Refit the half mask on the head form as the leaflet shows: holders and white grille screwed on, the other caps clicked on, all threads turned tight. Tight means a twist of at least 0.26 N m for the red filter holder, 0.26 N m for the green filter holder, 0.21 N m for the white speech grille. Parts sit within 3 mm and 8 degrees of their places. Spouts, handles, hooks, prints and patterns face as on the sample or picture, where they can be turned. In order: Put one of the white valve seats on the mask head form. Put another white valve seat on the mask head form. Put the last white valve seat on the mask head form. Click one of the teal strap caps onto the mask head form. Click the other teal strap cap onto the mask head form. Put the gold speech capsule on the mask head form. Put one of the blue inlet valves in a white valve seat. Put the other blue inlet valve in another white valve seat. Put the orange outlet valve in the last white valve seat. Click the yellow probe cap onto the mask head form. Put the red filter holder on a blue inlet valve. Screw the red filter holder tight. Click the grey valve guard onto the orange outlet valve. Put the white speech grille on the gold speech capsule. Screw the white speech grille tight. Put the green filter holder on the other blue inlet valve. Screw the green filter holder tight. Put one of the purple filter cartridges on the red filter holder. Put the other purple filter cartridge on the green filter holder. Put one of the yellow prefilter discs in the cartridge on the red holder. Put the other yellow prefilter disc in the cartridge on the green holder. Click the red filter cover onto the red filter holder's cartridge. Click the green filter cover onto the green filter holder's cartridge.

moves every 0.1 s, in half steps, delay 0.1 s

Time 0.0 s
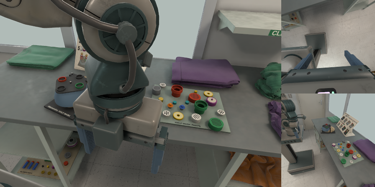C537 R495568295501600500596499472110e419474269

hold
B500500497
B500500489
B500500477
B500500465
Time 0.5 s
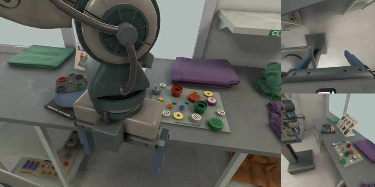C537 R496568293501600500595499469110e419474268

B500500455
R500500498 B500500446
B500500438
B500500431
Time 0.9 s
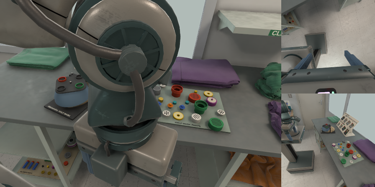C537 R499568280501600500589499455110e419474268

B500500426
B500500422
B500500419
B500500418
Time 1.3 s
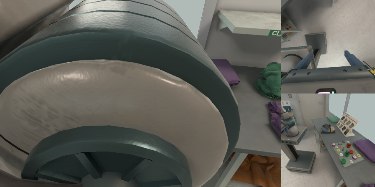C537 R500568261501600499577499436110e419474267

B500500418
B500500421
B500500425
B500500431
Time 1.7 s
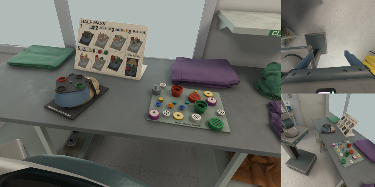C537 R496568241501600499560499420110e419474265

B500500437
B500500446
B500500455
B500500466
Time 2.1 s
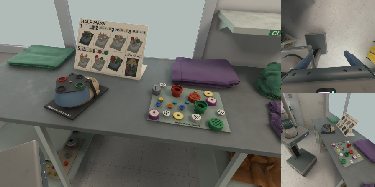C537 R491568228500600499546499411110e419474265

B500500476
B500500488
R502500502 B504500496
B517500499
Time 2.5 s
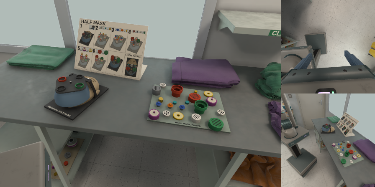C537 R489568225501600499542499409110e419474265

B532500497
B542500495
B540500495
B529500496
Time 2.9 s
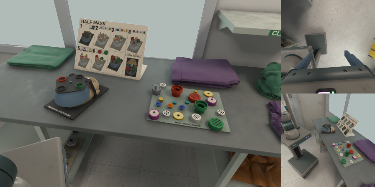C537 R503568231500600499541499409110e433474271

B513500499
B503500504
B501500514
B504500525
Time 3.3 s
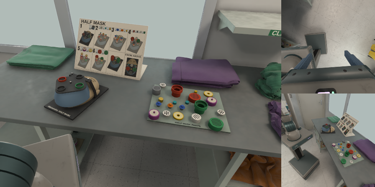C537 R506568232500600499541499409110e437474273

B508500535
B510500543
B512501551
R500500502 B514501558
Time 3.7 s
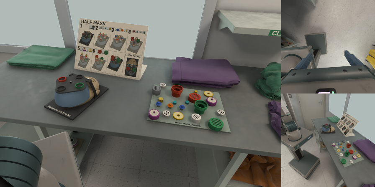C537 R515568244501600499552499415110e440474275

B515501564
B516501569
B517501574
B519501578
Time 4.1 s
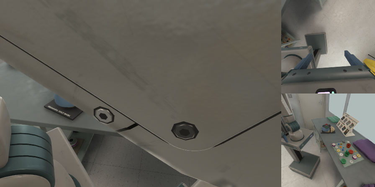C537 R525568264501600499568499427110e446474280

B520501581
B520502584
B519502585
B519502584
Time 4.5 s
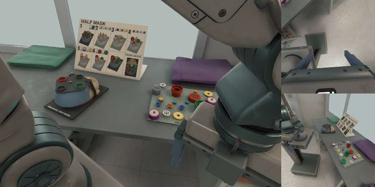C537 R532568292501600499584499446110e452474288

B519502581
B519502579
B518502575
B517501570
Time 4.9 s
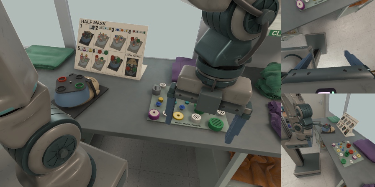C537 R532568319501600500594499467110e455474296

B516501564
B514501558
B512501552
B510501544
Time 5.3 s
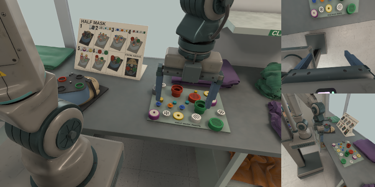C537 R528568339501600500599499484110e456474303

B508501535
B506501526
B504501517
R502500498 B502501508
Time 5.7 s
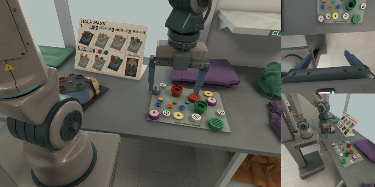C537 R525568348501600500600499493110e456474306

hold
hold
hold
hold
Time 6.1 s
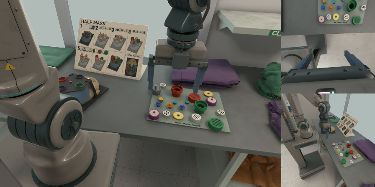C537 R525568348501600500600499493110e456474306

R509502506 B500500500
R523506516
R544512530500502500500
R563516541500506500460
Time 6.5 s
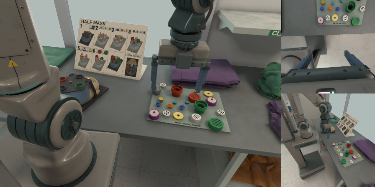C537 R530569352501600500600499492110e459473315

R577520550500512500460
R584522555500518500460
R588522556500524498466
R589522558500526498500
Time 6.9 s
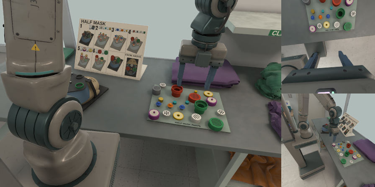C537 R547574363500600499598500480046e470477342

R587524559500528500500
R586524557502530500500
R588522556502530500500
R588522556500530498500
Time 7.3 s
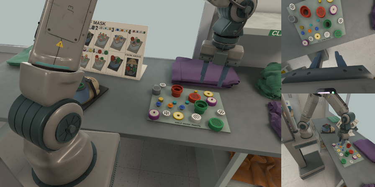C537 R565579375500600500592500460046e485489361

R587524559500530498500
R585524559502528500500
R582522554502524500500
R576524549500518500500
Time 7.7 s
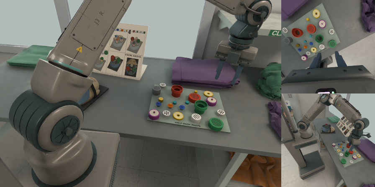C537 R584584388500600499582500442046e500504371

R556528538500512498500
R537532525502508498500
R516530511
R505526503
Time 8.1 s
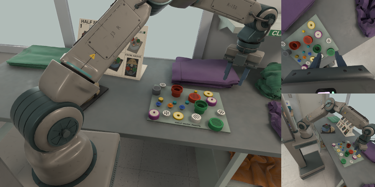C537 R592591394500600500578500437046e508514374

R500520500
R500514500500500500500e500508508
R500508498
R500504500
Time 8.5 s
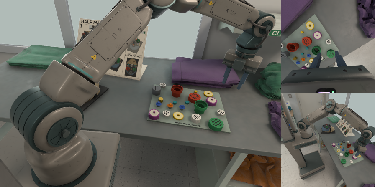C537 R592594394500600500578500437046e509516376

hold
hold
R500510500
R500522500
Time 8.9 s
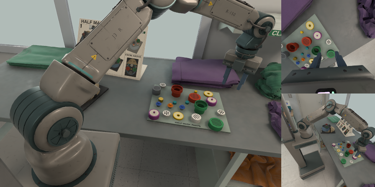C537 R592595394500600500578500437046e509516376

R502544502
R507560503
R507576503
R507580503500500498500
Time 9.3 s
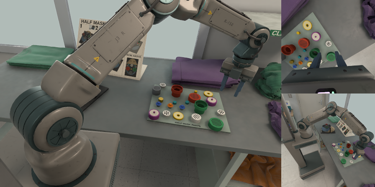C537 R594607394500600500578500437046e512521377

R505574503
R504562501
R504544499
R502528500
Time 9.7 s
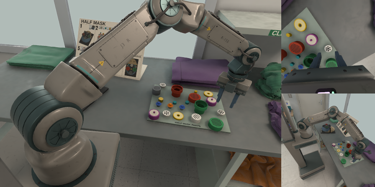C537 R594621395500600499578499437046e515527379

R502516502
R500510502
Re497506507
hold
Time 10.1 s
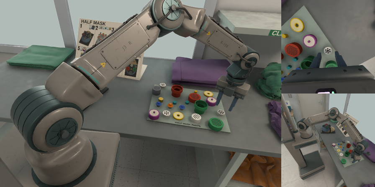C537 R595623395500600500578499437046e515529380

hold
hold
R500508498
R498518498
R498532500
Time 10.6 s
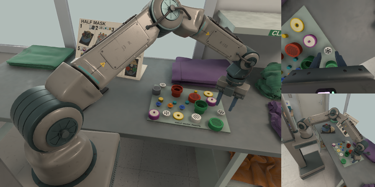C537 R595624395501600500578499437046e515530380

R500538500
R500532500
R500520500
R500510500
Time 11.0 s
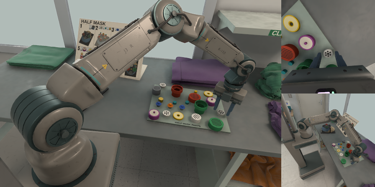C537 R595631395500600500578499437046e517533381

R500504500
hold
hold
hold
hold
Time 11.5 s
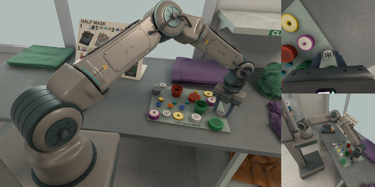C537 R594632395500600500578499437046e517534381

R500500500500500500481
hold
hold
hold
R500492500500500500492
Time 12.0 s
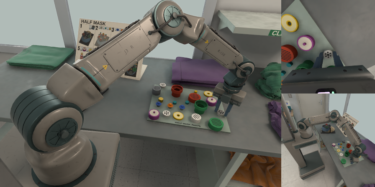C537 R594632395500600500578499437032e517534381

R500480500
R494458501
R484436501500498500500
R462424503500494500500
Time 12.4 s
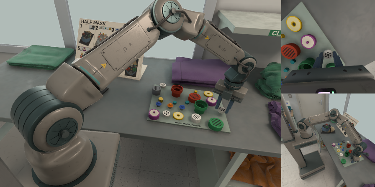C537 R593624395501600500578499437032e514528380

R432432505500492500500
R408450507500490500500e422426509
R396466508498488500500
R392478510498488500500
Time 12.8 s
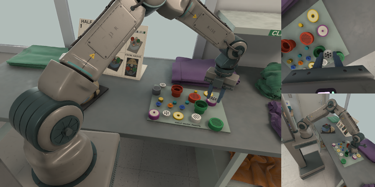C537 R575612396501600500582499443032e499512381

R392484510500486502500
R390486509500486502500
R390486509498484502500
R390486511498484500500e426454484
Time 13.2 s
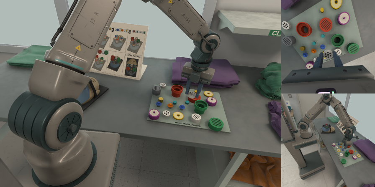C537 R552609398501600500588499452032e483500378

R392486510500484500500e427456479
R392486508500484500500e430458473
R392486508500482502500e434460466
R390486509500482502500
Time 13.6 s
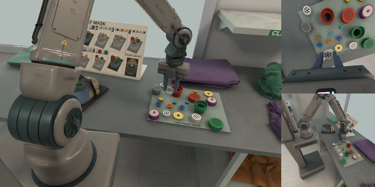C537 R529606400501600500593499464032e468490372

R390486511498482500500
R390486511498482500500
R392488510500482502500
R392488508500482502500
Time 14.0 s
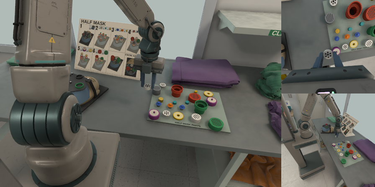C537 R505603403501600500597499476032e456484362

R392486508500482500500
R390486511500484500500
R390486511500484502500
R392486510500484502500e467488464
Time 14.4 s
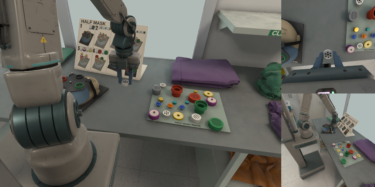C537 R482600405501600501599499489032e448479352

R392488510500484500500
R390488511500486500500
R392488508498488502500
R394488508498488502500
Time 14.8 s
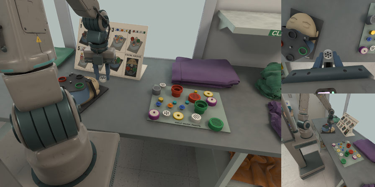C537 R458598407501600501600500499032e442477346

R398490509500490500500
R412498509500492500500
R436512506
R464522505500498502500
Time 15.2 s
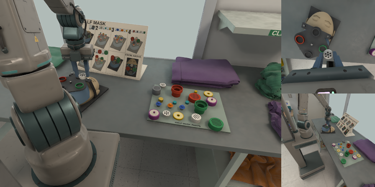C537 R440598408501600500600499505032e437478345

R486526503
R500522500
R502518500
R500512500
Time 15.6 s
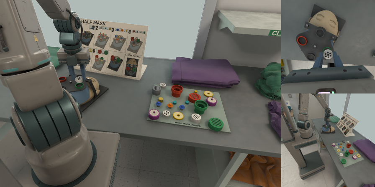C537 R438603408500600500600500506032e435479348

R500506500
R500502500
hold
hold
R496502499
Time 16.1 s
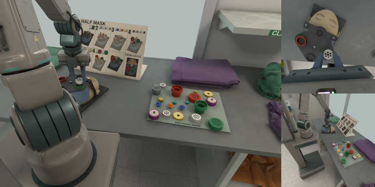C537 R438603408500600501600500506032e434480349

R493506497
R495508497
R498510498
R500512500
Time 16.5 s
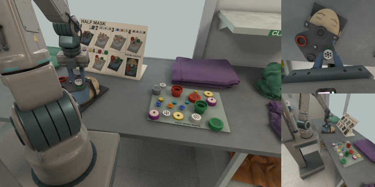C537 R437605408500600500600500506032e434480350

R500512502
R500514500
R502516500
R500520500
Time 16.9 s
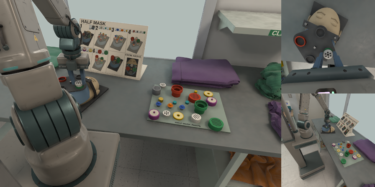C537 R437608408500600501600500506032e433481352

R500518500
hold
hold
R500510500
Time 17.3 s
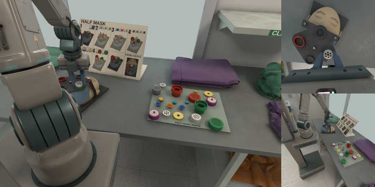C537 R437608408500600501600500506032e433481352

R500502500500500500511
hold
R500500500
hold
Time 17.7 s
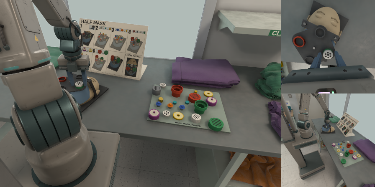C537 R437608408500600501600500506043e433481352

R500496500
R500486500
R504472501
R526462509
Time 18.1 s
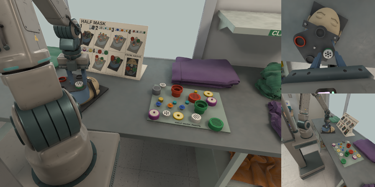C537 R437605408500600501600500506043e434480350

R553460520500504500503
R579474532500508500500e514502511
R595494537500510498500
R601510540500510498500
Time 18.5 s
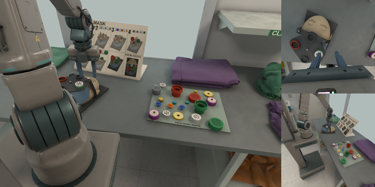C537 R452600414500600501600500501046e438480352

R603516539500512500500
R605518539500516500500
R603520539500516500500
R601520540500516500500
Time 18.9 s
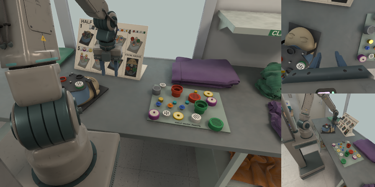C537 R474603422500600500600500491046e443486365

R601518540500516500500
R601518540502516498500
R601518540502516498500e538544560
R603518539500516498500
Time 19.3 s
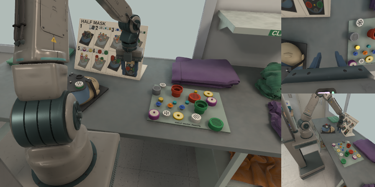C537 R496607431500600500598500479046e451494378

R603518539500516500500
R601518540502514500500
R601518540502514500500
R597520538500512498500
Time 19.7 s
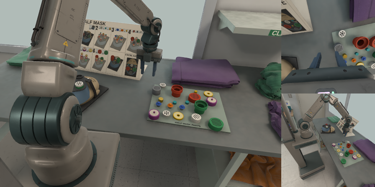C537 R518611440500600500595500468046e463505389

R590524536500510498500
R568528526
R544530516502504500500
R520530508
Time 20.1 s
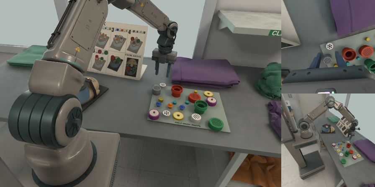C537 R533617445501600500593499463046e474516396

R507528503e502520512
R500520500
R498514500
R500506500
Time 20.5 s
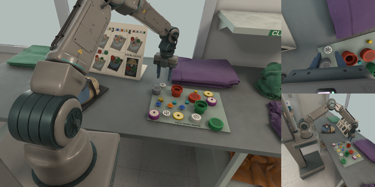C537 R534622446501600500593499463046e474519397

R500504500
R500502500
hold
hold
R500510500
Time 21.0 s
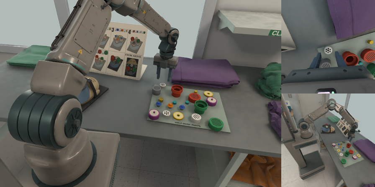C537 R534622446501600500593499463046e474519398

R500520500
R500534500
R500542498
R500538500
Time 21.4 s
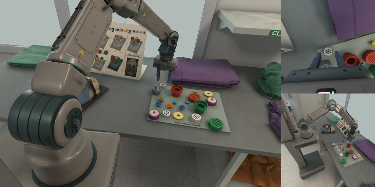C537 R534627446501600500593499463046e476523399

R500524500
R502512500
hold
hold
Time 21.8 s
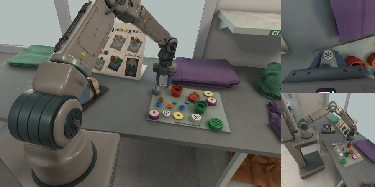C537 R534632446501600500593499463046e476525400

hold
R500498500500500500481
hold
R500500500
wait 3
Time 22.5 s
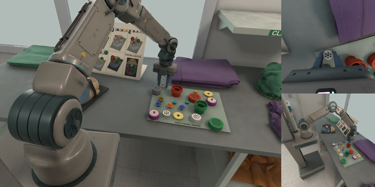C537 R534632446501600500593499463032e476524400

R500494500
R500480500500500500492
R489462496
R469446488500498500500
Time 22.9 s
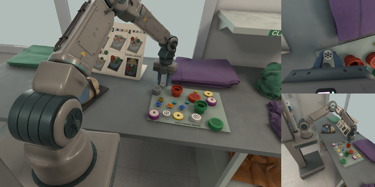C537 R533628446501600500593499463032e475522399

R445442478500494500504
R423450470500492500500
R408462465498490500500e434438466
R399472464498488500500e434444464
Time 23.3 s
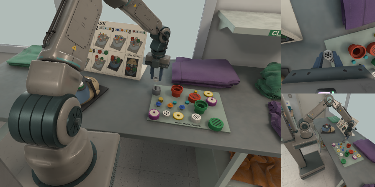C537 R518618440501600500595499468032e464508392

R399476462500486500500e439446459
R401478462500484500500e444448454
R401478462498482502500e448452451
R399478462498482502500
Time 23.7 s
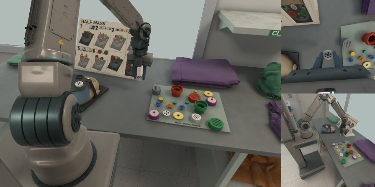C537 R497613432501600501598499479032e452497382

R401478462500482500500
R401478462500482500500
R401478462498482500500
R399478462498482500500
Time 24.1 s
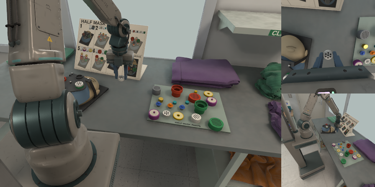C537 R476608423501600501600499493032e443488369

R399476462500484502500
R401476462500484502500
R401478464500482500500
R401478464498482500500
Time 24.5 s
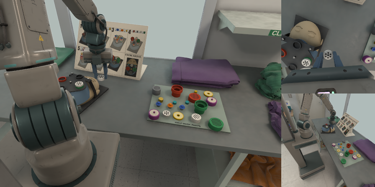C537 R454603415501600501600499505032e437482355

R401478462498484500500
R401478462500486500500
R401480462500488502500e487488452
R406484465498490502500
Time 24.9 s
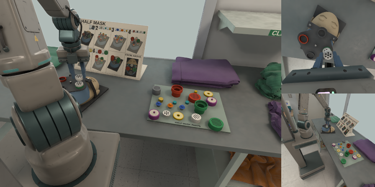C537 R433599407501600501599499516032e435478344

R421494470498492500500
R443506478500494500500
R465518486
R487524494
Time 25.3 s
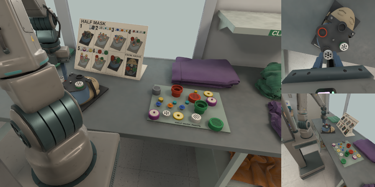C537 R420599402501600501598499520032e432478341

R498522500
R500518500
R500512500
R500506500
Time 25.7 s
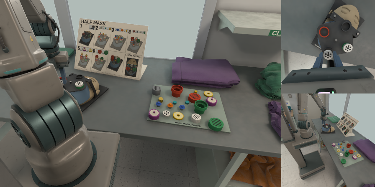C537 R419603402500600501598499520032e430479344

R502502500
hold
hold
hold
R500506500
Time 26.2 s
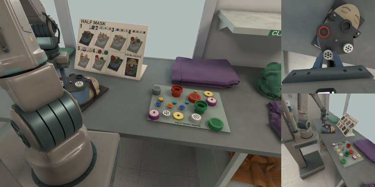C537 R419604402500600501598500520032e430479344

R500512500
R500514500
R500512500
R500514500
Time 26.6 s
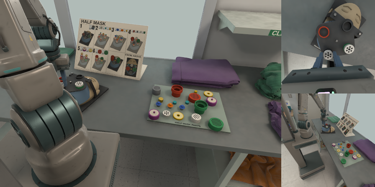C537 R419606402500600501598499520032e428480346

R500516500
R502516500
R502518500
hold
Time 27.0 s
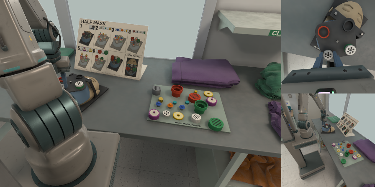C537 R419608402500600501598500521032e427481347

hold
R500508500
R500502500500500500512
R500500500
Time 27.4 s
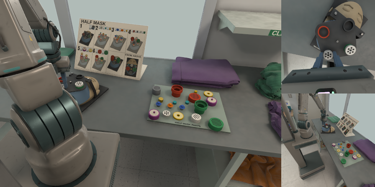C537 R419608402500600501598500521032e427481347

hold
hold
hold
hold
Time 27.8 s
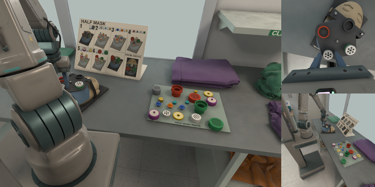C537 R419608402500600501598500521044e427481347

R500498500
R500486500
R504472499
R518454499500504500500
R540446496498508500500
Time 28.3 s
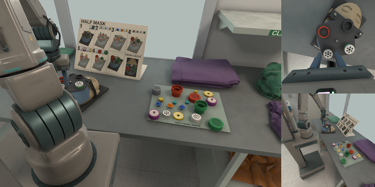C537 R420604402500600501598500520044e431479343

R570462493500516500500
R594486490500524500500
R606506490500528500500
R608516490500532498500
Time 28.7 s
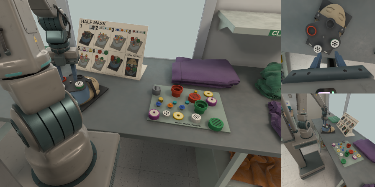C537 R436598400500600501600500507044e441476339

R604520488500536498500
R600522491500536500500
R598522491500536500500e502508530
R594520492500536498500
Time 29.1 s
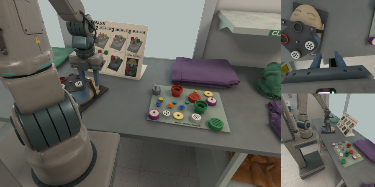C537 R458602398500600501598500481044e443477344

R590518491500536498500
R590518491500536500500
R592518491500538500500
R590520491500538498500
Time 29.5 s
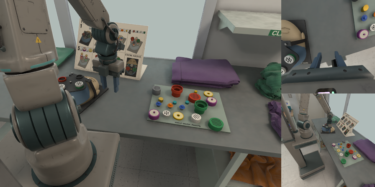C537 R478606396500600500589500455044e446479352

R590520491500536498500
R592520491500536500500
R598520491500536500500
R600520491500536498500
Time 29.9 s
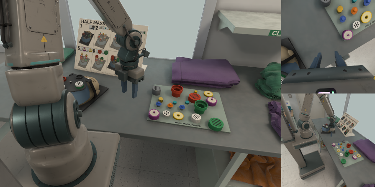C537 R497610394500600500574500433044e453484364

R602522491500534498500e547534556
R604522488500532500500e553538555
R600524489500528500500
R592526491500524500500
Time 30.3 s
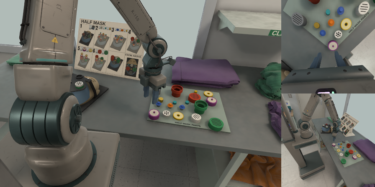C537 R520615392500600499555499417044e465492375

R570530493500518498500
R546532495502510498500
R520530498
R506526499
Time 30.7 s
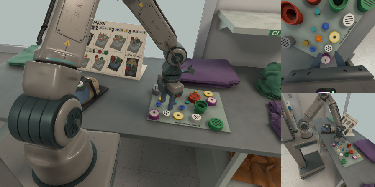C537 R533622391501600500546500411044e474499380

R500520500500500500500
R500514500
R500508500
hold
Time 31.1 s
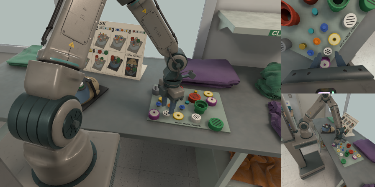C537 R533626391501600500545500411044e476500381

R498502500
hold
R500500500
hold
R500502500
R500510500
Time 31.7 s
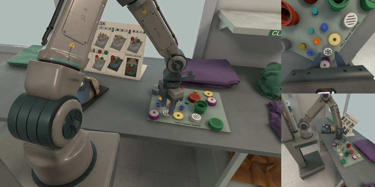C537 R533626391501600500545500411044e476500382

R500520500
R500524502
R500524502
R500518500
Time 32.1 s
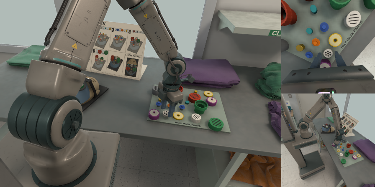C537 R533631391501600500545500411044e479503383

R500510500
hold
hold
R500500500500500500483
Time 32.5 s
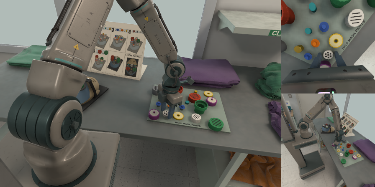C537 R533632391501600500545500411044e479504384

hold
hold
hold
R500498500
R500486500500500500492
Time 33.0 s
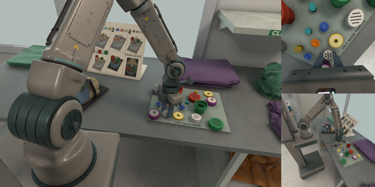C537 R533632391500600500545500411032e479504384

R498470500
R490446502
R476428505e445460476
R447428512500498500500
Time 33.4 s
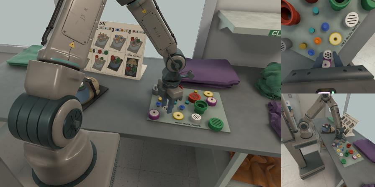C537 R531621392501600500545500411032e472498380

R420440519
R404456522498496500500
R399470523
R395478526500496500500
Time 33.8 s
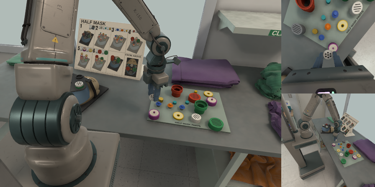C537 R512611396501600500547499412032e456489372

R393482527500496500500
R393482527500496502500e434482464
R393484527500496502500
R393484527500496500500
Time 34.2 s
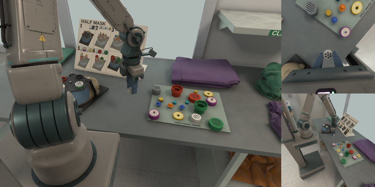C537 R489607402501600500550500413032e442485363

R393482525500496500500
R393482527500494502500
R393484527500494502500
R395484526500496500500
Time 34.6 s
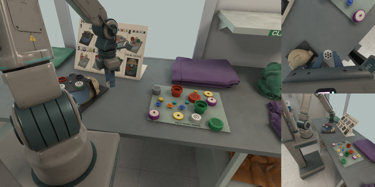C537 R466604407501600500553500415032e432482355

R395482526500496500500e454502472
R393482527500496502500
R393482527500496502500
R393484527500496500500
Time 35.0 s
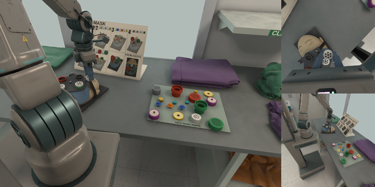C537 R443600413501600500556500417032e423483349

R395484526500496500500
R397486526
R404490522500498502500e456518494
R426502518
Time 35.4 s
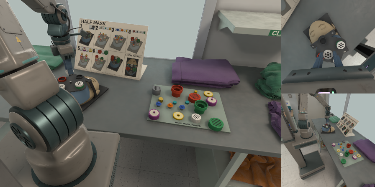C537 R421597418501600500557500418032e414486347

R449516512
R477524506
R494524501
R502520500
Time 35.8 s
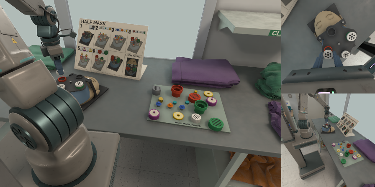C537 R414601419500600500557500418032e409489349

R502514500500498500500
R500508500
R500504500
hold
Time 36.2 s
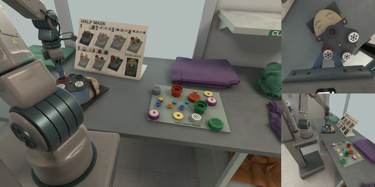C537 R414603419500600500558500419032e409490350

hold
R500508500
R500514500
R500516500
R500512500
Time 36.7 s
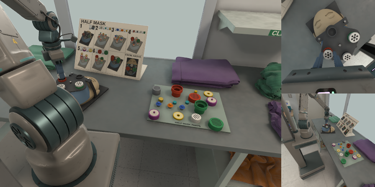C537 R414606419501600500558500419032e408491352

R500512500
R500516500
R500518500
R500518502
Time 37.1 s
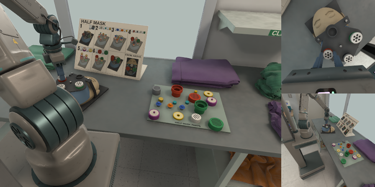C537 R414608419500600500558500419032e407492353

R500518502
hold
hold
R500510500
R500502500500500500511
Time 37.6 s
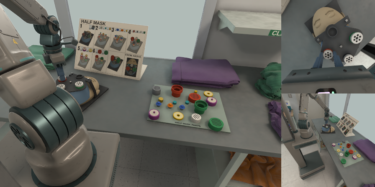C537 R414608419500600500558500419032e407492353

R500500500
hold
hold
R500498500
R500486500
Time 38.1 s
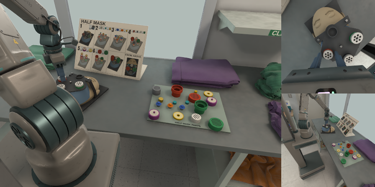C537 R414608419500600500558500419043e408492353

R504474501
R524460499
R550456497500500500487
R578470495
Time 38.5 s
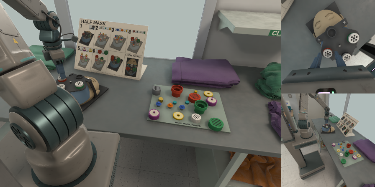C537 R417602419500600500558500419043e412488350

R599488493e536486507
R607504496
R607510494
R609512495
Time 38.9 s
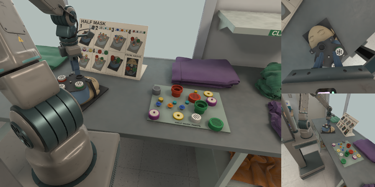C537 R438600418500600500558500419030e421485353

R607512494
R607512494
R607512494
R607514494
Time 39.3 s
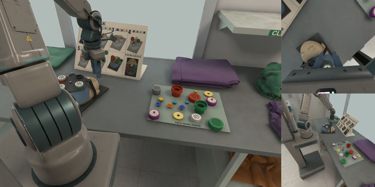C537 R461602417500600500558500419030e430486360

R607514494e538514542
R607512494e541516543
R607512496
R607512496
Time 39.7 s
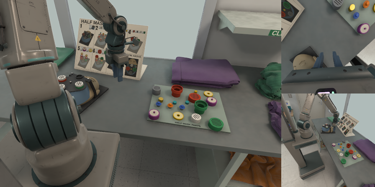C537 R484605416500600500558500419030e440489369

R607512494
R605512494
R607512494
R607512496e560530537
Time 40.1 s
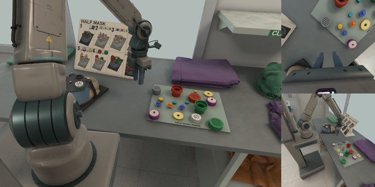C537 R507608415500600500558500419030e453493378

R607512496e562534535
R607512494e565534532
R607512494
R607512494
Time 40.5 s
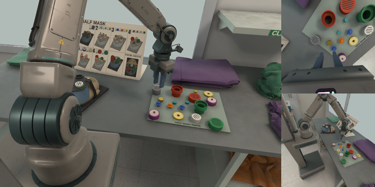C537 R530610414500600500558500419030e467501385

R605514494
R601514495
R593518496
R571524497
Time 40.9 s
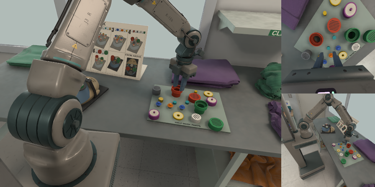C537 R552613413500600500558500419030e483510388

R546528497
R522528498
R506526499e506520511
R500520500e500514510
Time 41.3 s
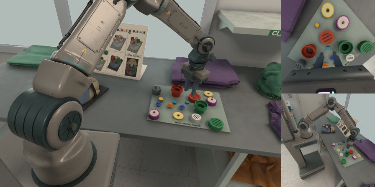C537 R561619412500600500558500419030e489515390

R498514502
R500508500
hold
R500502500
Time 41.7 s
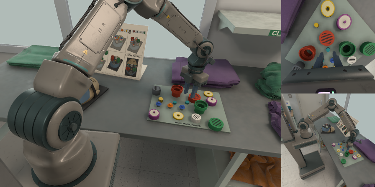C537 R560622413500600500558500419030e489517390

hold
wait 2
R500510500
R500524500
R500540500
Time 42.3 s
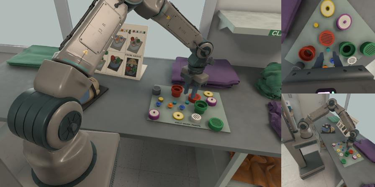C537 R560624413501600500558500419030e490518391

R498548500
R500542498
R500528498
R500514500
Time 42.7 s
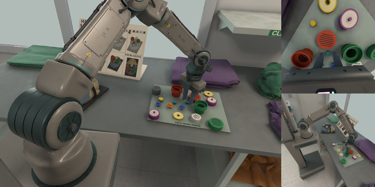C537 R560633413500600500558500419030e492522393

hold
hold
hold
R500498500500500500480
hold
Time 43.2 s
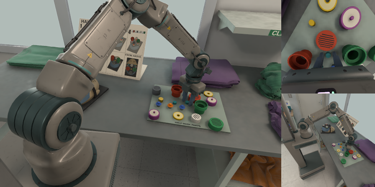C537 R560634413500600500558500419030e492523393

R500500500
hold
R500494500
R500482500
R492462502
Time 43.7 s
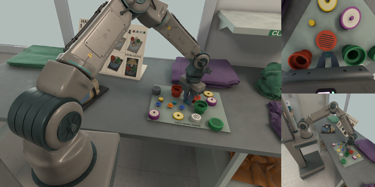C537 R560633413500600500558500419017e492522392

R480442502500498500500
R456436506
R429442512500496500500
R409456513498494500500e423450490
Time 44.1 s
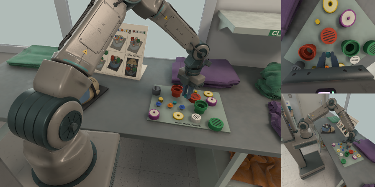C537 R554621414501600500559500419017e483511389

R399470515498494500500e421456491
R397480516500494500500e424460486
R397482516500494500500e427462481
R395482514500492502500e431466479
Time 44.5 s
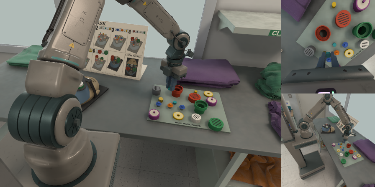C537 R532615417501600500563500422017e466502386

R395484516500492502500
R397484516500492500500
R397484516498490500500
R395482514498490500500
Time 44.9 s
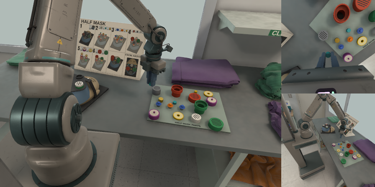C537 R510611420501600500567500426017e452496380

R395484514500492502500
R397484516500492502500
R397484516500490500500e443484470
R395482516500490500500e443486470
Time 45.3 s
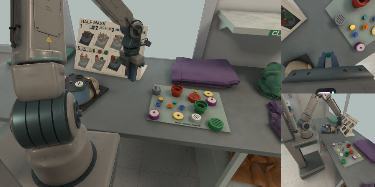C537 R488608423500600500572500431017e440491373

R395482516500490500500e449488469
R397484516500492502500e456492470
R397484516500492502500
R397482516500492500500
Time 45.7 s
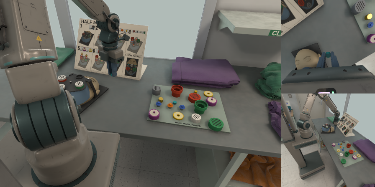C537 R465604426500600500576500436017e430489366

R397482516500492500500
R395484516500492500500
R397484516500492500500
R399486515
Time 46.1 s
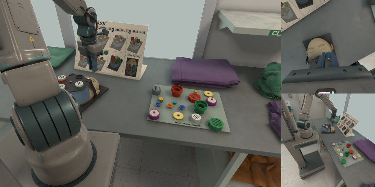C537 R443600429501600501580500440017e422489361

R403490514500496502500e461510487
R419498511498496502500
R441508509500496500500
R467518506
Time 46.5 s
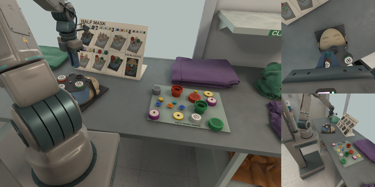C537 R424599432500600500582500443017e415491360

R486526501
R498524500
R502518500
R500510500
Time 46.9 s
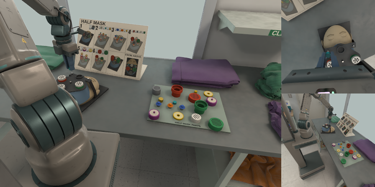C537 R421604433501600500583500443017e413493362

R500506500
hold
hold
hold
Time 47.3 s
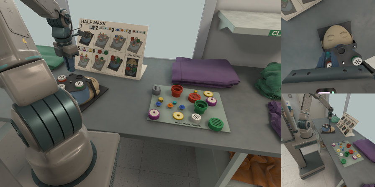C537 R421605433501600500582500443017e413494362

R500506500
R500514500
R502516500
R502512500
R500512500
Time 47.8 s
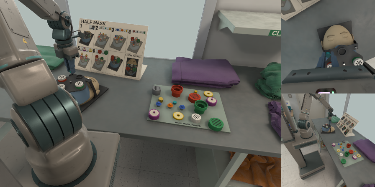C537 R421608433501600500582500443017e412495364

R500514500
R500516500
R500512500
R500518500
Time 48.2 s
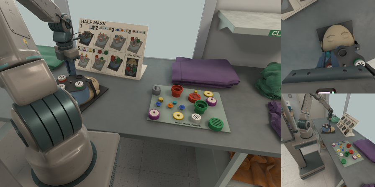C537 R421609432500600501582500443017e412496365

R500524500
hold
hold
R500530500
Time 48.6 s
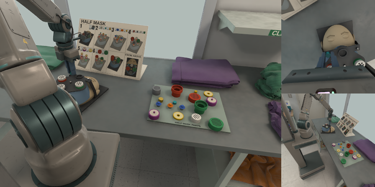C537 R421609432500600501582500443017e412496365

R500536500
hold
hold
R500534500
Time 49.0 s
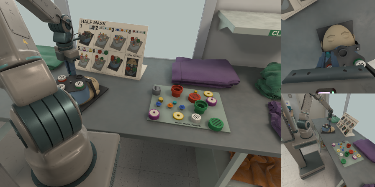C537 R421610432500600501582501443017e412496365

hold
R500532500
R500518500
R500504500498500500511
R500500500
hold
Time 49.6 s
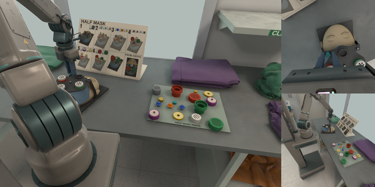C537 R421610432500600500582500443028e412496365

hold
R500496500
R500486500
R504472499
R520454496e510480478
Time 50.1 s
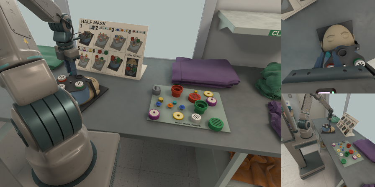C537 R421608432500600500582500443028e413494363

R541444492500502500503
R571458486500506500500
R597480484500508500500
R609502483500510500500
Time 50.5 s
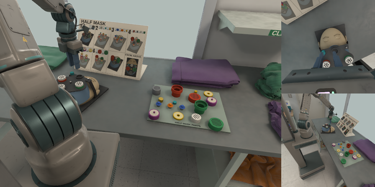C537 R432599430500600501581500441031e420489359

R610512481500510500500
R608516481500510498500
R608516481500512498500
R608516481500512500500e534506528
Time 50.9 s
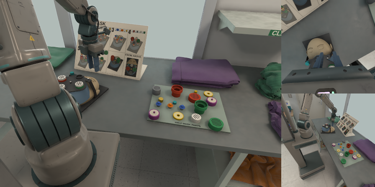C537 R456601427500600501576500435031e429487364

R608516481500512500500
R608516481500514500500
R608516481500514498500
R608516481500514498500
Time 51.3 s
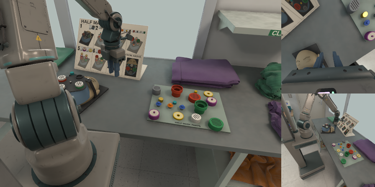C537 R479604423500600501569501428031e438489370

R608516481500512500500
R608516481500512500500
R608516481500514500500e552526537
R606516482500514498500
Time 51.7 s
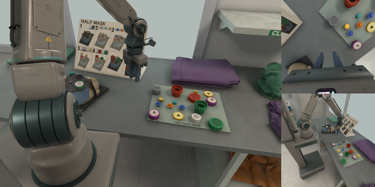C537 R502608419500600500562500422031e450494378

R608516481500512498500
R610516481500510500500
R608518481500510500500
R603518484500508500500
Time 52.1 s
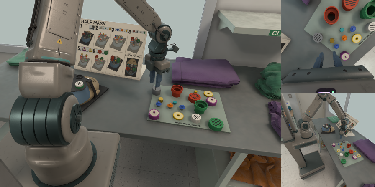C537 R526611415500600500555500417031e465500384

R595520484500508498500
R573524486e550534519
R547530491502502500500e536530518
R522530498e523522512
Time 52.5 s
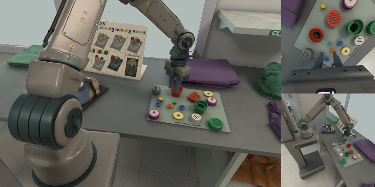C537 R543616412500600500551499414031e476507388

R508528498
R500520500
R498514500
R498508500
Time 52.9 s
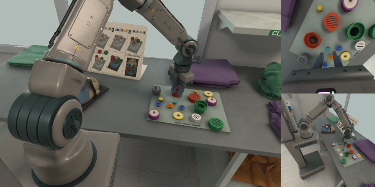C537 R545621412500600500551500414031e478510390

R500504500
R500502500
hold
hold
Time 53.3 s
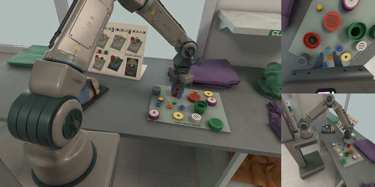C537 R545622412500600500551500414031e478510390

hold
R500510500
R500524500
R500540500
R500548498
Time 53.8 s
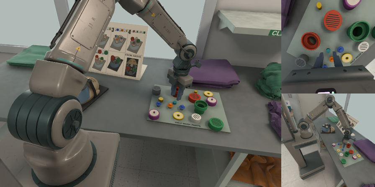C537 R545627412500600500551500414031e480513391

R500544498
R502530500
R500514500
hold
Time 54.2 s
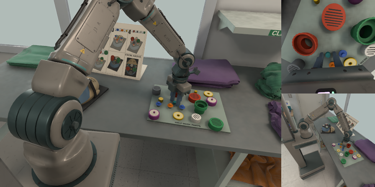C537 R545634412500600500551500414031e482516393

hold
hold
R500500500500500500479
hold
hold
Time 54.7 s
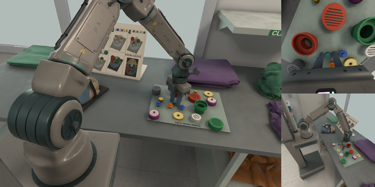C537 R545634412500600500551500414017e482516393

hold
R500496500
R500486500
R498470500
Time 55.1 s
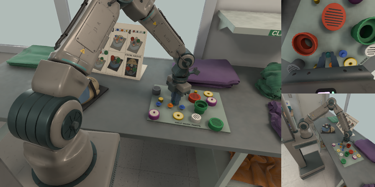C537 R545633412500600500551500414016e482515393

R482446501
R462432503500502500500
R434434506e431450481
R410446509498502500500
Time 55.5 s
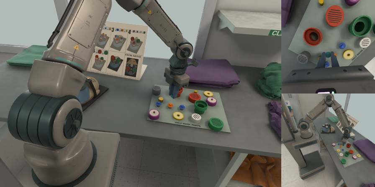C537 R538620412501600501550500414016e473506388

R394460512498502500500
R390470511
R390474511500502500500
R390476511500504502500
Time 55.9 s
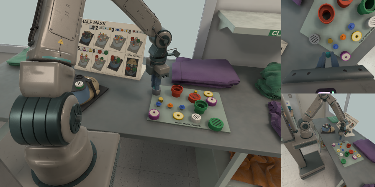C537 R514613415501600500549500413016e455497382

R390476511e426472463
R390476511500502500500
R388476511500502500500
R390476511500504500500
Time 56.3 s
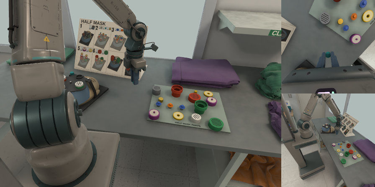C537 R491607417501600501547500412016e440491373

R392476510
R390476513498504502500
R388476511
R390478511500502500500e447492457
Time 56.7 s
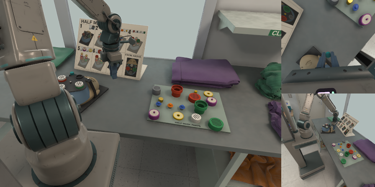C537 R467602419500600500545500411016e429487363

R394480510500502500500e450496461
R400484511e457500467
R422498509
R446512506
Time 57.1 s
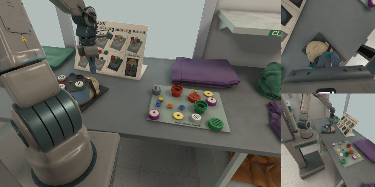C537 R446599421501600500544500410016e420487356

R474522503
R492524502
R500520500
R502514500
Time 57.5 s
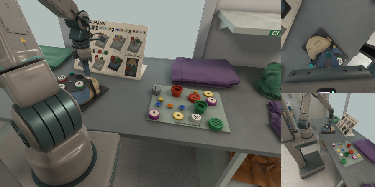C537 R443604421500600500544500410016e418489358

R502508500
R500504500
hold
hold
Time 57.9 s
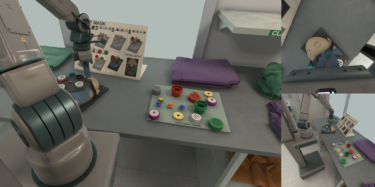C537 R443605421500600500544500410016e418490359

hold
R500508500
R500514500
R500514500
R502512500
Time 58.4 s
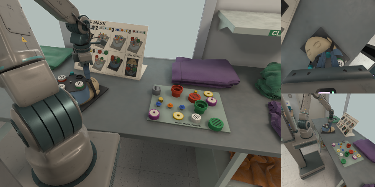C537 R443607422500600500544500410016e417491360

R502512500
R500514500
R500516500
R500516500
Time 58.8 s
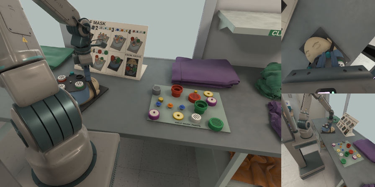C537 R443610421500600500544500410016e417491362

R500518500
R500524500
R500530500
R500534500
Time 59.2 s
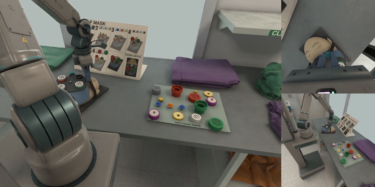C537 R443610421500600501544501410016e417492362

R500534500
hold
hold
R500518500
R500504500498500500511
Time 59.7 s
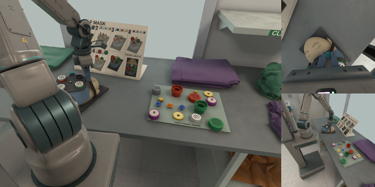C537 R443610421500600501544501410016e417492362

R500500500
hold
hold
R500496500
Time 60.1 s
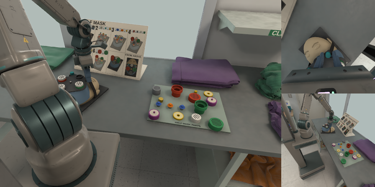C537 R443610421500600500544500410027e417492362

R500486500
R504472499
R518456499
R538448497500498500508e518480476
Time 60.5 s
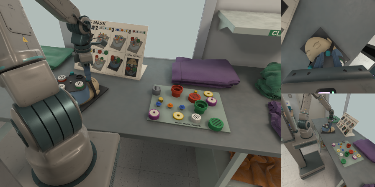C537 R444605421500600500544500410027e419489359

R570464495500496500500
R595490494500494500500
R607512494500492500500
R606522492500490498500
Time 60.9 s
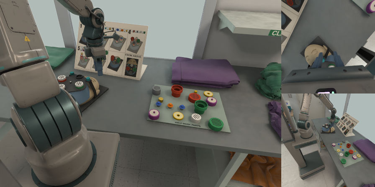C537 R463601420499600501548501412035e427487361

R604526490500490498500
R604526492500488500500
R604526492500488500500
R604526492500488500500e552522547
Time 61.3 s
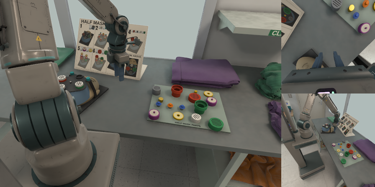C537 R485606418500600500555500416035e439490371

R604526492500488500500
R604526492500490498500
R604526492500490498500
R602526493502490500500
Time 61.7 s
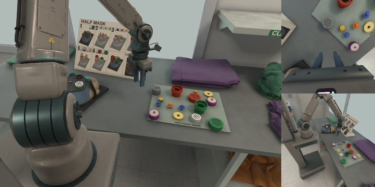C537 R507612417500600500562500421035e452496380

R599528493502492500500
R592530493500494498500
R568532495500496498500
R542532498e533530524
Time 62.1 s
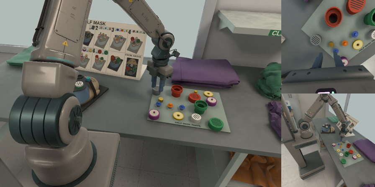C537 R526618416500600500565500424035e466502386

R522530498
R506528499
R500522500500500500500
R498514500
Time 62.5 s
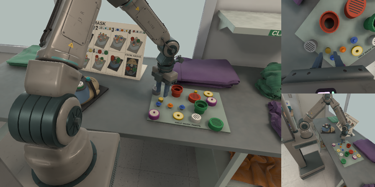C537 R529624415500600500566500424035e469506389

R500508500
hold
R500502500
hold
hold
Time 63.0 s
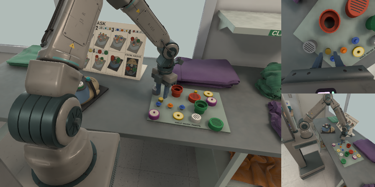C537 R529626416500600500566500424035e470507390

hold
R500512500
R500522500
R500528500
R500524500
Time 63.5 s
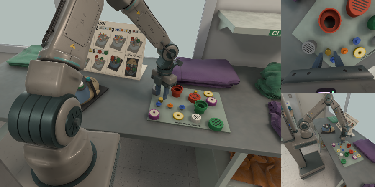C537 R529629416500600500566500425035e471509391

R500518498
R500510500
R500504500
hold
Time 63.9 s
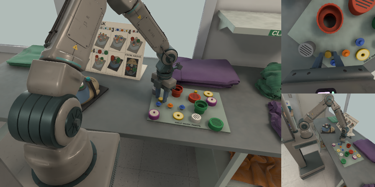C537 R529632416500600500566500424035e472510392

R500500500500500500483
hold
hold
hold
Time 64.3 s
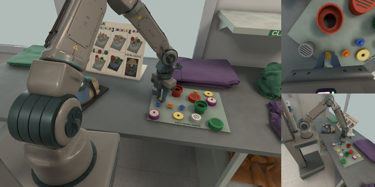C537 R529632416500600500566500424022e472510392

R500498500500500500495
R500488500
R494474499
R474458501
R450450505
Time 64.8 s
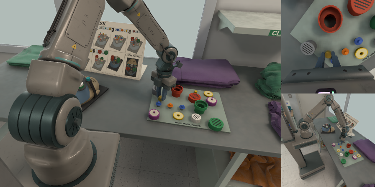C537 R527627416500600500566500424022e469507390

R427450510
R408458509e425462472
R400464511e423466470
R396468512e427470467
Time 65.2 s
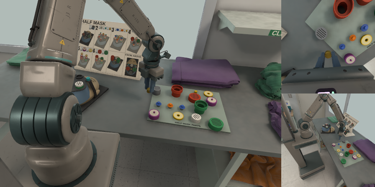C537 R508618418501600500566500425022e454498383

R396470512
R398470511
R398470511
R398472511
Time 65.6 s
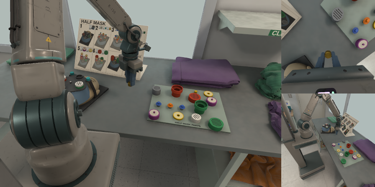C537 R486611420501600500566500424022e440492375

R396472512
R398470511e445486460
R398470511
R396472512
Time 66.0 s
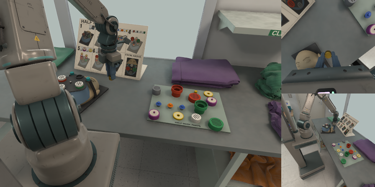C537 R464605422501600500565500424022e429489365

R398472511
R398472511
R403474513
R409480511
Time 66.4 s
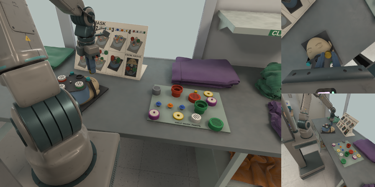C537 R443599425501600500565500424022e421487357

R430494509e469508488
R452508505e473512499
R476520503
R492524502
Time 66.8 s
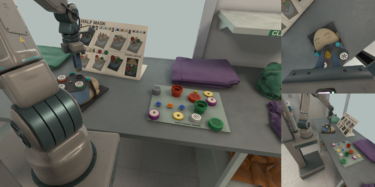C537 R431600426500600500566500424022e416489356

R502522500
R502514500
R500508500
R500504500
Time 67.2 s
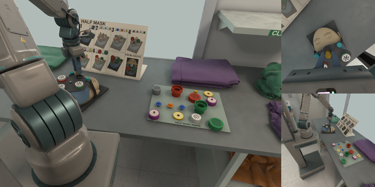C537 R431603426500600500566500424022e415490358

hold
hold
R502508500
R502514500
R500516500
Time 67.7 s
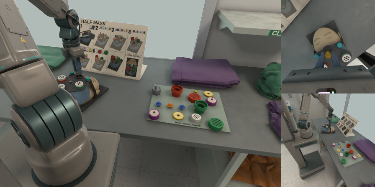C537 R431605426500600500566500424022e415491359

R500512500
R500510500
R500510500
R500510500
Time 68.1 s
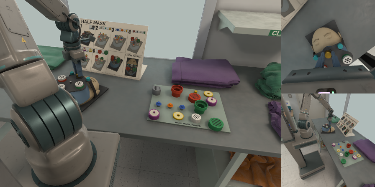C537 R431607426500600500566500424022e414492361

R500510500
hold
R500506500
hold
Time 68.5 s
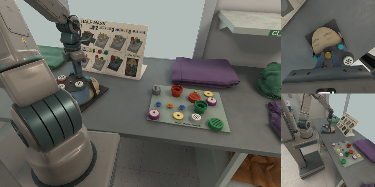C537 R431608426500600500566500424022e414492361

hold
R500504500
R500500500500500500512
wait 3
R500498500
R500488500
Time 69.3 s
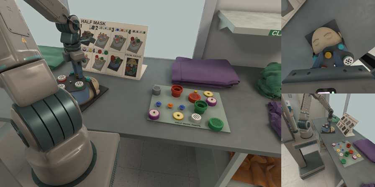C537 R431608426500600500566500424034e414492361

R504476499
R524464495
R545460489500500500490
R574476484
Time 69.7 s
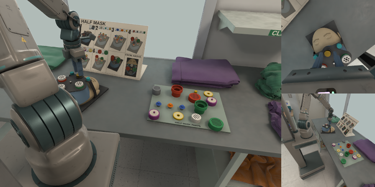C537 R434603425500600500566500424033e418489358

R592496480e538488507
R602512479e538496517
R602518479e539500525
R600522479e540502529
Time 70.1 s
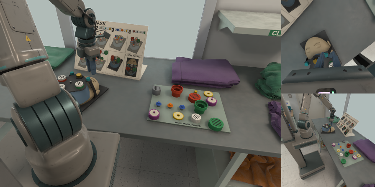C537 R454602421500600500565500424024e427487361

R600522479e543504533
R600524479e545508534
R600522479e547510534
R600522479e550512535
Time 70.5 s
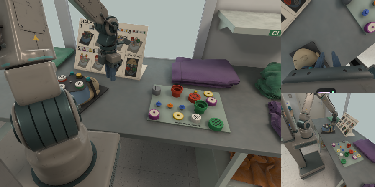C537 R475607417500600500566500424024e436488368

R600522479e553514535
R602522479e556516536
R600522479e559518533
R600522479e563522533
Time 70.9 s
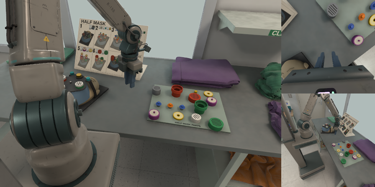C537 R497612412500600500566500424024e449492376

R600522479e565524530
R596524480e564526528
R584526482e562526525
R562528486e549526521
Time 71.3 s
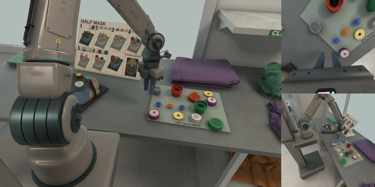C537 R518617408500600500566500424024e463497382

R541530490
R520530496
R508528498
R500522500
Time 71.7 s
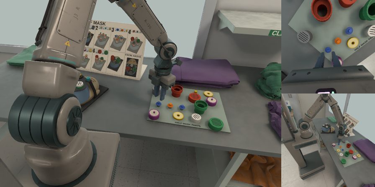C537 R525623407500600500566500424024e469502385

R498514500
R498508500
hold
hold
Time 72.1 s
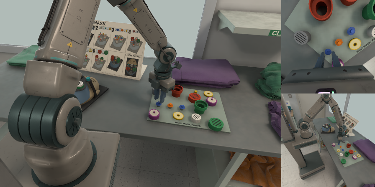C537 R525626407500600500566500424024e469503386

R500500500
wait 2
R500512500
R500522500
R502522500
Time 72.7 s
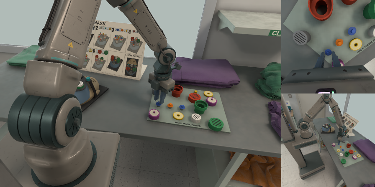C537 R525629407500600500566500424024e470504387

R502512500
hold
R498502500
R500500500500500500484
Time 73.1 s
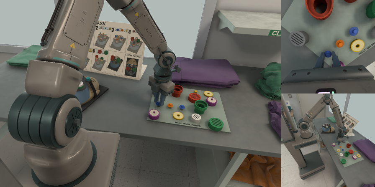C537 R525630407500600500566500424024e471505388

R500500500
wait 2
R500498500500500500497
R500488500
R498472500
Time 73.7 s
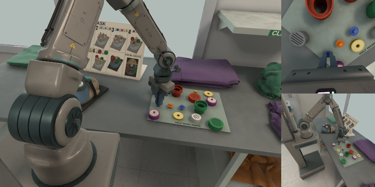C537 R525630407500600500565500424010e471504387

R496448499
R490428500
R466420504
R440424507e434454456
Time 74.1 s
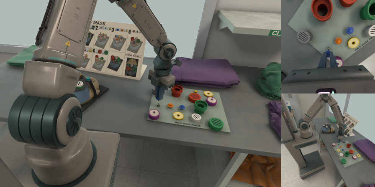C537 R524618407501600500565500424010e464496380

R418440510e429460457
R407458512e433466456
R401472513e437472459
R396480512e442476460
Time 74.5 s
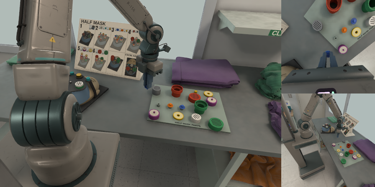C537 R506606409501600500565500424010e449489371

R394484512e445480460
R397486514e449484459
R397486514e454486460
R397484514e456486462
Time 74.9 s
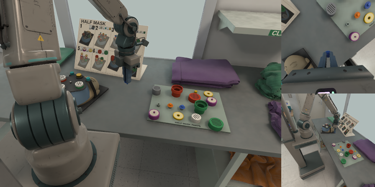C537 R483603411501600500565500424010e438485362

R396484512e460488461
R396484512e463492464
R396484512e463496466
R397484514
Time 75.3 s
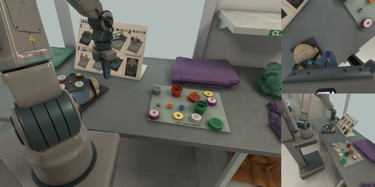C537 R461599414501600500565499424010e429483354

R395484514
R395484514
R396484512
R398484511
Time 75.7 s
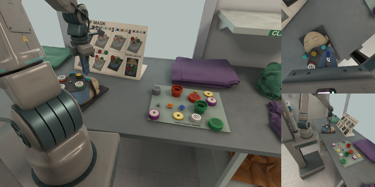C537 R439596417501600500565500424010e422483348

R401486513e461510487
R409492513e460514491
R429504510e465516499
R452516505
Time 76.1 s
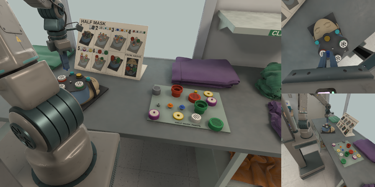C537 R418594419501600500565500424010e414486346

R478524502
R494524501
R502520500
R502514500
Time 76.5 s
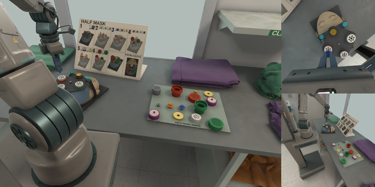C537 R414598419501600500565500424010e411488348

R500508500
R500506500
hold
hold
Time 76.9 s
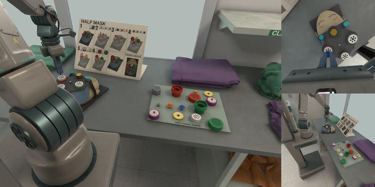C537 R414600419500600500565500424010e411488349

hold
R500506500
R500512500
R500514500
R500512500
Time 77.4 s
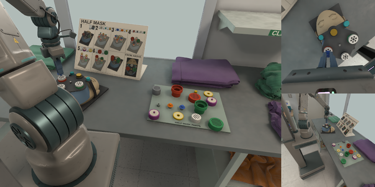C537 R414602419500600500565500424010e410489350

R502512500
R502512500
R500514500
R500516500
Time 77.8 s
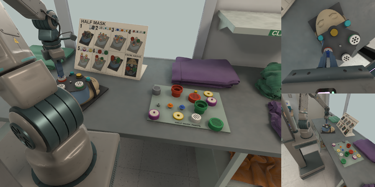C537 R414604419500600500565500424010e410490351

R500518500
R500520500
R500518500
hold
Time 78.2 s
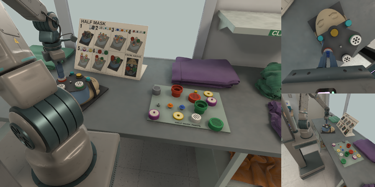C537 R414605420500600500565500424010e409490352

hold
R500520500
R500524500
R500522498500500500490
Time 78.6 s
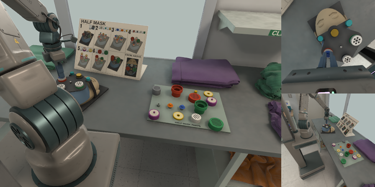C537 R414606420500600501565501424010e409491352

hold
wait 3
R500512500
R500502500498500500512
R500500500
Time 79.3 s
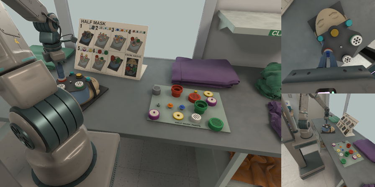C537 R414606420500600500565500424012e410491352

hold
hold
R502498500
R502486500
R504472499
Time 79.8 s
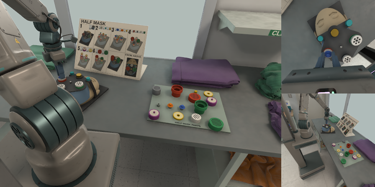C537 R414606420500600500565500424022e410490352

R526460497
R554458494500500500503e531476480
R583472488
R601492485
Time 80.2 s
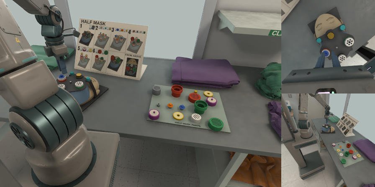C537 R422597419500600500565500424025e417485348

R609508485
R609514485
R609516485
R607516486
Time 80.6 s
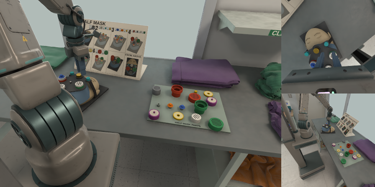C537 R445599416499600500565500424025e426483352

R610514487502500500500e534502528
R609514485
R607516486
R609516485500500498500
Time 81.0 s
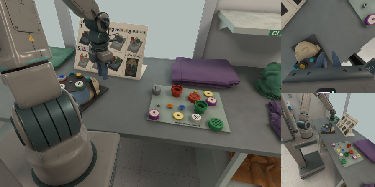C537 R468602413499600501565501424025e435484359

R609516485
R607516486
R607516486
R609514485e553522543
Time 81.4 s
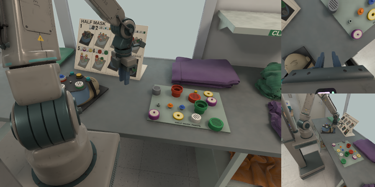C537 R491606410500600500565500424025e446487368

R609514485e555524542
R609516485
R609516485
R609514485
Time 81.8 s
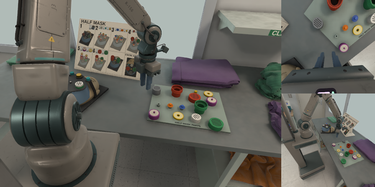C537 R515609407500600500566500424025e459492376

R607514486
R607516486
R603518486e568540526
R595520488
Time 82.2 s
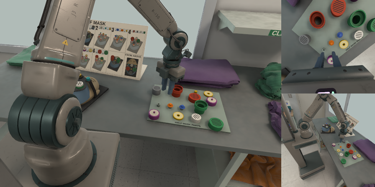C537 R538612404500600500565500424025e475500382

R573524490
R548528493
R522530498
R506528499
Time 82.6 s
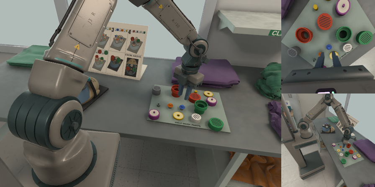C537 R552618402500600500565500424025e484507385

R500520500
R500514500
R500508500
R500504500
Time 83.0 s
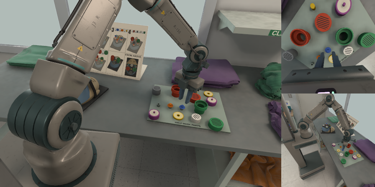C537 R552622402500600500565500424025e485508385

hold
hold
R500508500
R500516500
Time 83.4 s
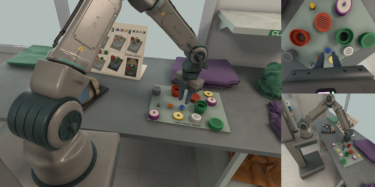C537 R552623402500600500565500424025e486509386

R500528500
R500534500
R498530498
R500520500
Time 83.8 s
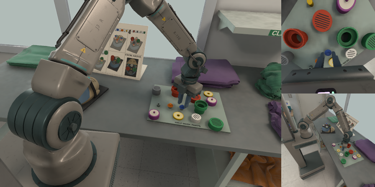C537 R552629402500600500565500424025e488512387

R500510500
hold
hold
hold
R500500500500500500484
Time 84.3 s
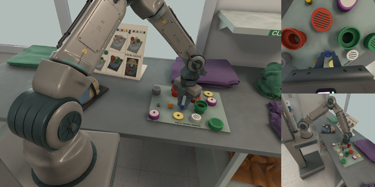C537 R552630402500600500565500424025e488512387

hold
hold
R500500500500500500497
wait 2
R500492500
R500480500
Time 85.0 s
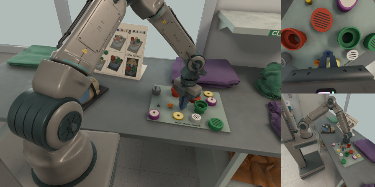C537 R552630402500600500565500424010e488512387

R498458500
R494436499e467468486
R476420501
R448420504
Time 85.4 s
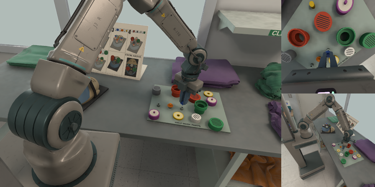C537 R551620402500600500565500424010e482505384

R425432504
R407452505
R400468507
R395478506
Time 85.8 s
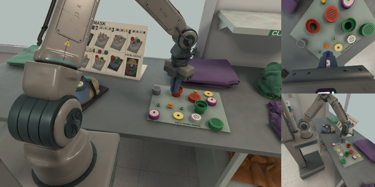C537 R534607403500600501565500424010e467494376

R393482506e429466467
R393484506
R391484507
R393484506
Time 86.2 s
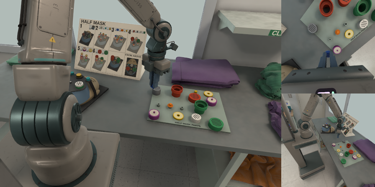C537 R511603404501600500565500424010e452486368

R393484506
R393486506
R393484506e456482451
R393484506e460484451
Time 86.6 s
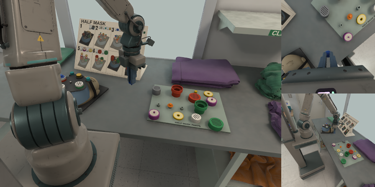C537 R488600405501600501565500424010e442481356

R393484506e466486451
R393484506e473488454
R393484506e476490458
R393484506e479494463
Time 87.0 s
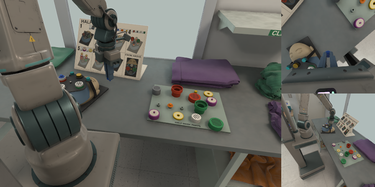C537 R465596406501600501565500424010e435479346

R396486508e478496470
R400488507e477500476
R415498504
R437510502
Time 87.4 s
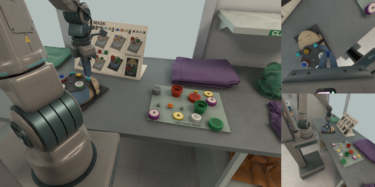C537 R443594408501600501565500424010e430478341

R464520503500500502500
R486524503
R498524500
R502518500
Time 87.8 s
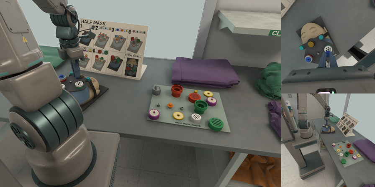C537 R437598408500600501565500424010e426480344

R500512500
R500506500
hold
hold
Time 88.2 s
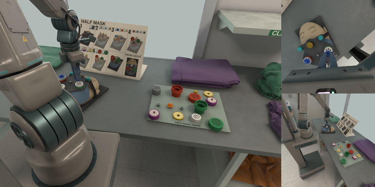C537 R437600408500600501565501424010e426481345

hold
R502508500
R502514500
R500514500
R500512500
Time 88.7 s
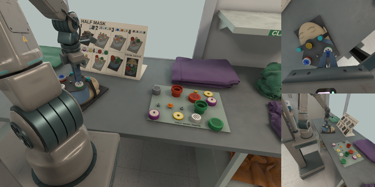C537 R437602408500600501565501424010e425482346

R500512500
R500512500
R500514500
R500516500
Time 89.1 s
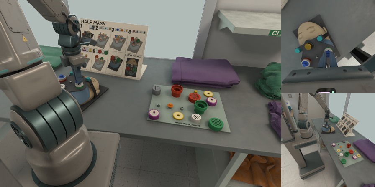C537 R437604408500600501565501424010e424482348

R500520500
R500522500
R500524500
R500524498
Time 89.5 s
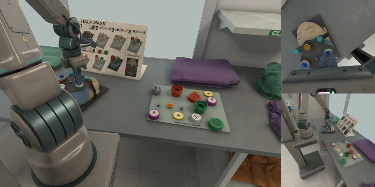C537 R437606408499600501565501424010e423483350

hold
hold
R500512498
R500502500498500500512
R500500500
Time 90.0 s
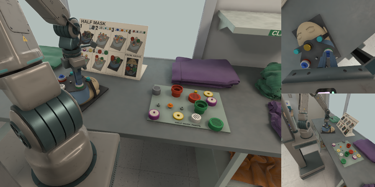C537 R437606408499600501565501424012e424483349

hold
hold
R500498500
R500486500
R504470499
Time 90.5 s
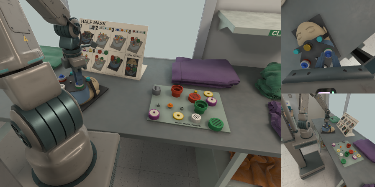C537 R437606408499600500565501424022e424483349

R522454498
R546448497e533480469
R577466498
R597494496
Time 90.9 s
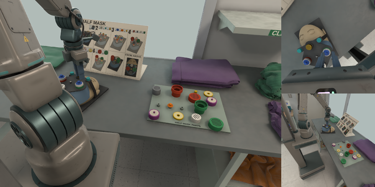C537 R444596408499600501565501424022e431479343

R609516495
R611526495
R609528495
R609528495
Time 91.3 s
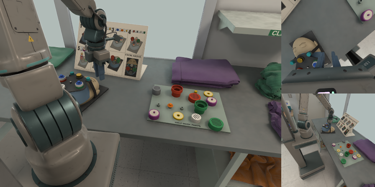C537 R467599407499600500565501424022e437481353

R609528495502500498500
R609528495
R609528495e542528561
R609528495
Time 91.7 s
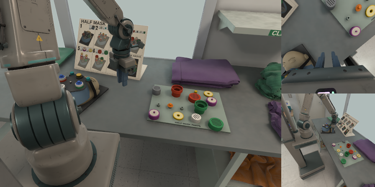C537 R490605406500600501565501424022e446485365

R607528496
R609528495
R609528495
R607528496
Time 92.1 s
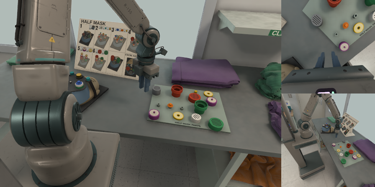C537 R513612405500600500565501424022e460493376

R603530495500500498500
R595532494e564544537
R573534496
R546534497
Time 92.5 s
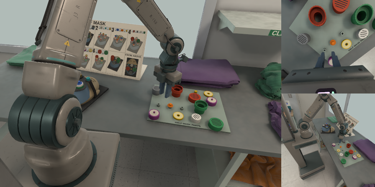C537 R534618404500600500565500424022e474502384

R522532498
R506528499
R500520500
R500514500
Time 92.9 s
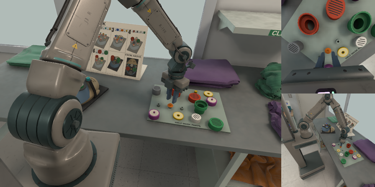C537 R539625404500600500565500424022e478505386

R500508500
R500504500
hold
hold
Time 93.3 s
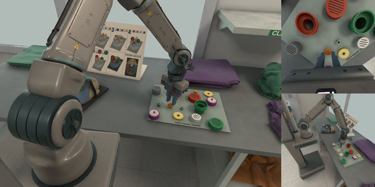C537 R539626404500600500565500424022e478506386

hold
R500512502
R498522502
R500520500
R500512498
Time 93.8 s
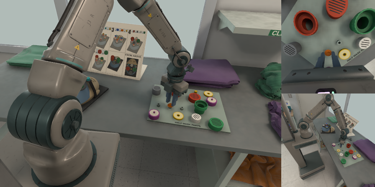C537 R539629404501600500565500424022e479508387

R500506500
hold
R500500500
R500500498500500500486
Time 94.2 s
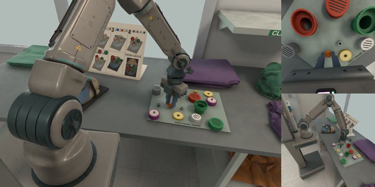C537 R539630404500600500565500424022e480508388

R500500500
hold
hold
R500498500500500500497
R500486500
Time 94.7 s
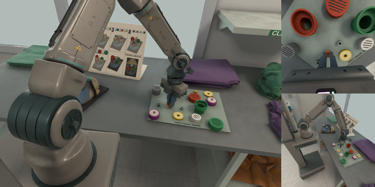C537 R539630404500600500565500424010e480508388

R498470500
R494444499
R485422499
R459418500500498500500e441450467
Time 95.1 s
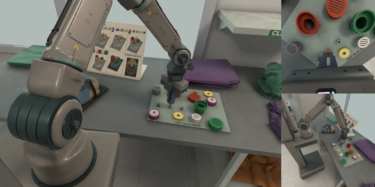C537 R538622404501600500565500424010e475502383

R433426499
R408444499
R398460499498498502500
R394474498
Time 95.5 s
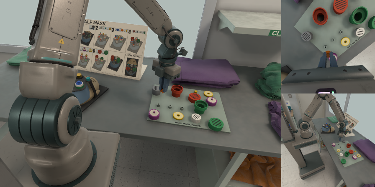C537 R522607404501600501566500425010e460491374

R392482498500498500500
R390486499500496500500
R390484499e443474448
R390484499e447476445
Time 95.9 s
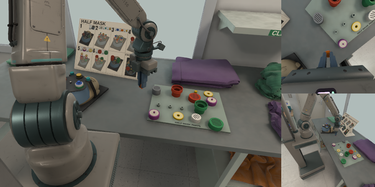C537 R499603404501600501568500427010e447484362

R389484497500498500500e456478441
R389484497500496500500
R390484499
R390486499498498502500
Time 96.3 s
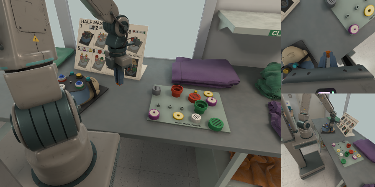C537 R475600403501600501569500428010e439479349

R390484499498496502500
R390484499
R390484499500498500500
R390484499e479496467
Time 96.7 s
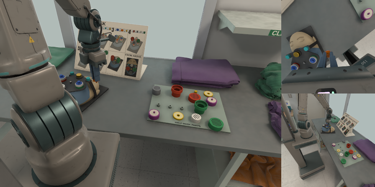C537 R452597402500600500570500429010e436477340

R392484498500498502500
R394488498500498502500
R402492498
R422504499
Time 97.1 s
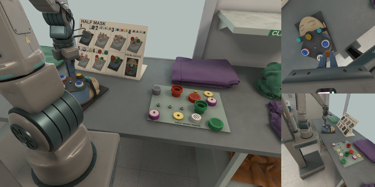C537 R429594402500600501571500430010e431477335

R449516500
R476524501
R494524501
R502520500
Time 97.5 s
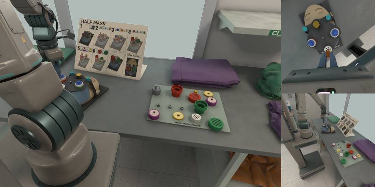C537 R419597402500600500571500430010e425479338

R502514500500498500500
R500508500
R500504500
R500502500
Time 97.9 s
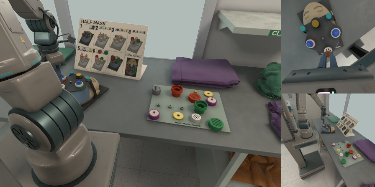C537 R419600402500600500572500431010e424480339

hold
hold
hold
R500506500
R500512500
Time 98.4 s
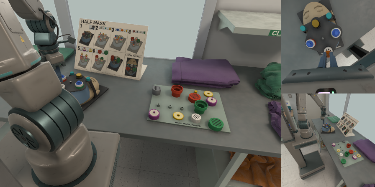C537 R419600402500600501572500431010e423480339

R502514500
R502512500
R500512500
R500514500
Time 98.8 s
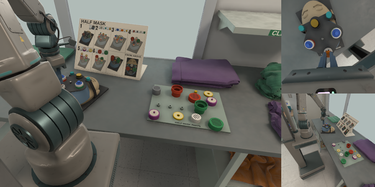C537 R419603402500600500572500431010e422481341

R500514500
R500514500
R500516500
R500520500
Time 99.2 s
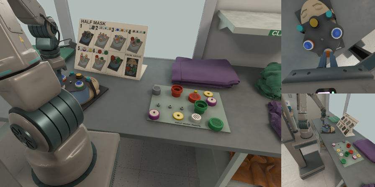C537 R419605402500600501572501431010e421482342

R500522500
R500522500
hold
hold
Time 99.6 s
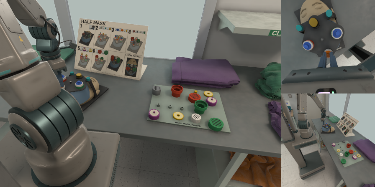C537 R419606402500600501572501431010e420482343

R500512500e488506502
R500502500500500500512
R500500500
hold
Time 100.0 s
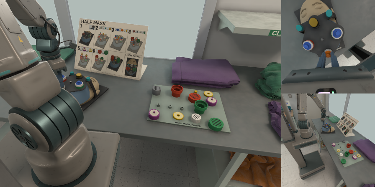C537 R419606402500600501572501431022e420482342

hold
R500496500
R500486500
R504472501
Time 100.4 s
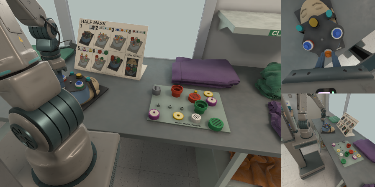C537 R419605402500600501572501431022e421482341

R527462505
R553458510500500500504
R581472517
R597492520
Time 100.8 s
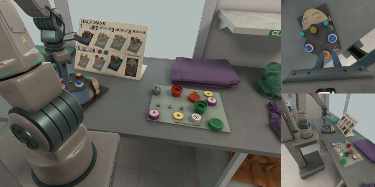C537 R429597404500600501572501431026e428478339

R606508522
R608514522
R608514520e509514549
R608516520
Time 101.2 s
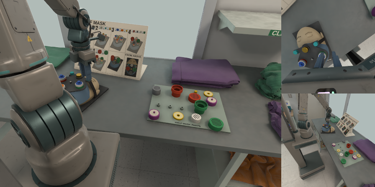C537 R452599409499600500572501431026e432480348

R606516522
R608516522
R608514522
R606516521
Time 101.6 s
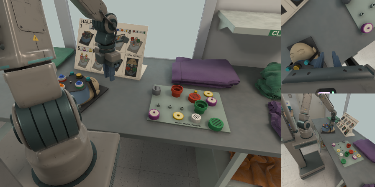C537 R475603413500600500572501431026e438484361

R606516521
R608516522
R608514522e546534558
R606514521
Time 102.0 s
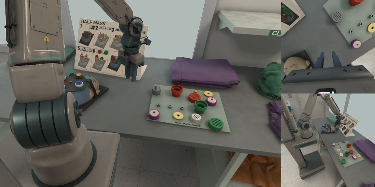C537 R498606418500600500572500431026e448491374

R606516521
R608516520
R606516522
R606514522
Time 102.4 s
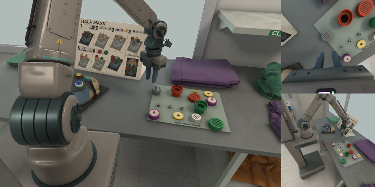C537 R521609423500600500572500431026e461499384

R606514521
R608516520e568556534
R606516521
R606516522
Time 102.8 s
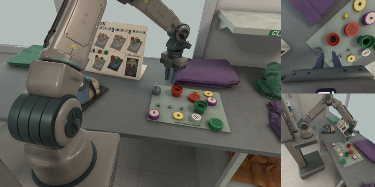C537 R544613427500600500572500431026e476511391

R608516520500500498500
R606518521
R600520522
R591524519
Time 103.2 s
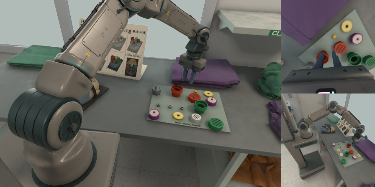C537 R566616432500600499572499430026e494526393

R563534512
R536542507
R513536504
R502530502
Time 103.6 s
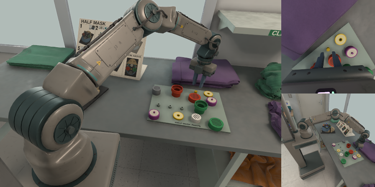C537 R576624434500600499572499430026e503536393

R500520500
R500514500
R500508500
hold
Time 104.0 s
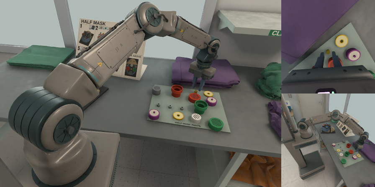C537 R576627434501600500572499430026e504538394

hold
R500500500
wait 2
R500510500
R500520500e499514506
R500526500e500518508
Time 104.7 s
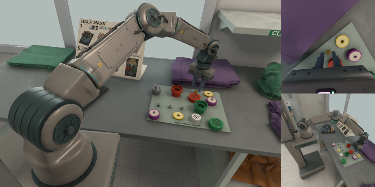C537 R576630434501600500572499430026e504539394

R500522502
R500514502
R500508500
R498504500
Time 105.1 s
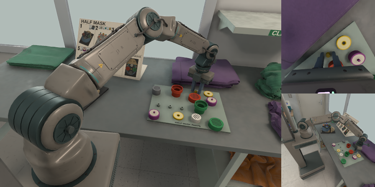C537 R576633434501600500572499430026e504542395

hold
hold
R500500500500500500482
hold
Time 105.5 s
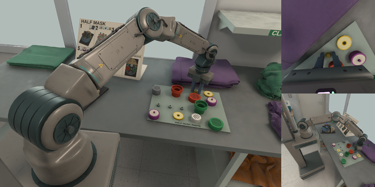C537 R576633434501600500572499430017e504542395

hold
hold
R500498500
R500486500
R498470498
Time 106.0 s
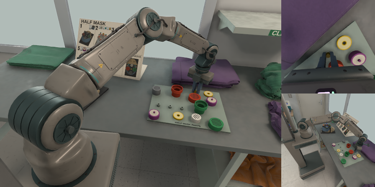C537 R576632434501600500572499430014e504541395

R481448497
R462432495500498500500
R431436491500496500500
R408452487
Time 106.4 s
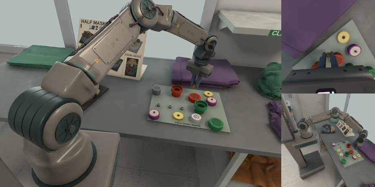C537 R568620433501600500573500431014e496528394

R393466486498496500500e412424498
R390476487498494500500e413434494
R388482487e418438487
R389482485500496502500e421440480
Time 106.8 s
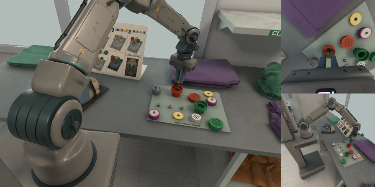C537 R545615430501600500575499434014e477513392

R389482485500494502500
R389484485498492500500
R389484485498492500500
R390482487498494500500
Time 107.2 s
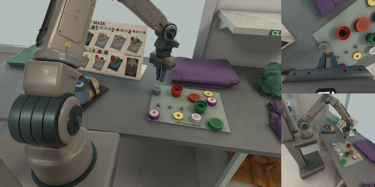C537 R521611427501600500578500438014e462501386

R390482487500494500500
R388484487500494502500
R389484485498494502500e438466455
R389482485498494500500e438470453
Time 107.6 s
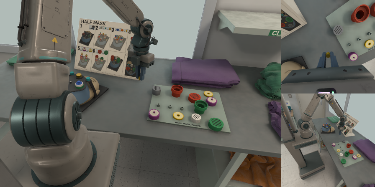C537 R497607424500600500581500441014e448493376

R387482485500492500500e444470450
R390482487500492500500e449472449
R390484487500494502500e456476449
R390484487498494502500
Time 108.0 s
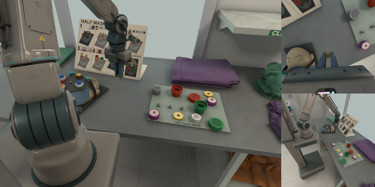C537 R473604420501600500584500446014e437487365

R389484485498494500500
R389484485500494500500
R390482487
R390484487500496502500
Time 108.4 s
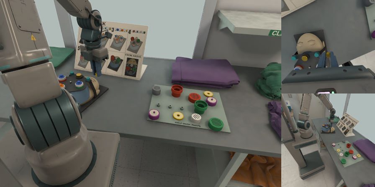C537 R449600417501600501586500449014e430483354

R393486486498494500500
R400490487
R423502490500498500500
R448516494500498502500e473508497
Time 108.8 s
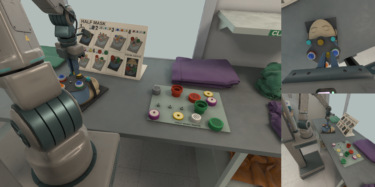C537 R429599414501600500587499451014e424482348

R475524497
R492526500
R500520500
R502514500
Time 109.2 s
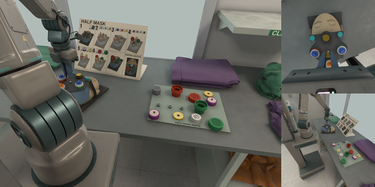C537 R425603414500600500588500452014e421484350

R502508500
R500506500
hold
R500500500
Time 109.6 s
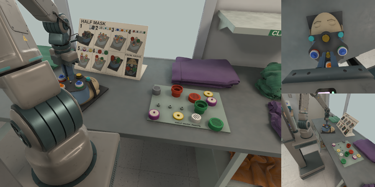C537 R425605414500600500588500452014e420485351

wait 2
R500506500
R502512500
R502514500
R500512500
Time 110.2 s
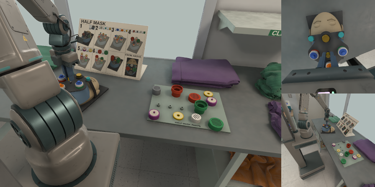C537 R425606414500600500588500452014e420485352

R500512500
R500514502
R500514502
R500514500
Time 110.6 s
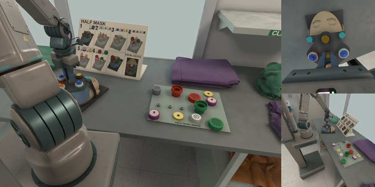C537 R425609414500600500588500452014e419487354

R500516500
R500520500
R500522500
hold
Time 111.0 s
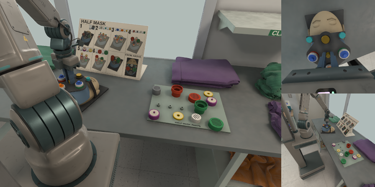C537 R425610414499600500588501452014e419487355

hold
R500510500
R500502500500500498511
R500500500
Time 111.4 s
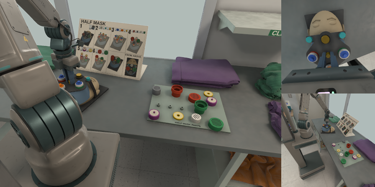C537 R425610414500600500588500452014e419487354

hold
hold
R500496500
R500486500
R502472500
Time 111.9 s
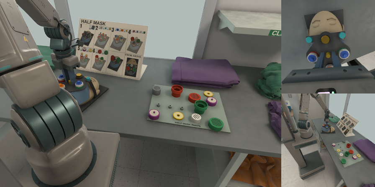C537 R425609414500600500588500452025e419486353

R510450500500496502500
R525434503500492500540
R558444507500486500540
R585466510500480500540
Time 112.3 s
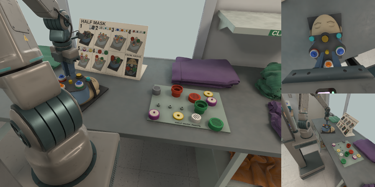C537 R429598414500600500589500455043e427481348

R604490513500474500511e536496516
R606504512500470500500
R604514513500466500500
R606518512500464500500
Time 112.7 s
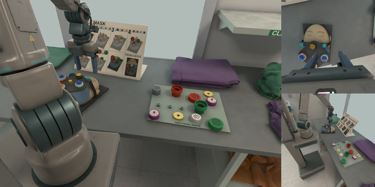C537 R451596417500600500597500474069e434481353

R604518513500464500500
R600518511500464498500
R596516510500464498500
R594516511500462500500
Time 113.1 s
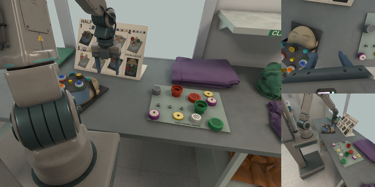C537 R473600420500600500600500501069e443484362

R594516511502462500500e542518539
R594516513502464500500
R592514511500464500500
R594516511500464500500
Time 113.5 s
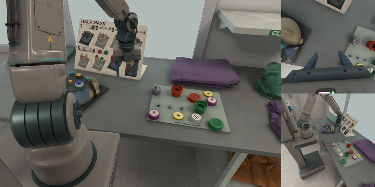C537 R493603422500600500596500527069e453488370

R598516512502462498500
R600516511502462498500
R602516511500464500500
R604518511500466500500e565538530
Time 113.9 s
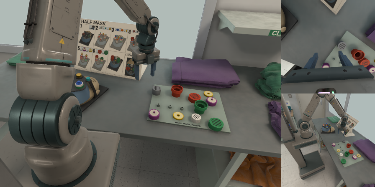C537 R514607425500600500585500553069e467494377

R606520512500468500500
R604520513500470500500
R600520511502474500500
R592522511502478498500
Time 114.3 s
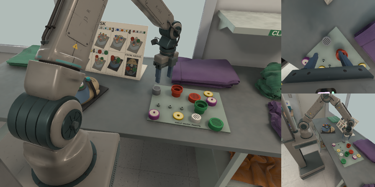C537 R536611427500600499571500571069e482503382

R569524509502484498500
R546530505500490500500
R523530502500496500500
R506528501
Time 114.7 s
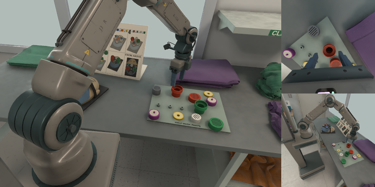C537 R550617429500600500563500578069e491511385

R498520500
R500514500
R500508500
R500504500
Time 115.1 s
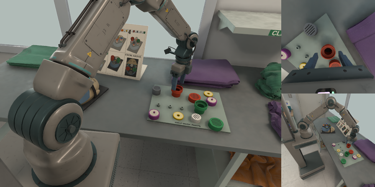C537 R550621429500600500563500578069e492512386

hold
hold
R500510500
R500520500e500512510
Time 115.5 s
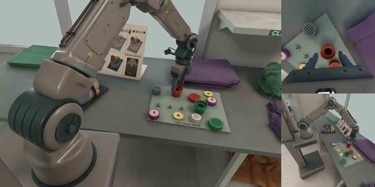C537 R550622429500600500563500578069e492513386

R500526500
R500524500
R500516500
R500510500
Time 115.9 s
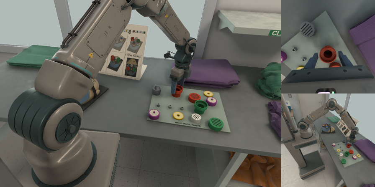C537 R550627429500600500563500578069e492515388

R500504500
hold
R500500500500500500482
R500500500
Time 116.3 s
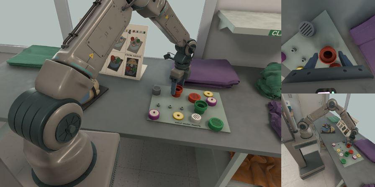C537 R550627429500600500563500578056e492516388

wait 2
R500498500500500500492
R500486500
R496470499
R477452498500496500500
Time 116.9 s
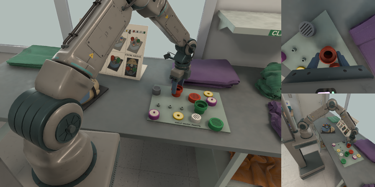C537 R550625429500600500563500578056e492514387

R453440497500492500500
R424444494500486500500
R403454494500478500500
R393466494500474500500e434446472
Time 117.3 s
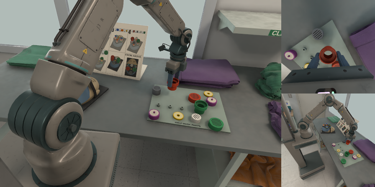C537 R538614428501600500556499583056e481502381

R393472492498472500500
R391474492498468500500
R391474492498466502500
R391476492500464502500
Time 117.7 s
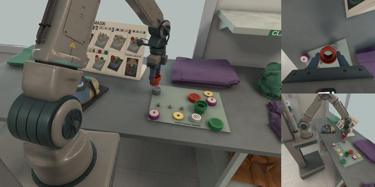C537 R515608427501600500537500593056e469492374

R393476494500462500500
R393476494498462500500
R395476494498462502500
R397478493500462502500e461478465
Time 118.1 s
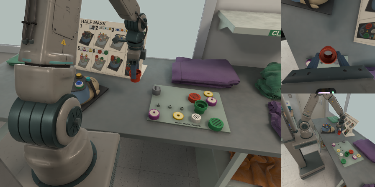C537 R491603425501600500510500600056e460485365

R399476493500462500500
R397476493500464500500
R397476493500464500500
R395476494498462502500
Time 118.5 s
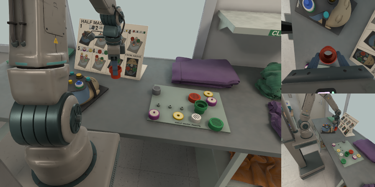C537 R469598423501600500482500598056e453481358

R393476494498462502500
R391476494500464500500
R391476492500466500500
R391476492500468500500
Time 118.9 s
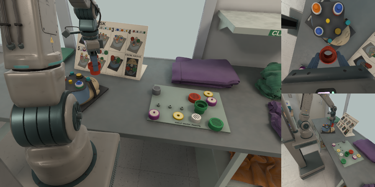C537 R446593422501600500456500590056e448479353

R393476494500472502500
R395480494500476502500
R401484494500478500500
R424498494500484500500
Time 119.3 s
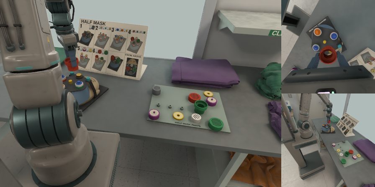C537 R424588420501600500439500579056e443479351

R449510498500492502500
R475520499
R492524500e486506513
R500522500
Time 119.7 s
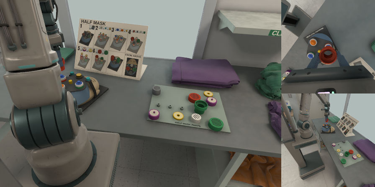C537 R414591420500600501434500576056e440481353

R500516500500498500500
R502508500
R502504500
hold
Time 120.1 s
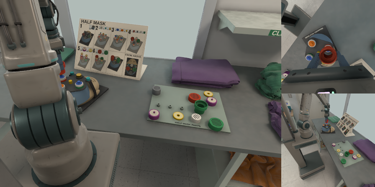C537 R414594420500600500434500575056e439481355

hold
hold
R500508500
R502518500
R502522500
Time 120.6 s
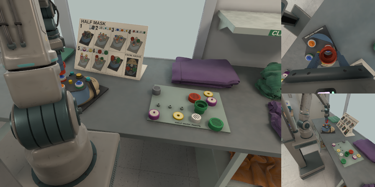C537 R414595420500600500434500575056e438482356

R500522500
R500518500
R500514500
R502512500
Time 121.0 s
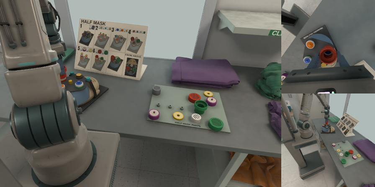C537 R414599420500600500434500575056e438483358

R500514500
R500516500
R500514500
R500512500
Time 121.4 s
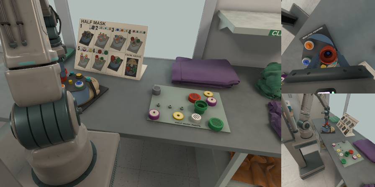C537 R414602420500600501434500575056e437483360

R500514500500508500500
R500514500500546500500
R500514500500586500500
R500512500500606500500
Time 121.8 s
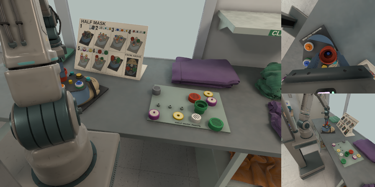C537 R414602420500600501452500588056e435484359

R500510500500612498500
R500510500500612498500e468506494
R500508502500612500500e466506492
R500508502500612500500
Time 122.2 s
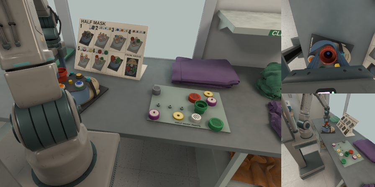C537 R414602420500600500530500595056e430484357

R500506502500612498500
R500506502500612498500
R500506502500612498500
R500506502500612498500
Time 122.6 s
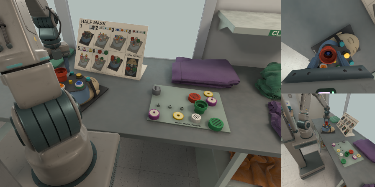C537 R414602419500600500590500544056e425485355

R500506502500612498500
R500506502500612498500e462512491
R500506502500612498500
R500504502500612498500
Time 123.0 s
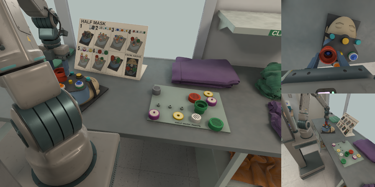C537 R414602419500600500594500465056e418486353

R500504502500612498500
R501504504500612498500e456518492
R501504504500612500500
R501504504500612500500
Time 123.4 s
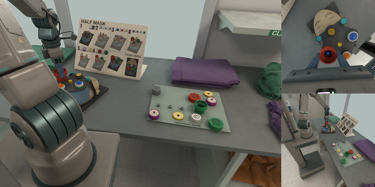C537 R414602419500600501538501408056e411489350

R501504504500612500500e449524491
R501504504500612500500
R501504504500604500500
R501502504500566500500
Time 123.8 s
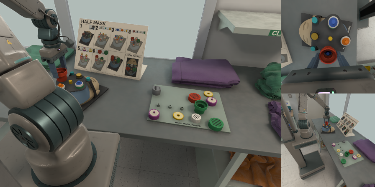C537 R414602419500600501460501408056e401494348

R501502504500526500500
hold
hold
R500500502
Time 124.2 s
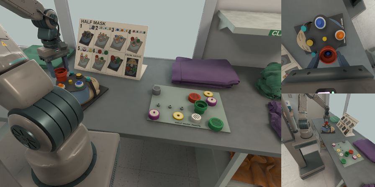C537 R414602419500600500442500418056e400494348

hold
hold
hold
R500500500
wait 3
R500500502500500500510
R500502502500500500509
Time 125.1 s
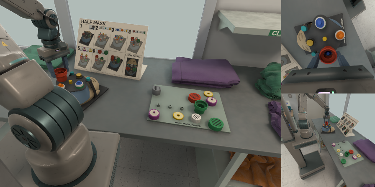C537 R414602419500600501442501418056e400494348

R501502504500494500500
R500502502498458500500
R502500500498418500500
R502500500500400500500
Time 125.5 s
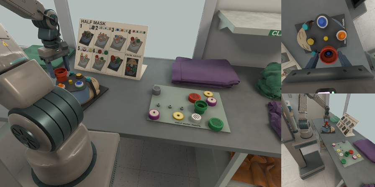C537 R414603420500600500461500408065e404493349

R500500498500396500500
R500500498500396500500
R500500500500396500500e534486510
R502500500500396500500
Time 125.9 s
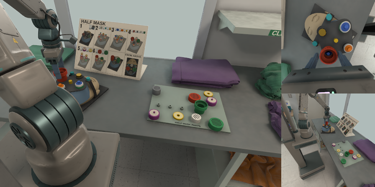C537 R414603420500600500535500406065e412489351

R500500500500396500500
R500500500498396500500
R500500500498396500500
R500500500500396500500e526492507
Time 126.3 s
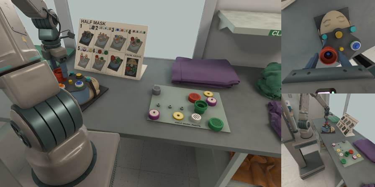C537 R414603420500600500591500457065e420486354

R502500498500396500500
R502500498498396500500
R500500500498398502500
R500500500500398502500
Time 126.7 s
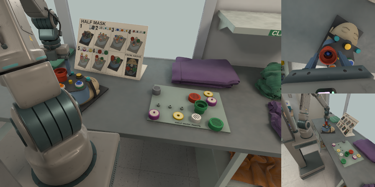C537 R414603420501600500595500532065e425485356

R500500500500396500500
R500500500500396500500e518498507
R500500500500396500500
R502500498500396500500
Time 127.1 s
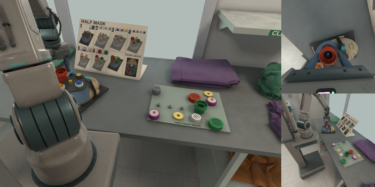C537 R414603420500600500546500589065e430484357

R502500500500396500500
R500500500498396500500
R498500500498396500500
R500500500500396502500
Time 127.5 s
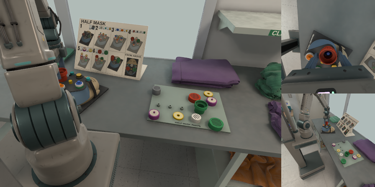C537 R414603420501600500471500596065e435484360

R502500500500404502500e515500505
R502500500500438500500
hold
hold
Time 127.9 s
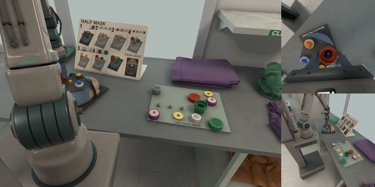C537 R414603420501600500424500565065e437484360

R500500500500500500488
hold
hold
hold
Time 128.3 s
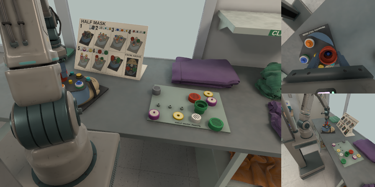C537 R414603420501600500424500565056e437484360

R500500500500508500495
R500500500500548500500
R500500500500588500500
R500500500500608500500
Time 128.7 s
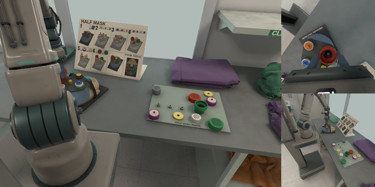C537 R414603420500600500450500586056e436484360

R500500500500612500500
R500500500500614500500
R500500500502614500500
R498500502502612498500e469504490
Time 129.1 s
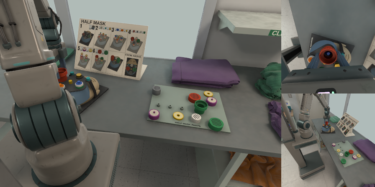C537 R414603420500600500530500595056e431484358

R498500502500612498500
R498500502502612498500
R498500502502612498500
R500500502502614498500e465506488
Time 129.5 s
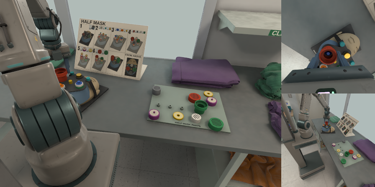C537 R414603419500600500590500543056e426485356

R501500504502614498500
R501500504502612498500
R501498504502612498500
R501498504500612498500
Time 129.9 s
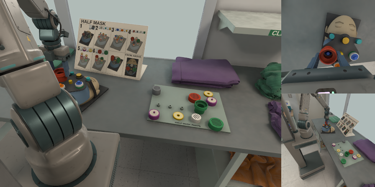C537 R414603419499600500592501462056e419486354

R501498504500612498500e457514488
R501498504500612498500
R501498504500614498500
R501498504500614498500
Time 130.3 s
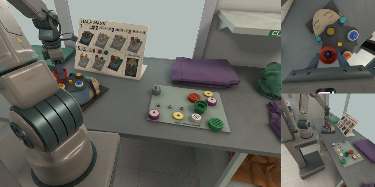C537 R414603419499600501534501406056e411489351

R503498504500612498500
R503498504498612498500
R503498504498612498500e447530490
R503498504498612498500
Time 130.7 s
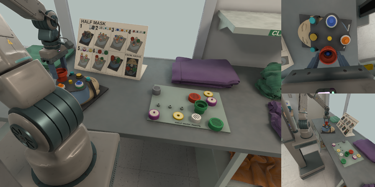C537 R414603419500600501454501411056e402493348

R503498504498614498500
R503498504500614500500
R503498504500606500500
R500498502500566500500
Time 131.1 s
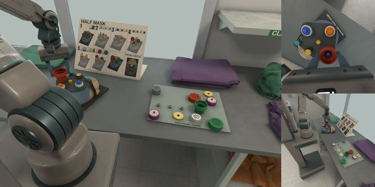C537 R414604419501600500404501473056e392501346

R500496502500524500500
hold
hold
R501496504500500502510
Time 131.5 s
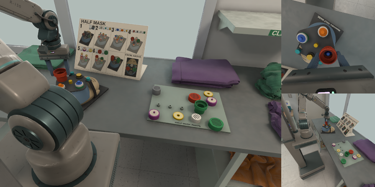C537 R414604419501600500401501483056e391502346

R501496504500492502508
R502498502500454500500e515488503
R502502498500414500500
R502502498498394500500
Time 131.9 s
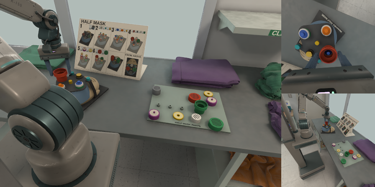C537 R414603420500600501412501453064e394499347

R502500500498390500500
R500500500500390500500
R500498498500390500500
R500498498500390500500e538478509
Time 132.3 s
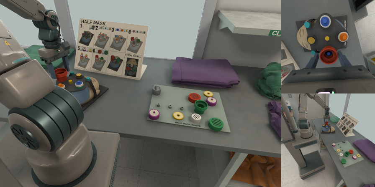C537 R414603420500600500473500404064e405492350

R500500500500390500500
R500502500500390500500
R502500500498390500500
R500498500498390500500
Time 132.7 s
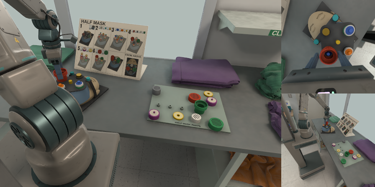C537 R414603420500600500552500414064e413488352

R500500498500390500500
R500500498500390502500e530490508
R502500500500390500500
R500500500500390500500
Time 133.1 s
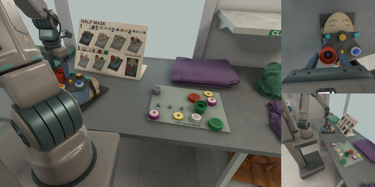C537 R414603420500600500598500479064e420486354

R500500500498390500500
R500500500498390500500
R500500500500390500500
R502500500500390500500
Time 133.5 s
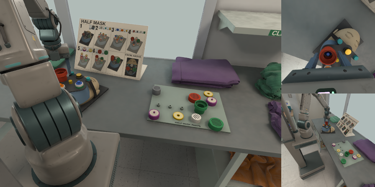C537 R414603420500600500583499556064e426485357

R502500498500390500500e522498506
R500500500500390502500
R500500500498390502500
R502498500498390500500
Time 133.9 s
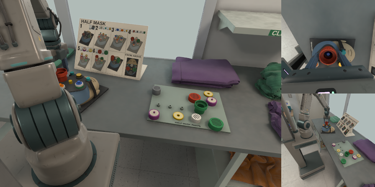C537 R414603420500600500516500599064e432484358

R500500500500390500500
R498500500500390500500
R500500500500398500500
R500500500500436502500e509500502
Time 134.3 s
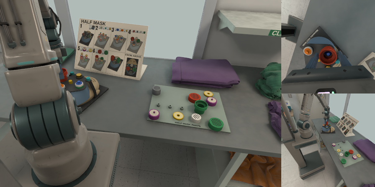C537 R414603420501600500441500580064e437484360

R500500500500476502500
hold
R502500500500500500489
R502500500
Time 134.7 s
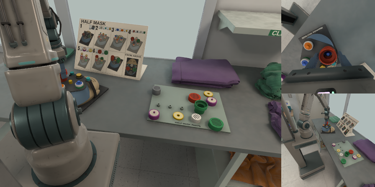C537 R414603420500600500432500573062e437484360

hold
hold
R500500500500508500500
R500500500500548500495
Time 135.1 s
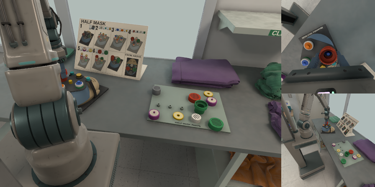C537 R414603420500600500434500575056e437484360

R500500500500588498500
R500500500500608498500
R500500500500612498500
R500500500500614498500
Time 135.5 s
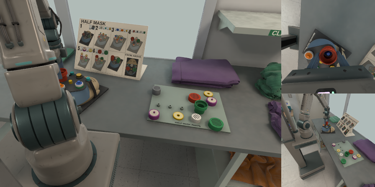C537 R414603420500600500500500600056e433484359

R500500500500614498500
R500500502500612500500e468504490
R500500502500612500500
R500500502500612498500
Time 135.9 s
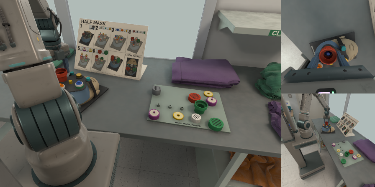C537 R414603419500600500574500567056e427485357

R500500502500612498500
R500500502500614500500
R500500502502614498500
R501498504502612498500
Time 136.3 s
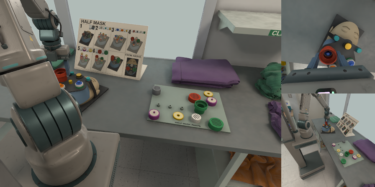C537 R414604419500600500600500491056e421486355

R501498504500612498500e461512489
R501498504500612498500
R501498504500614498500
R501498504500614498500
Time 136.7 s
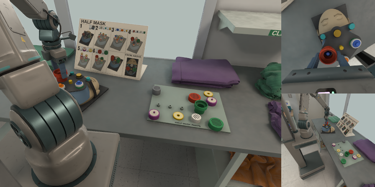C537 R414604419499600500560501420056e414488352

R503498504500612498500
R503498504500612498500e451522487
R503498504500612498500
R503498504500614498500
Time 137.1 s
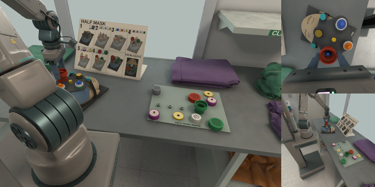C537 R414604419499600501482500402056e405492350

R503498504500614498500
R503498504500612498500
R503498504500612500500
R503498504500612500500e449538491
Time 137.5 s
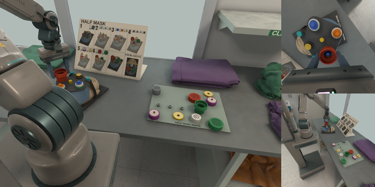C537 R414604419500600500415500447056e396498347

R501498504500606500500
R501496504500568500500
hold
hold
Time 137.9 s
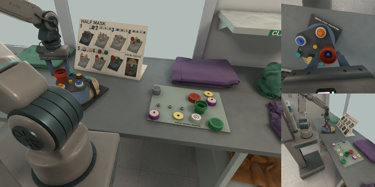C537 R414604419500600500400500495056e389503346

hold
R500500500500500500500
hold
hold
hold
R500500500500500500500
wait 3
R500498502500500500510
R500498502500492500509
R500498502500454500500
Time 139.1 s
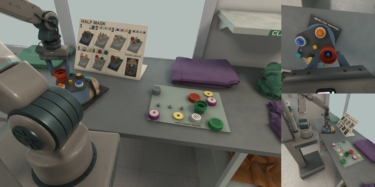C537 R414604420500600500400500495066e389503346

R502498500500412500500
R502500500500392500500
R500500500500388500500
R500500500500388500500
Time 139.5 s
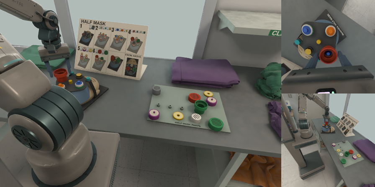C537 R414604420500600500423501437065e398496348

R500500500500388500500e543474510
R502500498498388500500
R500500498498388500500
R500498500500388500500
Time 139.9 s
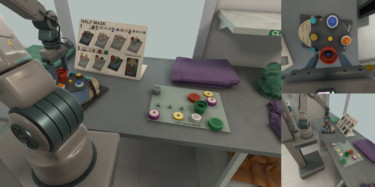C537 R414604420500600500494500400065e408491351

R500500500500388500500
R500500500500388500500e535486512
R500500500498388500500
R500500500498388500500
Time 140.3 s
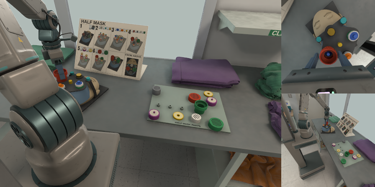C537 R414604420501600500570500428065e416487353

R502500500500390500500
R502500498500390502500
R500500498498388502500e528494507
R500500500500388500500
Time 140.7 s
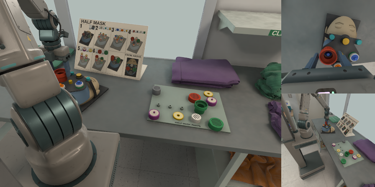C537 R414604420500600500600500502065e423486356

R500500500500388500500
R502498500500388500500
R502500500500388500500
R500500500500388500500
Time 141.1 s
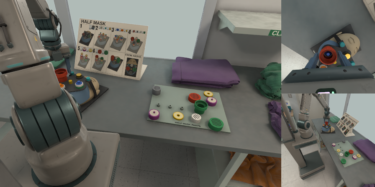C537 R414604420500600500566499575065e429485357

R500500500498388500500
R500500500498388500500e520498508
R500500500500388500500
R500500498500388502500
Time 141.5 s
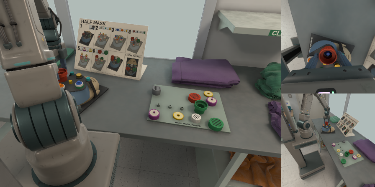C537 R414604420501600500489500599065e434484359

R502500500500396502500
R502500502500434500500
R498500500500476500500
hold
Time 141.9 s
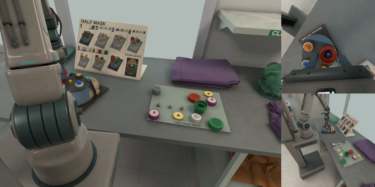C537 R414604420500600500434500575065e437484361

R502500500500502500488
hold
hold
hold
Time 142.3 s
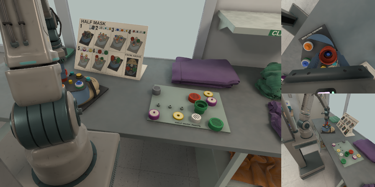C537 R414604420500600500435500576056e437484361

R500500500500508500500
R500500500500546500495
R500500500500588500500
R500500500500608500500e469500490
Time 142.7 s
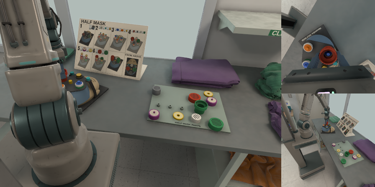C537 R414604420500600500453500589056e436484360

R500500500500612500500
R500500500500612498500
R500500500500612498500
R500500502500612498500
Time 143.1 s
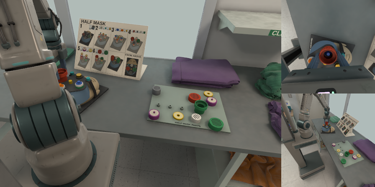C537 R414604420500600500533500594056e430484358

R500500502500614498500
R500500502500614498500
R500500502500612498500
R500500502500612498500e465508488
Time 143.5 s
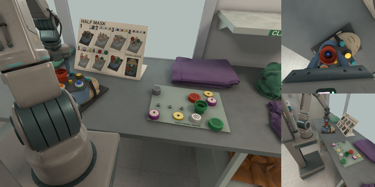C537 R414604419500600500592500539056e425485356

R500500502500608498500
R500500502500582498500
R501498504500554498500
R500500500500500500500
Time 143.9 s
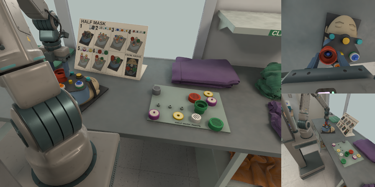C537 R414604419500600500596501473056e420486354

hold
hold
hold
hold
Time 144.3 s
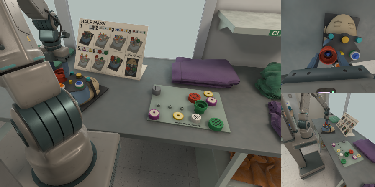C537 R414604419499600500597501476056e420486354

R500500500500500500504
R500500500500514500500
R500500500500532500500
R500500502500548500500
R500500502500554500500
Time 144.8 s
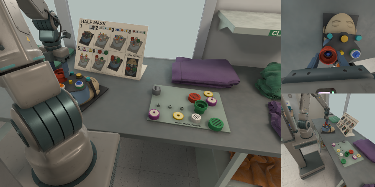C537 R414604419499600500592501462056e419487354

R500500502500544500500
R500500500500534500500
hold
R500500498498516502504
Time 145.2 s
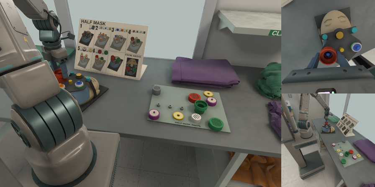C537 R414604420500600501581500441057e417487353

hold
R500500500500508500500
hold
hold
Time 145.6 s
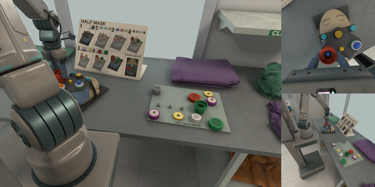C537 R414604419500600500579500439056e417487354

R500500500500506500511
hold
R500498500
R500488500
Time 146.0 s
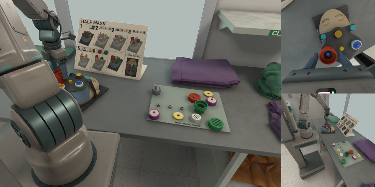C537 R414604419500600500578500437067e417487353

R502472500
R506448501
R513432502500498500489
R542436504500496500500e534478473
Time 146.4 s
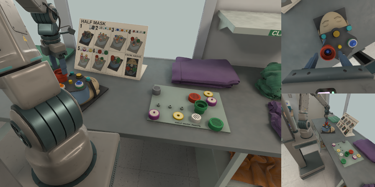C537 R415594420500600500578501437067e421483349

R575452508500492500500
R596482510500490500500
R602506511500490500500
R602522511500488500500
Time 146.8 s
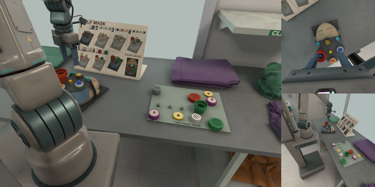C537 R433589422499600500582501442056e429481349

R602530511500486498500
R602532511500486498500
R600530511500484498500
R602530511500484500500e525516546
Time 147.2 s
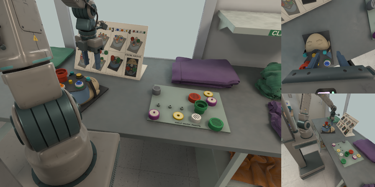C537 R455595424500600500588500452056e435483357

R602530511502484500500e528520550
R600530511502484500500
R600530511500486498500
R602530511500488498500
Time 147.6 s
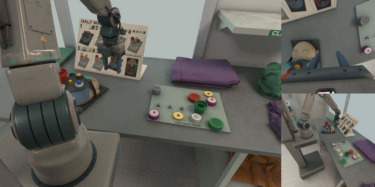C537 R477602427500600500592500462056e442488368

R602530511500486500500
R602530511502488500500
R602530511500488500500
R600532511500488500500
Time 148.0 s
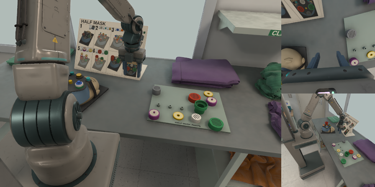C537 R499608429500600500596500471056e454494378

R600532509500490500500
R595532508502492500500e554540537
R587532510502494498500e551540533
R565534508500496498500e544536526
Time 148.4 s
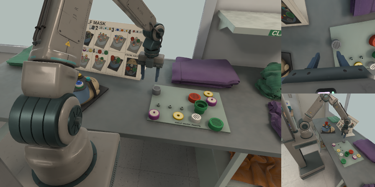C537 R519615431500600500597500477056e466502386

R542534504500496500500e532530520
R519532503
R506526501
R500520500
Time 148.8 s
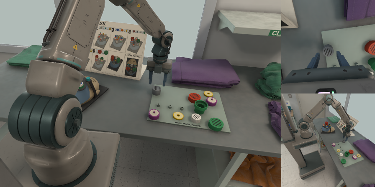C537 R525622432500600500598500479056e471508390

R500514498
R500508500
R500504500
hold
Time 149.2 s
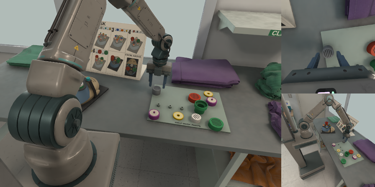C537 R525624432500600500598500479056e472509391

hold
R500500500
hold
R500502500
R500512500
R500522500
R500526500
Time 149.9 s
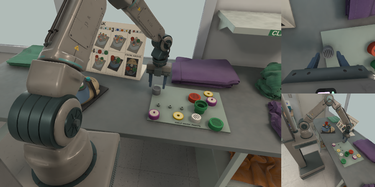C537 R524626432500600500598500479056e473510391

R500524498
R500518498
R500510500
hold
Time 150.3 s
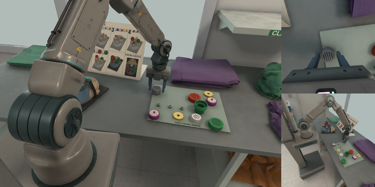C537 R525631432500600500598500479056e474512393

hold
R500500500500500500478
hold
hold
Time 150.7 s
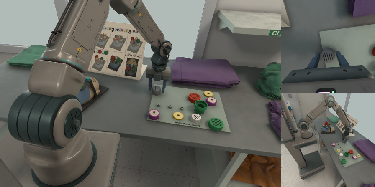C537 R525631432500600500598500479042e474512393

hold
R498498500
R498488500
R496474499500500500490
R476458492500502500500
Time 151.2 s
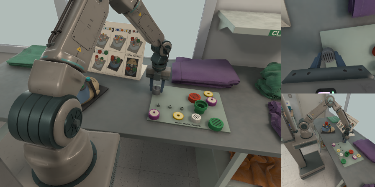C537 R524629432500600500598500479042e473510392

R451448487
R427448479500504500500
R412456474500508500500
R403462472500510500500
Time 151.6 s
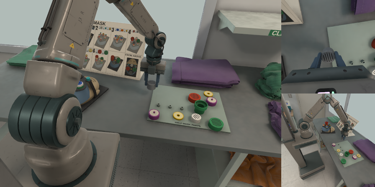C537 R513619429500600500597500476042e462499384

R401466472498510500500e431456456
R399468472498512500500e432462454
R399470472500512500500e439464448
R401470472500512500500e445464445
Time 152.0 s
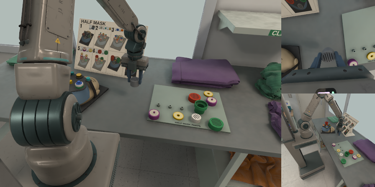C537 R491612423501600500595499468042e448490373

R401470472498514502500e450466442
R401470472498514502500e456470439
R401468472500514500500
R401468472500512500500
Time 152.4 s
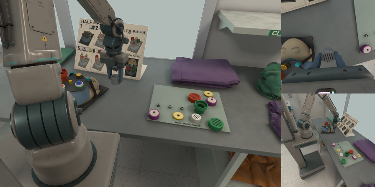C537 R470605417500600500591500459042e439484360

R401470472498512500500
R401470472498514500500
R399468472500514502500
R399470472500512502500
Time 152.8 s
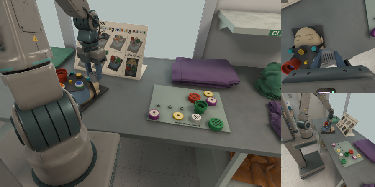C537 R448599410500600500587500450042e435479346

R401470472500510500500
R405474473498510500500
R412478476500508502500
R431492481500506502500
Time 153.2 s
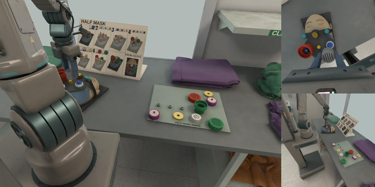C537 R428593404500600500583500444042e435477337

R453508487
R477520494
R494524499e474508511
R502520500
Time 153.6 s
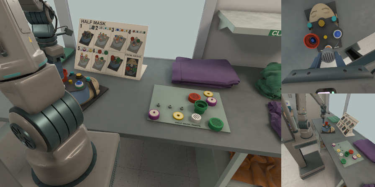C537 R419595402500600500582500442042e431478338

R500514500
R500510500
hold
hold
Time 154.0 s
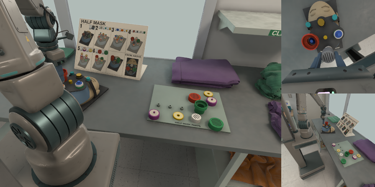C537 R419598402499600500582501442042e429478339

hold
R502508498
R502518498
R502522498
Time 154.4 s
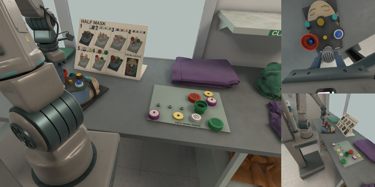C537 R419600402500600500582501443042e428479340

R502520500
R500516500
R500512500
R500514500
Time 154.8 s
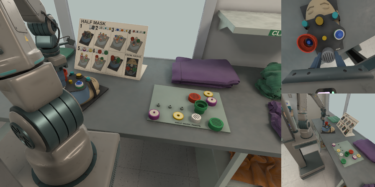C537 R419603402499600500582501443042e426480342

R502516500
R500516500
R500516500
R500518500
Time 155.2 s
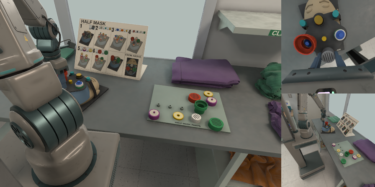C537 R419607402499600500582501443042e424481345

R500518500
R500524500
R500530500
R500532500
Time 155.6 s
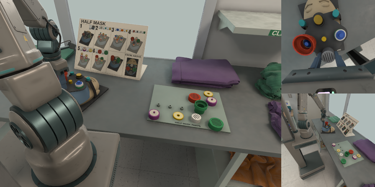C537 R419607402499600500582501442042e423482345

hold
hold
R500516500500500500500
R500504500500500500512
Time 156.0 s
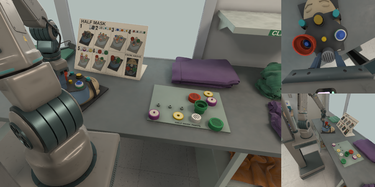C537 R419607402500600500582500443042e423482345

R500500500
hold
hold
R500496500
R500486500
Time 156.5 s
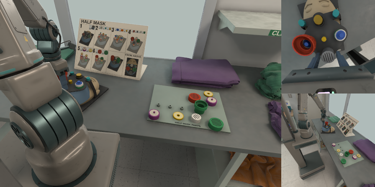C537 R419607402500600500582500442054e424481345

R500470500
R506444499500498500500
R518424497500496500500
R552430494500492500500
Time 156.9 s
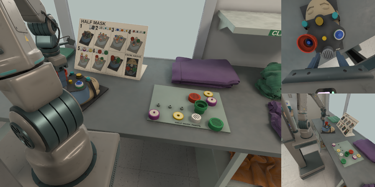C537 R420598402500600500582501443054e432477338

R584450490500488500500
R602480489500486500500
R608502488500484500500
R610516487500482498500
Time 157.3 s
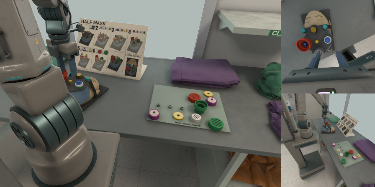C537 R438590400499600501587501451054e445474332

R612522487500482498500
R610522487500480498500
R610522487500480498500
R610522487500478500500e493508538
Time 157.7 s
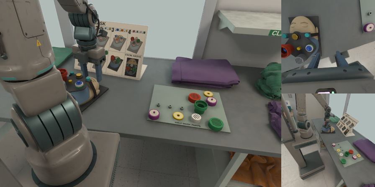C537 R462594397500600500593500464054e448475336

R609522485500478500500
R610522487500476498500
R612522487500476498500
R610522489500476498500
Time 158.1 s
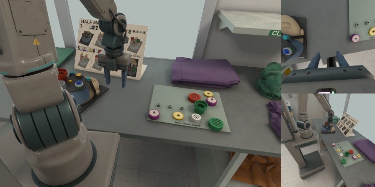C537 R485599394500600500598500479054e449477347

R610520487500476498500
R610520487502478500500
R610522487502478500500
R612522487500478498500e559530554
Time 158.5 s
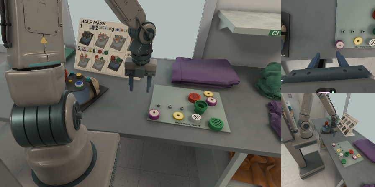C537 R509603391500600500600500496054e459482359

R610522487500478498500e562532549
R610520487500480500500e571534539
R611520485500482500500e575536530
R609522485500482498500e576538526
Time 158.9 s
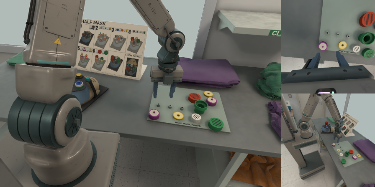C537 R532608389500600500599500511054e474490368

R608522488502484498500e577540522
R606522488502486498500
R597524487500488500500
R573528490500492500500
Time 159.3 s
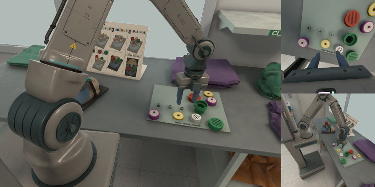C537 R555613386500600500597500523054e491499372

R548532495500496498500
R522532498
R506528499
R500520500
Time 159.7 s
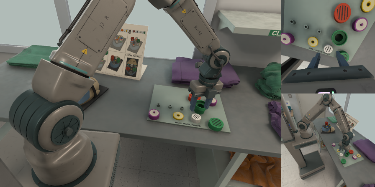C537 R564619385501600499597500525054e498504374

R500512500
R500508500
hold
R498502500
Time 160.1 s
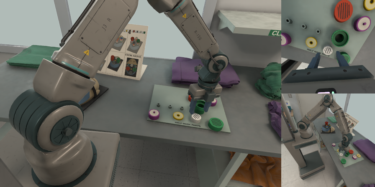C537 R564622385501600500597499525054e498505374

hold
hold
hold
R500510500
R500520500
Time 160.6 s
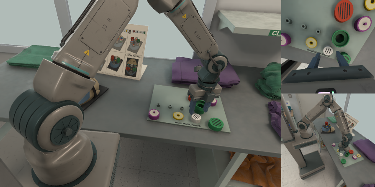C537 R564622385501600500597499525054e499506374

R500532500
R500540500
R500536500
R500524500e508516509
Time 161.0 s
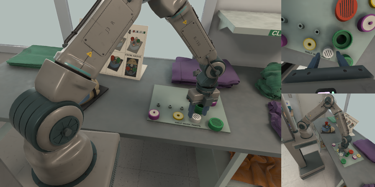C537 R564630385501600499597499525054e502510376

Re501508506
R498502500500498500500
R500500500
hold
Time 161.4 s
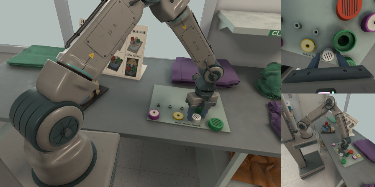C537 R564632385501600500597499526054e502510377

R500500500500500500480
hold
hold
hold
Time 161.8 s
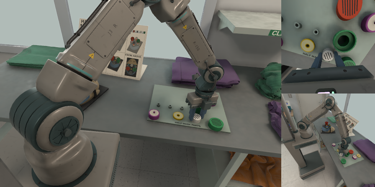C537 R564632385501600500597499526039e502511376

R500498500
R500486500500500500493
R494472501500500500504
R469458510500496500500
R444450517500492500500
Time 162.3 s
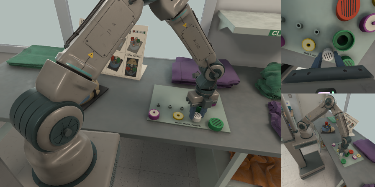C537 R563628385501600500597499526039e499507375

R419452526500484500500
R404462531500478500500e427452492
R395470534500474502500e425456490
R394474532500470502500
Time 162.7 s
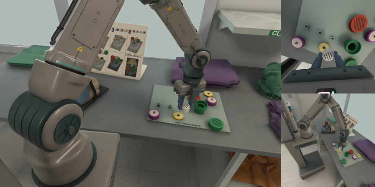C537 R545619391501600500592499538039e483496373

R394476532500468500500
R394476532498466500500
R395476534498462500500
R398478532500462502500
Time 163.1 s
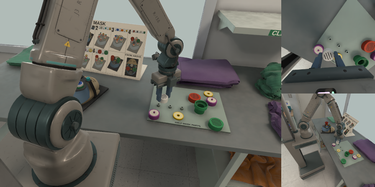C537 R522613398501600500580499560039e470488367

R400478531500462502500
R402478531500462500500e448478475
R402478531500462500500e450482475
R402476531500462500500e458484473
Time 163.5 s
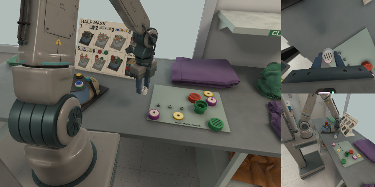C537 R501609405501600500560499580039e459483362

R404476531500462502500e463486475
R402476531500462502500e467488478
R398478532500462500500
R399478534500462500500
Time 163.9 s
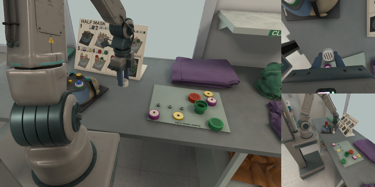C537 R480603411501600501535499594039e452481356

R397476534500464500500
R394476532500466502500
R394476532500468502500
R396478532500470500500
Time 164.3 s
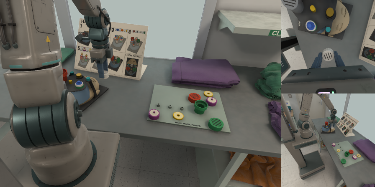C537 R457598418501600501510499600039e446480354

R400480533500474500500
R406484530500478500500
R425496523500484502500
R450512516500490502500
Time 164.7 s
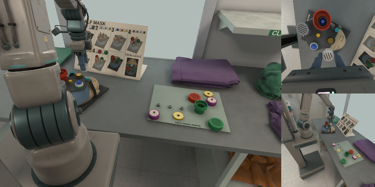C537 R436594425501600501491499600039e440481356

R477522508
R493524503e485510515
R500520500
R500514500
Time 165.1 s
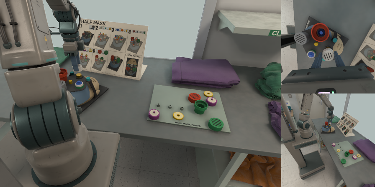C537 R431599426500600501488499599039e437483359

R502508500
R502506500
hold
hold
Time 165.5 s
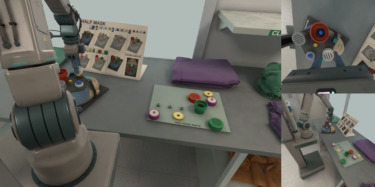C537 R432601426500600501488499599039e437484360

hold
R500506498
R500514498
R500520500
R500518500
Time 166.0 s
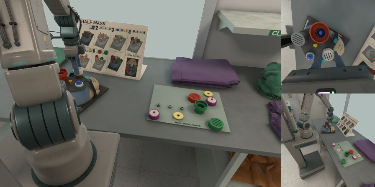C537 R431603426500600501488499599039e437485361

R500514500
R502510500
R502512500
R500512500
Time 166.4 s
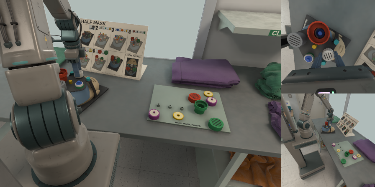C537 R431606426500600501488499599039e436486363

R500510500
R500514500500508500500
R500512500500546500500
R500512500500588500500
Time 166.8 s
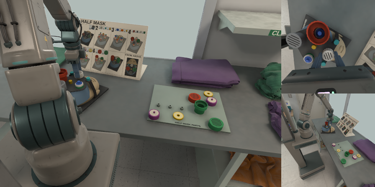C537 R431606426500600501494499600039e435486363

R500510500500610500500
R502510500500614500500
R500508500500614500500e461510497
R500508500500614500500e456512496
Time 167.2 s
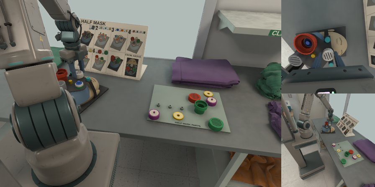C537 R431606426500600501566499575039e429487362

R500506500500616500500e459512498
R500506500500616500500
R500504500500614500500
R500504502502614500500
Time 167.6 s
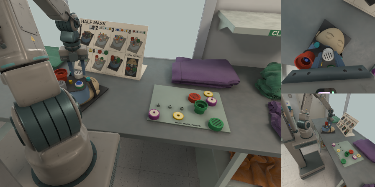C537 R431606426500600501600500501039e421489361

R500504502502614500500e455518496
R500504502502616502500
R500504502502616500500
R500504502502614500500e452526495
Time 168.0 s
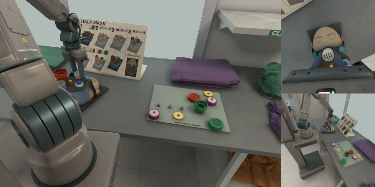C537 R431607426501600500560500420039e412493360

R500504502502614502500
R500502502502614500500
R500502502502616500500e448532496
R500502502502616502500
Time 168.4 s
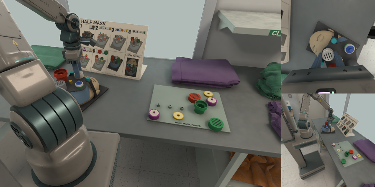C537 R431607426500600500492500400039e402499359

R501502504502614500500
R501502504502606500500e453538497
R501502504502568500500
R501502504502526500500
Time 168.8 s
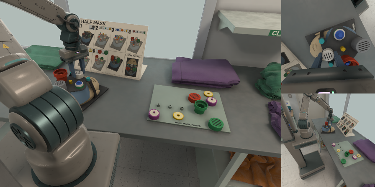C537 R431607426500600500424500435039e394505359

R501502504502506500500
hold
hold
R500500500500500500500
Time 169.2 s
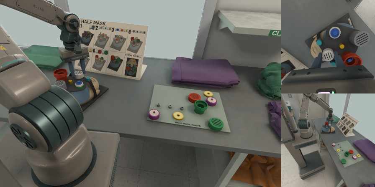C537 R431607426500600500421500439039e394505359

hold
hold
hold
R500500502502500500510
R501502504502494500509
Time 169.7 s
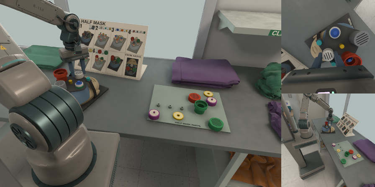C537 R431607426500600500421500439039e394505358

R501502504502458500500
R501502504502418498500
R501502504502400498500
R500502502502396500500e539470501
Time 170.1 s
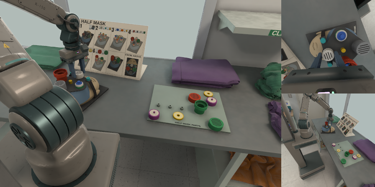C537 R432607426501600500459501409048e400501359

R500500500500396500500
R500500500500396500500
R500500500500396500500
R502500498500396498500
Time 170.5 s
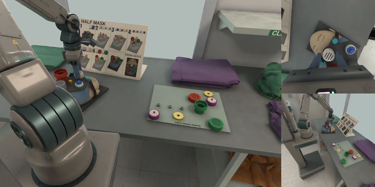C537 R431607426500600501534501406048e409495360

R500498498500396498500e537480503
R500500500500396500500
R500500500500396500500
R502500500500398500500e535488503
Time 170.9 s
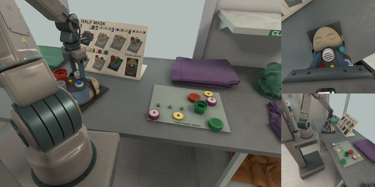C537 R432607426500600501590500456048e417490361

R500500500498398500500
R498500500500396500500
R500500500500396500500
R502500498500396498500
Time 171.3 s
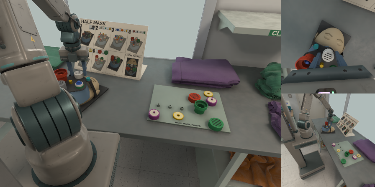C537 R431607426500600501595500530048e425488362

R500500500500398498500
R500500500500398500500e525494505
R500500500498396500500
R500500498498396500500
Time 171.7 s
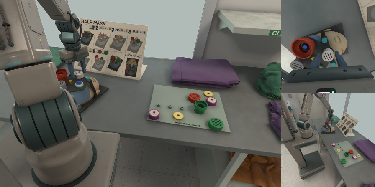C537 R431607426501600501548499588048e431487363

R500500500500398500500
R502500500500404500500
R500500500500438500500
hold
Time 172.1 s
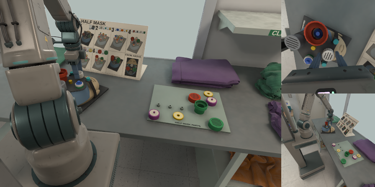C537 R432607426500600501486499599048e437486364

hold
R500500500500500500487
hold
hold
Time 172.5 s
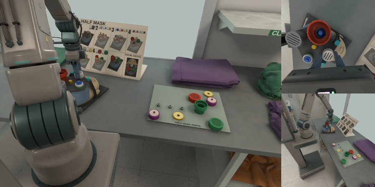C537 R431607426500600501484499599039e437486364

hold
R500500500500508500495
R500500500500544500500e483502495
R500500500500582500500
R500500500500602500500
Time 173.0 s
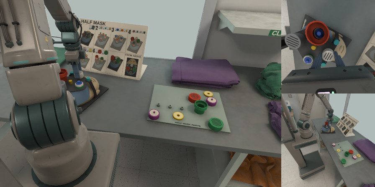C537 R431607426500600501506499600039e434486363

R500500500500606500500
R500500500502606500500
R500500500502604500500e464506495
R500500500502604500500
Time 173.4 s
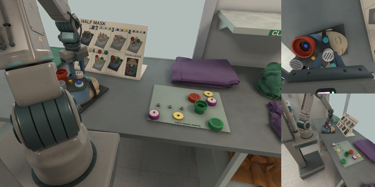C537 R431607426500600500574499567039e428487362

R500500502502606500500
R500500502502606500500
R500498502502604500500e462512493
R500498502502604500500
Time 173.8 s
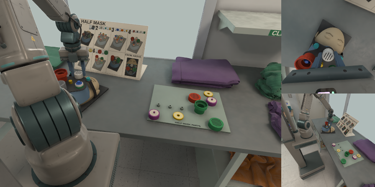C537 R431607426500600500600500496039e420490361

R500498502502606500500
R500498502502606500500
R500498502502604500500e456520492
R500498502502604500500
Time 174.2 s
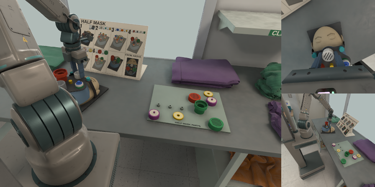C537 R431607426500600500568500427039e412493360

R500498502502606500500
R500498502502606500500
R500498502502604500500e452528495
R500498502502604500500
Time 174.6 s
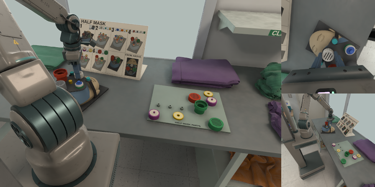C537 R431608426500600500498500400039e403498359

R501498504502606500500
R501498504502606500500
R501498504502606500500e456536496
R501498504502606500500
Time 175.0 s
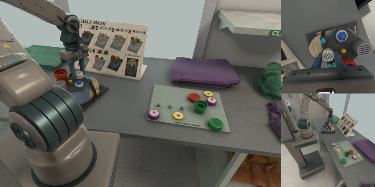C537 R431608426500600500428500430039e394505359

R501496504502598500500
R501496504502562500500
hold
hold
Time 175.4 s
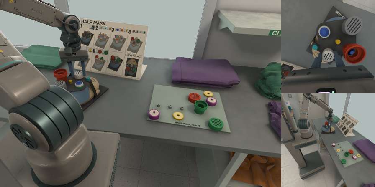C537 R431608425500600500402500480039e389510359

hold
R500500500500500500500
hold
hold
hold
R500500500500500500500
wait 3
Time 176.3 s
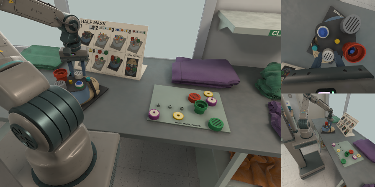C537 R431608425500600500402500481039e389510359

R500498502502498500510
R501498504502490500509
R500498502502454500500
R502500500500418498500
R502500500500400498500
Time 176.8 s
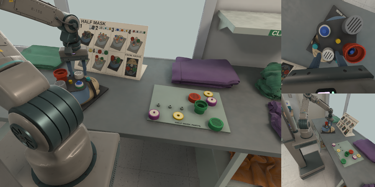C537 R431607426500600501408501460048e393506359

R500500500500396500500e537468503
R500500498498396500500
R502500498498396498500
R502500500500396498500
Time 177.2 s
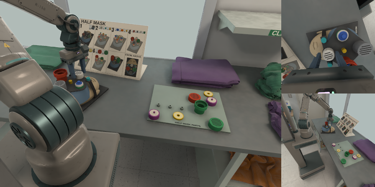C537 R431608426500600501461501408048e401500359

R500500500500396500500
R500500500500396500500
R500498500500396500500e539478503
R500500498498396500500
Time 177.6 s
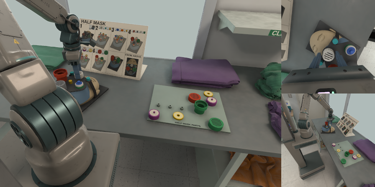C537 R431608426500600501537501407048e410494360

R500500498500396498500
R500500500500396500500
R500500500500396500500
R500500500500398500500e532488506
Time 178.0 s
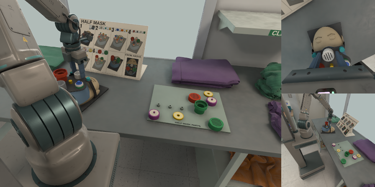C537 R431607426500600501591500459048e419490361

R500500500500398498500
R500500498498396498500
R502500500498396500500
R502498502500396500500
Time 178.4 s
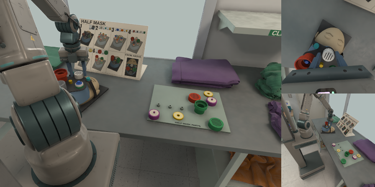C537 R431608426501600501594499533048e426488363

R500500500500396500500
R498500498500396500500e525496503
R500500500500396500500
R500500498500396500500
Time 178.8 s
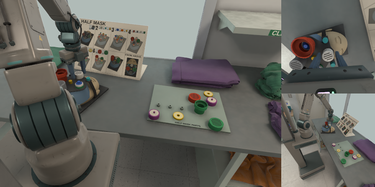C537 R431607426500600501545499590048e432486363

R502500500500404500500
R502500500500440500500
R500498500500478500500
hold
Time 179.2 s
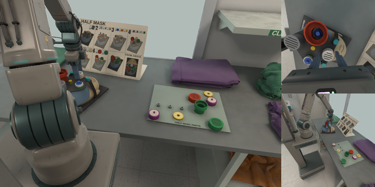C537 R432607426500600501490499600048e437486364

R500500500500500500487
hold
hold
hold
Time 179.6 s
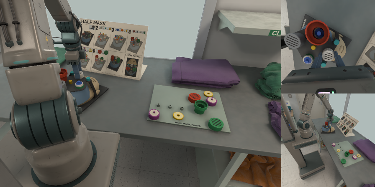C537 R431607426500600501490499599039e437486364

R500500500500508500500
R500500500500544500494
R500500500500582500500
R500500500500600500500e466506494
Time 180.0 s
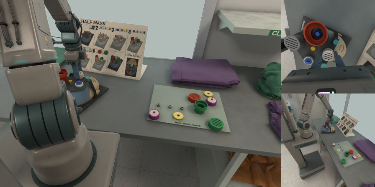C537 R431607426500600501512499599039e434486364

R500500500500604500500
R500500500500606500500
R500500500500606500500
R500500502500606500500
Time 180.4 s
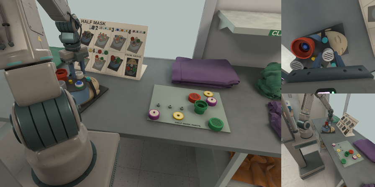C537 R431607426500600501578499563039e428488363

R500500502502604500500e464510495
R500500502502604500500
R500500502502606502500
R500500502502606500500e460512495
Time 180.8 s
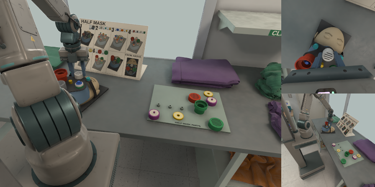C537 R431608426501600500600500491039e420490361

R500500502502604500500
R500500502502604502500
R500500502502606500500e458520494
R500500502502606500500
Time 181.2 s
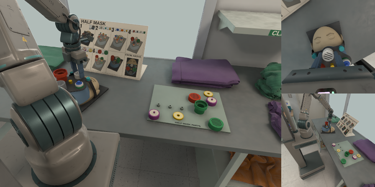C537 R431608426500600500565500424039e412493361

R500498502502606500500
R500498502502604500500e454526495
R501498504502604500500
R501498504502606500500
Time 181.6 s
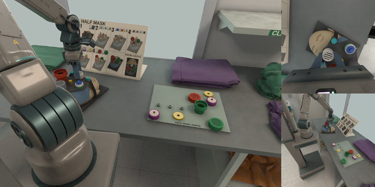C537 R431608426500600500493500400039e402499360

R501498504504606499500e456532494
R501498504504604499500
R501498504502604500500
R501498504502606500500e458538496
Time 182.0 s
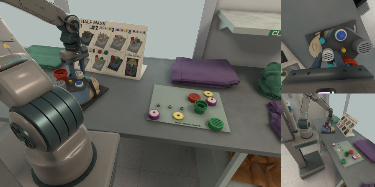C537 R431608426500600500425500434039e394505359

R501498504504598499500
R501498504502562500500
R501498504502524500500
hold
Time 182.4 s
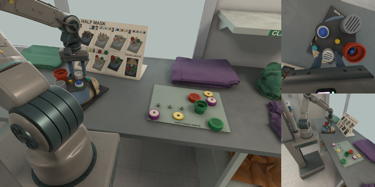C537 R431608426500600500401500485039e389511359

hold
R500500500500500500500
hold
hold
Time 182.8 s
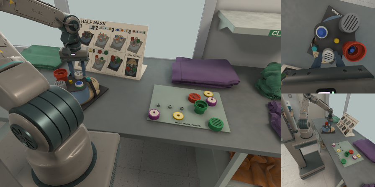C537 R431608426500600500401500486039e389511359

hold
R500500500500500500500
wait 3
R500500500500498500510
R500498502502498500509
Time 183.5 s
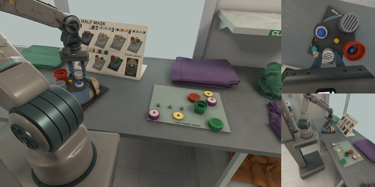C537 R431608426500600500401500487039e389511359

R500498502502490498500
R502500500500454498500
R502500500500416500500
R502500500500398500500
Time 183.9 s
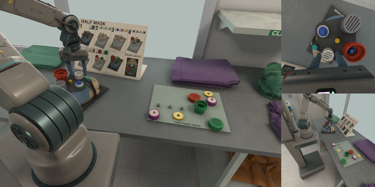C537 R431608426501600501406501465048e392507359

R502500498500394498500e537468501
R500500500500394498500
R500500500500396500500
R502500500500396500500
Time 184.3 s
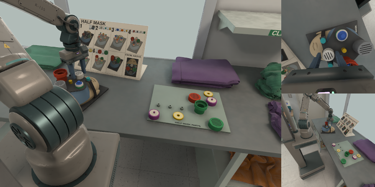C537 R431608426501600501458501409048e401500359

R500500500500396500500e540474505
R498500500498394498500
R500500500498394498500
R502498500500396500500
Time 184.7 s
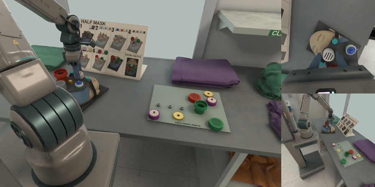C537 R431608426501600501534500406048e410494360

R502498498500396500500
R500500498500394500500e535484503
R500500500500394500500
R500500500500396500500
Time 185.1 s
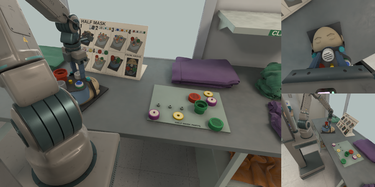C537 R431608426500600501590500457048e418490361

R500500500500396498500
R500500500498396498500
R500500500498396500500
R502500500500396500500
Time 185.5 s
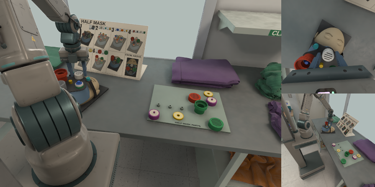C537 R431608426501600501595499532048e427488363

R502500498500394500500e527494503
R498500498500394500500
R498500500500396500500
R502500500500396500500
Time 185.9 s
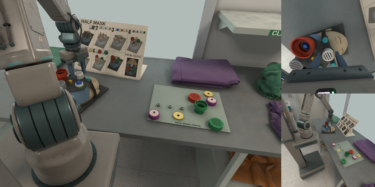C537 R431608426500600501545499589048e433487364

R502500500500402500500
R500500500500438500500
R500500500500478500500
hold
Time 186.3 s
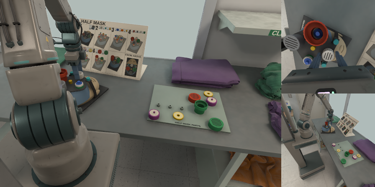C537 R432608426500600501491499600048e437486364

R500500500500500500485
hold
hold
hold
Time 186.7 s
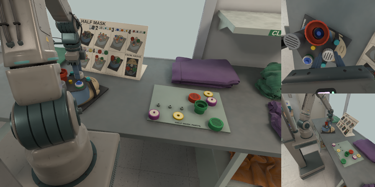C537 R431608426500600501490499600039e437486364

R500498500500508500500
R500500500500544500492e481502496
R500500500500584500500
R500500500500604500500
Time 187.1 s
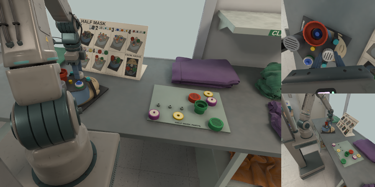C537 R431608426500600501512499599039e434487364

R500500500500608500500
R500498500500608500500
R500498500500606500500e464506495
R500498502500606500500
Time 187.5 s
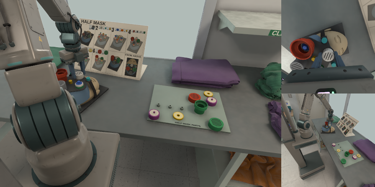C537 R431608426500600501579499561039e427488363

R500498502502608500500
R500498502502608500500
R500498502502606500500
R500498502502606500500e460514493
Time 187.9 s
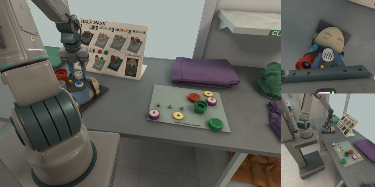C537 R431608426501600500599499487039e420490362

R500498502502608500500
R500498502502608500500
R500498502502608500500e456520492
R500498502502606500500
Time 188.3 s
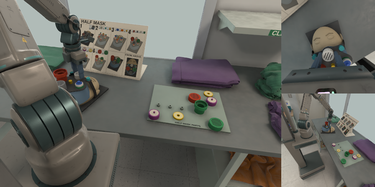C537 R431608426500600500560500420039e411494361

R500498502502606500500
R500498502502608500500e454526493
R501498504502608500500
R501498504502606500500
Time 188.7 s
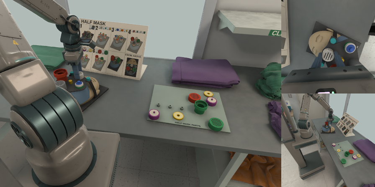C537 R431608426500600500485500401039e402499360

R501498504502606500500
R501496504502608500500e454536495
R501496504502604500500
R501496504502586500500
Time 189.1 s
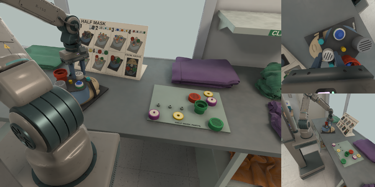C537 R431609426500600500420500440039e393507359

R501496504502566500500
R501496504502546500500
R501496504502530500500
R501496504502516500500
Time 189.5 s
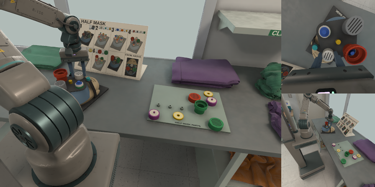C537 R431609426500600500402500481039e390510359

hold
hold
R501496504502514500500e489508496
R501496504502528500500
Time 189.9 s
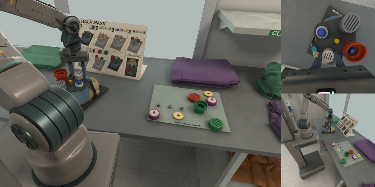C537 R431609426500600500401500486039e389511359

R501496504502542500500
R501496504502550500500
R501496504502544500500
R500496502502536500500
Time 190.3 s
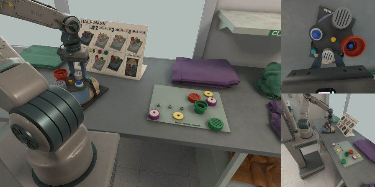C537 R431609426500600501401500514040e386514359

R500496498500522500500
hold
hold
R500498498
R500500500500506500512
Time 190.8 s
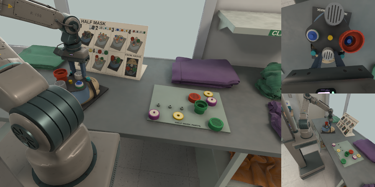C537 R432609426500600501403500524039e386515359

hold
hold
hold
R502500500
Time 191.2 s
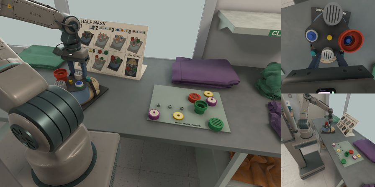C537 R431609427500600502404500527051e385515359

R502488500
R502472500
R509448496498498500500e508480486
R525434493498494500518e516472487
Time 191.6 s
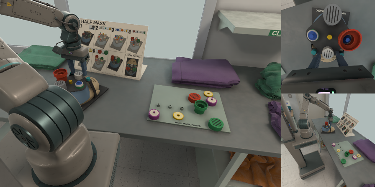C537 R432605426500600501404500527051e386513357

R557444489500486500500
R586464483500480500500
R604488480500476500500
R606504480500474500500
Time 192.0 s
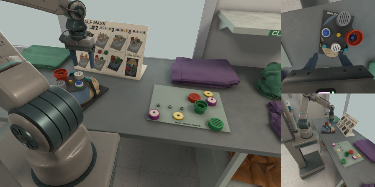C537 R446594424500600501401500516069e395505360

R606514478500472500500
R606516478500468498500
R604516480500466498500
R604516480500464500500e571488543
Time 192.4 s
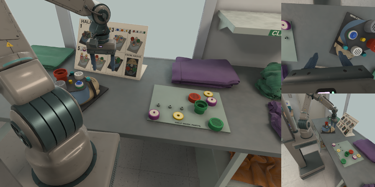C537 R468597419500600501400500494069e410499368

R604516480500464500500
R606516478500464500500
R606516478500462500500
R606516478500462498500
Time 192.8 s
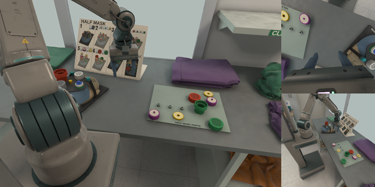C537 R491601415499600501405499467069e428498377

R604516480500464498500
R604514480500464498500e583510531
R604516478500464500500e585514531
R604516478500464500500e586516526
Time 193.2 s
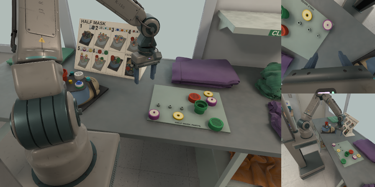C537 R513604411500600500418500443069e446500384

R604516480500464498500e587518520
R606516480502466498500e589522516
R606516480502468500500
R604516478500470500500
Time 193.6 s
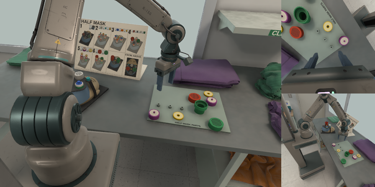C537 R536608406500600500435500424069e465504388

R604516478500472498500
R604516480500474498500
R600518481500478500500
R592522480500482500500
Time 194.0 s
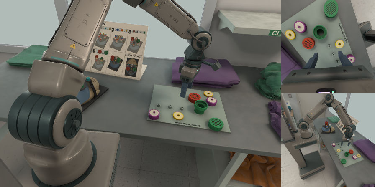C537 R558611402500600500452500412069e484512389

R568526485502488500500e557538501
R545528491502492498500e538532505
R522528498
R506526499
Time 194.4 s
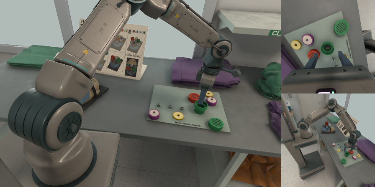C537 R571617399500600500459500409069e494518389

R500520500
R498514500
R500508500
R500504500
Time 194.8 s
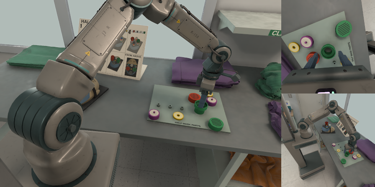C537 R572621399500600500459500409069e495520390

R500502500
hold
hold
hold
R500510500
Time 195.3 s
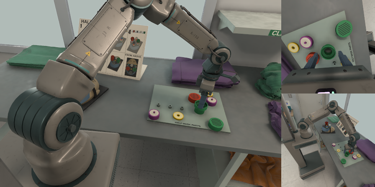C537 R572621399500600500459500409069e495520390

R500520500
R500524500
R500522500
R500516500
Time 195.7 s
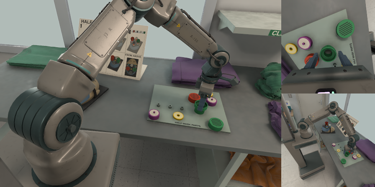C537 R572626399500600500459500409069e496522390

R500510500
hold
hold
R500500500500500500482
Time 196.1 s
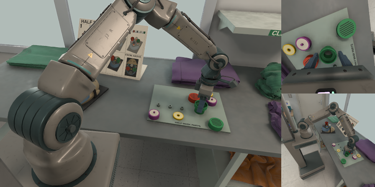C537 R572627399500600500459500409069e497523391

hold
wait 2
R500496500500500500493
R500486500500500500504
R494472501
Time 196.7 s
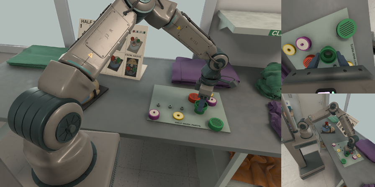C537 R572627399500600500459500409055e496522390

R470458502500496500500
R443450503500492500500
R418452506500486500500
R401460507498478500500
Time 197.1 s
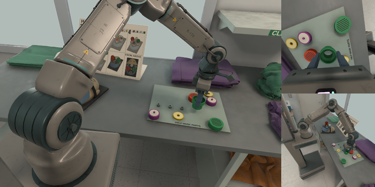C537 R564618400501600501463501407055e486512388

R393468506498474500500e417442483
R393472506500472502500e420446477
R393474506500468502500
R392474508498466500500
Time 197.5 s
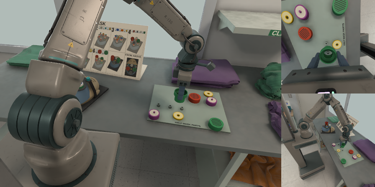C537 R541611401501600501482501402055e469500383

R392474508498464500500
R394474508500462500500
R399474505500462502500
R399474505500464502500
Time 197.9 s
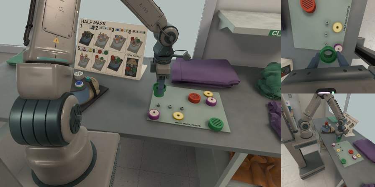C537 R518606403501600501509501400055e456489372

R400476507500464500500
R400476507500462500500
R401476507498462502500
R400476507498462502500
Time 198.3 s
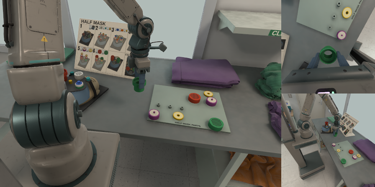C537 R497600404501600501536501407055e447482358

R398474507500464500500e472478440
R395474506500464500500
R394474508500464502500
R394474508500466502500
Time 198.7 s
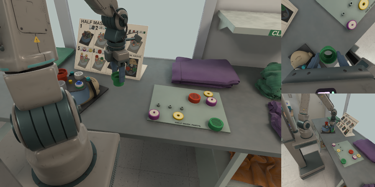C537 R474595406500600501560500420055e443477346

R393474506500468500500
R393474506498470500500
R396478508498474502500
R404482508500480502500
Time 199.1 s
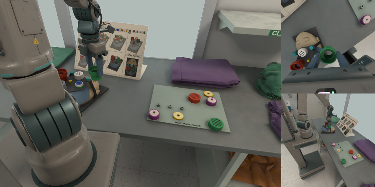C537 R452589407500600500577500436055e442476338

R426496506500486500500
R450510503500490500500
R474522503
R492524500
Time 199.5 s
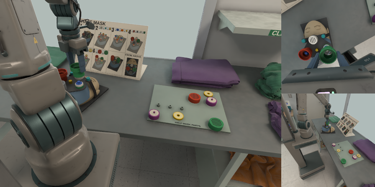C537 R437589408500600500583500444055e439476339

R500520500
R502514500
R502508500
R500504500
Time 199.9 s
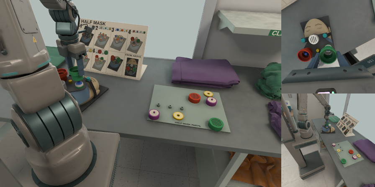C537 R437593408500600501583500444055e437477341

R500502500
hold
hold
hold
R500508502
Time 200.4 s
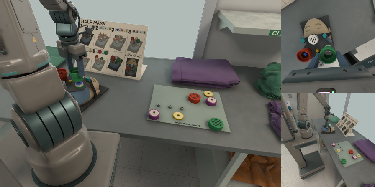C537 R437594408500600501583500444055e437477342

R500516502
R500522500
R500520500
R500516500
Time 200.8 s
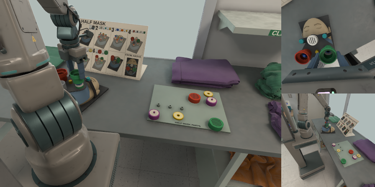C537 R437598408500600501583500444055e435478344

R500514500e485506509
R500514500
R500516498
R502516500
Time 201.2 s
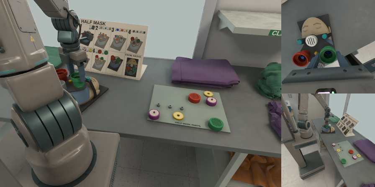C537 R437601408500600500583500444055e432480347

R502514500
R500512502
R500514502500508500500
R500514502500544500500
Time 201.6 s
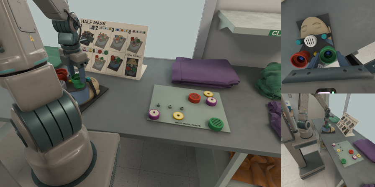C537 R437602408500600500582500442055e431480347

R500512502500584500500
R500512502500604500500
R500510502500610500500
R500510502500610500500e457514500
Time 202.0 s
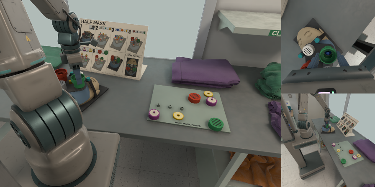C537 R437602408500600500527501404055e426481347

R500508502500610500500e453516501
R500508502500610500500e451518501
R500506502500610500500e449520502
R500506502500608500500
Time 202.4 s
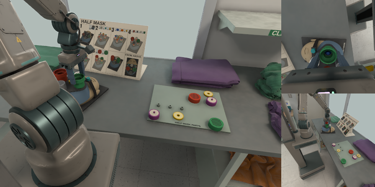C537 R437602408500600501450500413055e417484346

R500506502500602500500
R500504502500566500500
hold
hold
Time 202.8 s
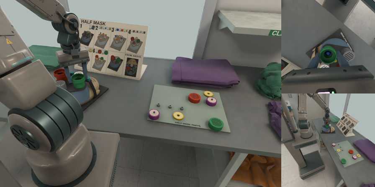C537 R437602408500600501415500447055e410487345

hold
R500500500
hold
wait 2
R500502502500500500510
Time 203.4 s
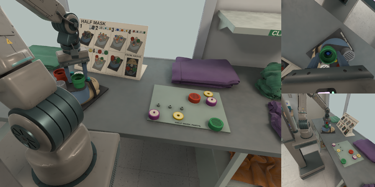C537 R437602408500600501415500447055e410487345

R500504502500494500509
R500504502500458500500
R500502500500416500500
R502500500500396500500
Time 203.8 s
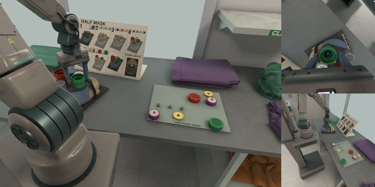C537 R437603408500600501436501424064e415485346

R500500500500392500500
R500500500500392500500
R500500500500392500500
R500500500500392500500
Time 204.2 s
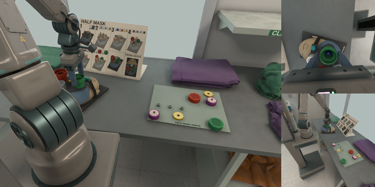C537 R437603408500600501510501400064e425482347

R500500500500392500500
R500500498500392500500e525494503
R500500498500392500500
R500500500500394500500
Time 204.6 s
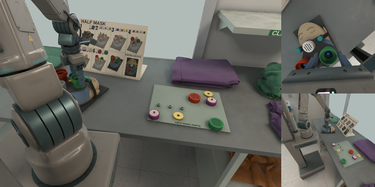C537 R437603408500600501578501438064e431480348

R500500500500394500500
R500500500500392500500
R500500500500392500500
R500500500500392500500
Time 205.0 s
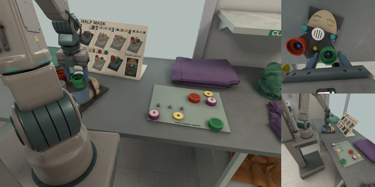C537 R437603408500600501599500512064e436479349

R502500500500392500500
R500500498500392500500e513498502
R500500500500392500500
R500500500500392500500
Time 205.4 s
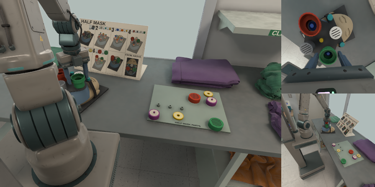C537 R437603408500600501561500579064e440479349

R502500500500392500500
R500500498500392500500
R500500500500392500500
R500500500500392500500
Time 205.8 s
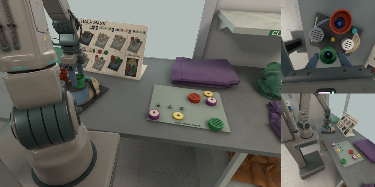C537 R437603408500600500485500599064e444478350

R500500500500400502500
R500500500500436502500
hold
hold
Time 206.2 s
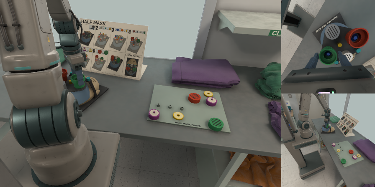C537 R437603408499600500441499581064e446478350

R500500500502500500488
hold
R500500500500500500500
hold
R500500500500508500495
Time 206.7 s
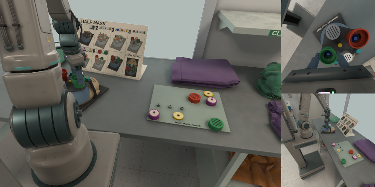C537 R437603408500600501441499581056e446478350

R500500500500546500500e487502496
R500500500500588500500
R500500500500608500500
R500500500498612500500
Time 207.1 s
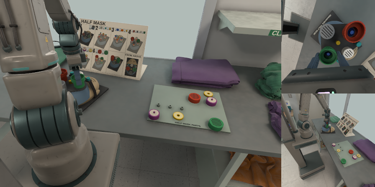C537 R437603408500600501480499598056e443479349

R500500500498614500500
R500500500498614500500
R500500500498612500500
R500500500498612500500e477502498
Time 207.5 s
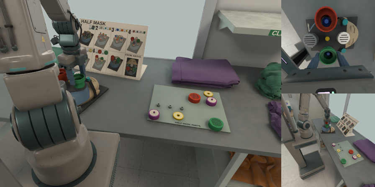C537 R437603408500600501559499581056e440479349

R500500500498612500500
R500500500498612502500
R500500500498612502500
R500500500498614502500
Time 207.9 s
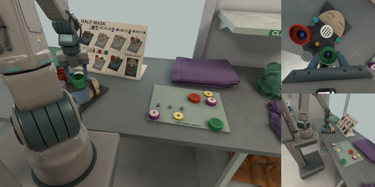C537 R437603408500600501599500511056e435479348

R500500500500614502500
R500500500500612502500e471504497
R500498500500612502500
R500498502500612502500
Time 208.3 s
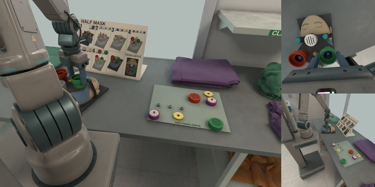C537 R437603408501600501575500434056e429480348

R500498502500612502500
R500498502500612502500
R500498502500612502500
R500498502502612502500e456514494
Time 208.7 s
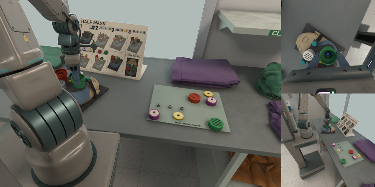C537 R437603408500600500502500400056e423482347

R500498502502612500500
R500498502500612500500
R500498502502612500500
R500498502500612500500
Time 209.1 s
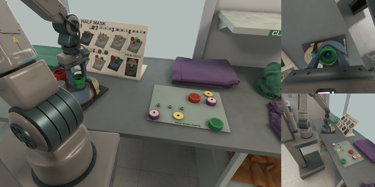C537 R437603408500600500428500431056e412487346

R500498502500612500500
R501498504500604500500
R501498504500566500500
R501498504502526500500
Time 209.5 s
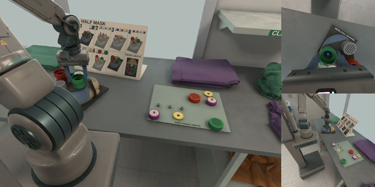C537 R437603408500600500400500500056e402493346

hold
hold
R500500500500500500500
hold
hold
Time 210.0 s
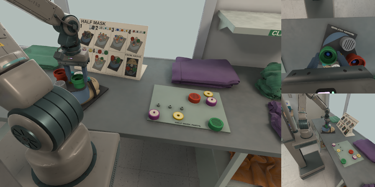C537 R437603408500600500400500506056e401493346

hold
R500498502500498500510
R501498504500490500509
R500498502500454500500
R502500500500414500500
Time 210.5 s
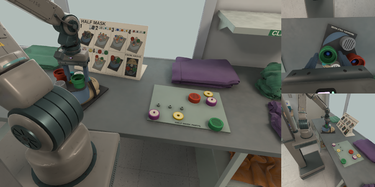C537 R437603408500600500400500499065e403491346

R502500498500394500500
R500500498500390500500
R500500500502390500500
R500500500502390500500
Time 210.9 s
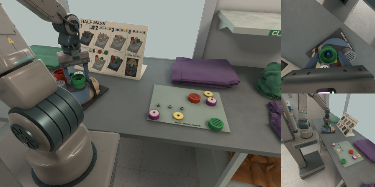C537 R437603408500600500429500430065e416485347

R500500500500390500500
R500500500500390500500
R500500500500392500500
R500500498500392500500e529492503
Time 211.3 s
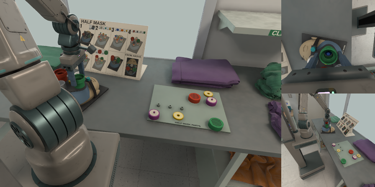C537 R437603408500600501502501400065e425481348

R500498500500390500500
R500500500500390500500
R502500500500390500500
R500500498500390500500
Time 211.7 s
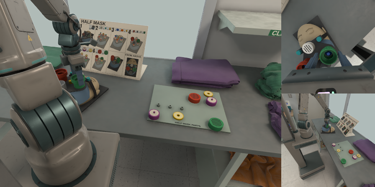C537 R437603408499600501574501432065e432480348

R498500500500392500500
R500500500500392500500
R502500500500390500500
R502500498500390500500
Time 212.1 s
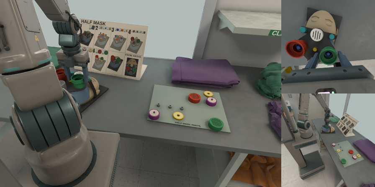C537 R437603408500600500600500506065e437479349

R500500500502390500500
R500500500502390500500e513498502
R500500500500390500500
R500500500500390500500
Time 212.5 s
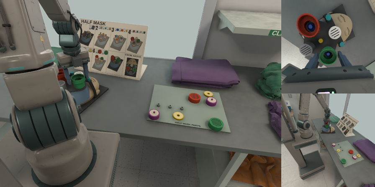C537 R437603408500600501564499577065e440479350

R500500500500392500500
R500500500500392500500
R500500500500390500500
R500500500500398500500
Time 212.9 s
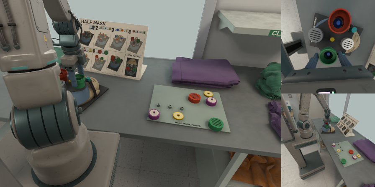C537 R437603408500600500489500599065e444479351

R502498500500436500500
R500498500500476500500
hold
R500500500500500500488
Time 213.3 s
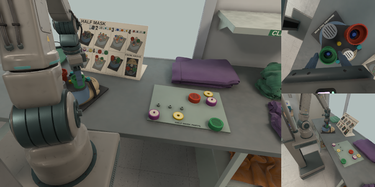C537 R437603408500600500452500588065e446478351

hold
hold
hold
R500500500500508500496
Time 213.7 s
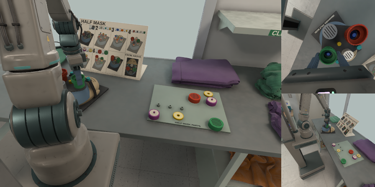C537 R437603408500600500452500588056e446478351

R500500500500546500500
R500500500500588500500e481500496
R500500500500608500500
R500500500500612500500
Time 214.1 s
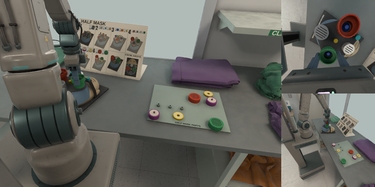C537 R437603408500600500503500600056e443479350

R500500500500612500500
R500500500500612500500
R500500500500612500500
R500500500500612500500
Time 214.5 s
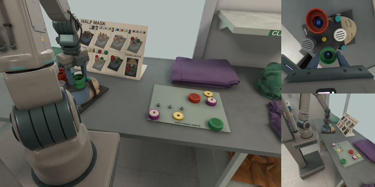C537 R437603408500600501575500566056e439479349

R500500500500612500500
R500500500500612500500e473504497
R500500500500612500500
R500500500500612500500
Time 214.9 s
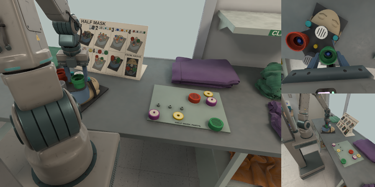C537 R437603408500600501599500489056e435479349

R500500500498614500500
R500500502498614500500
R500500502500612500500
R500500502500612500500
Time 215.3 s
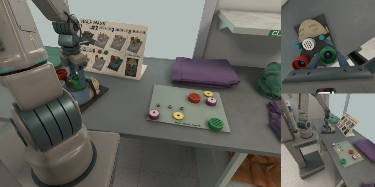C537 R437603408500600501559501419056e429480348

R500500502500612502500e463510497
R500500502500612502500
R500500502500612500500
R500500502500612500500
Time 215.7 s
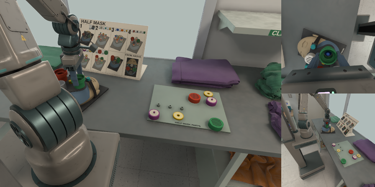C537 R437604408500600501480501402056e421483347

R500500502500612502500
R500500502500612502500
R500500502500612502500e442528497
R500500502500612502500
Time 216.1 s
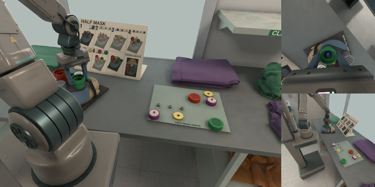C537 R437604408500600501415500448056e410487346

R500500502500612502500
R501498504500606502500
R501498504500566502500
R501498504500524502500
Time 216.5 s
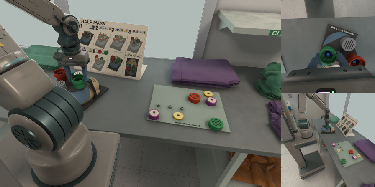C537 R437604408500600500401500515056e400494346

hold
hold
R500500500500500500500
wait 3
R500500502500498500510
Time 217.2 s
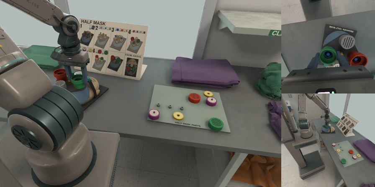C537 R437604408500600500401500517056e399494346

R501498504500492502509
R500498502500454502500
R502500500500412500500
R502500498500392500500
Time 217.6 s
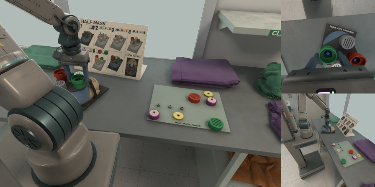C537 R437604408500600501400500494065e405491347

R500500500500388500500
R500500500502388500500
R500500500502388500500
R500500498500390500500
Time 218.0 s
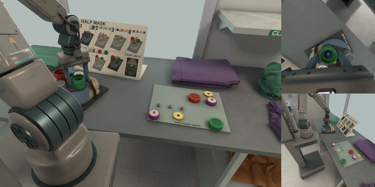C537 R437604408500600501436501423065e417484347

R500500500500390500500
R500500500500388500500
R500500500500388500500
R500500500500388500500e527492503
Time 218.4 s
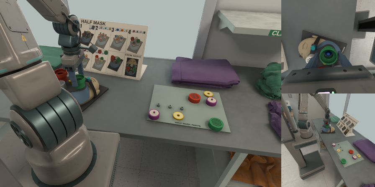C537 R437604408499600501514501401065e427481348

R500500500500388500500
R500500498500390500500
R502500500500390500500
R502500500500388500500
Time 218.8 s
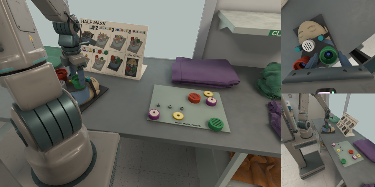C537 R437604408499600500582501442065e432480349

R500500500502388500500
R500500500502388500500
R500500498500388500500
R500500500500388500500
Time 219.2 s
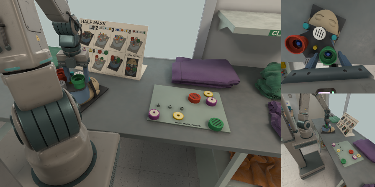C537 R437604408500600501598500521065e438479350

R500498500500390500500
R500498500500390500500e511498502
R500500500500388500500
R500502500500388500500
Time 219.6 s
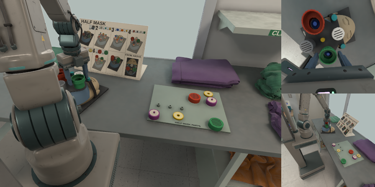C537 R437603408500600501551500586065e441479350

R502500500500388500500
R500500500502388500500
R500500500502396500500
R500500500500434500500
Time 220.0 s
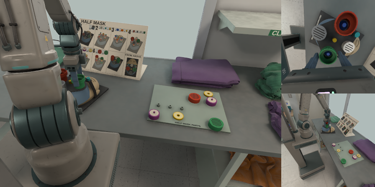C537 R437604408500600501472499596065e445478351

hold
R500500500500496500500
R500500498500500500487
hold
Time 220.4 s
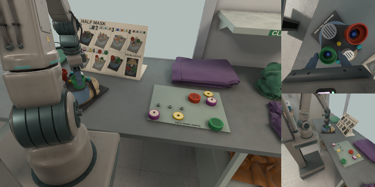C537 R437604408500600501453499588065e445478351

R500500500
hold
R500500500500508500500
R500500500500544500494
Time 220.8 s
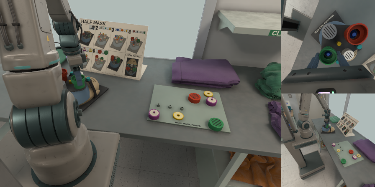C537 R437604408500600501454499589056e445479351

R500500500500582500500
R500500500500602500500
R500500500500606500500e479502496
R500500500500606500500
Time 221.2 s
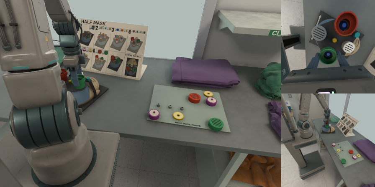C537 R437604408500600501512499599056e442479350

R500500500500606500500
R500500500500606500500
R500500500500606500500
R500500500500606500500
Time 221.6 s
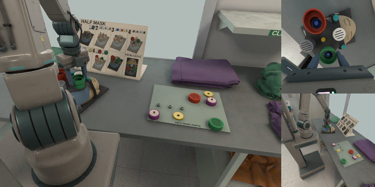C537 R437604408500600501578499562056e439479350

R500500500500606500500
R500500500500606500500e475504497
R500500500500606500500
R500500500500606500500
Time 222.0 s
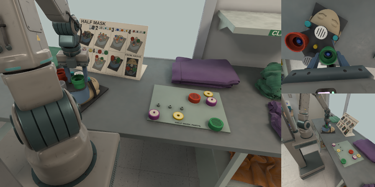C537 R437604408500600501599500489056e434480349

R500500502500606502500
R500500502500606502500
R500500502500606502500
R500500502500606502500e467508496
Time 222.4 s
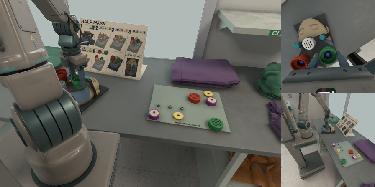C537 R437604408500600501563500422056e429481348

R500498502500606502500
R500498502500606502500
R500498502500606502500
R500498502500606500500
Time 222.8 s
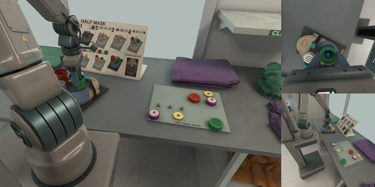C537 R437604408500600500490500401056e421483348

R500498502500608500500
R500498502500608500500e451520497
R500498502500606500500
R500498502500606502500
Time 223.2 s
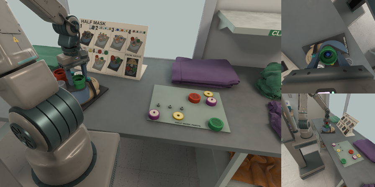C537 R437604408500600500422500437056e411487347

R500498502500602502500
R501498504500586502500e451530499
R501498504500566502500
R501498504500546502500
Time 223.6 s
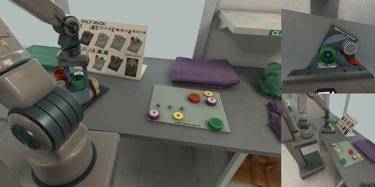C537 R437604408500600500400500500056e401493347

R501498504500532502500
hold
R500498502500512500500
hold
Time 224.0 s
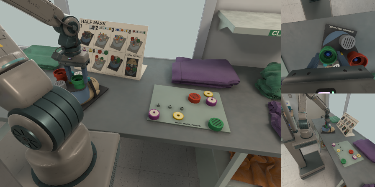C537 R437604408500600500401500516056e400494347

hold
R500498502500506500511
hold
R502488500500506500500
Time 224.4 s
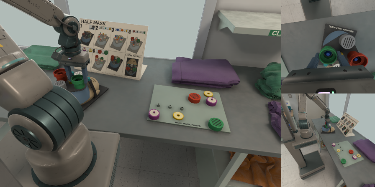C537 R437604408500600501401500517067e399494347

R502474498
R506448497500496500500
R513432495500490500493
R543440490500480500500
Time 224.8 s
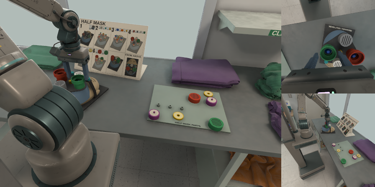C537 R438596408500600501401500517067e402490341

R574462482500470500500
R586490480500464500500
R582512480500464500500
R574524482500464498500
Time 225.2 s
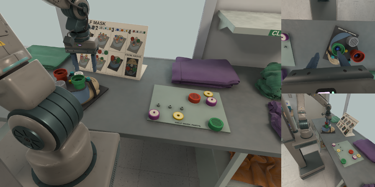C537 R452590405499600501400499495060e415483341

R570528483500462498500
R568528483500462500500
R566526485500462500500
R564526486500462498500
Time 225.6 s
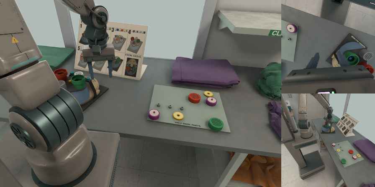C537 R467596401499600501405500468060e427481348

R562526484500462498500
R562526484500462500500
R562526486500462500500
R562526486500462500500
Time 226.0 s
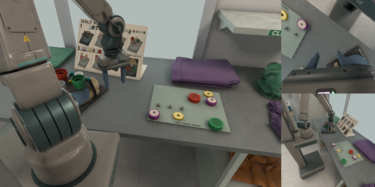C537 R481601398500600501418500442060e437481355

R564526486500464498500
R568526483500464498500
R570528483500462500500
R572530484500462500500
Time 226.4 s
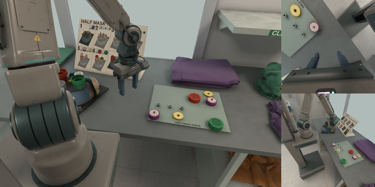C537 R495607395500600500437500422060e448484362

R578532483500464500500
R580536481500466500500
R580538481500470500500
R562540484500478498500
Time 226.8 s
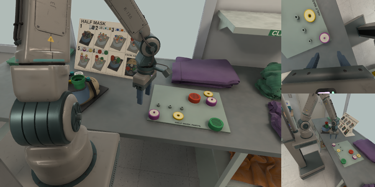C537 R512615391500600500459500409060e462489370

R539538491500486498500
R517534495
R506528497
R500520500
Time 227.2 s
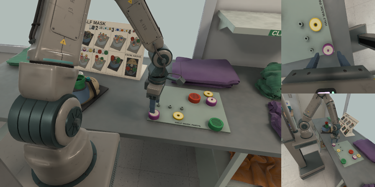C537 R519622389500600500467500406060e470493375

R500514500
R500508500
R500504500
hold
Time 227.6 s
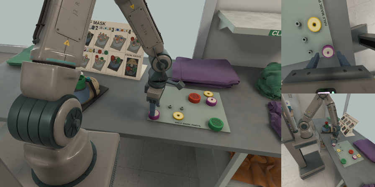C537 R519625389500600500467500406060e471494376

hold
hold
R500510500
R500520500
R500524500
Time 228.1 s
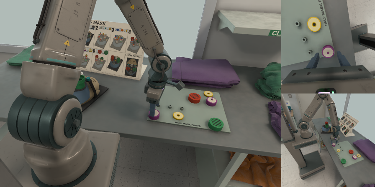C537 R519627389501600500467500406060e472495377

R500522500
R500516500
R500510500
hold
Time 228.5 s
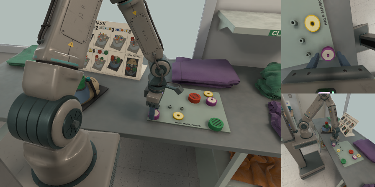C537 R519631389500600500467500406060e475497378

hold
R500500500500500500483
hold
hold
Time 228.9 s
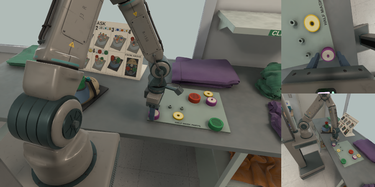C537 R519631389500600500467500406047e475497379

hold
R500498500500500500495
R500488500
R498472500
R489450504500498500500
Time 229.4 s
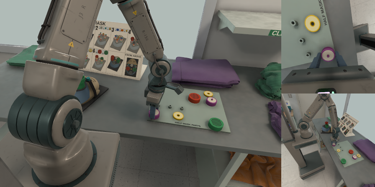C537 R519628389500600500467500406046e473496377

R475434509500496500500
R450432514500492500500
R426438520500488500500
R411448525500484500500
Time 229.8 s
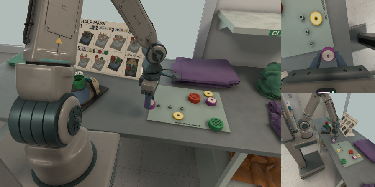C537 R509615392501600500472501404046e460487368

R406456528500482502500
R406464528500480502500
R406466528498478500500e449480455
R404466529498478500500e455482454
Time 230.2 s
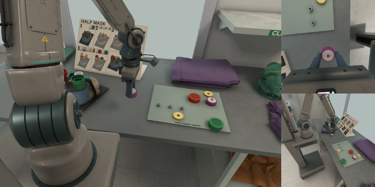C537 R489606398501600500487500401046e448481357

R402466529500476500500e465484454
R404466529500476500500
R404466529500476500500
R404466529500476502500
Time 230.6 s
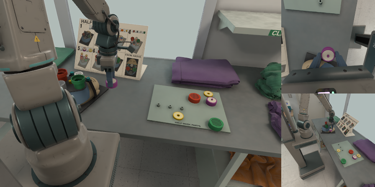C537 R468599404501600500504500400046e441478347

R404466529500476502500
R404466529500476502500
R404466529500476500500
R404466529500476500500
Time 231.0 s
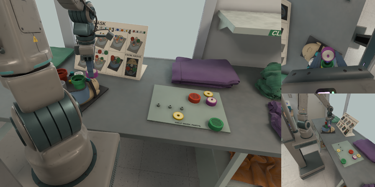C537 R447591410501600500522500402046e439477342

R404466529500478502500
R404468529500480502500
R404470529500482500500
R408480528500484500500
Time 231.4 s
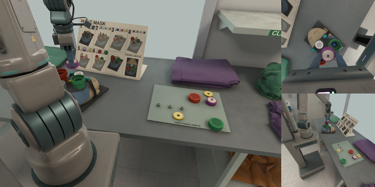C537 R426584416501600501537500407046e433478342

R415494526500488500500
R446518516500492502500
R477538506500494502500
R496542501
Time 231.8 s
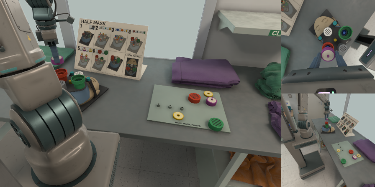C537 R414587420500600500543500410046e427481347

R500532500
R500520500
R502514500
R502510500
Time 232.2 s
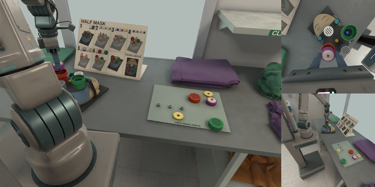C537 R414593420500600501544500410046e425482349

Re490504500
hold
hold
hold
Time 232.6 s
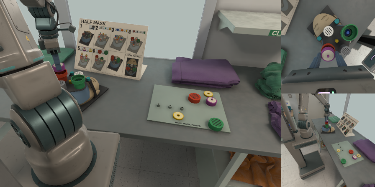C537 R414593420500600500543500410046e423483349

R502508500
R502514500
R502516500
R500512500
R500512498
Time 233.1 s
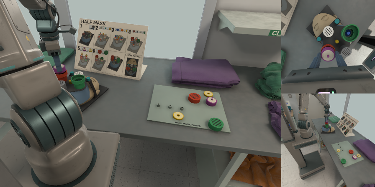C537 R414596420500600500543500410046e422484350

R500514500
R500516500
R500514500
hold
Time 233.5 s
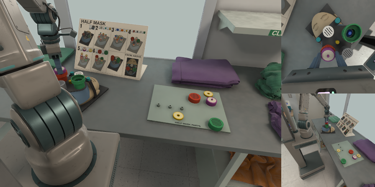C537 R414599420500600500544500410046e421484352

hold
hold
R500500500500500500512
hold
hold
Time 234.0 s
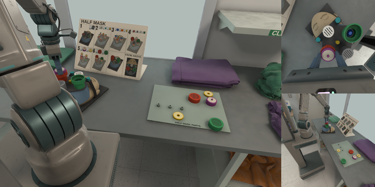C537 R414599420500600500544500410058e421485352

hold
R502498500
R502486500
R504470499
R520452500
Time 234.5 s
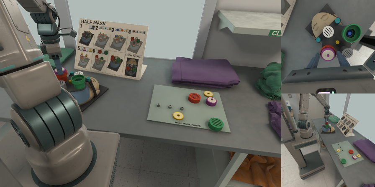C537 R414596419500600500543500410058e423483350

R545444500
R577460498
R601486495
R611506497
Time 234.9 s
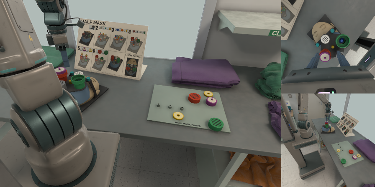C537 R429588419500600501543500410058e432479346

R611516497
R611520495
R611520495
R613520495
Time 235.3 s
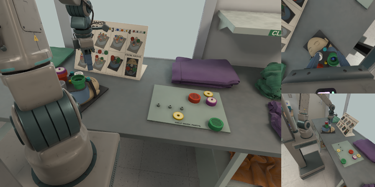C537 R453592418500600500543500410058e438479350

R611520497
R611522497
R611520497
R611520495e529518543
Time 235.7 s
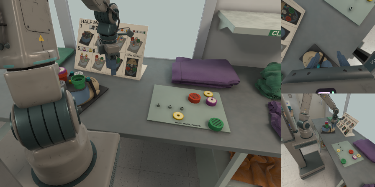C537 R477596418500600500544500410058e445482358

R611520495
R609520495
R611520497
R611520497
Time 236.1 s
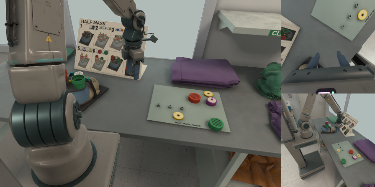C537 R501601417500600500544500410058e453486368

R611520495
R611520495
R611520495
R611520497
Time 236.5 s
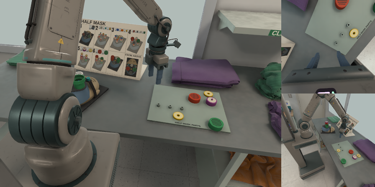C537 R525605416500600500544500410058e467493376

R609520497
R611520495e569546530
R611520495e570550525
R611520497e575554518
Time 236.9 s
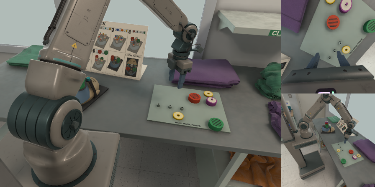C537 R549609415500600500544500410058e482503382

R611520495e578556512
R609520495e579560507
R609522497e580566503
R607522496e579570499
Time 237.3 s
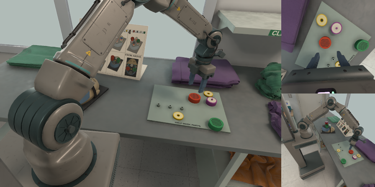C537 R572614415500600500543500410058e499517384

R599524495
R575528498
R549532499
R522530500
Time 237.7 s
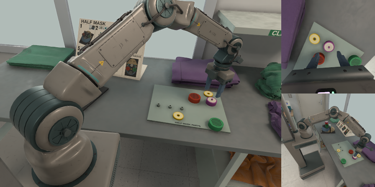C537 R589620414500600500543500410058e512530383

R506528501
R500520500
R500514500
R500508500
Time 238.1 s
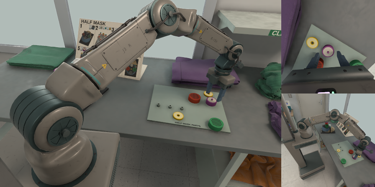C537 R590624414501600500543500410058e514533383

R500504500
R500502500
hold
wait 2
R500510500
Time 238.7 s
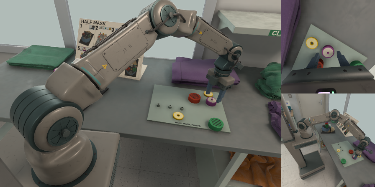C537 R590625414501600500543500410058e514533384

R500520500
R500524500
R498520500
R498514500
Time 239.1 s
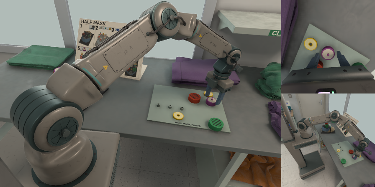C537 R590629414501600500543500410058e515535384

R500510500
hold
hold
R498500500500500500485
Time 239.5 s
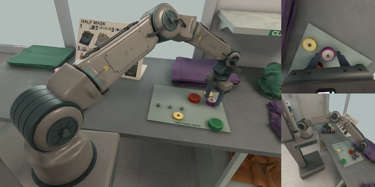C537 R590631414501600500543500410058e515536384

hold
R500500500
hold
R500498500500500500495
R500488500
R496472501
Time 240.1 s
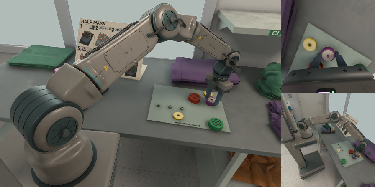C537 R590631414501600500543500410046e515536384

R480454500
R459442498500498500500
R432444497
R412454497500496500500
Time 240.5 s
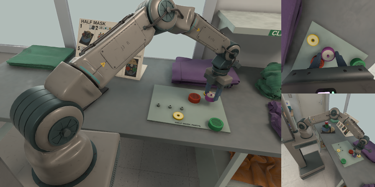C537 R584621414501600500544500410046e507524384

R400464497
R395470496498496502500e420432499
R395474496498496502500
R396476498500494500500
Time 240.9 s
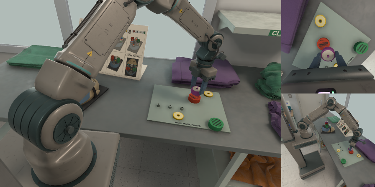C537 R562613413501600500547500412046e490508383

R395476496500494500500
R395476496500494500500
R398478497498494500500
R396476498498494502500
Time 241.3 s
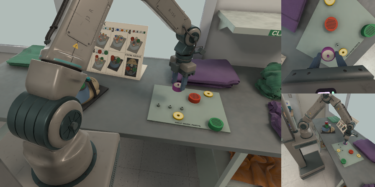C537 R540608412501600501551500414046e475496378

R395476496500494502500
R395476496500494500500
R395476496500494500500
R396476498498494502500
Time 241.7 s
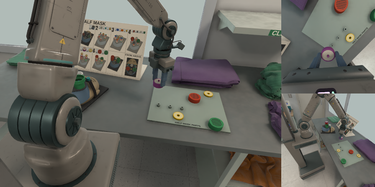C537 R518603411501600501554500416046e462487369

R398476497498494502500
R398476497500494500500e448474453
R395476496500494500500
R395476496500494500500
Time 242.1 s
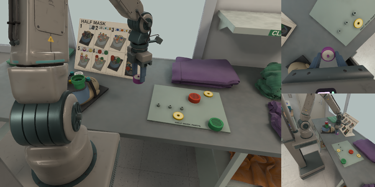C537 R492598410501600501558500419046e451481358

R397478495500494502500
R397478495498494502500
R396476498498494500500
R396476498500494500500
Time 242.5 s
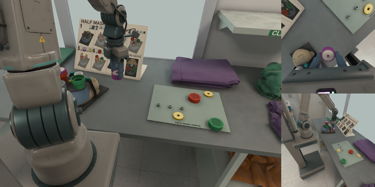C537 R473593409501600500562500421046e446477346

R395476496
R397478495500496502500
R402480496
R408484497498496500500
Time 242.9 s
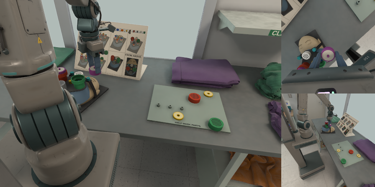C537 R451588409501600501564500423046e445475339

R428498497
R451512499
R476522501
R494524501
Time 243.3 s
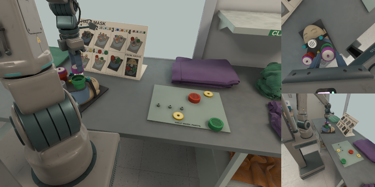C537 R437589408501600500565500424046e442476340

R502520500
R502514500
R500508500
R500506500
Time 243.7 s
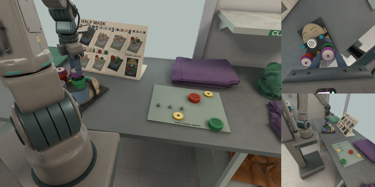C537 R437593408500600500565500424046e440476342

hold
hold
hold
R500506500
R500512500
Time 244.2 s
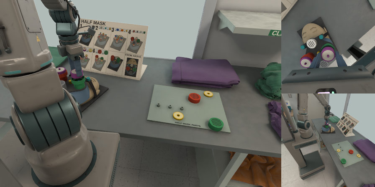C537 R437593408500600500565500424046e440477342

R500514500
R500512500
R500512500
R500514500
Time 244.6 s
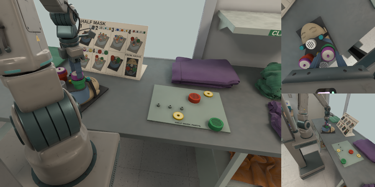C537 R437596408500600500565500424046e439477344

R500516500
R502514500
R502508500
hold
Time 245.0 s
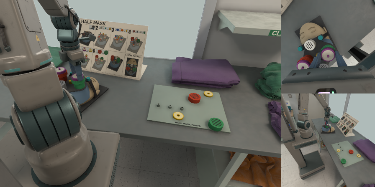C537 R437599408500600501565500424046e438478346

R500504500500500500500
hold
hold
R500502500
R500500500500500500512
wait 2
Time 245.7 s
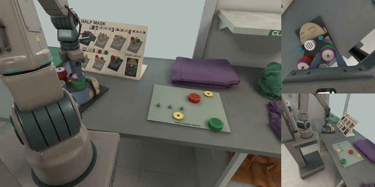C537 R437599408500600500565500424058e438478346

hold
R500496500
R500486500
R504472499
R522456496
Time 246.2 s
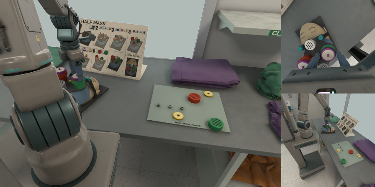C537 R437597408500600501565500424058e439477344

R546450493
R575472488
R597502484
R606522482
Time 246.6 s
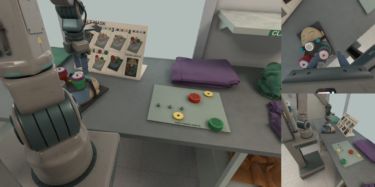C537 R449590406500600501565500424058e446475339

R606532482
R604536480
R604536482e506512542
R604536482
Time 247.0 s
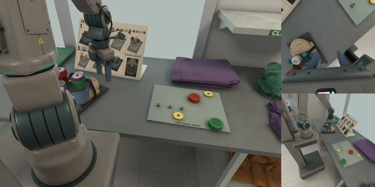C537 R471597402500600500565500424058e449477345

R603536482
R604536482
R604534482
R604534482
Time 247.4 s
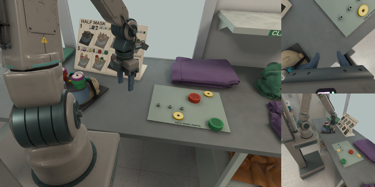C537 R494604399500600500565500424058e455481357

R604536482
R604536482
R604536482
R604536482
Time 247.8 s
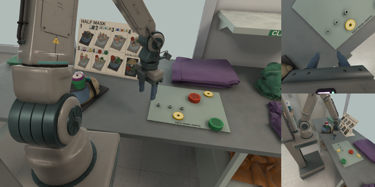C537 R516612395500600500565500424058e469487367

R603536482
R599536483
R591536485e566542524
R569538487e555540522
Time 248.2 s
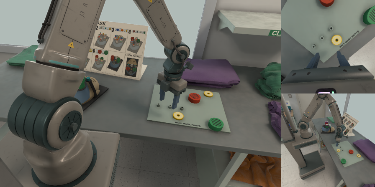C537 R538620391500600500565500424058e485496373

R543538492
R522532496
R506528499
R500520500
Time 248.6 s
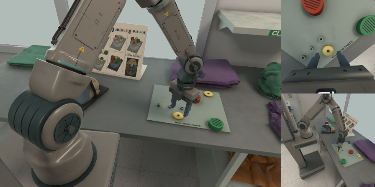C537 R546627390500600500565500424058e492502376

R498514500
R498508500
R500504500
hold
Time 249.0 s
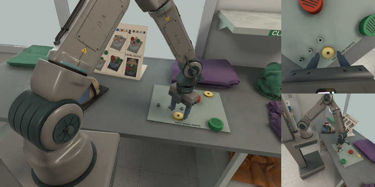C537 R546630390500600500565500424058e492503376

hold
R500500500
hold
R500502500
R500510500
R500518500
R500518500
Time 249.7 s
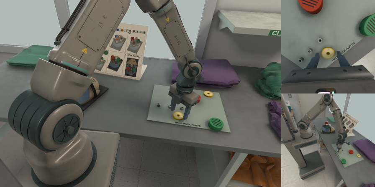C537 R546632390500600500565500424058e494504377

R500512500
hold
hold
R500500502500500500484
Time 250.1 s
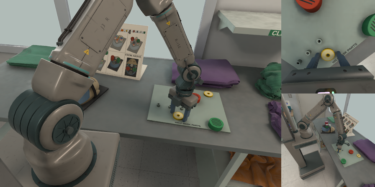C537 R546634390500600500565500424058e494505377

hold
hold
hold
R498498498500500500496
R498486498
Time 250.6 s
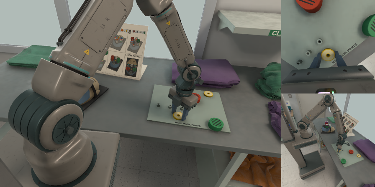C537 R546634390500600500565500424045e494505377

R494472501
R473456507
R447446512500498500500
R420446517500496500500
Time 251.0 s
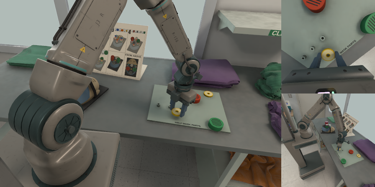C537 R541625391501600500566500425045e487499375

R404454520
R399460523500496500500
R397464526500494500500
R397464524498494502500
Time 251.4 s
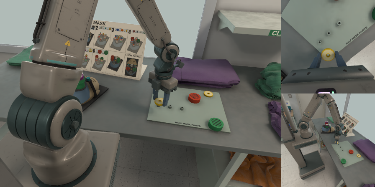C537 R519616396501600501568500427045e470489369

R395466524498494502500
R397466524500494500500e430472464
R397466524500492500500e436476461
R397466524500492502500e445478458
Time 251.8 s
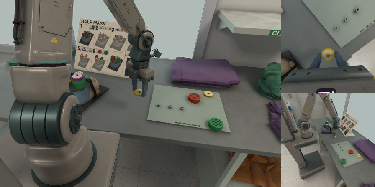C537 R497609401501600500572500430045e456483361

R397466524500494502500
R397466524500494500500
R395466524500492500500
R395466524500492502500
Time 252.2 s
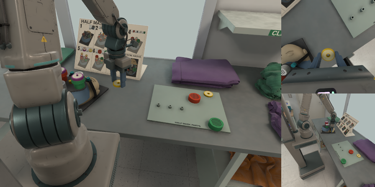C537 R474602406501600501575500434045e447479352

R397464524500492502500
R399464523500492500500
R397466524500494500500
R395466524498494500500
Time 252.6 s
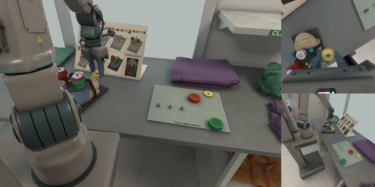C537 R452594411501600501579500438045e442477345

R397466526498494502500
R397466526500494502500
R397468524500494500500
R398472521500494500500
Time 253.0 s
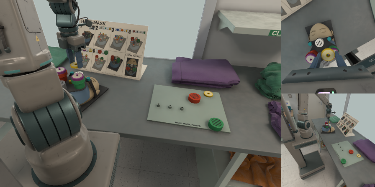C537 R430587416501600500581500442045e437478344

R406482522
R432502517500498502500
R459522510
R485530505e476510515
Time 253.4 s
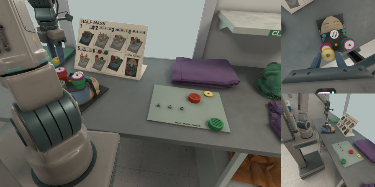C537 R415586419500600500582500443045e431480347

R496528501
R500522500
R500516500
R502508500
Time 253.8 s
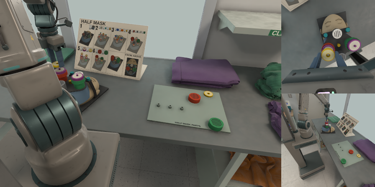C537 R414591420500600500582500443045e428481349

R502504500
hold
hold
hold
R500506500
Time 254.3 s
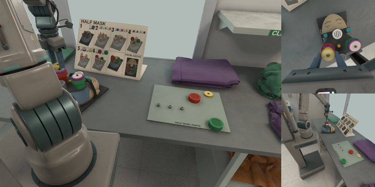C537 R414592420500600500582500443045e428482350

R500512500
R500514500
R500514500
R502514500
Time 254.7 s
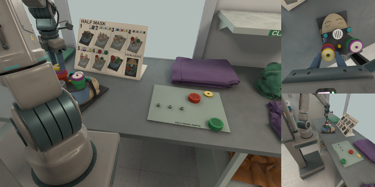C537 R414594420500600500582500443045e427482351

R500514500
R500508500
hold
hold
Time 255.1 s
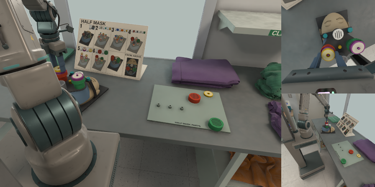C537 R414596420500600500582500443045e426483352

R500502500500500500511
hold
hold
hold
R500492500
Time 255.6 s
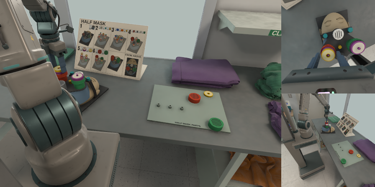C537 R414597420500600500582500443056e426483352

R500480500
R515468501
R539458503
R568466503500500500503
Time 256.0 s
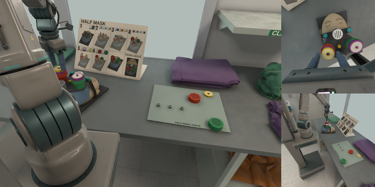C537 R416592420500600500582500443056e429481349

R591486505
R603506505
R605518506
R605522506
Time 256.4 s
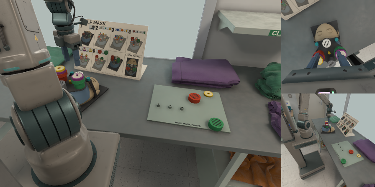C537 R435590421500600500582500443059e436480350

R605522506
R605522506
R605522506
R605522506e521514537
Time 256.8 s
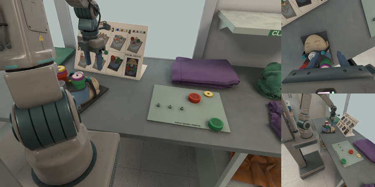C537 R458595422500600500582500443059e442481357

R607520506
R605520506
R605520508
R605522506
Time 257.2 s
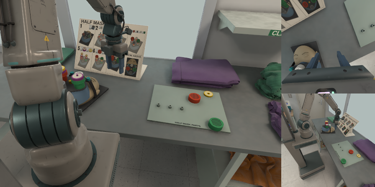C537 R481599424500600500582500443059e449485366

R605522506
R605522506
R605522506
R605522506
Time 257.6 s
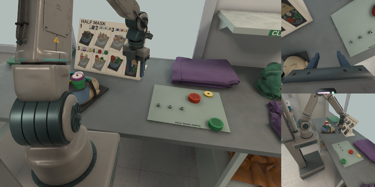C537 R503604425500600500582500443059e460491375

R605522506
R605520506
R605520506e557542534
R605522506
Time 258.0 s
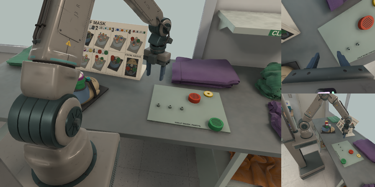C537 R526608427500600500582500443059e473500382

R605522506
R605522506
R605520506
R605522506
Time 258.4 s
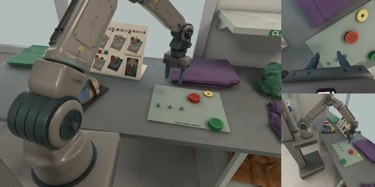C537 R548613428500600500582500443059e488511387

R605522506
R605522506
R605522506
R601524507
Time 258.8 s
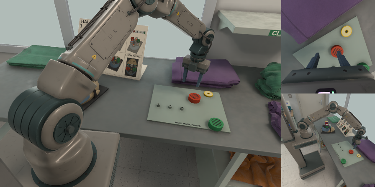C537 R571618430500600500582500443059e504526388

R597524508
R581526507
R558530503
R533530502
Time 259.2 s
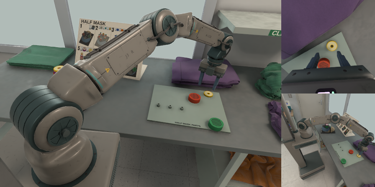C537 R590623431500600499582500443059e519546385

R513528502
R503524504
R500516502
R500512500
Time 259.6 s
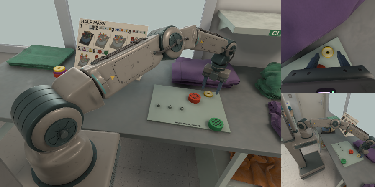C537 R592629431500600500582500443059e521551384

hold
R500502500
R500500500
hold
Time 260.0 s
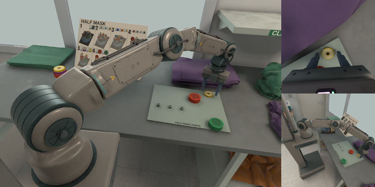C537 R592630431500600500582500443059e521552384

hold
R498508500
R496518501
R498518500
R500510500
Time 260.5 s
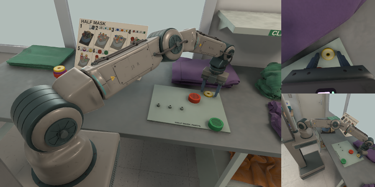C537 R592633431500600500582500443059e520553384

hold
hold
R500500498500500498484
hold
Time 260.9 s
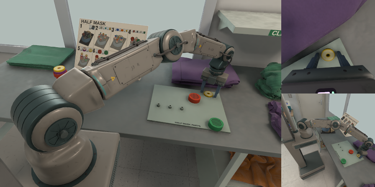C537 R592634431501600500582499443045e520553385

hold
R500500502500500500496
R500498502
R498486500
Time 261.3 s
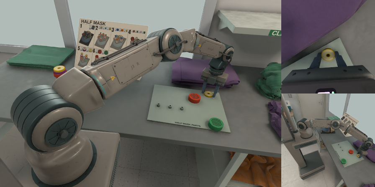C537 R592633431501600500582499443045e520553385

R496472499
R473456497
R448450492e446410518
R420450489
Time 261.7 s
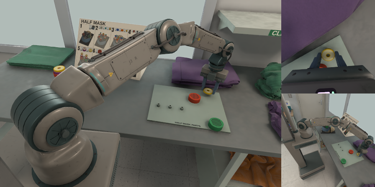C537 R587625430501600500582499443045e514540386

R404458486
R397466483
R395470483
R395472483
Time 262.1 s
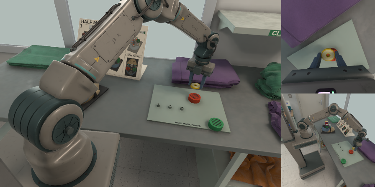C537 R566618427502600500582499443045e497519387

R395472485500500502500
R395472485
R395472483e427442481
R395474483498500502500
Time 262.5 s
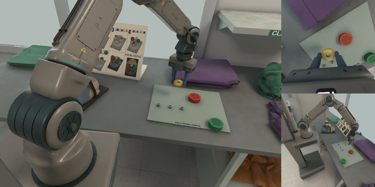C537 R543612424501600501582500443045e482504383

R395472485
R397472485
R395472485
R395472485
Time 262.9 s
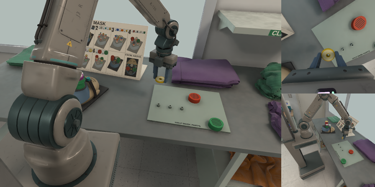C537 R521606421500600501582500443045e468493376

R395472485
R397472483
R397472483
R397472485
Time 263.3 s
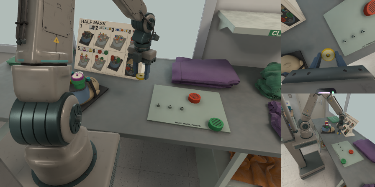C537 R498600417500600501582500443045e456485365

R395474485
R395474485
R395472485
R397472485
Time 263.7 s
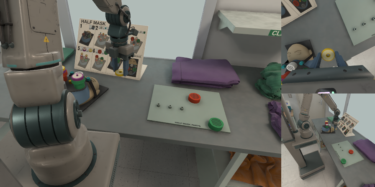C537 R476594414500600501582500443045e449479352

R397472485
R395472485
R395474485
R399476485
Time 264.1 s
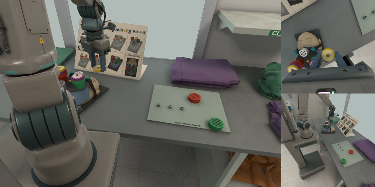C537 R454588411500600501582500443045e446476341

R408482487
R429494489
R452510493
R475520497
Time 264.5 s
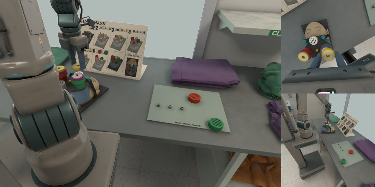C537 R438587408500600501582500443045e444475338

R492526500
R500522500
R502514500e487502509
R502508500
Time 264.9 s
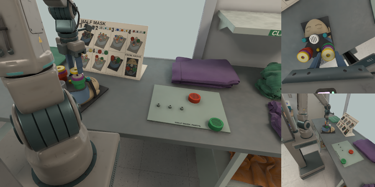C537 R437591408500600501582501443045e442476341

hold
hold
R500500500
hold
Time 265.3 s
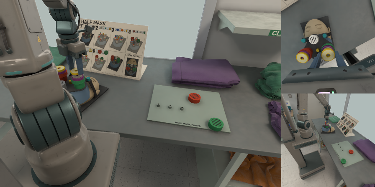C537 R437592408500600501582501443045e441476341

hold
R500506502
R502512502
R500514500
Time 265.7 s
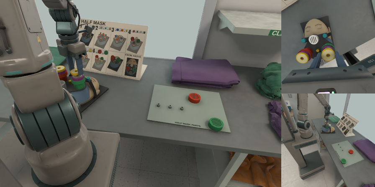C537 R437593408500600501582500443045e441476342

R500512500
R500514500
R500516500
R500510500
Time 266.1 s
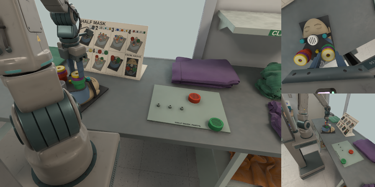C537 R437596408500600501582500443045e439477344

hold
hold
R500502500500500500511
R500498500
R500486500
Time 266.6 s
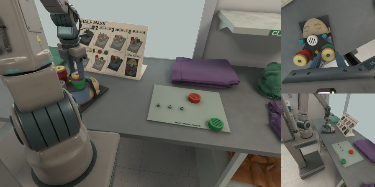C537 R437596408500600500582500443056e439477344

R504472501
R527464501
R554464504500500500513
R583480507
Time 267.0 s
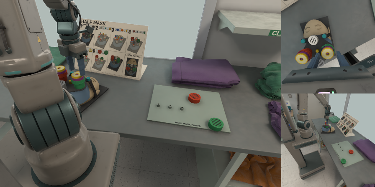C537 R441591409500600501582501443068e444475340

R599502508500498500500
R605518508
R606524510500498500500
R606526510
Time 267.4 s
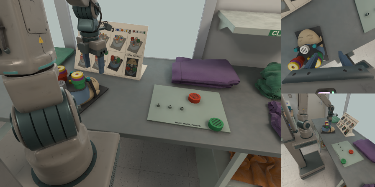C537 R461591410500600501583501444069e447477345

R606526510500498498500
R605526508
R605526508500498498500
R605526508500496500500e529526556
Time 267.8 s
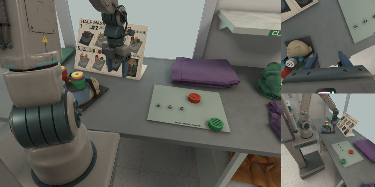C537 R484597412500600500584500445069e452481357

R605526508
R605526508
R605526508502498498500
R605526508502496498500
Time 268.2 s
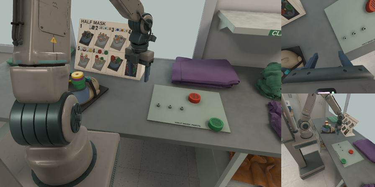C537 R507603414500600500585500447069e461487369

R604526511
R606526510500498500500
R605526508500498500500
R605526508
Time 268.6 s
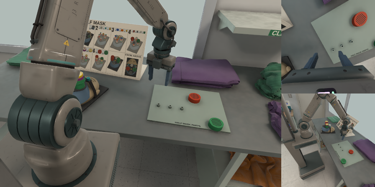C537 R529608416500600500586500449069e475496377

R605526508500498498500
R605526508
R603526509502498500500e568558524
R599528508502498500500
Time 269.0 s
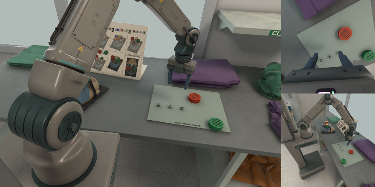C537 R552614418500600499587499450069e490508383

R591530507
R568532505
R544532504
R521530504
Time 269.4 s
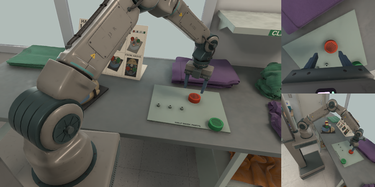C537 R569620420500600500587500451069e501519385

R506528501
R500520500
R500512500
R500508500
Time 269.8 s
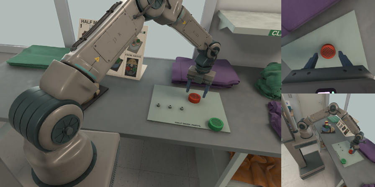C537 R571626420500600500587500451069e503522386

R500506500
hold
hold
hold
R500510500
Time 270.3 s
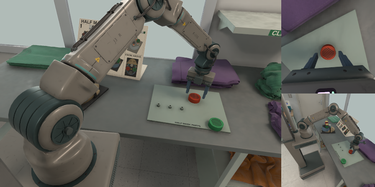C537 R571627420501600500587500451069e503523386

R500522500
R500528500
R500524500
R498516500
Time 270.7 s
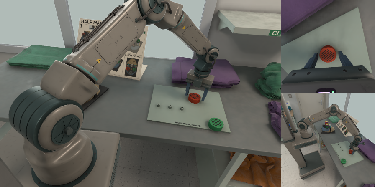C537 R571632420501600500587500451069e504525387

R498510500
hold
hold
R502500500500500500479
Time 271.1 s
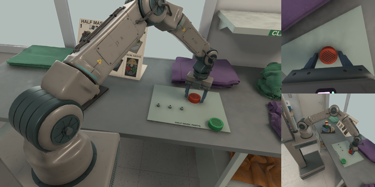C537 R570633420501600500587500451069e504526387

hold
hold
hold
R500498500
R500486500
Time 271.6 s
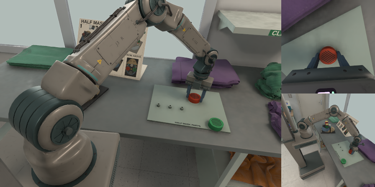C537 R571633420500600500587500451056e504526387

R496470499500500500490
R477452498
R455442500500502500500
R427444502500506500500
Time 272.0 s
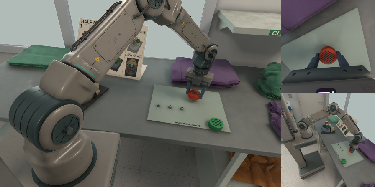C537 R566624420501600500587500450056e500518386

R408452499498510500500
R398462499498512500500e420440495
R394468500500514500500e419446493
R394472500500516500500e422450486
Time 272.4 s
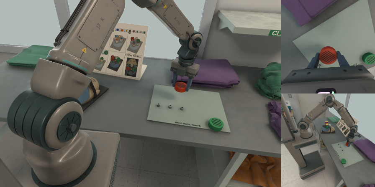C537 R545615420501600500582499443056e483505384

R394474500500516502500e425454482
R394474500500516502500
R392474500498516500500
R392474500498518500500
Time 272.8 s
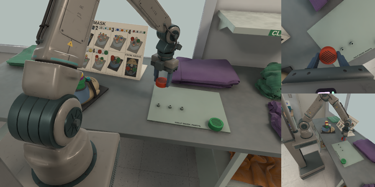C537 R522610420501600501575500433056e467495379

R392474500500518502500
R394474500500518502500
R396472500500518500500
R394474502500520500500
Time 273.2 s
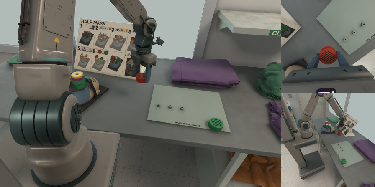C537 R500604420501600501565500424056e453488371

R394474500500520500500
R394474500498518502500
R394472500498518502500
R394474500500520500500e453484456
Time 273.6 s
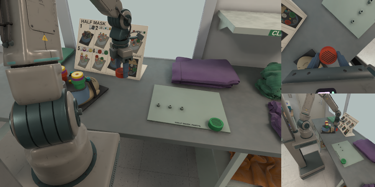C537 R477598420500600501553500415056e443483361

R394474500500518500500e455488458
R392474500500518500500
R394472502500518500500
R394474500500516502500
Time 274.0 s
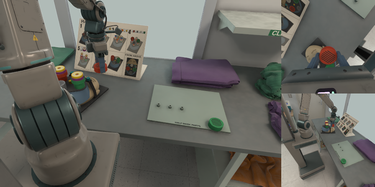C537 R454593420501600501541500409056e434481352

R394474500500516502500
R394474500500514500500
R394474502500512500500
R398476501498512500500
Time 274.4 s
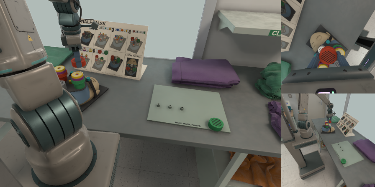C537 R431587420501600501532501405056e429480346

R406482500498510502500
R427498500500506502500
R449512500500504500500
R476520501
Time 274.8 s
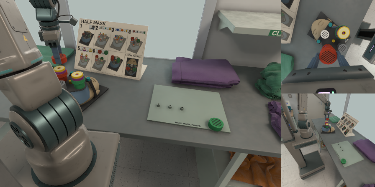C537 R415586419501600500526500404056e423481345

R492524502
R500520500
R502514500
R502508500
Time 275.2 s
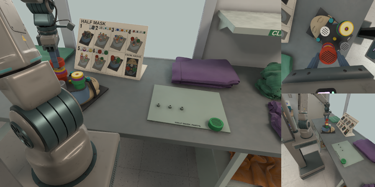C537 R414590420500600500526500403056e421483347

R502506500
Re492502500
R500500500
hold
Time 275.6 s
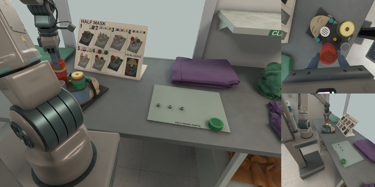C537 R414591420500600500526500403056e420483347

hold
R502506500
R502512500
R500514500
R500512500
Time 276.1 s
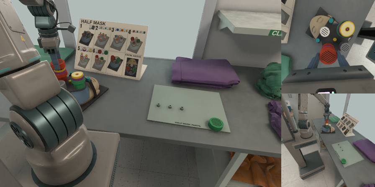C537 R414593419501600500526500404056e419484348

R500514500
R500514500
R500514500
R500516500
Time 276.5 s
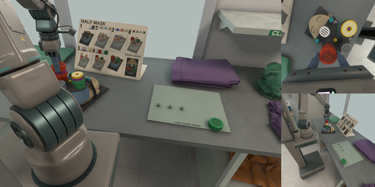C537 R414596419500600500526500403056e418485349

R500516500
R500514500
R502516500
R502522500
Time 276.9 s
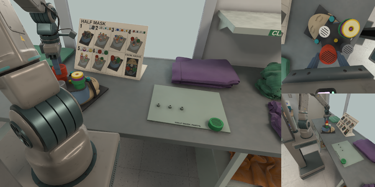C537 R414598420500600501526501404056e417485350

hold
R500520500
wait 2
R500510500
R500502500500500500511
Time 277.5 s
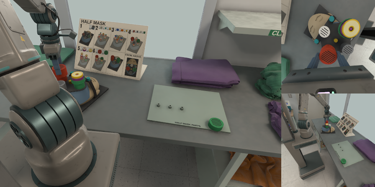C537 R414598419500600500526500404056e417485350

R500500500
hold
hold
R502498500
R500486500
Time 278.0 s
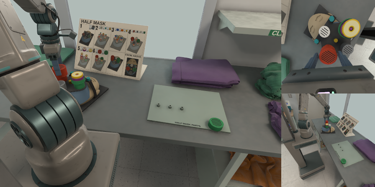C537 R414598420500600500526500404067e418485350

R502472500
R509450496
R523436494500500500503
R554444486
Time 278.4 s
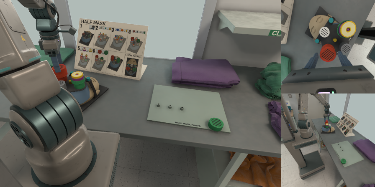C537 R415590419500600501526501404067e423481345

R586468480500498500500
R601494477
R603512474500498500500
R603522472500496498500
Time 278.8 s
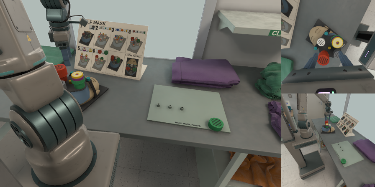C537 R433585415500600501527501404070e434477341

R603522474500496498500
R603522474
R601522475500496500500e518500511
R601524475
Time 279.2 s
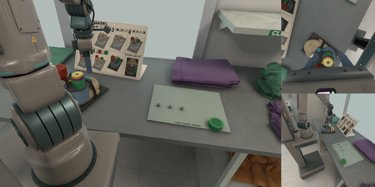C537 R455590409500600501529501404070e441476342

R601524473500496500500
R603522474
R603522474500496498500
R601524475500496498500
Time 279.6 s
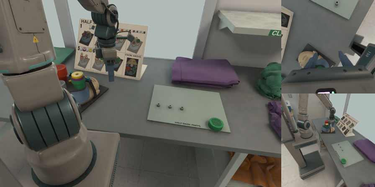C537 R477595404500600501532501405070e445477348

R601524475500496498500
R603522474500496500500
R601522475500496500500
R601522475
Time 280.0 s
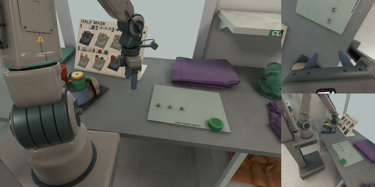C537 R499600398500600501535501406070e453481357

R601522475500496498500
R603524474e554528547
R603524474500496498500e557532544
R601522475500496500500
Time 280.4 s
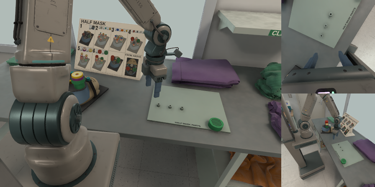C537 R521605393500600500537500407070e465487367

R601522473500496500500
R603522472
R601522475500498498500
R601522475500496498500
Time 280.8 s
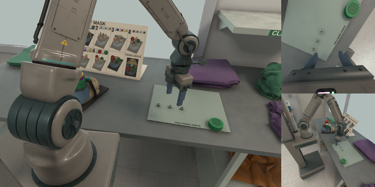C537 R543610387500600500539500408070e480494372

R603522474
R601522475500498500500
R601522475500498500500e574550506
R595524476e572552503
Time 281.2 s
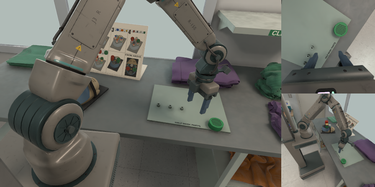C537 R565614382500600499541499409070e497504374

R587526477502498498500e567550497
R566530483
R542532488
R522530496500500500500
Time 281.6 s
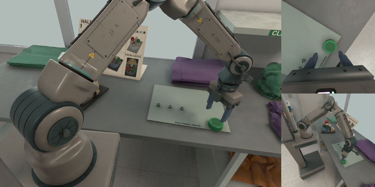C537 R581620378500600500543500409070e509513374

R506528499
R500520500
R498514500
R500508500
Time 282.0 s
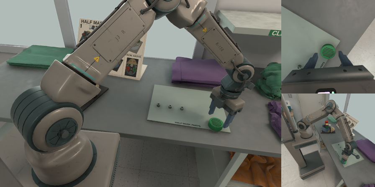C537 R583626377500600500543500410070e511516374

hold
R500502500
hold
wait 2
R498510500
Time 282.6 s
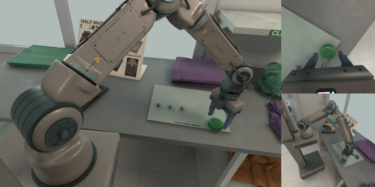C537 R583627377500600500543500410070e511517374

R498520500
R500526500
R500524500
R500518500
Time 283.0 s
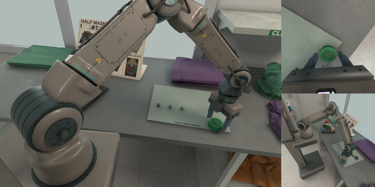C537 R583632377500600500543500410070e513519375

R500510500
hold
hold
R500500500500500500479
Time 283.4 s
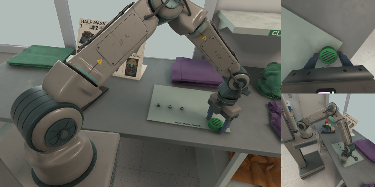C537 R583633377500600500543500410070e513520375

hold
hold
hold
R500498498
R500486498
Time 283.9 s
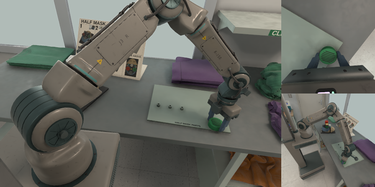C537 R583633377500600500543500410056e513520375

R494472501500500500490
R471456508
R445448512500502500500
R420450517500504500500
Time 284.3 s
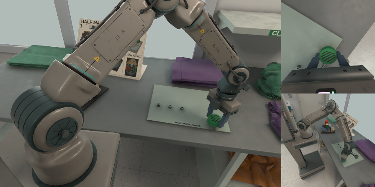C537 R577625378501600500542500409056e507512374

R404456520500506500500
R396464522498508500500e416444506
R394468522498508500500e415450504
R395470524500510502500e416454496
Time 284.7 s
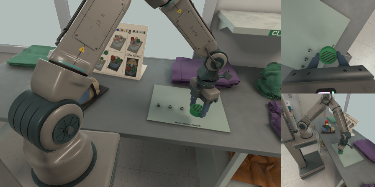C537 R556617383501600500537499407056e489500375

R395470524500510502500
R394470522500510502500
R396470522500510500500
R396470522500512500500
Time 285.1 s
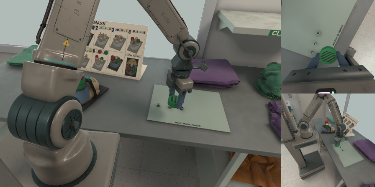C537 R533610388501600500530500405056e472490370

R394470522500512502500
R394472522500512502500
R396472522498512500500
R395470524498512500500e433474456
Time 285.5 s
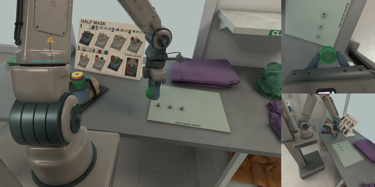C537 R511604392501600500521500402056e456483362

R395470524500512502500e440476450
R394470522500512502500
R396470522500512500500
R395470524500512500500
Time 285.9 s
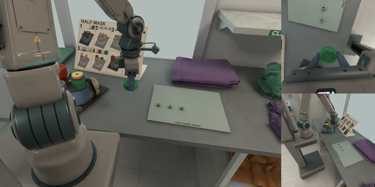C537 R488597397501600500512500401056e445478350

R395470524500512502500
R394470522500510502500
R394470522500510500500
R394470522500510500500
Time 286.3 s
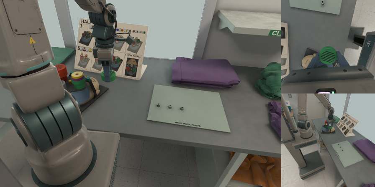C537 R465591402501600501505501400056e442475339

R395472524500510502500
R398474521500508502500
R406478520500506500500
R426494516e464508503
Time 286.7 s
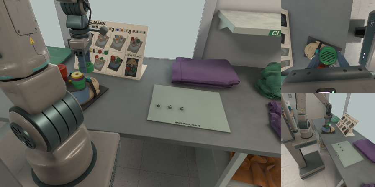C537 R444585407501600501499501400056e439475335

R449510512500502502500e459510512
R475520507500502502500
R494524501
R502520500
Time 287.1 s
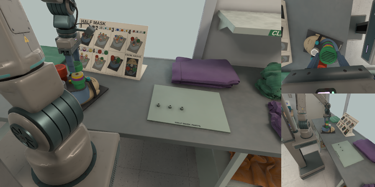C537 R437590408500600501497501400056e431477338

R500514500
R500508500
hold
R502502500
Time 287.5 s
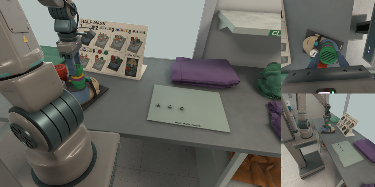C537 R437591408500600501497501400056e430478339

hold
hold
hold
R500506500
R500512500
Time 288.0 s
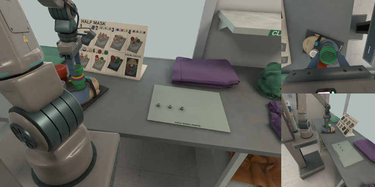C537 R437592408500600501498501400056e430478339

R502512500
R500512500
R500512500
R500514500
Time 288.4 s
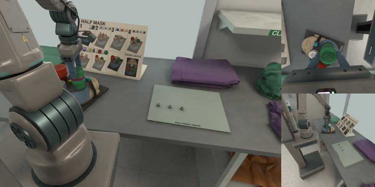C537 R437594408500600501498501400056e428479341

R500516500
R500516500
R500514500
R502514500
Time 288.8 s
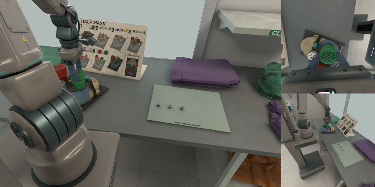C537 R437598408500600501498501400056e426480343

R502516500
R500522500
hold
hold
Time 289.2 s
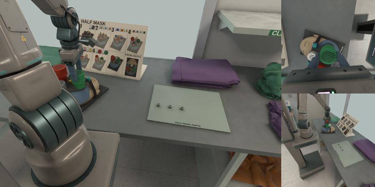C537 R437598408500600501498501400056e426480344

R500510500
R500502500500500500511
R500500500
hold
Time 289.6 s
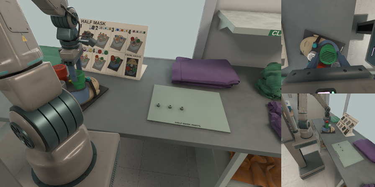C537 R437598408500600500498500400067e426480344

hold
R500498500
R500490500
R500476500
R500456500
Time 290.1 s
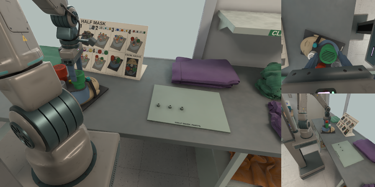C537 R437596408500600501497501400067e428479342

R500442500
R500436500
R502438500
R502452500
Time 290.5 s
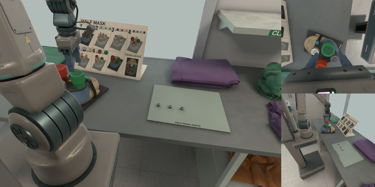C537 R437583408500600501498501400067e437475334

R500466500
R498478502
R500486500
R500492500
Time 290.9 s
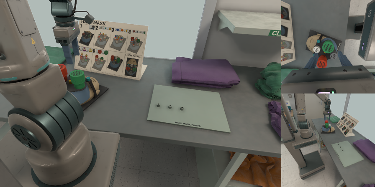C537 R437577408500600501497501400067e441474332

R500496500
hold
hold
hold
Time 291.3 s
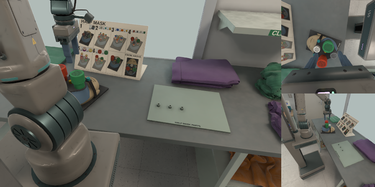C537 R437577408500600501497501400067e442474332

hold
hold
hold
hold
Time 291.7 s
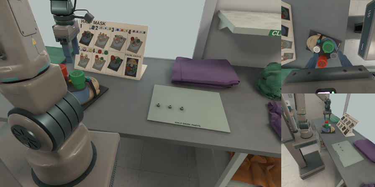C537 R437577408500600501497501400067e442474332

hold
hold
hold
hold
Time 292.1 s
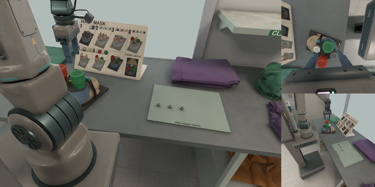C537 R437577408500600501497501400067e442474332

done
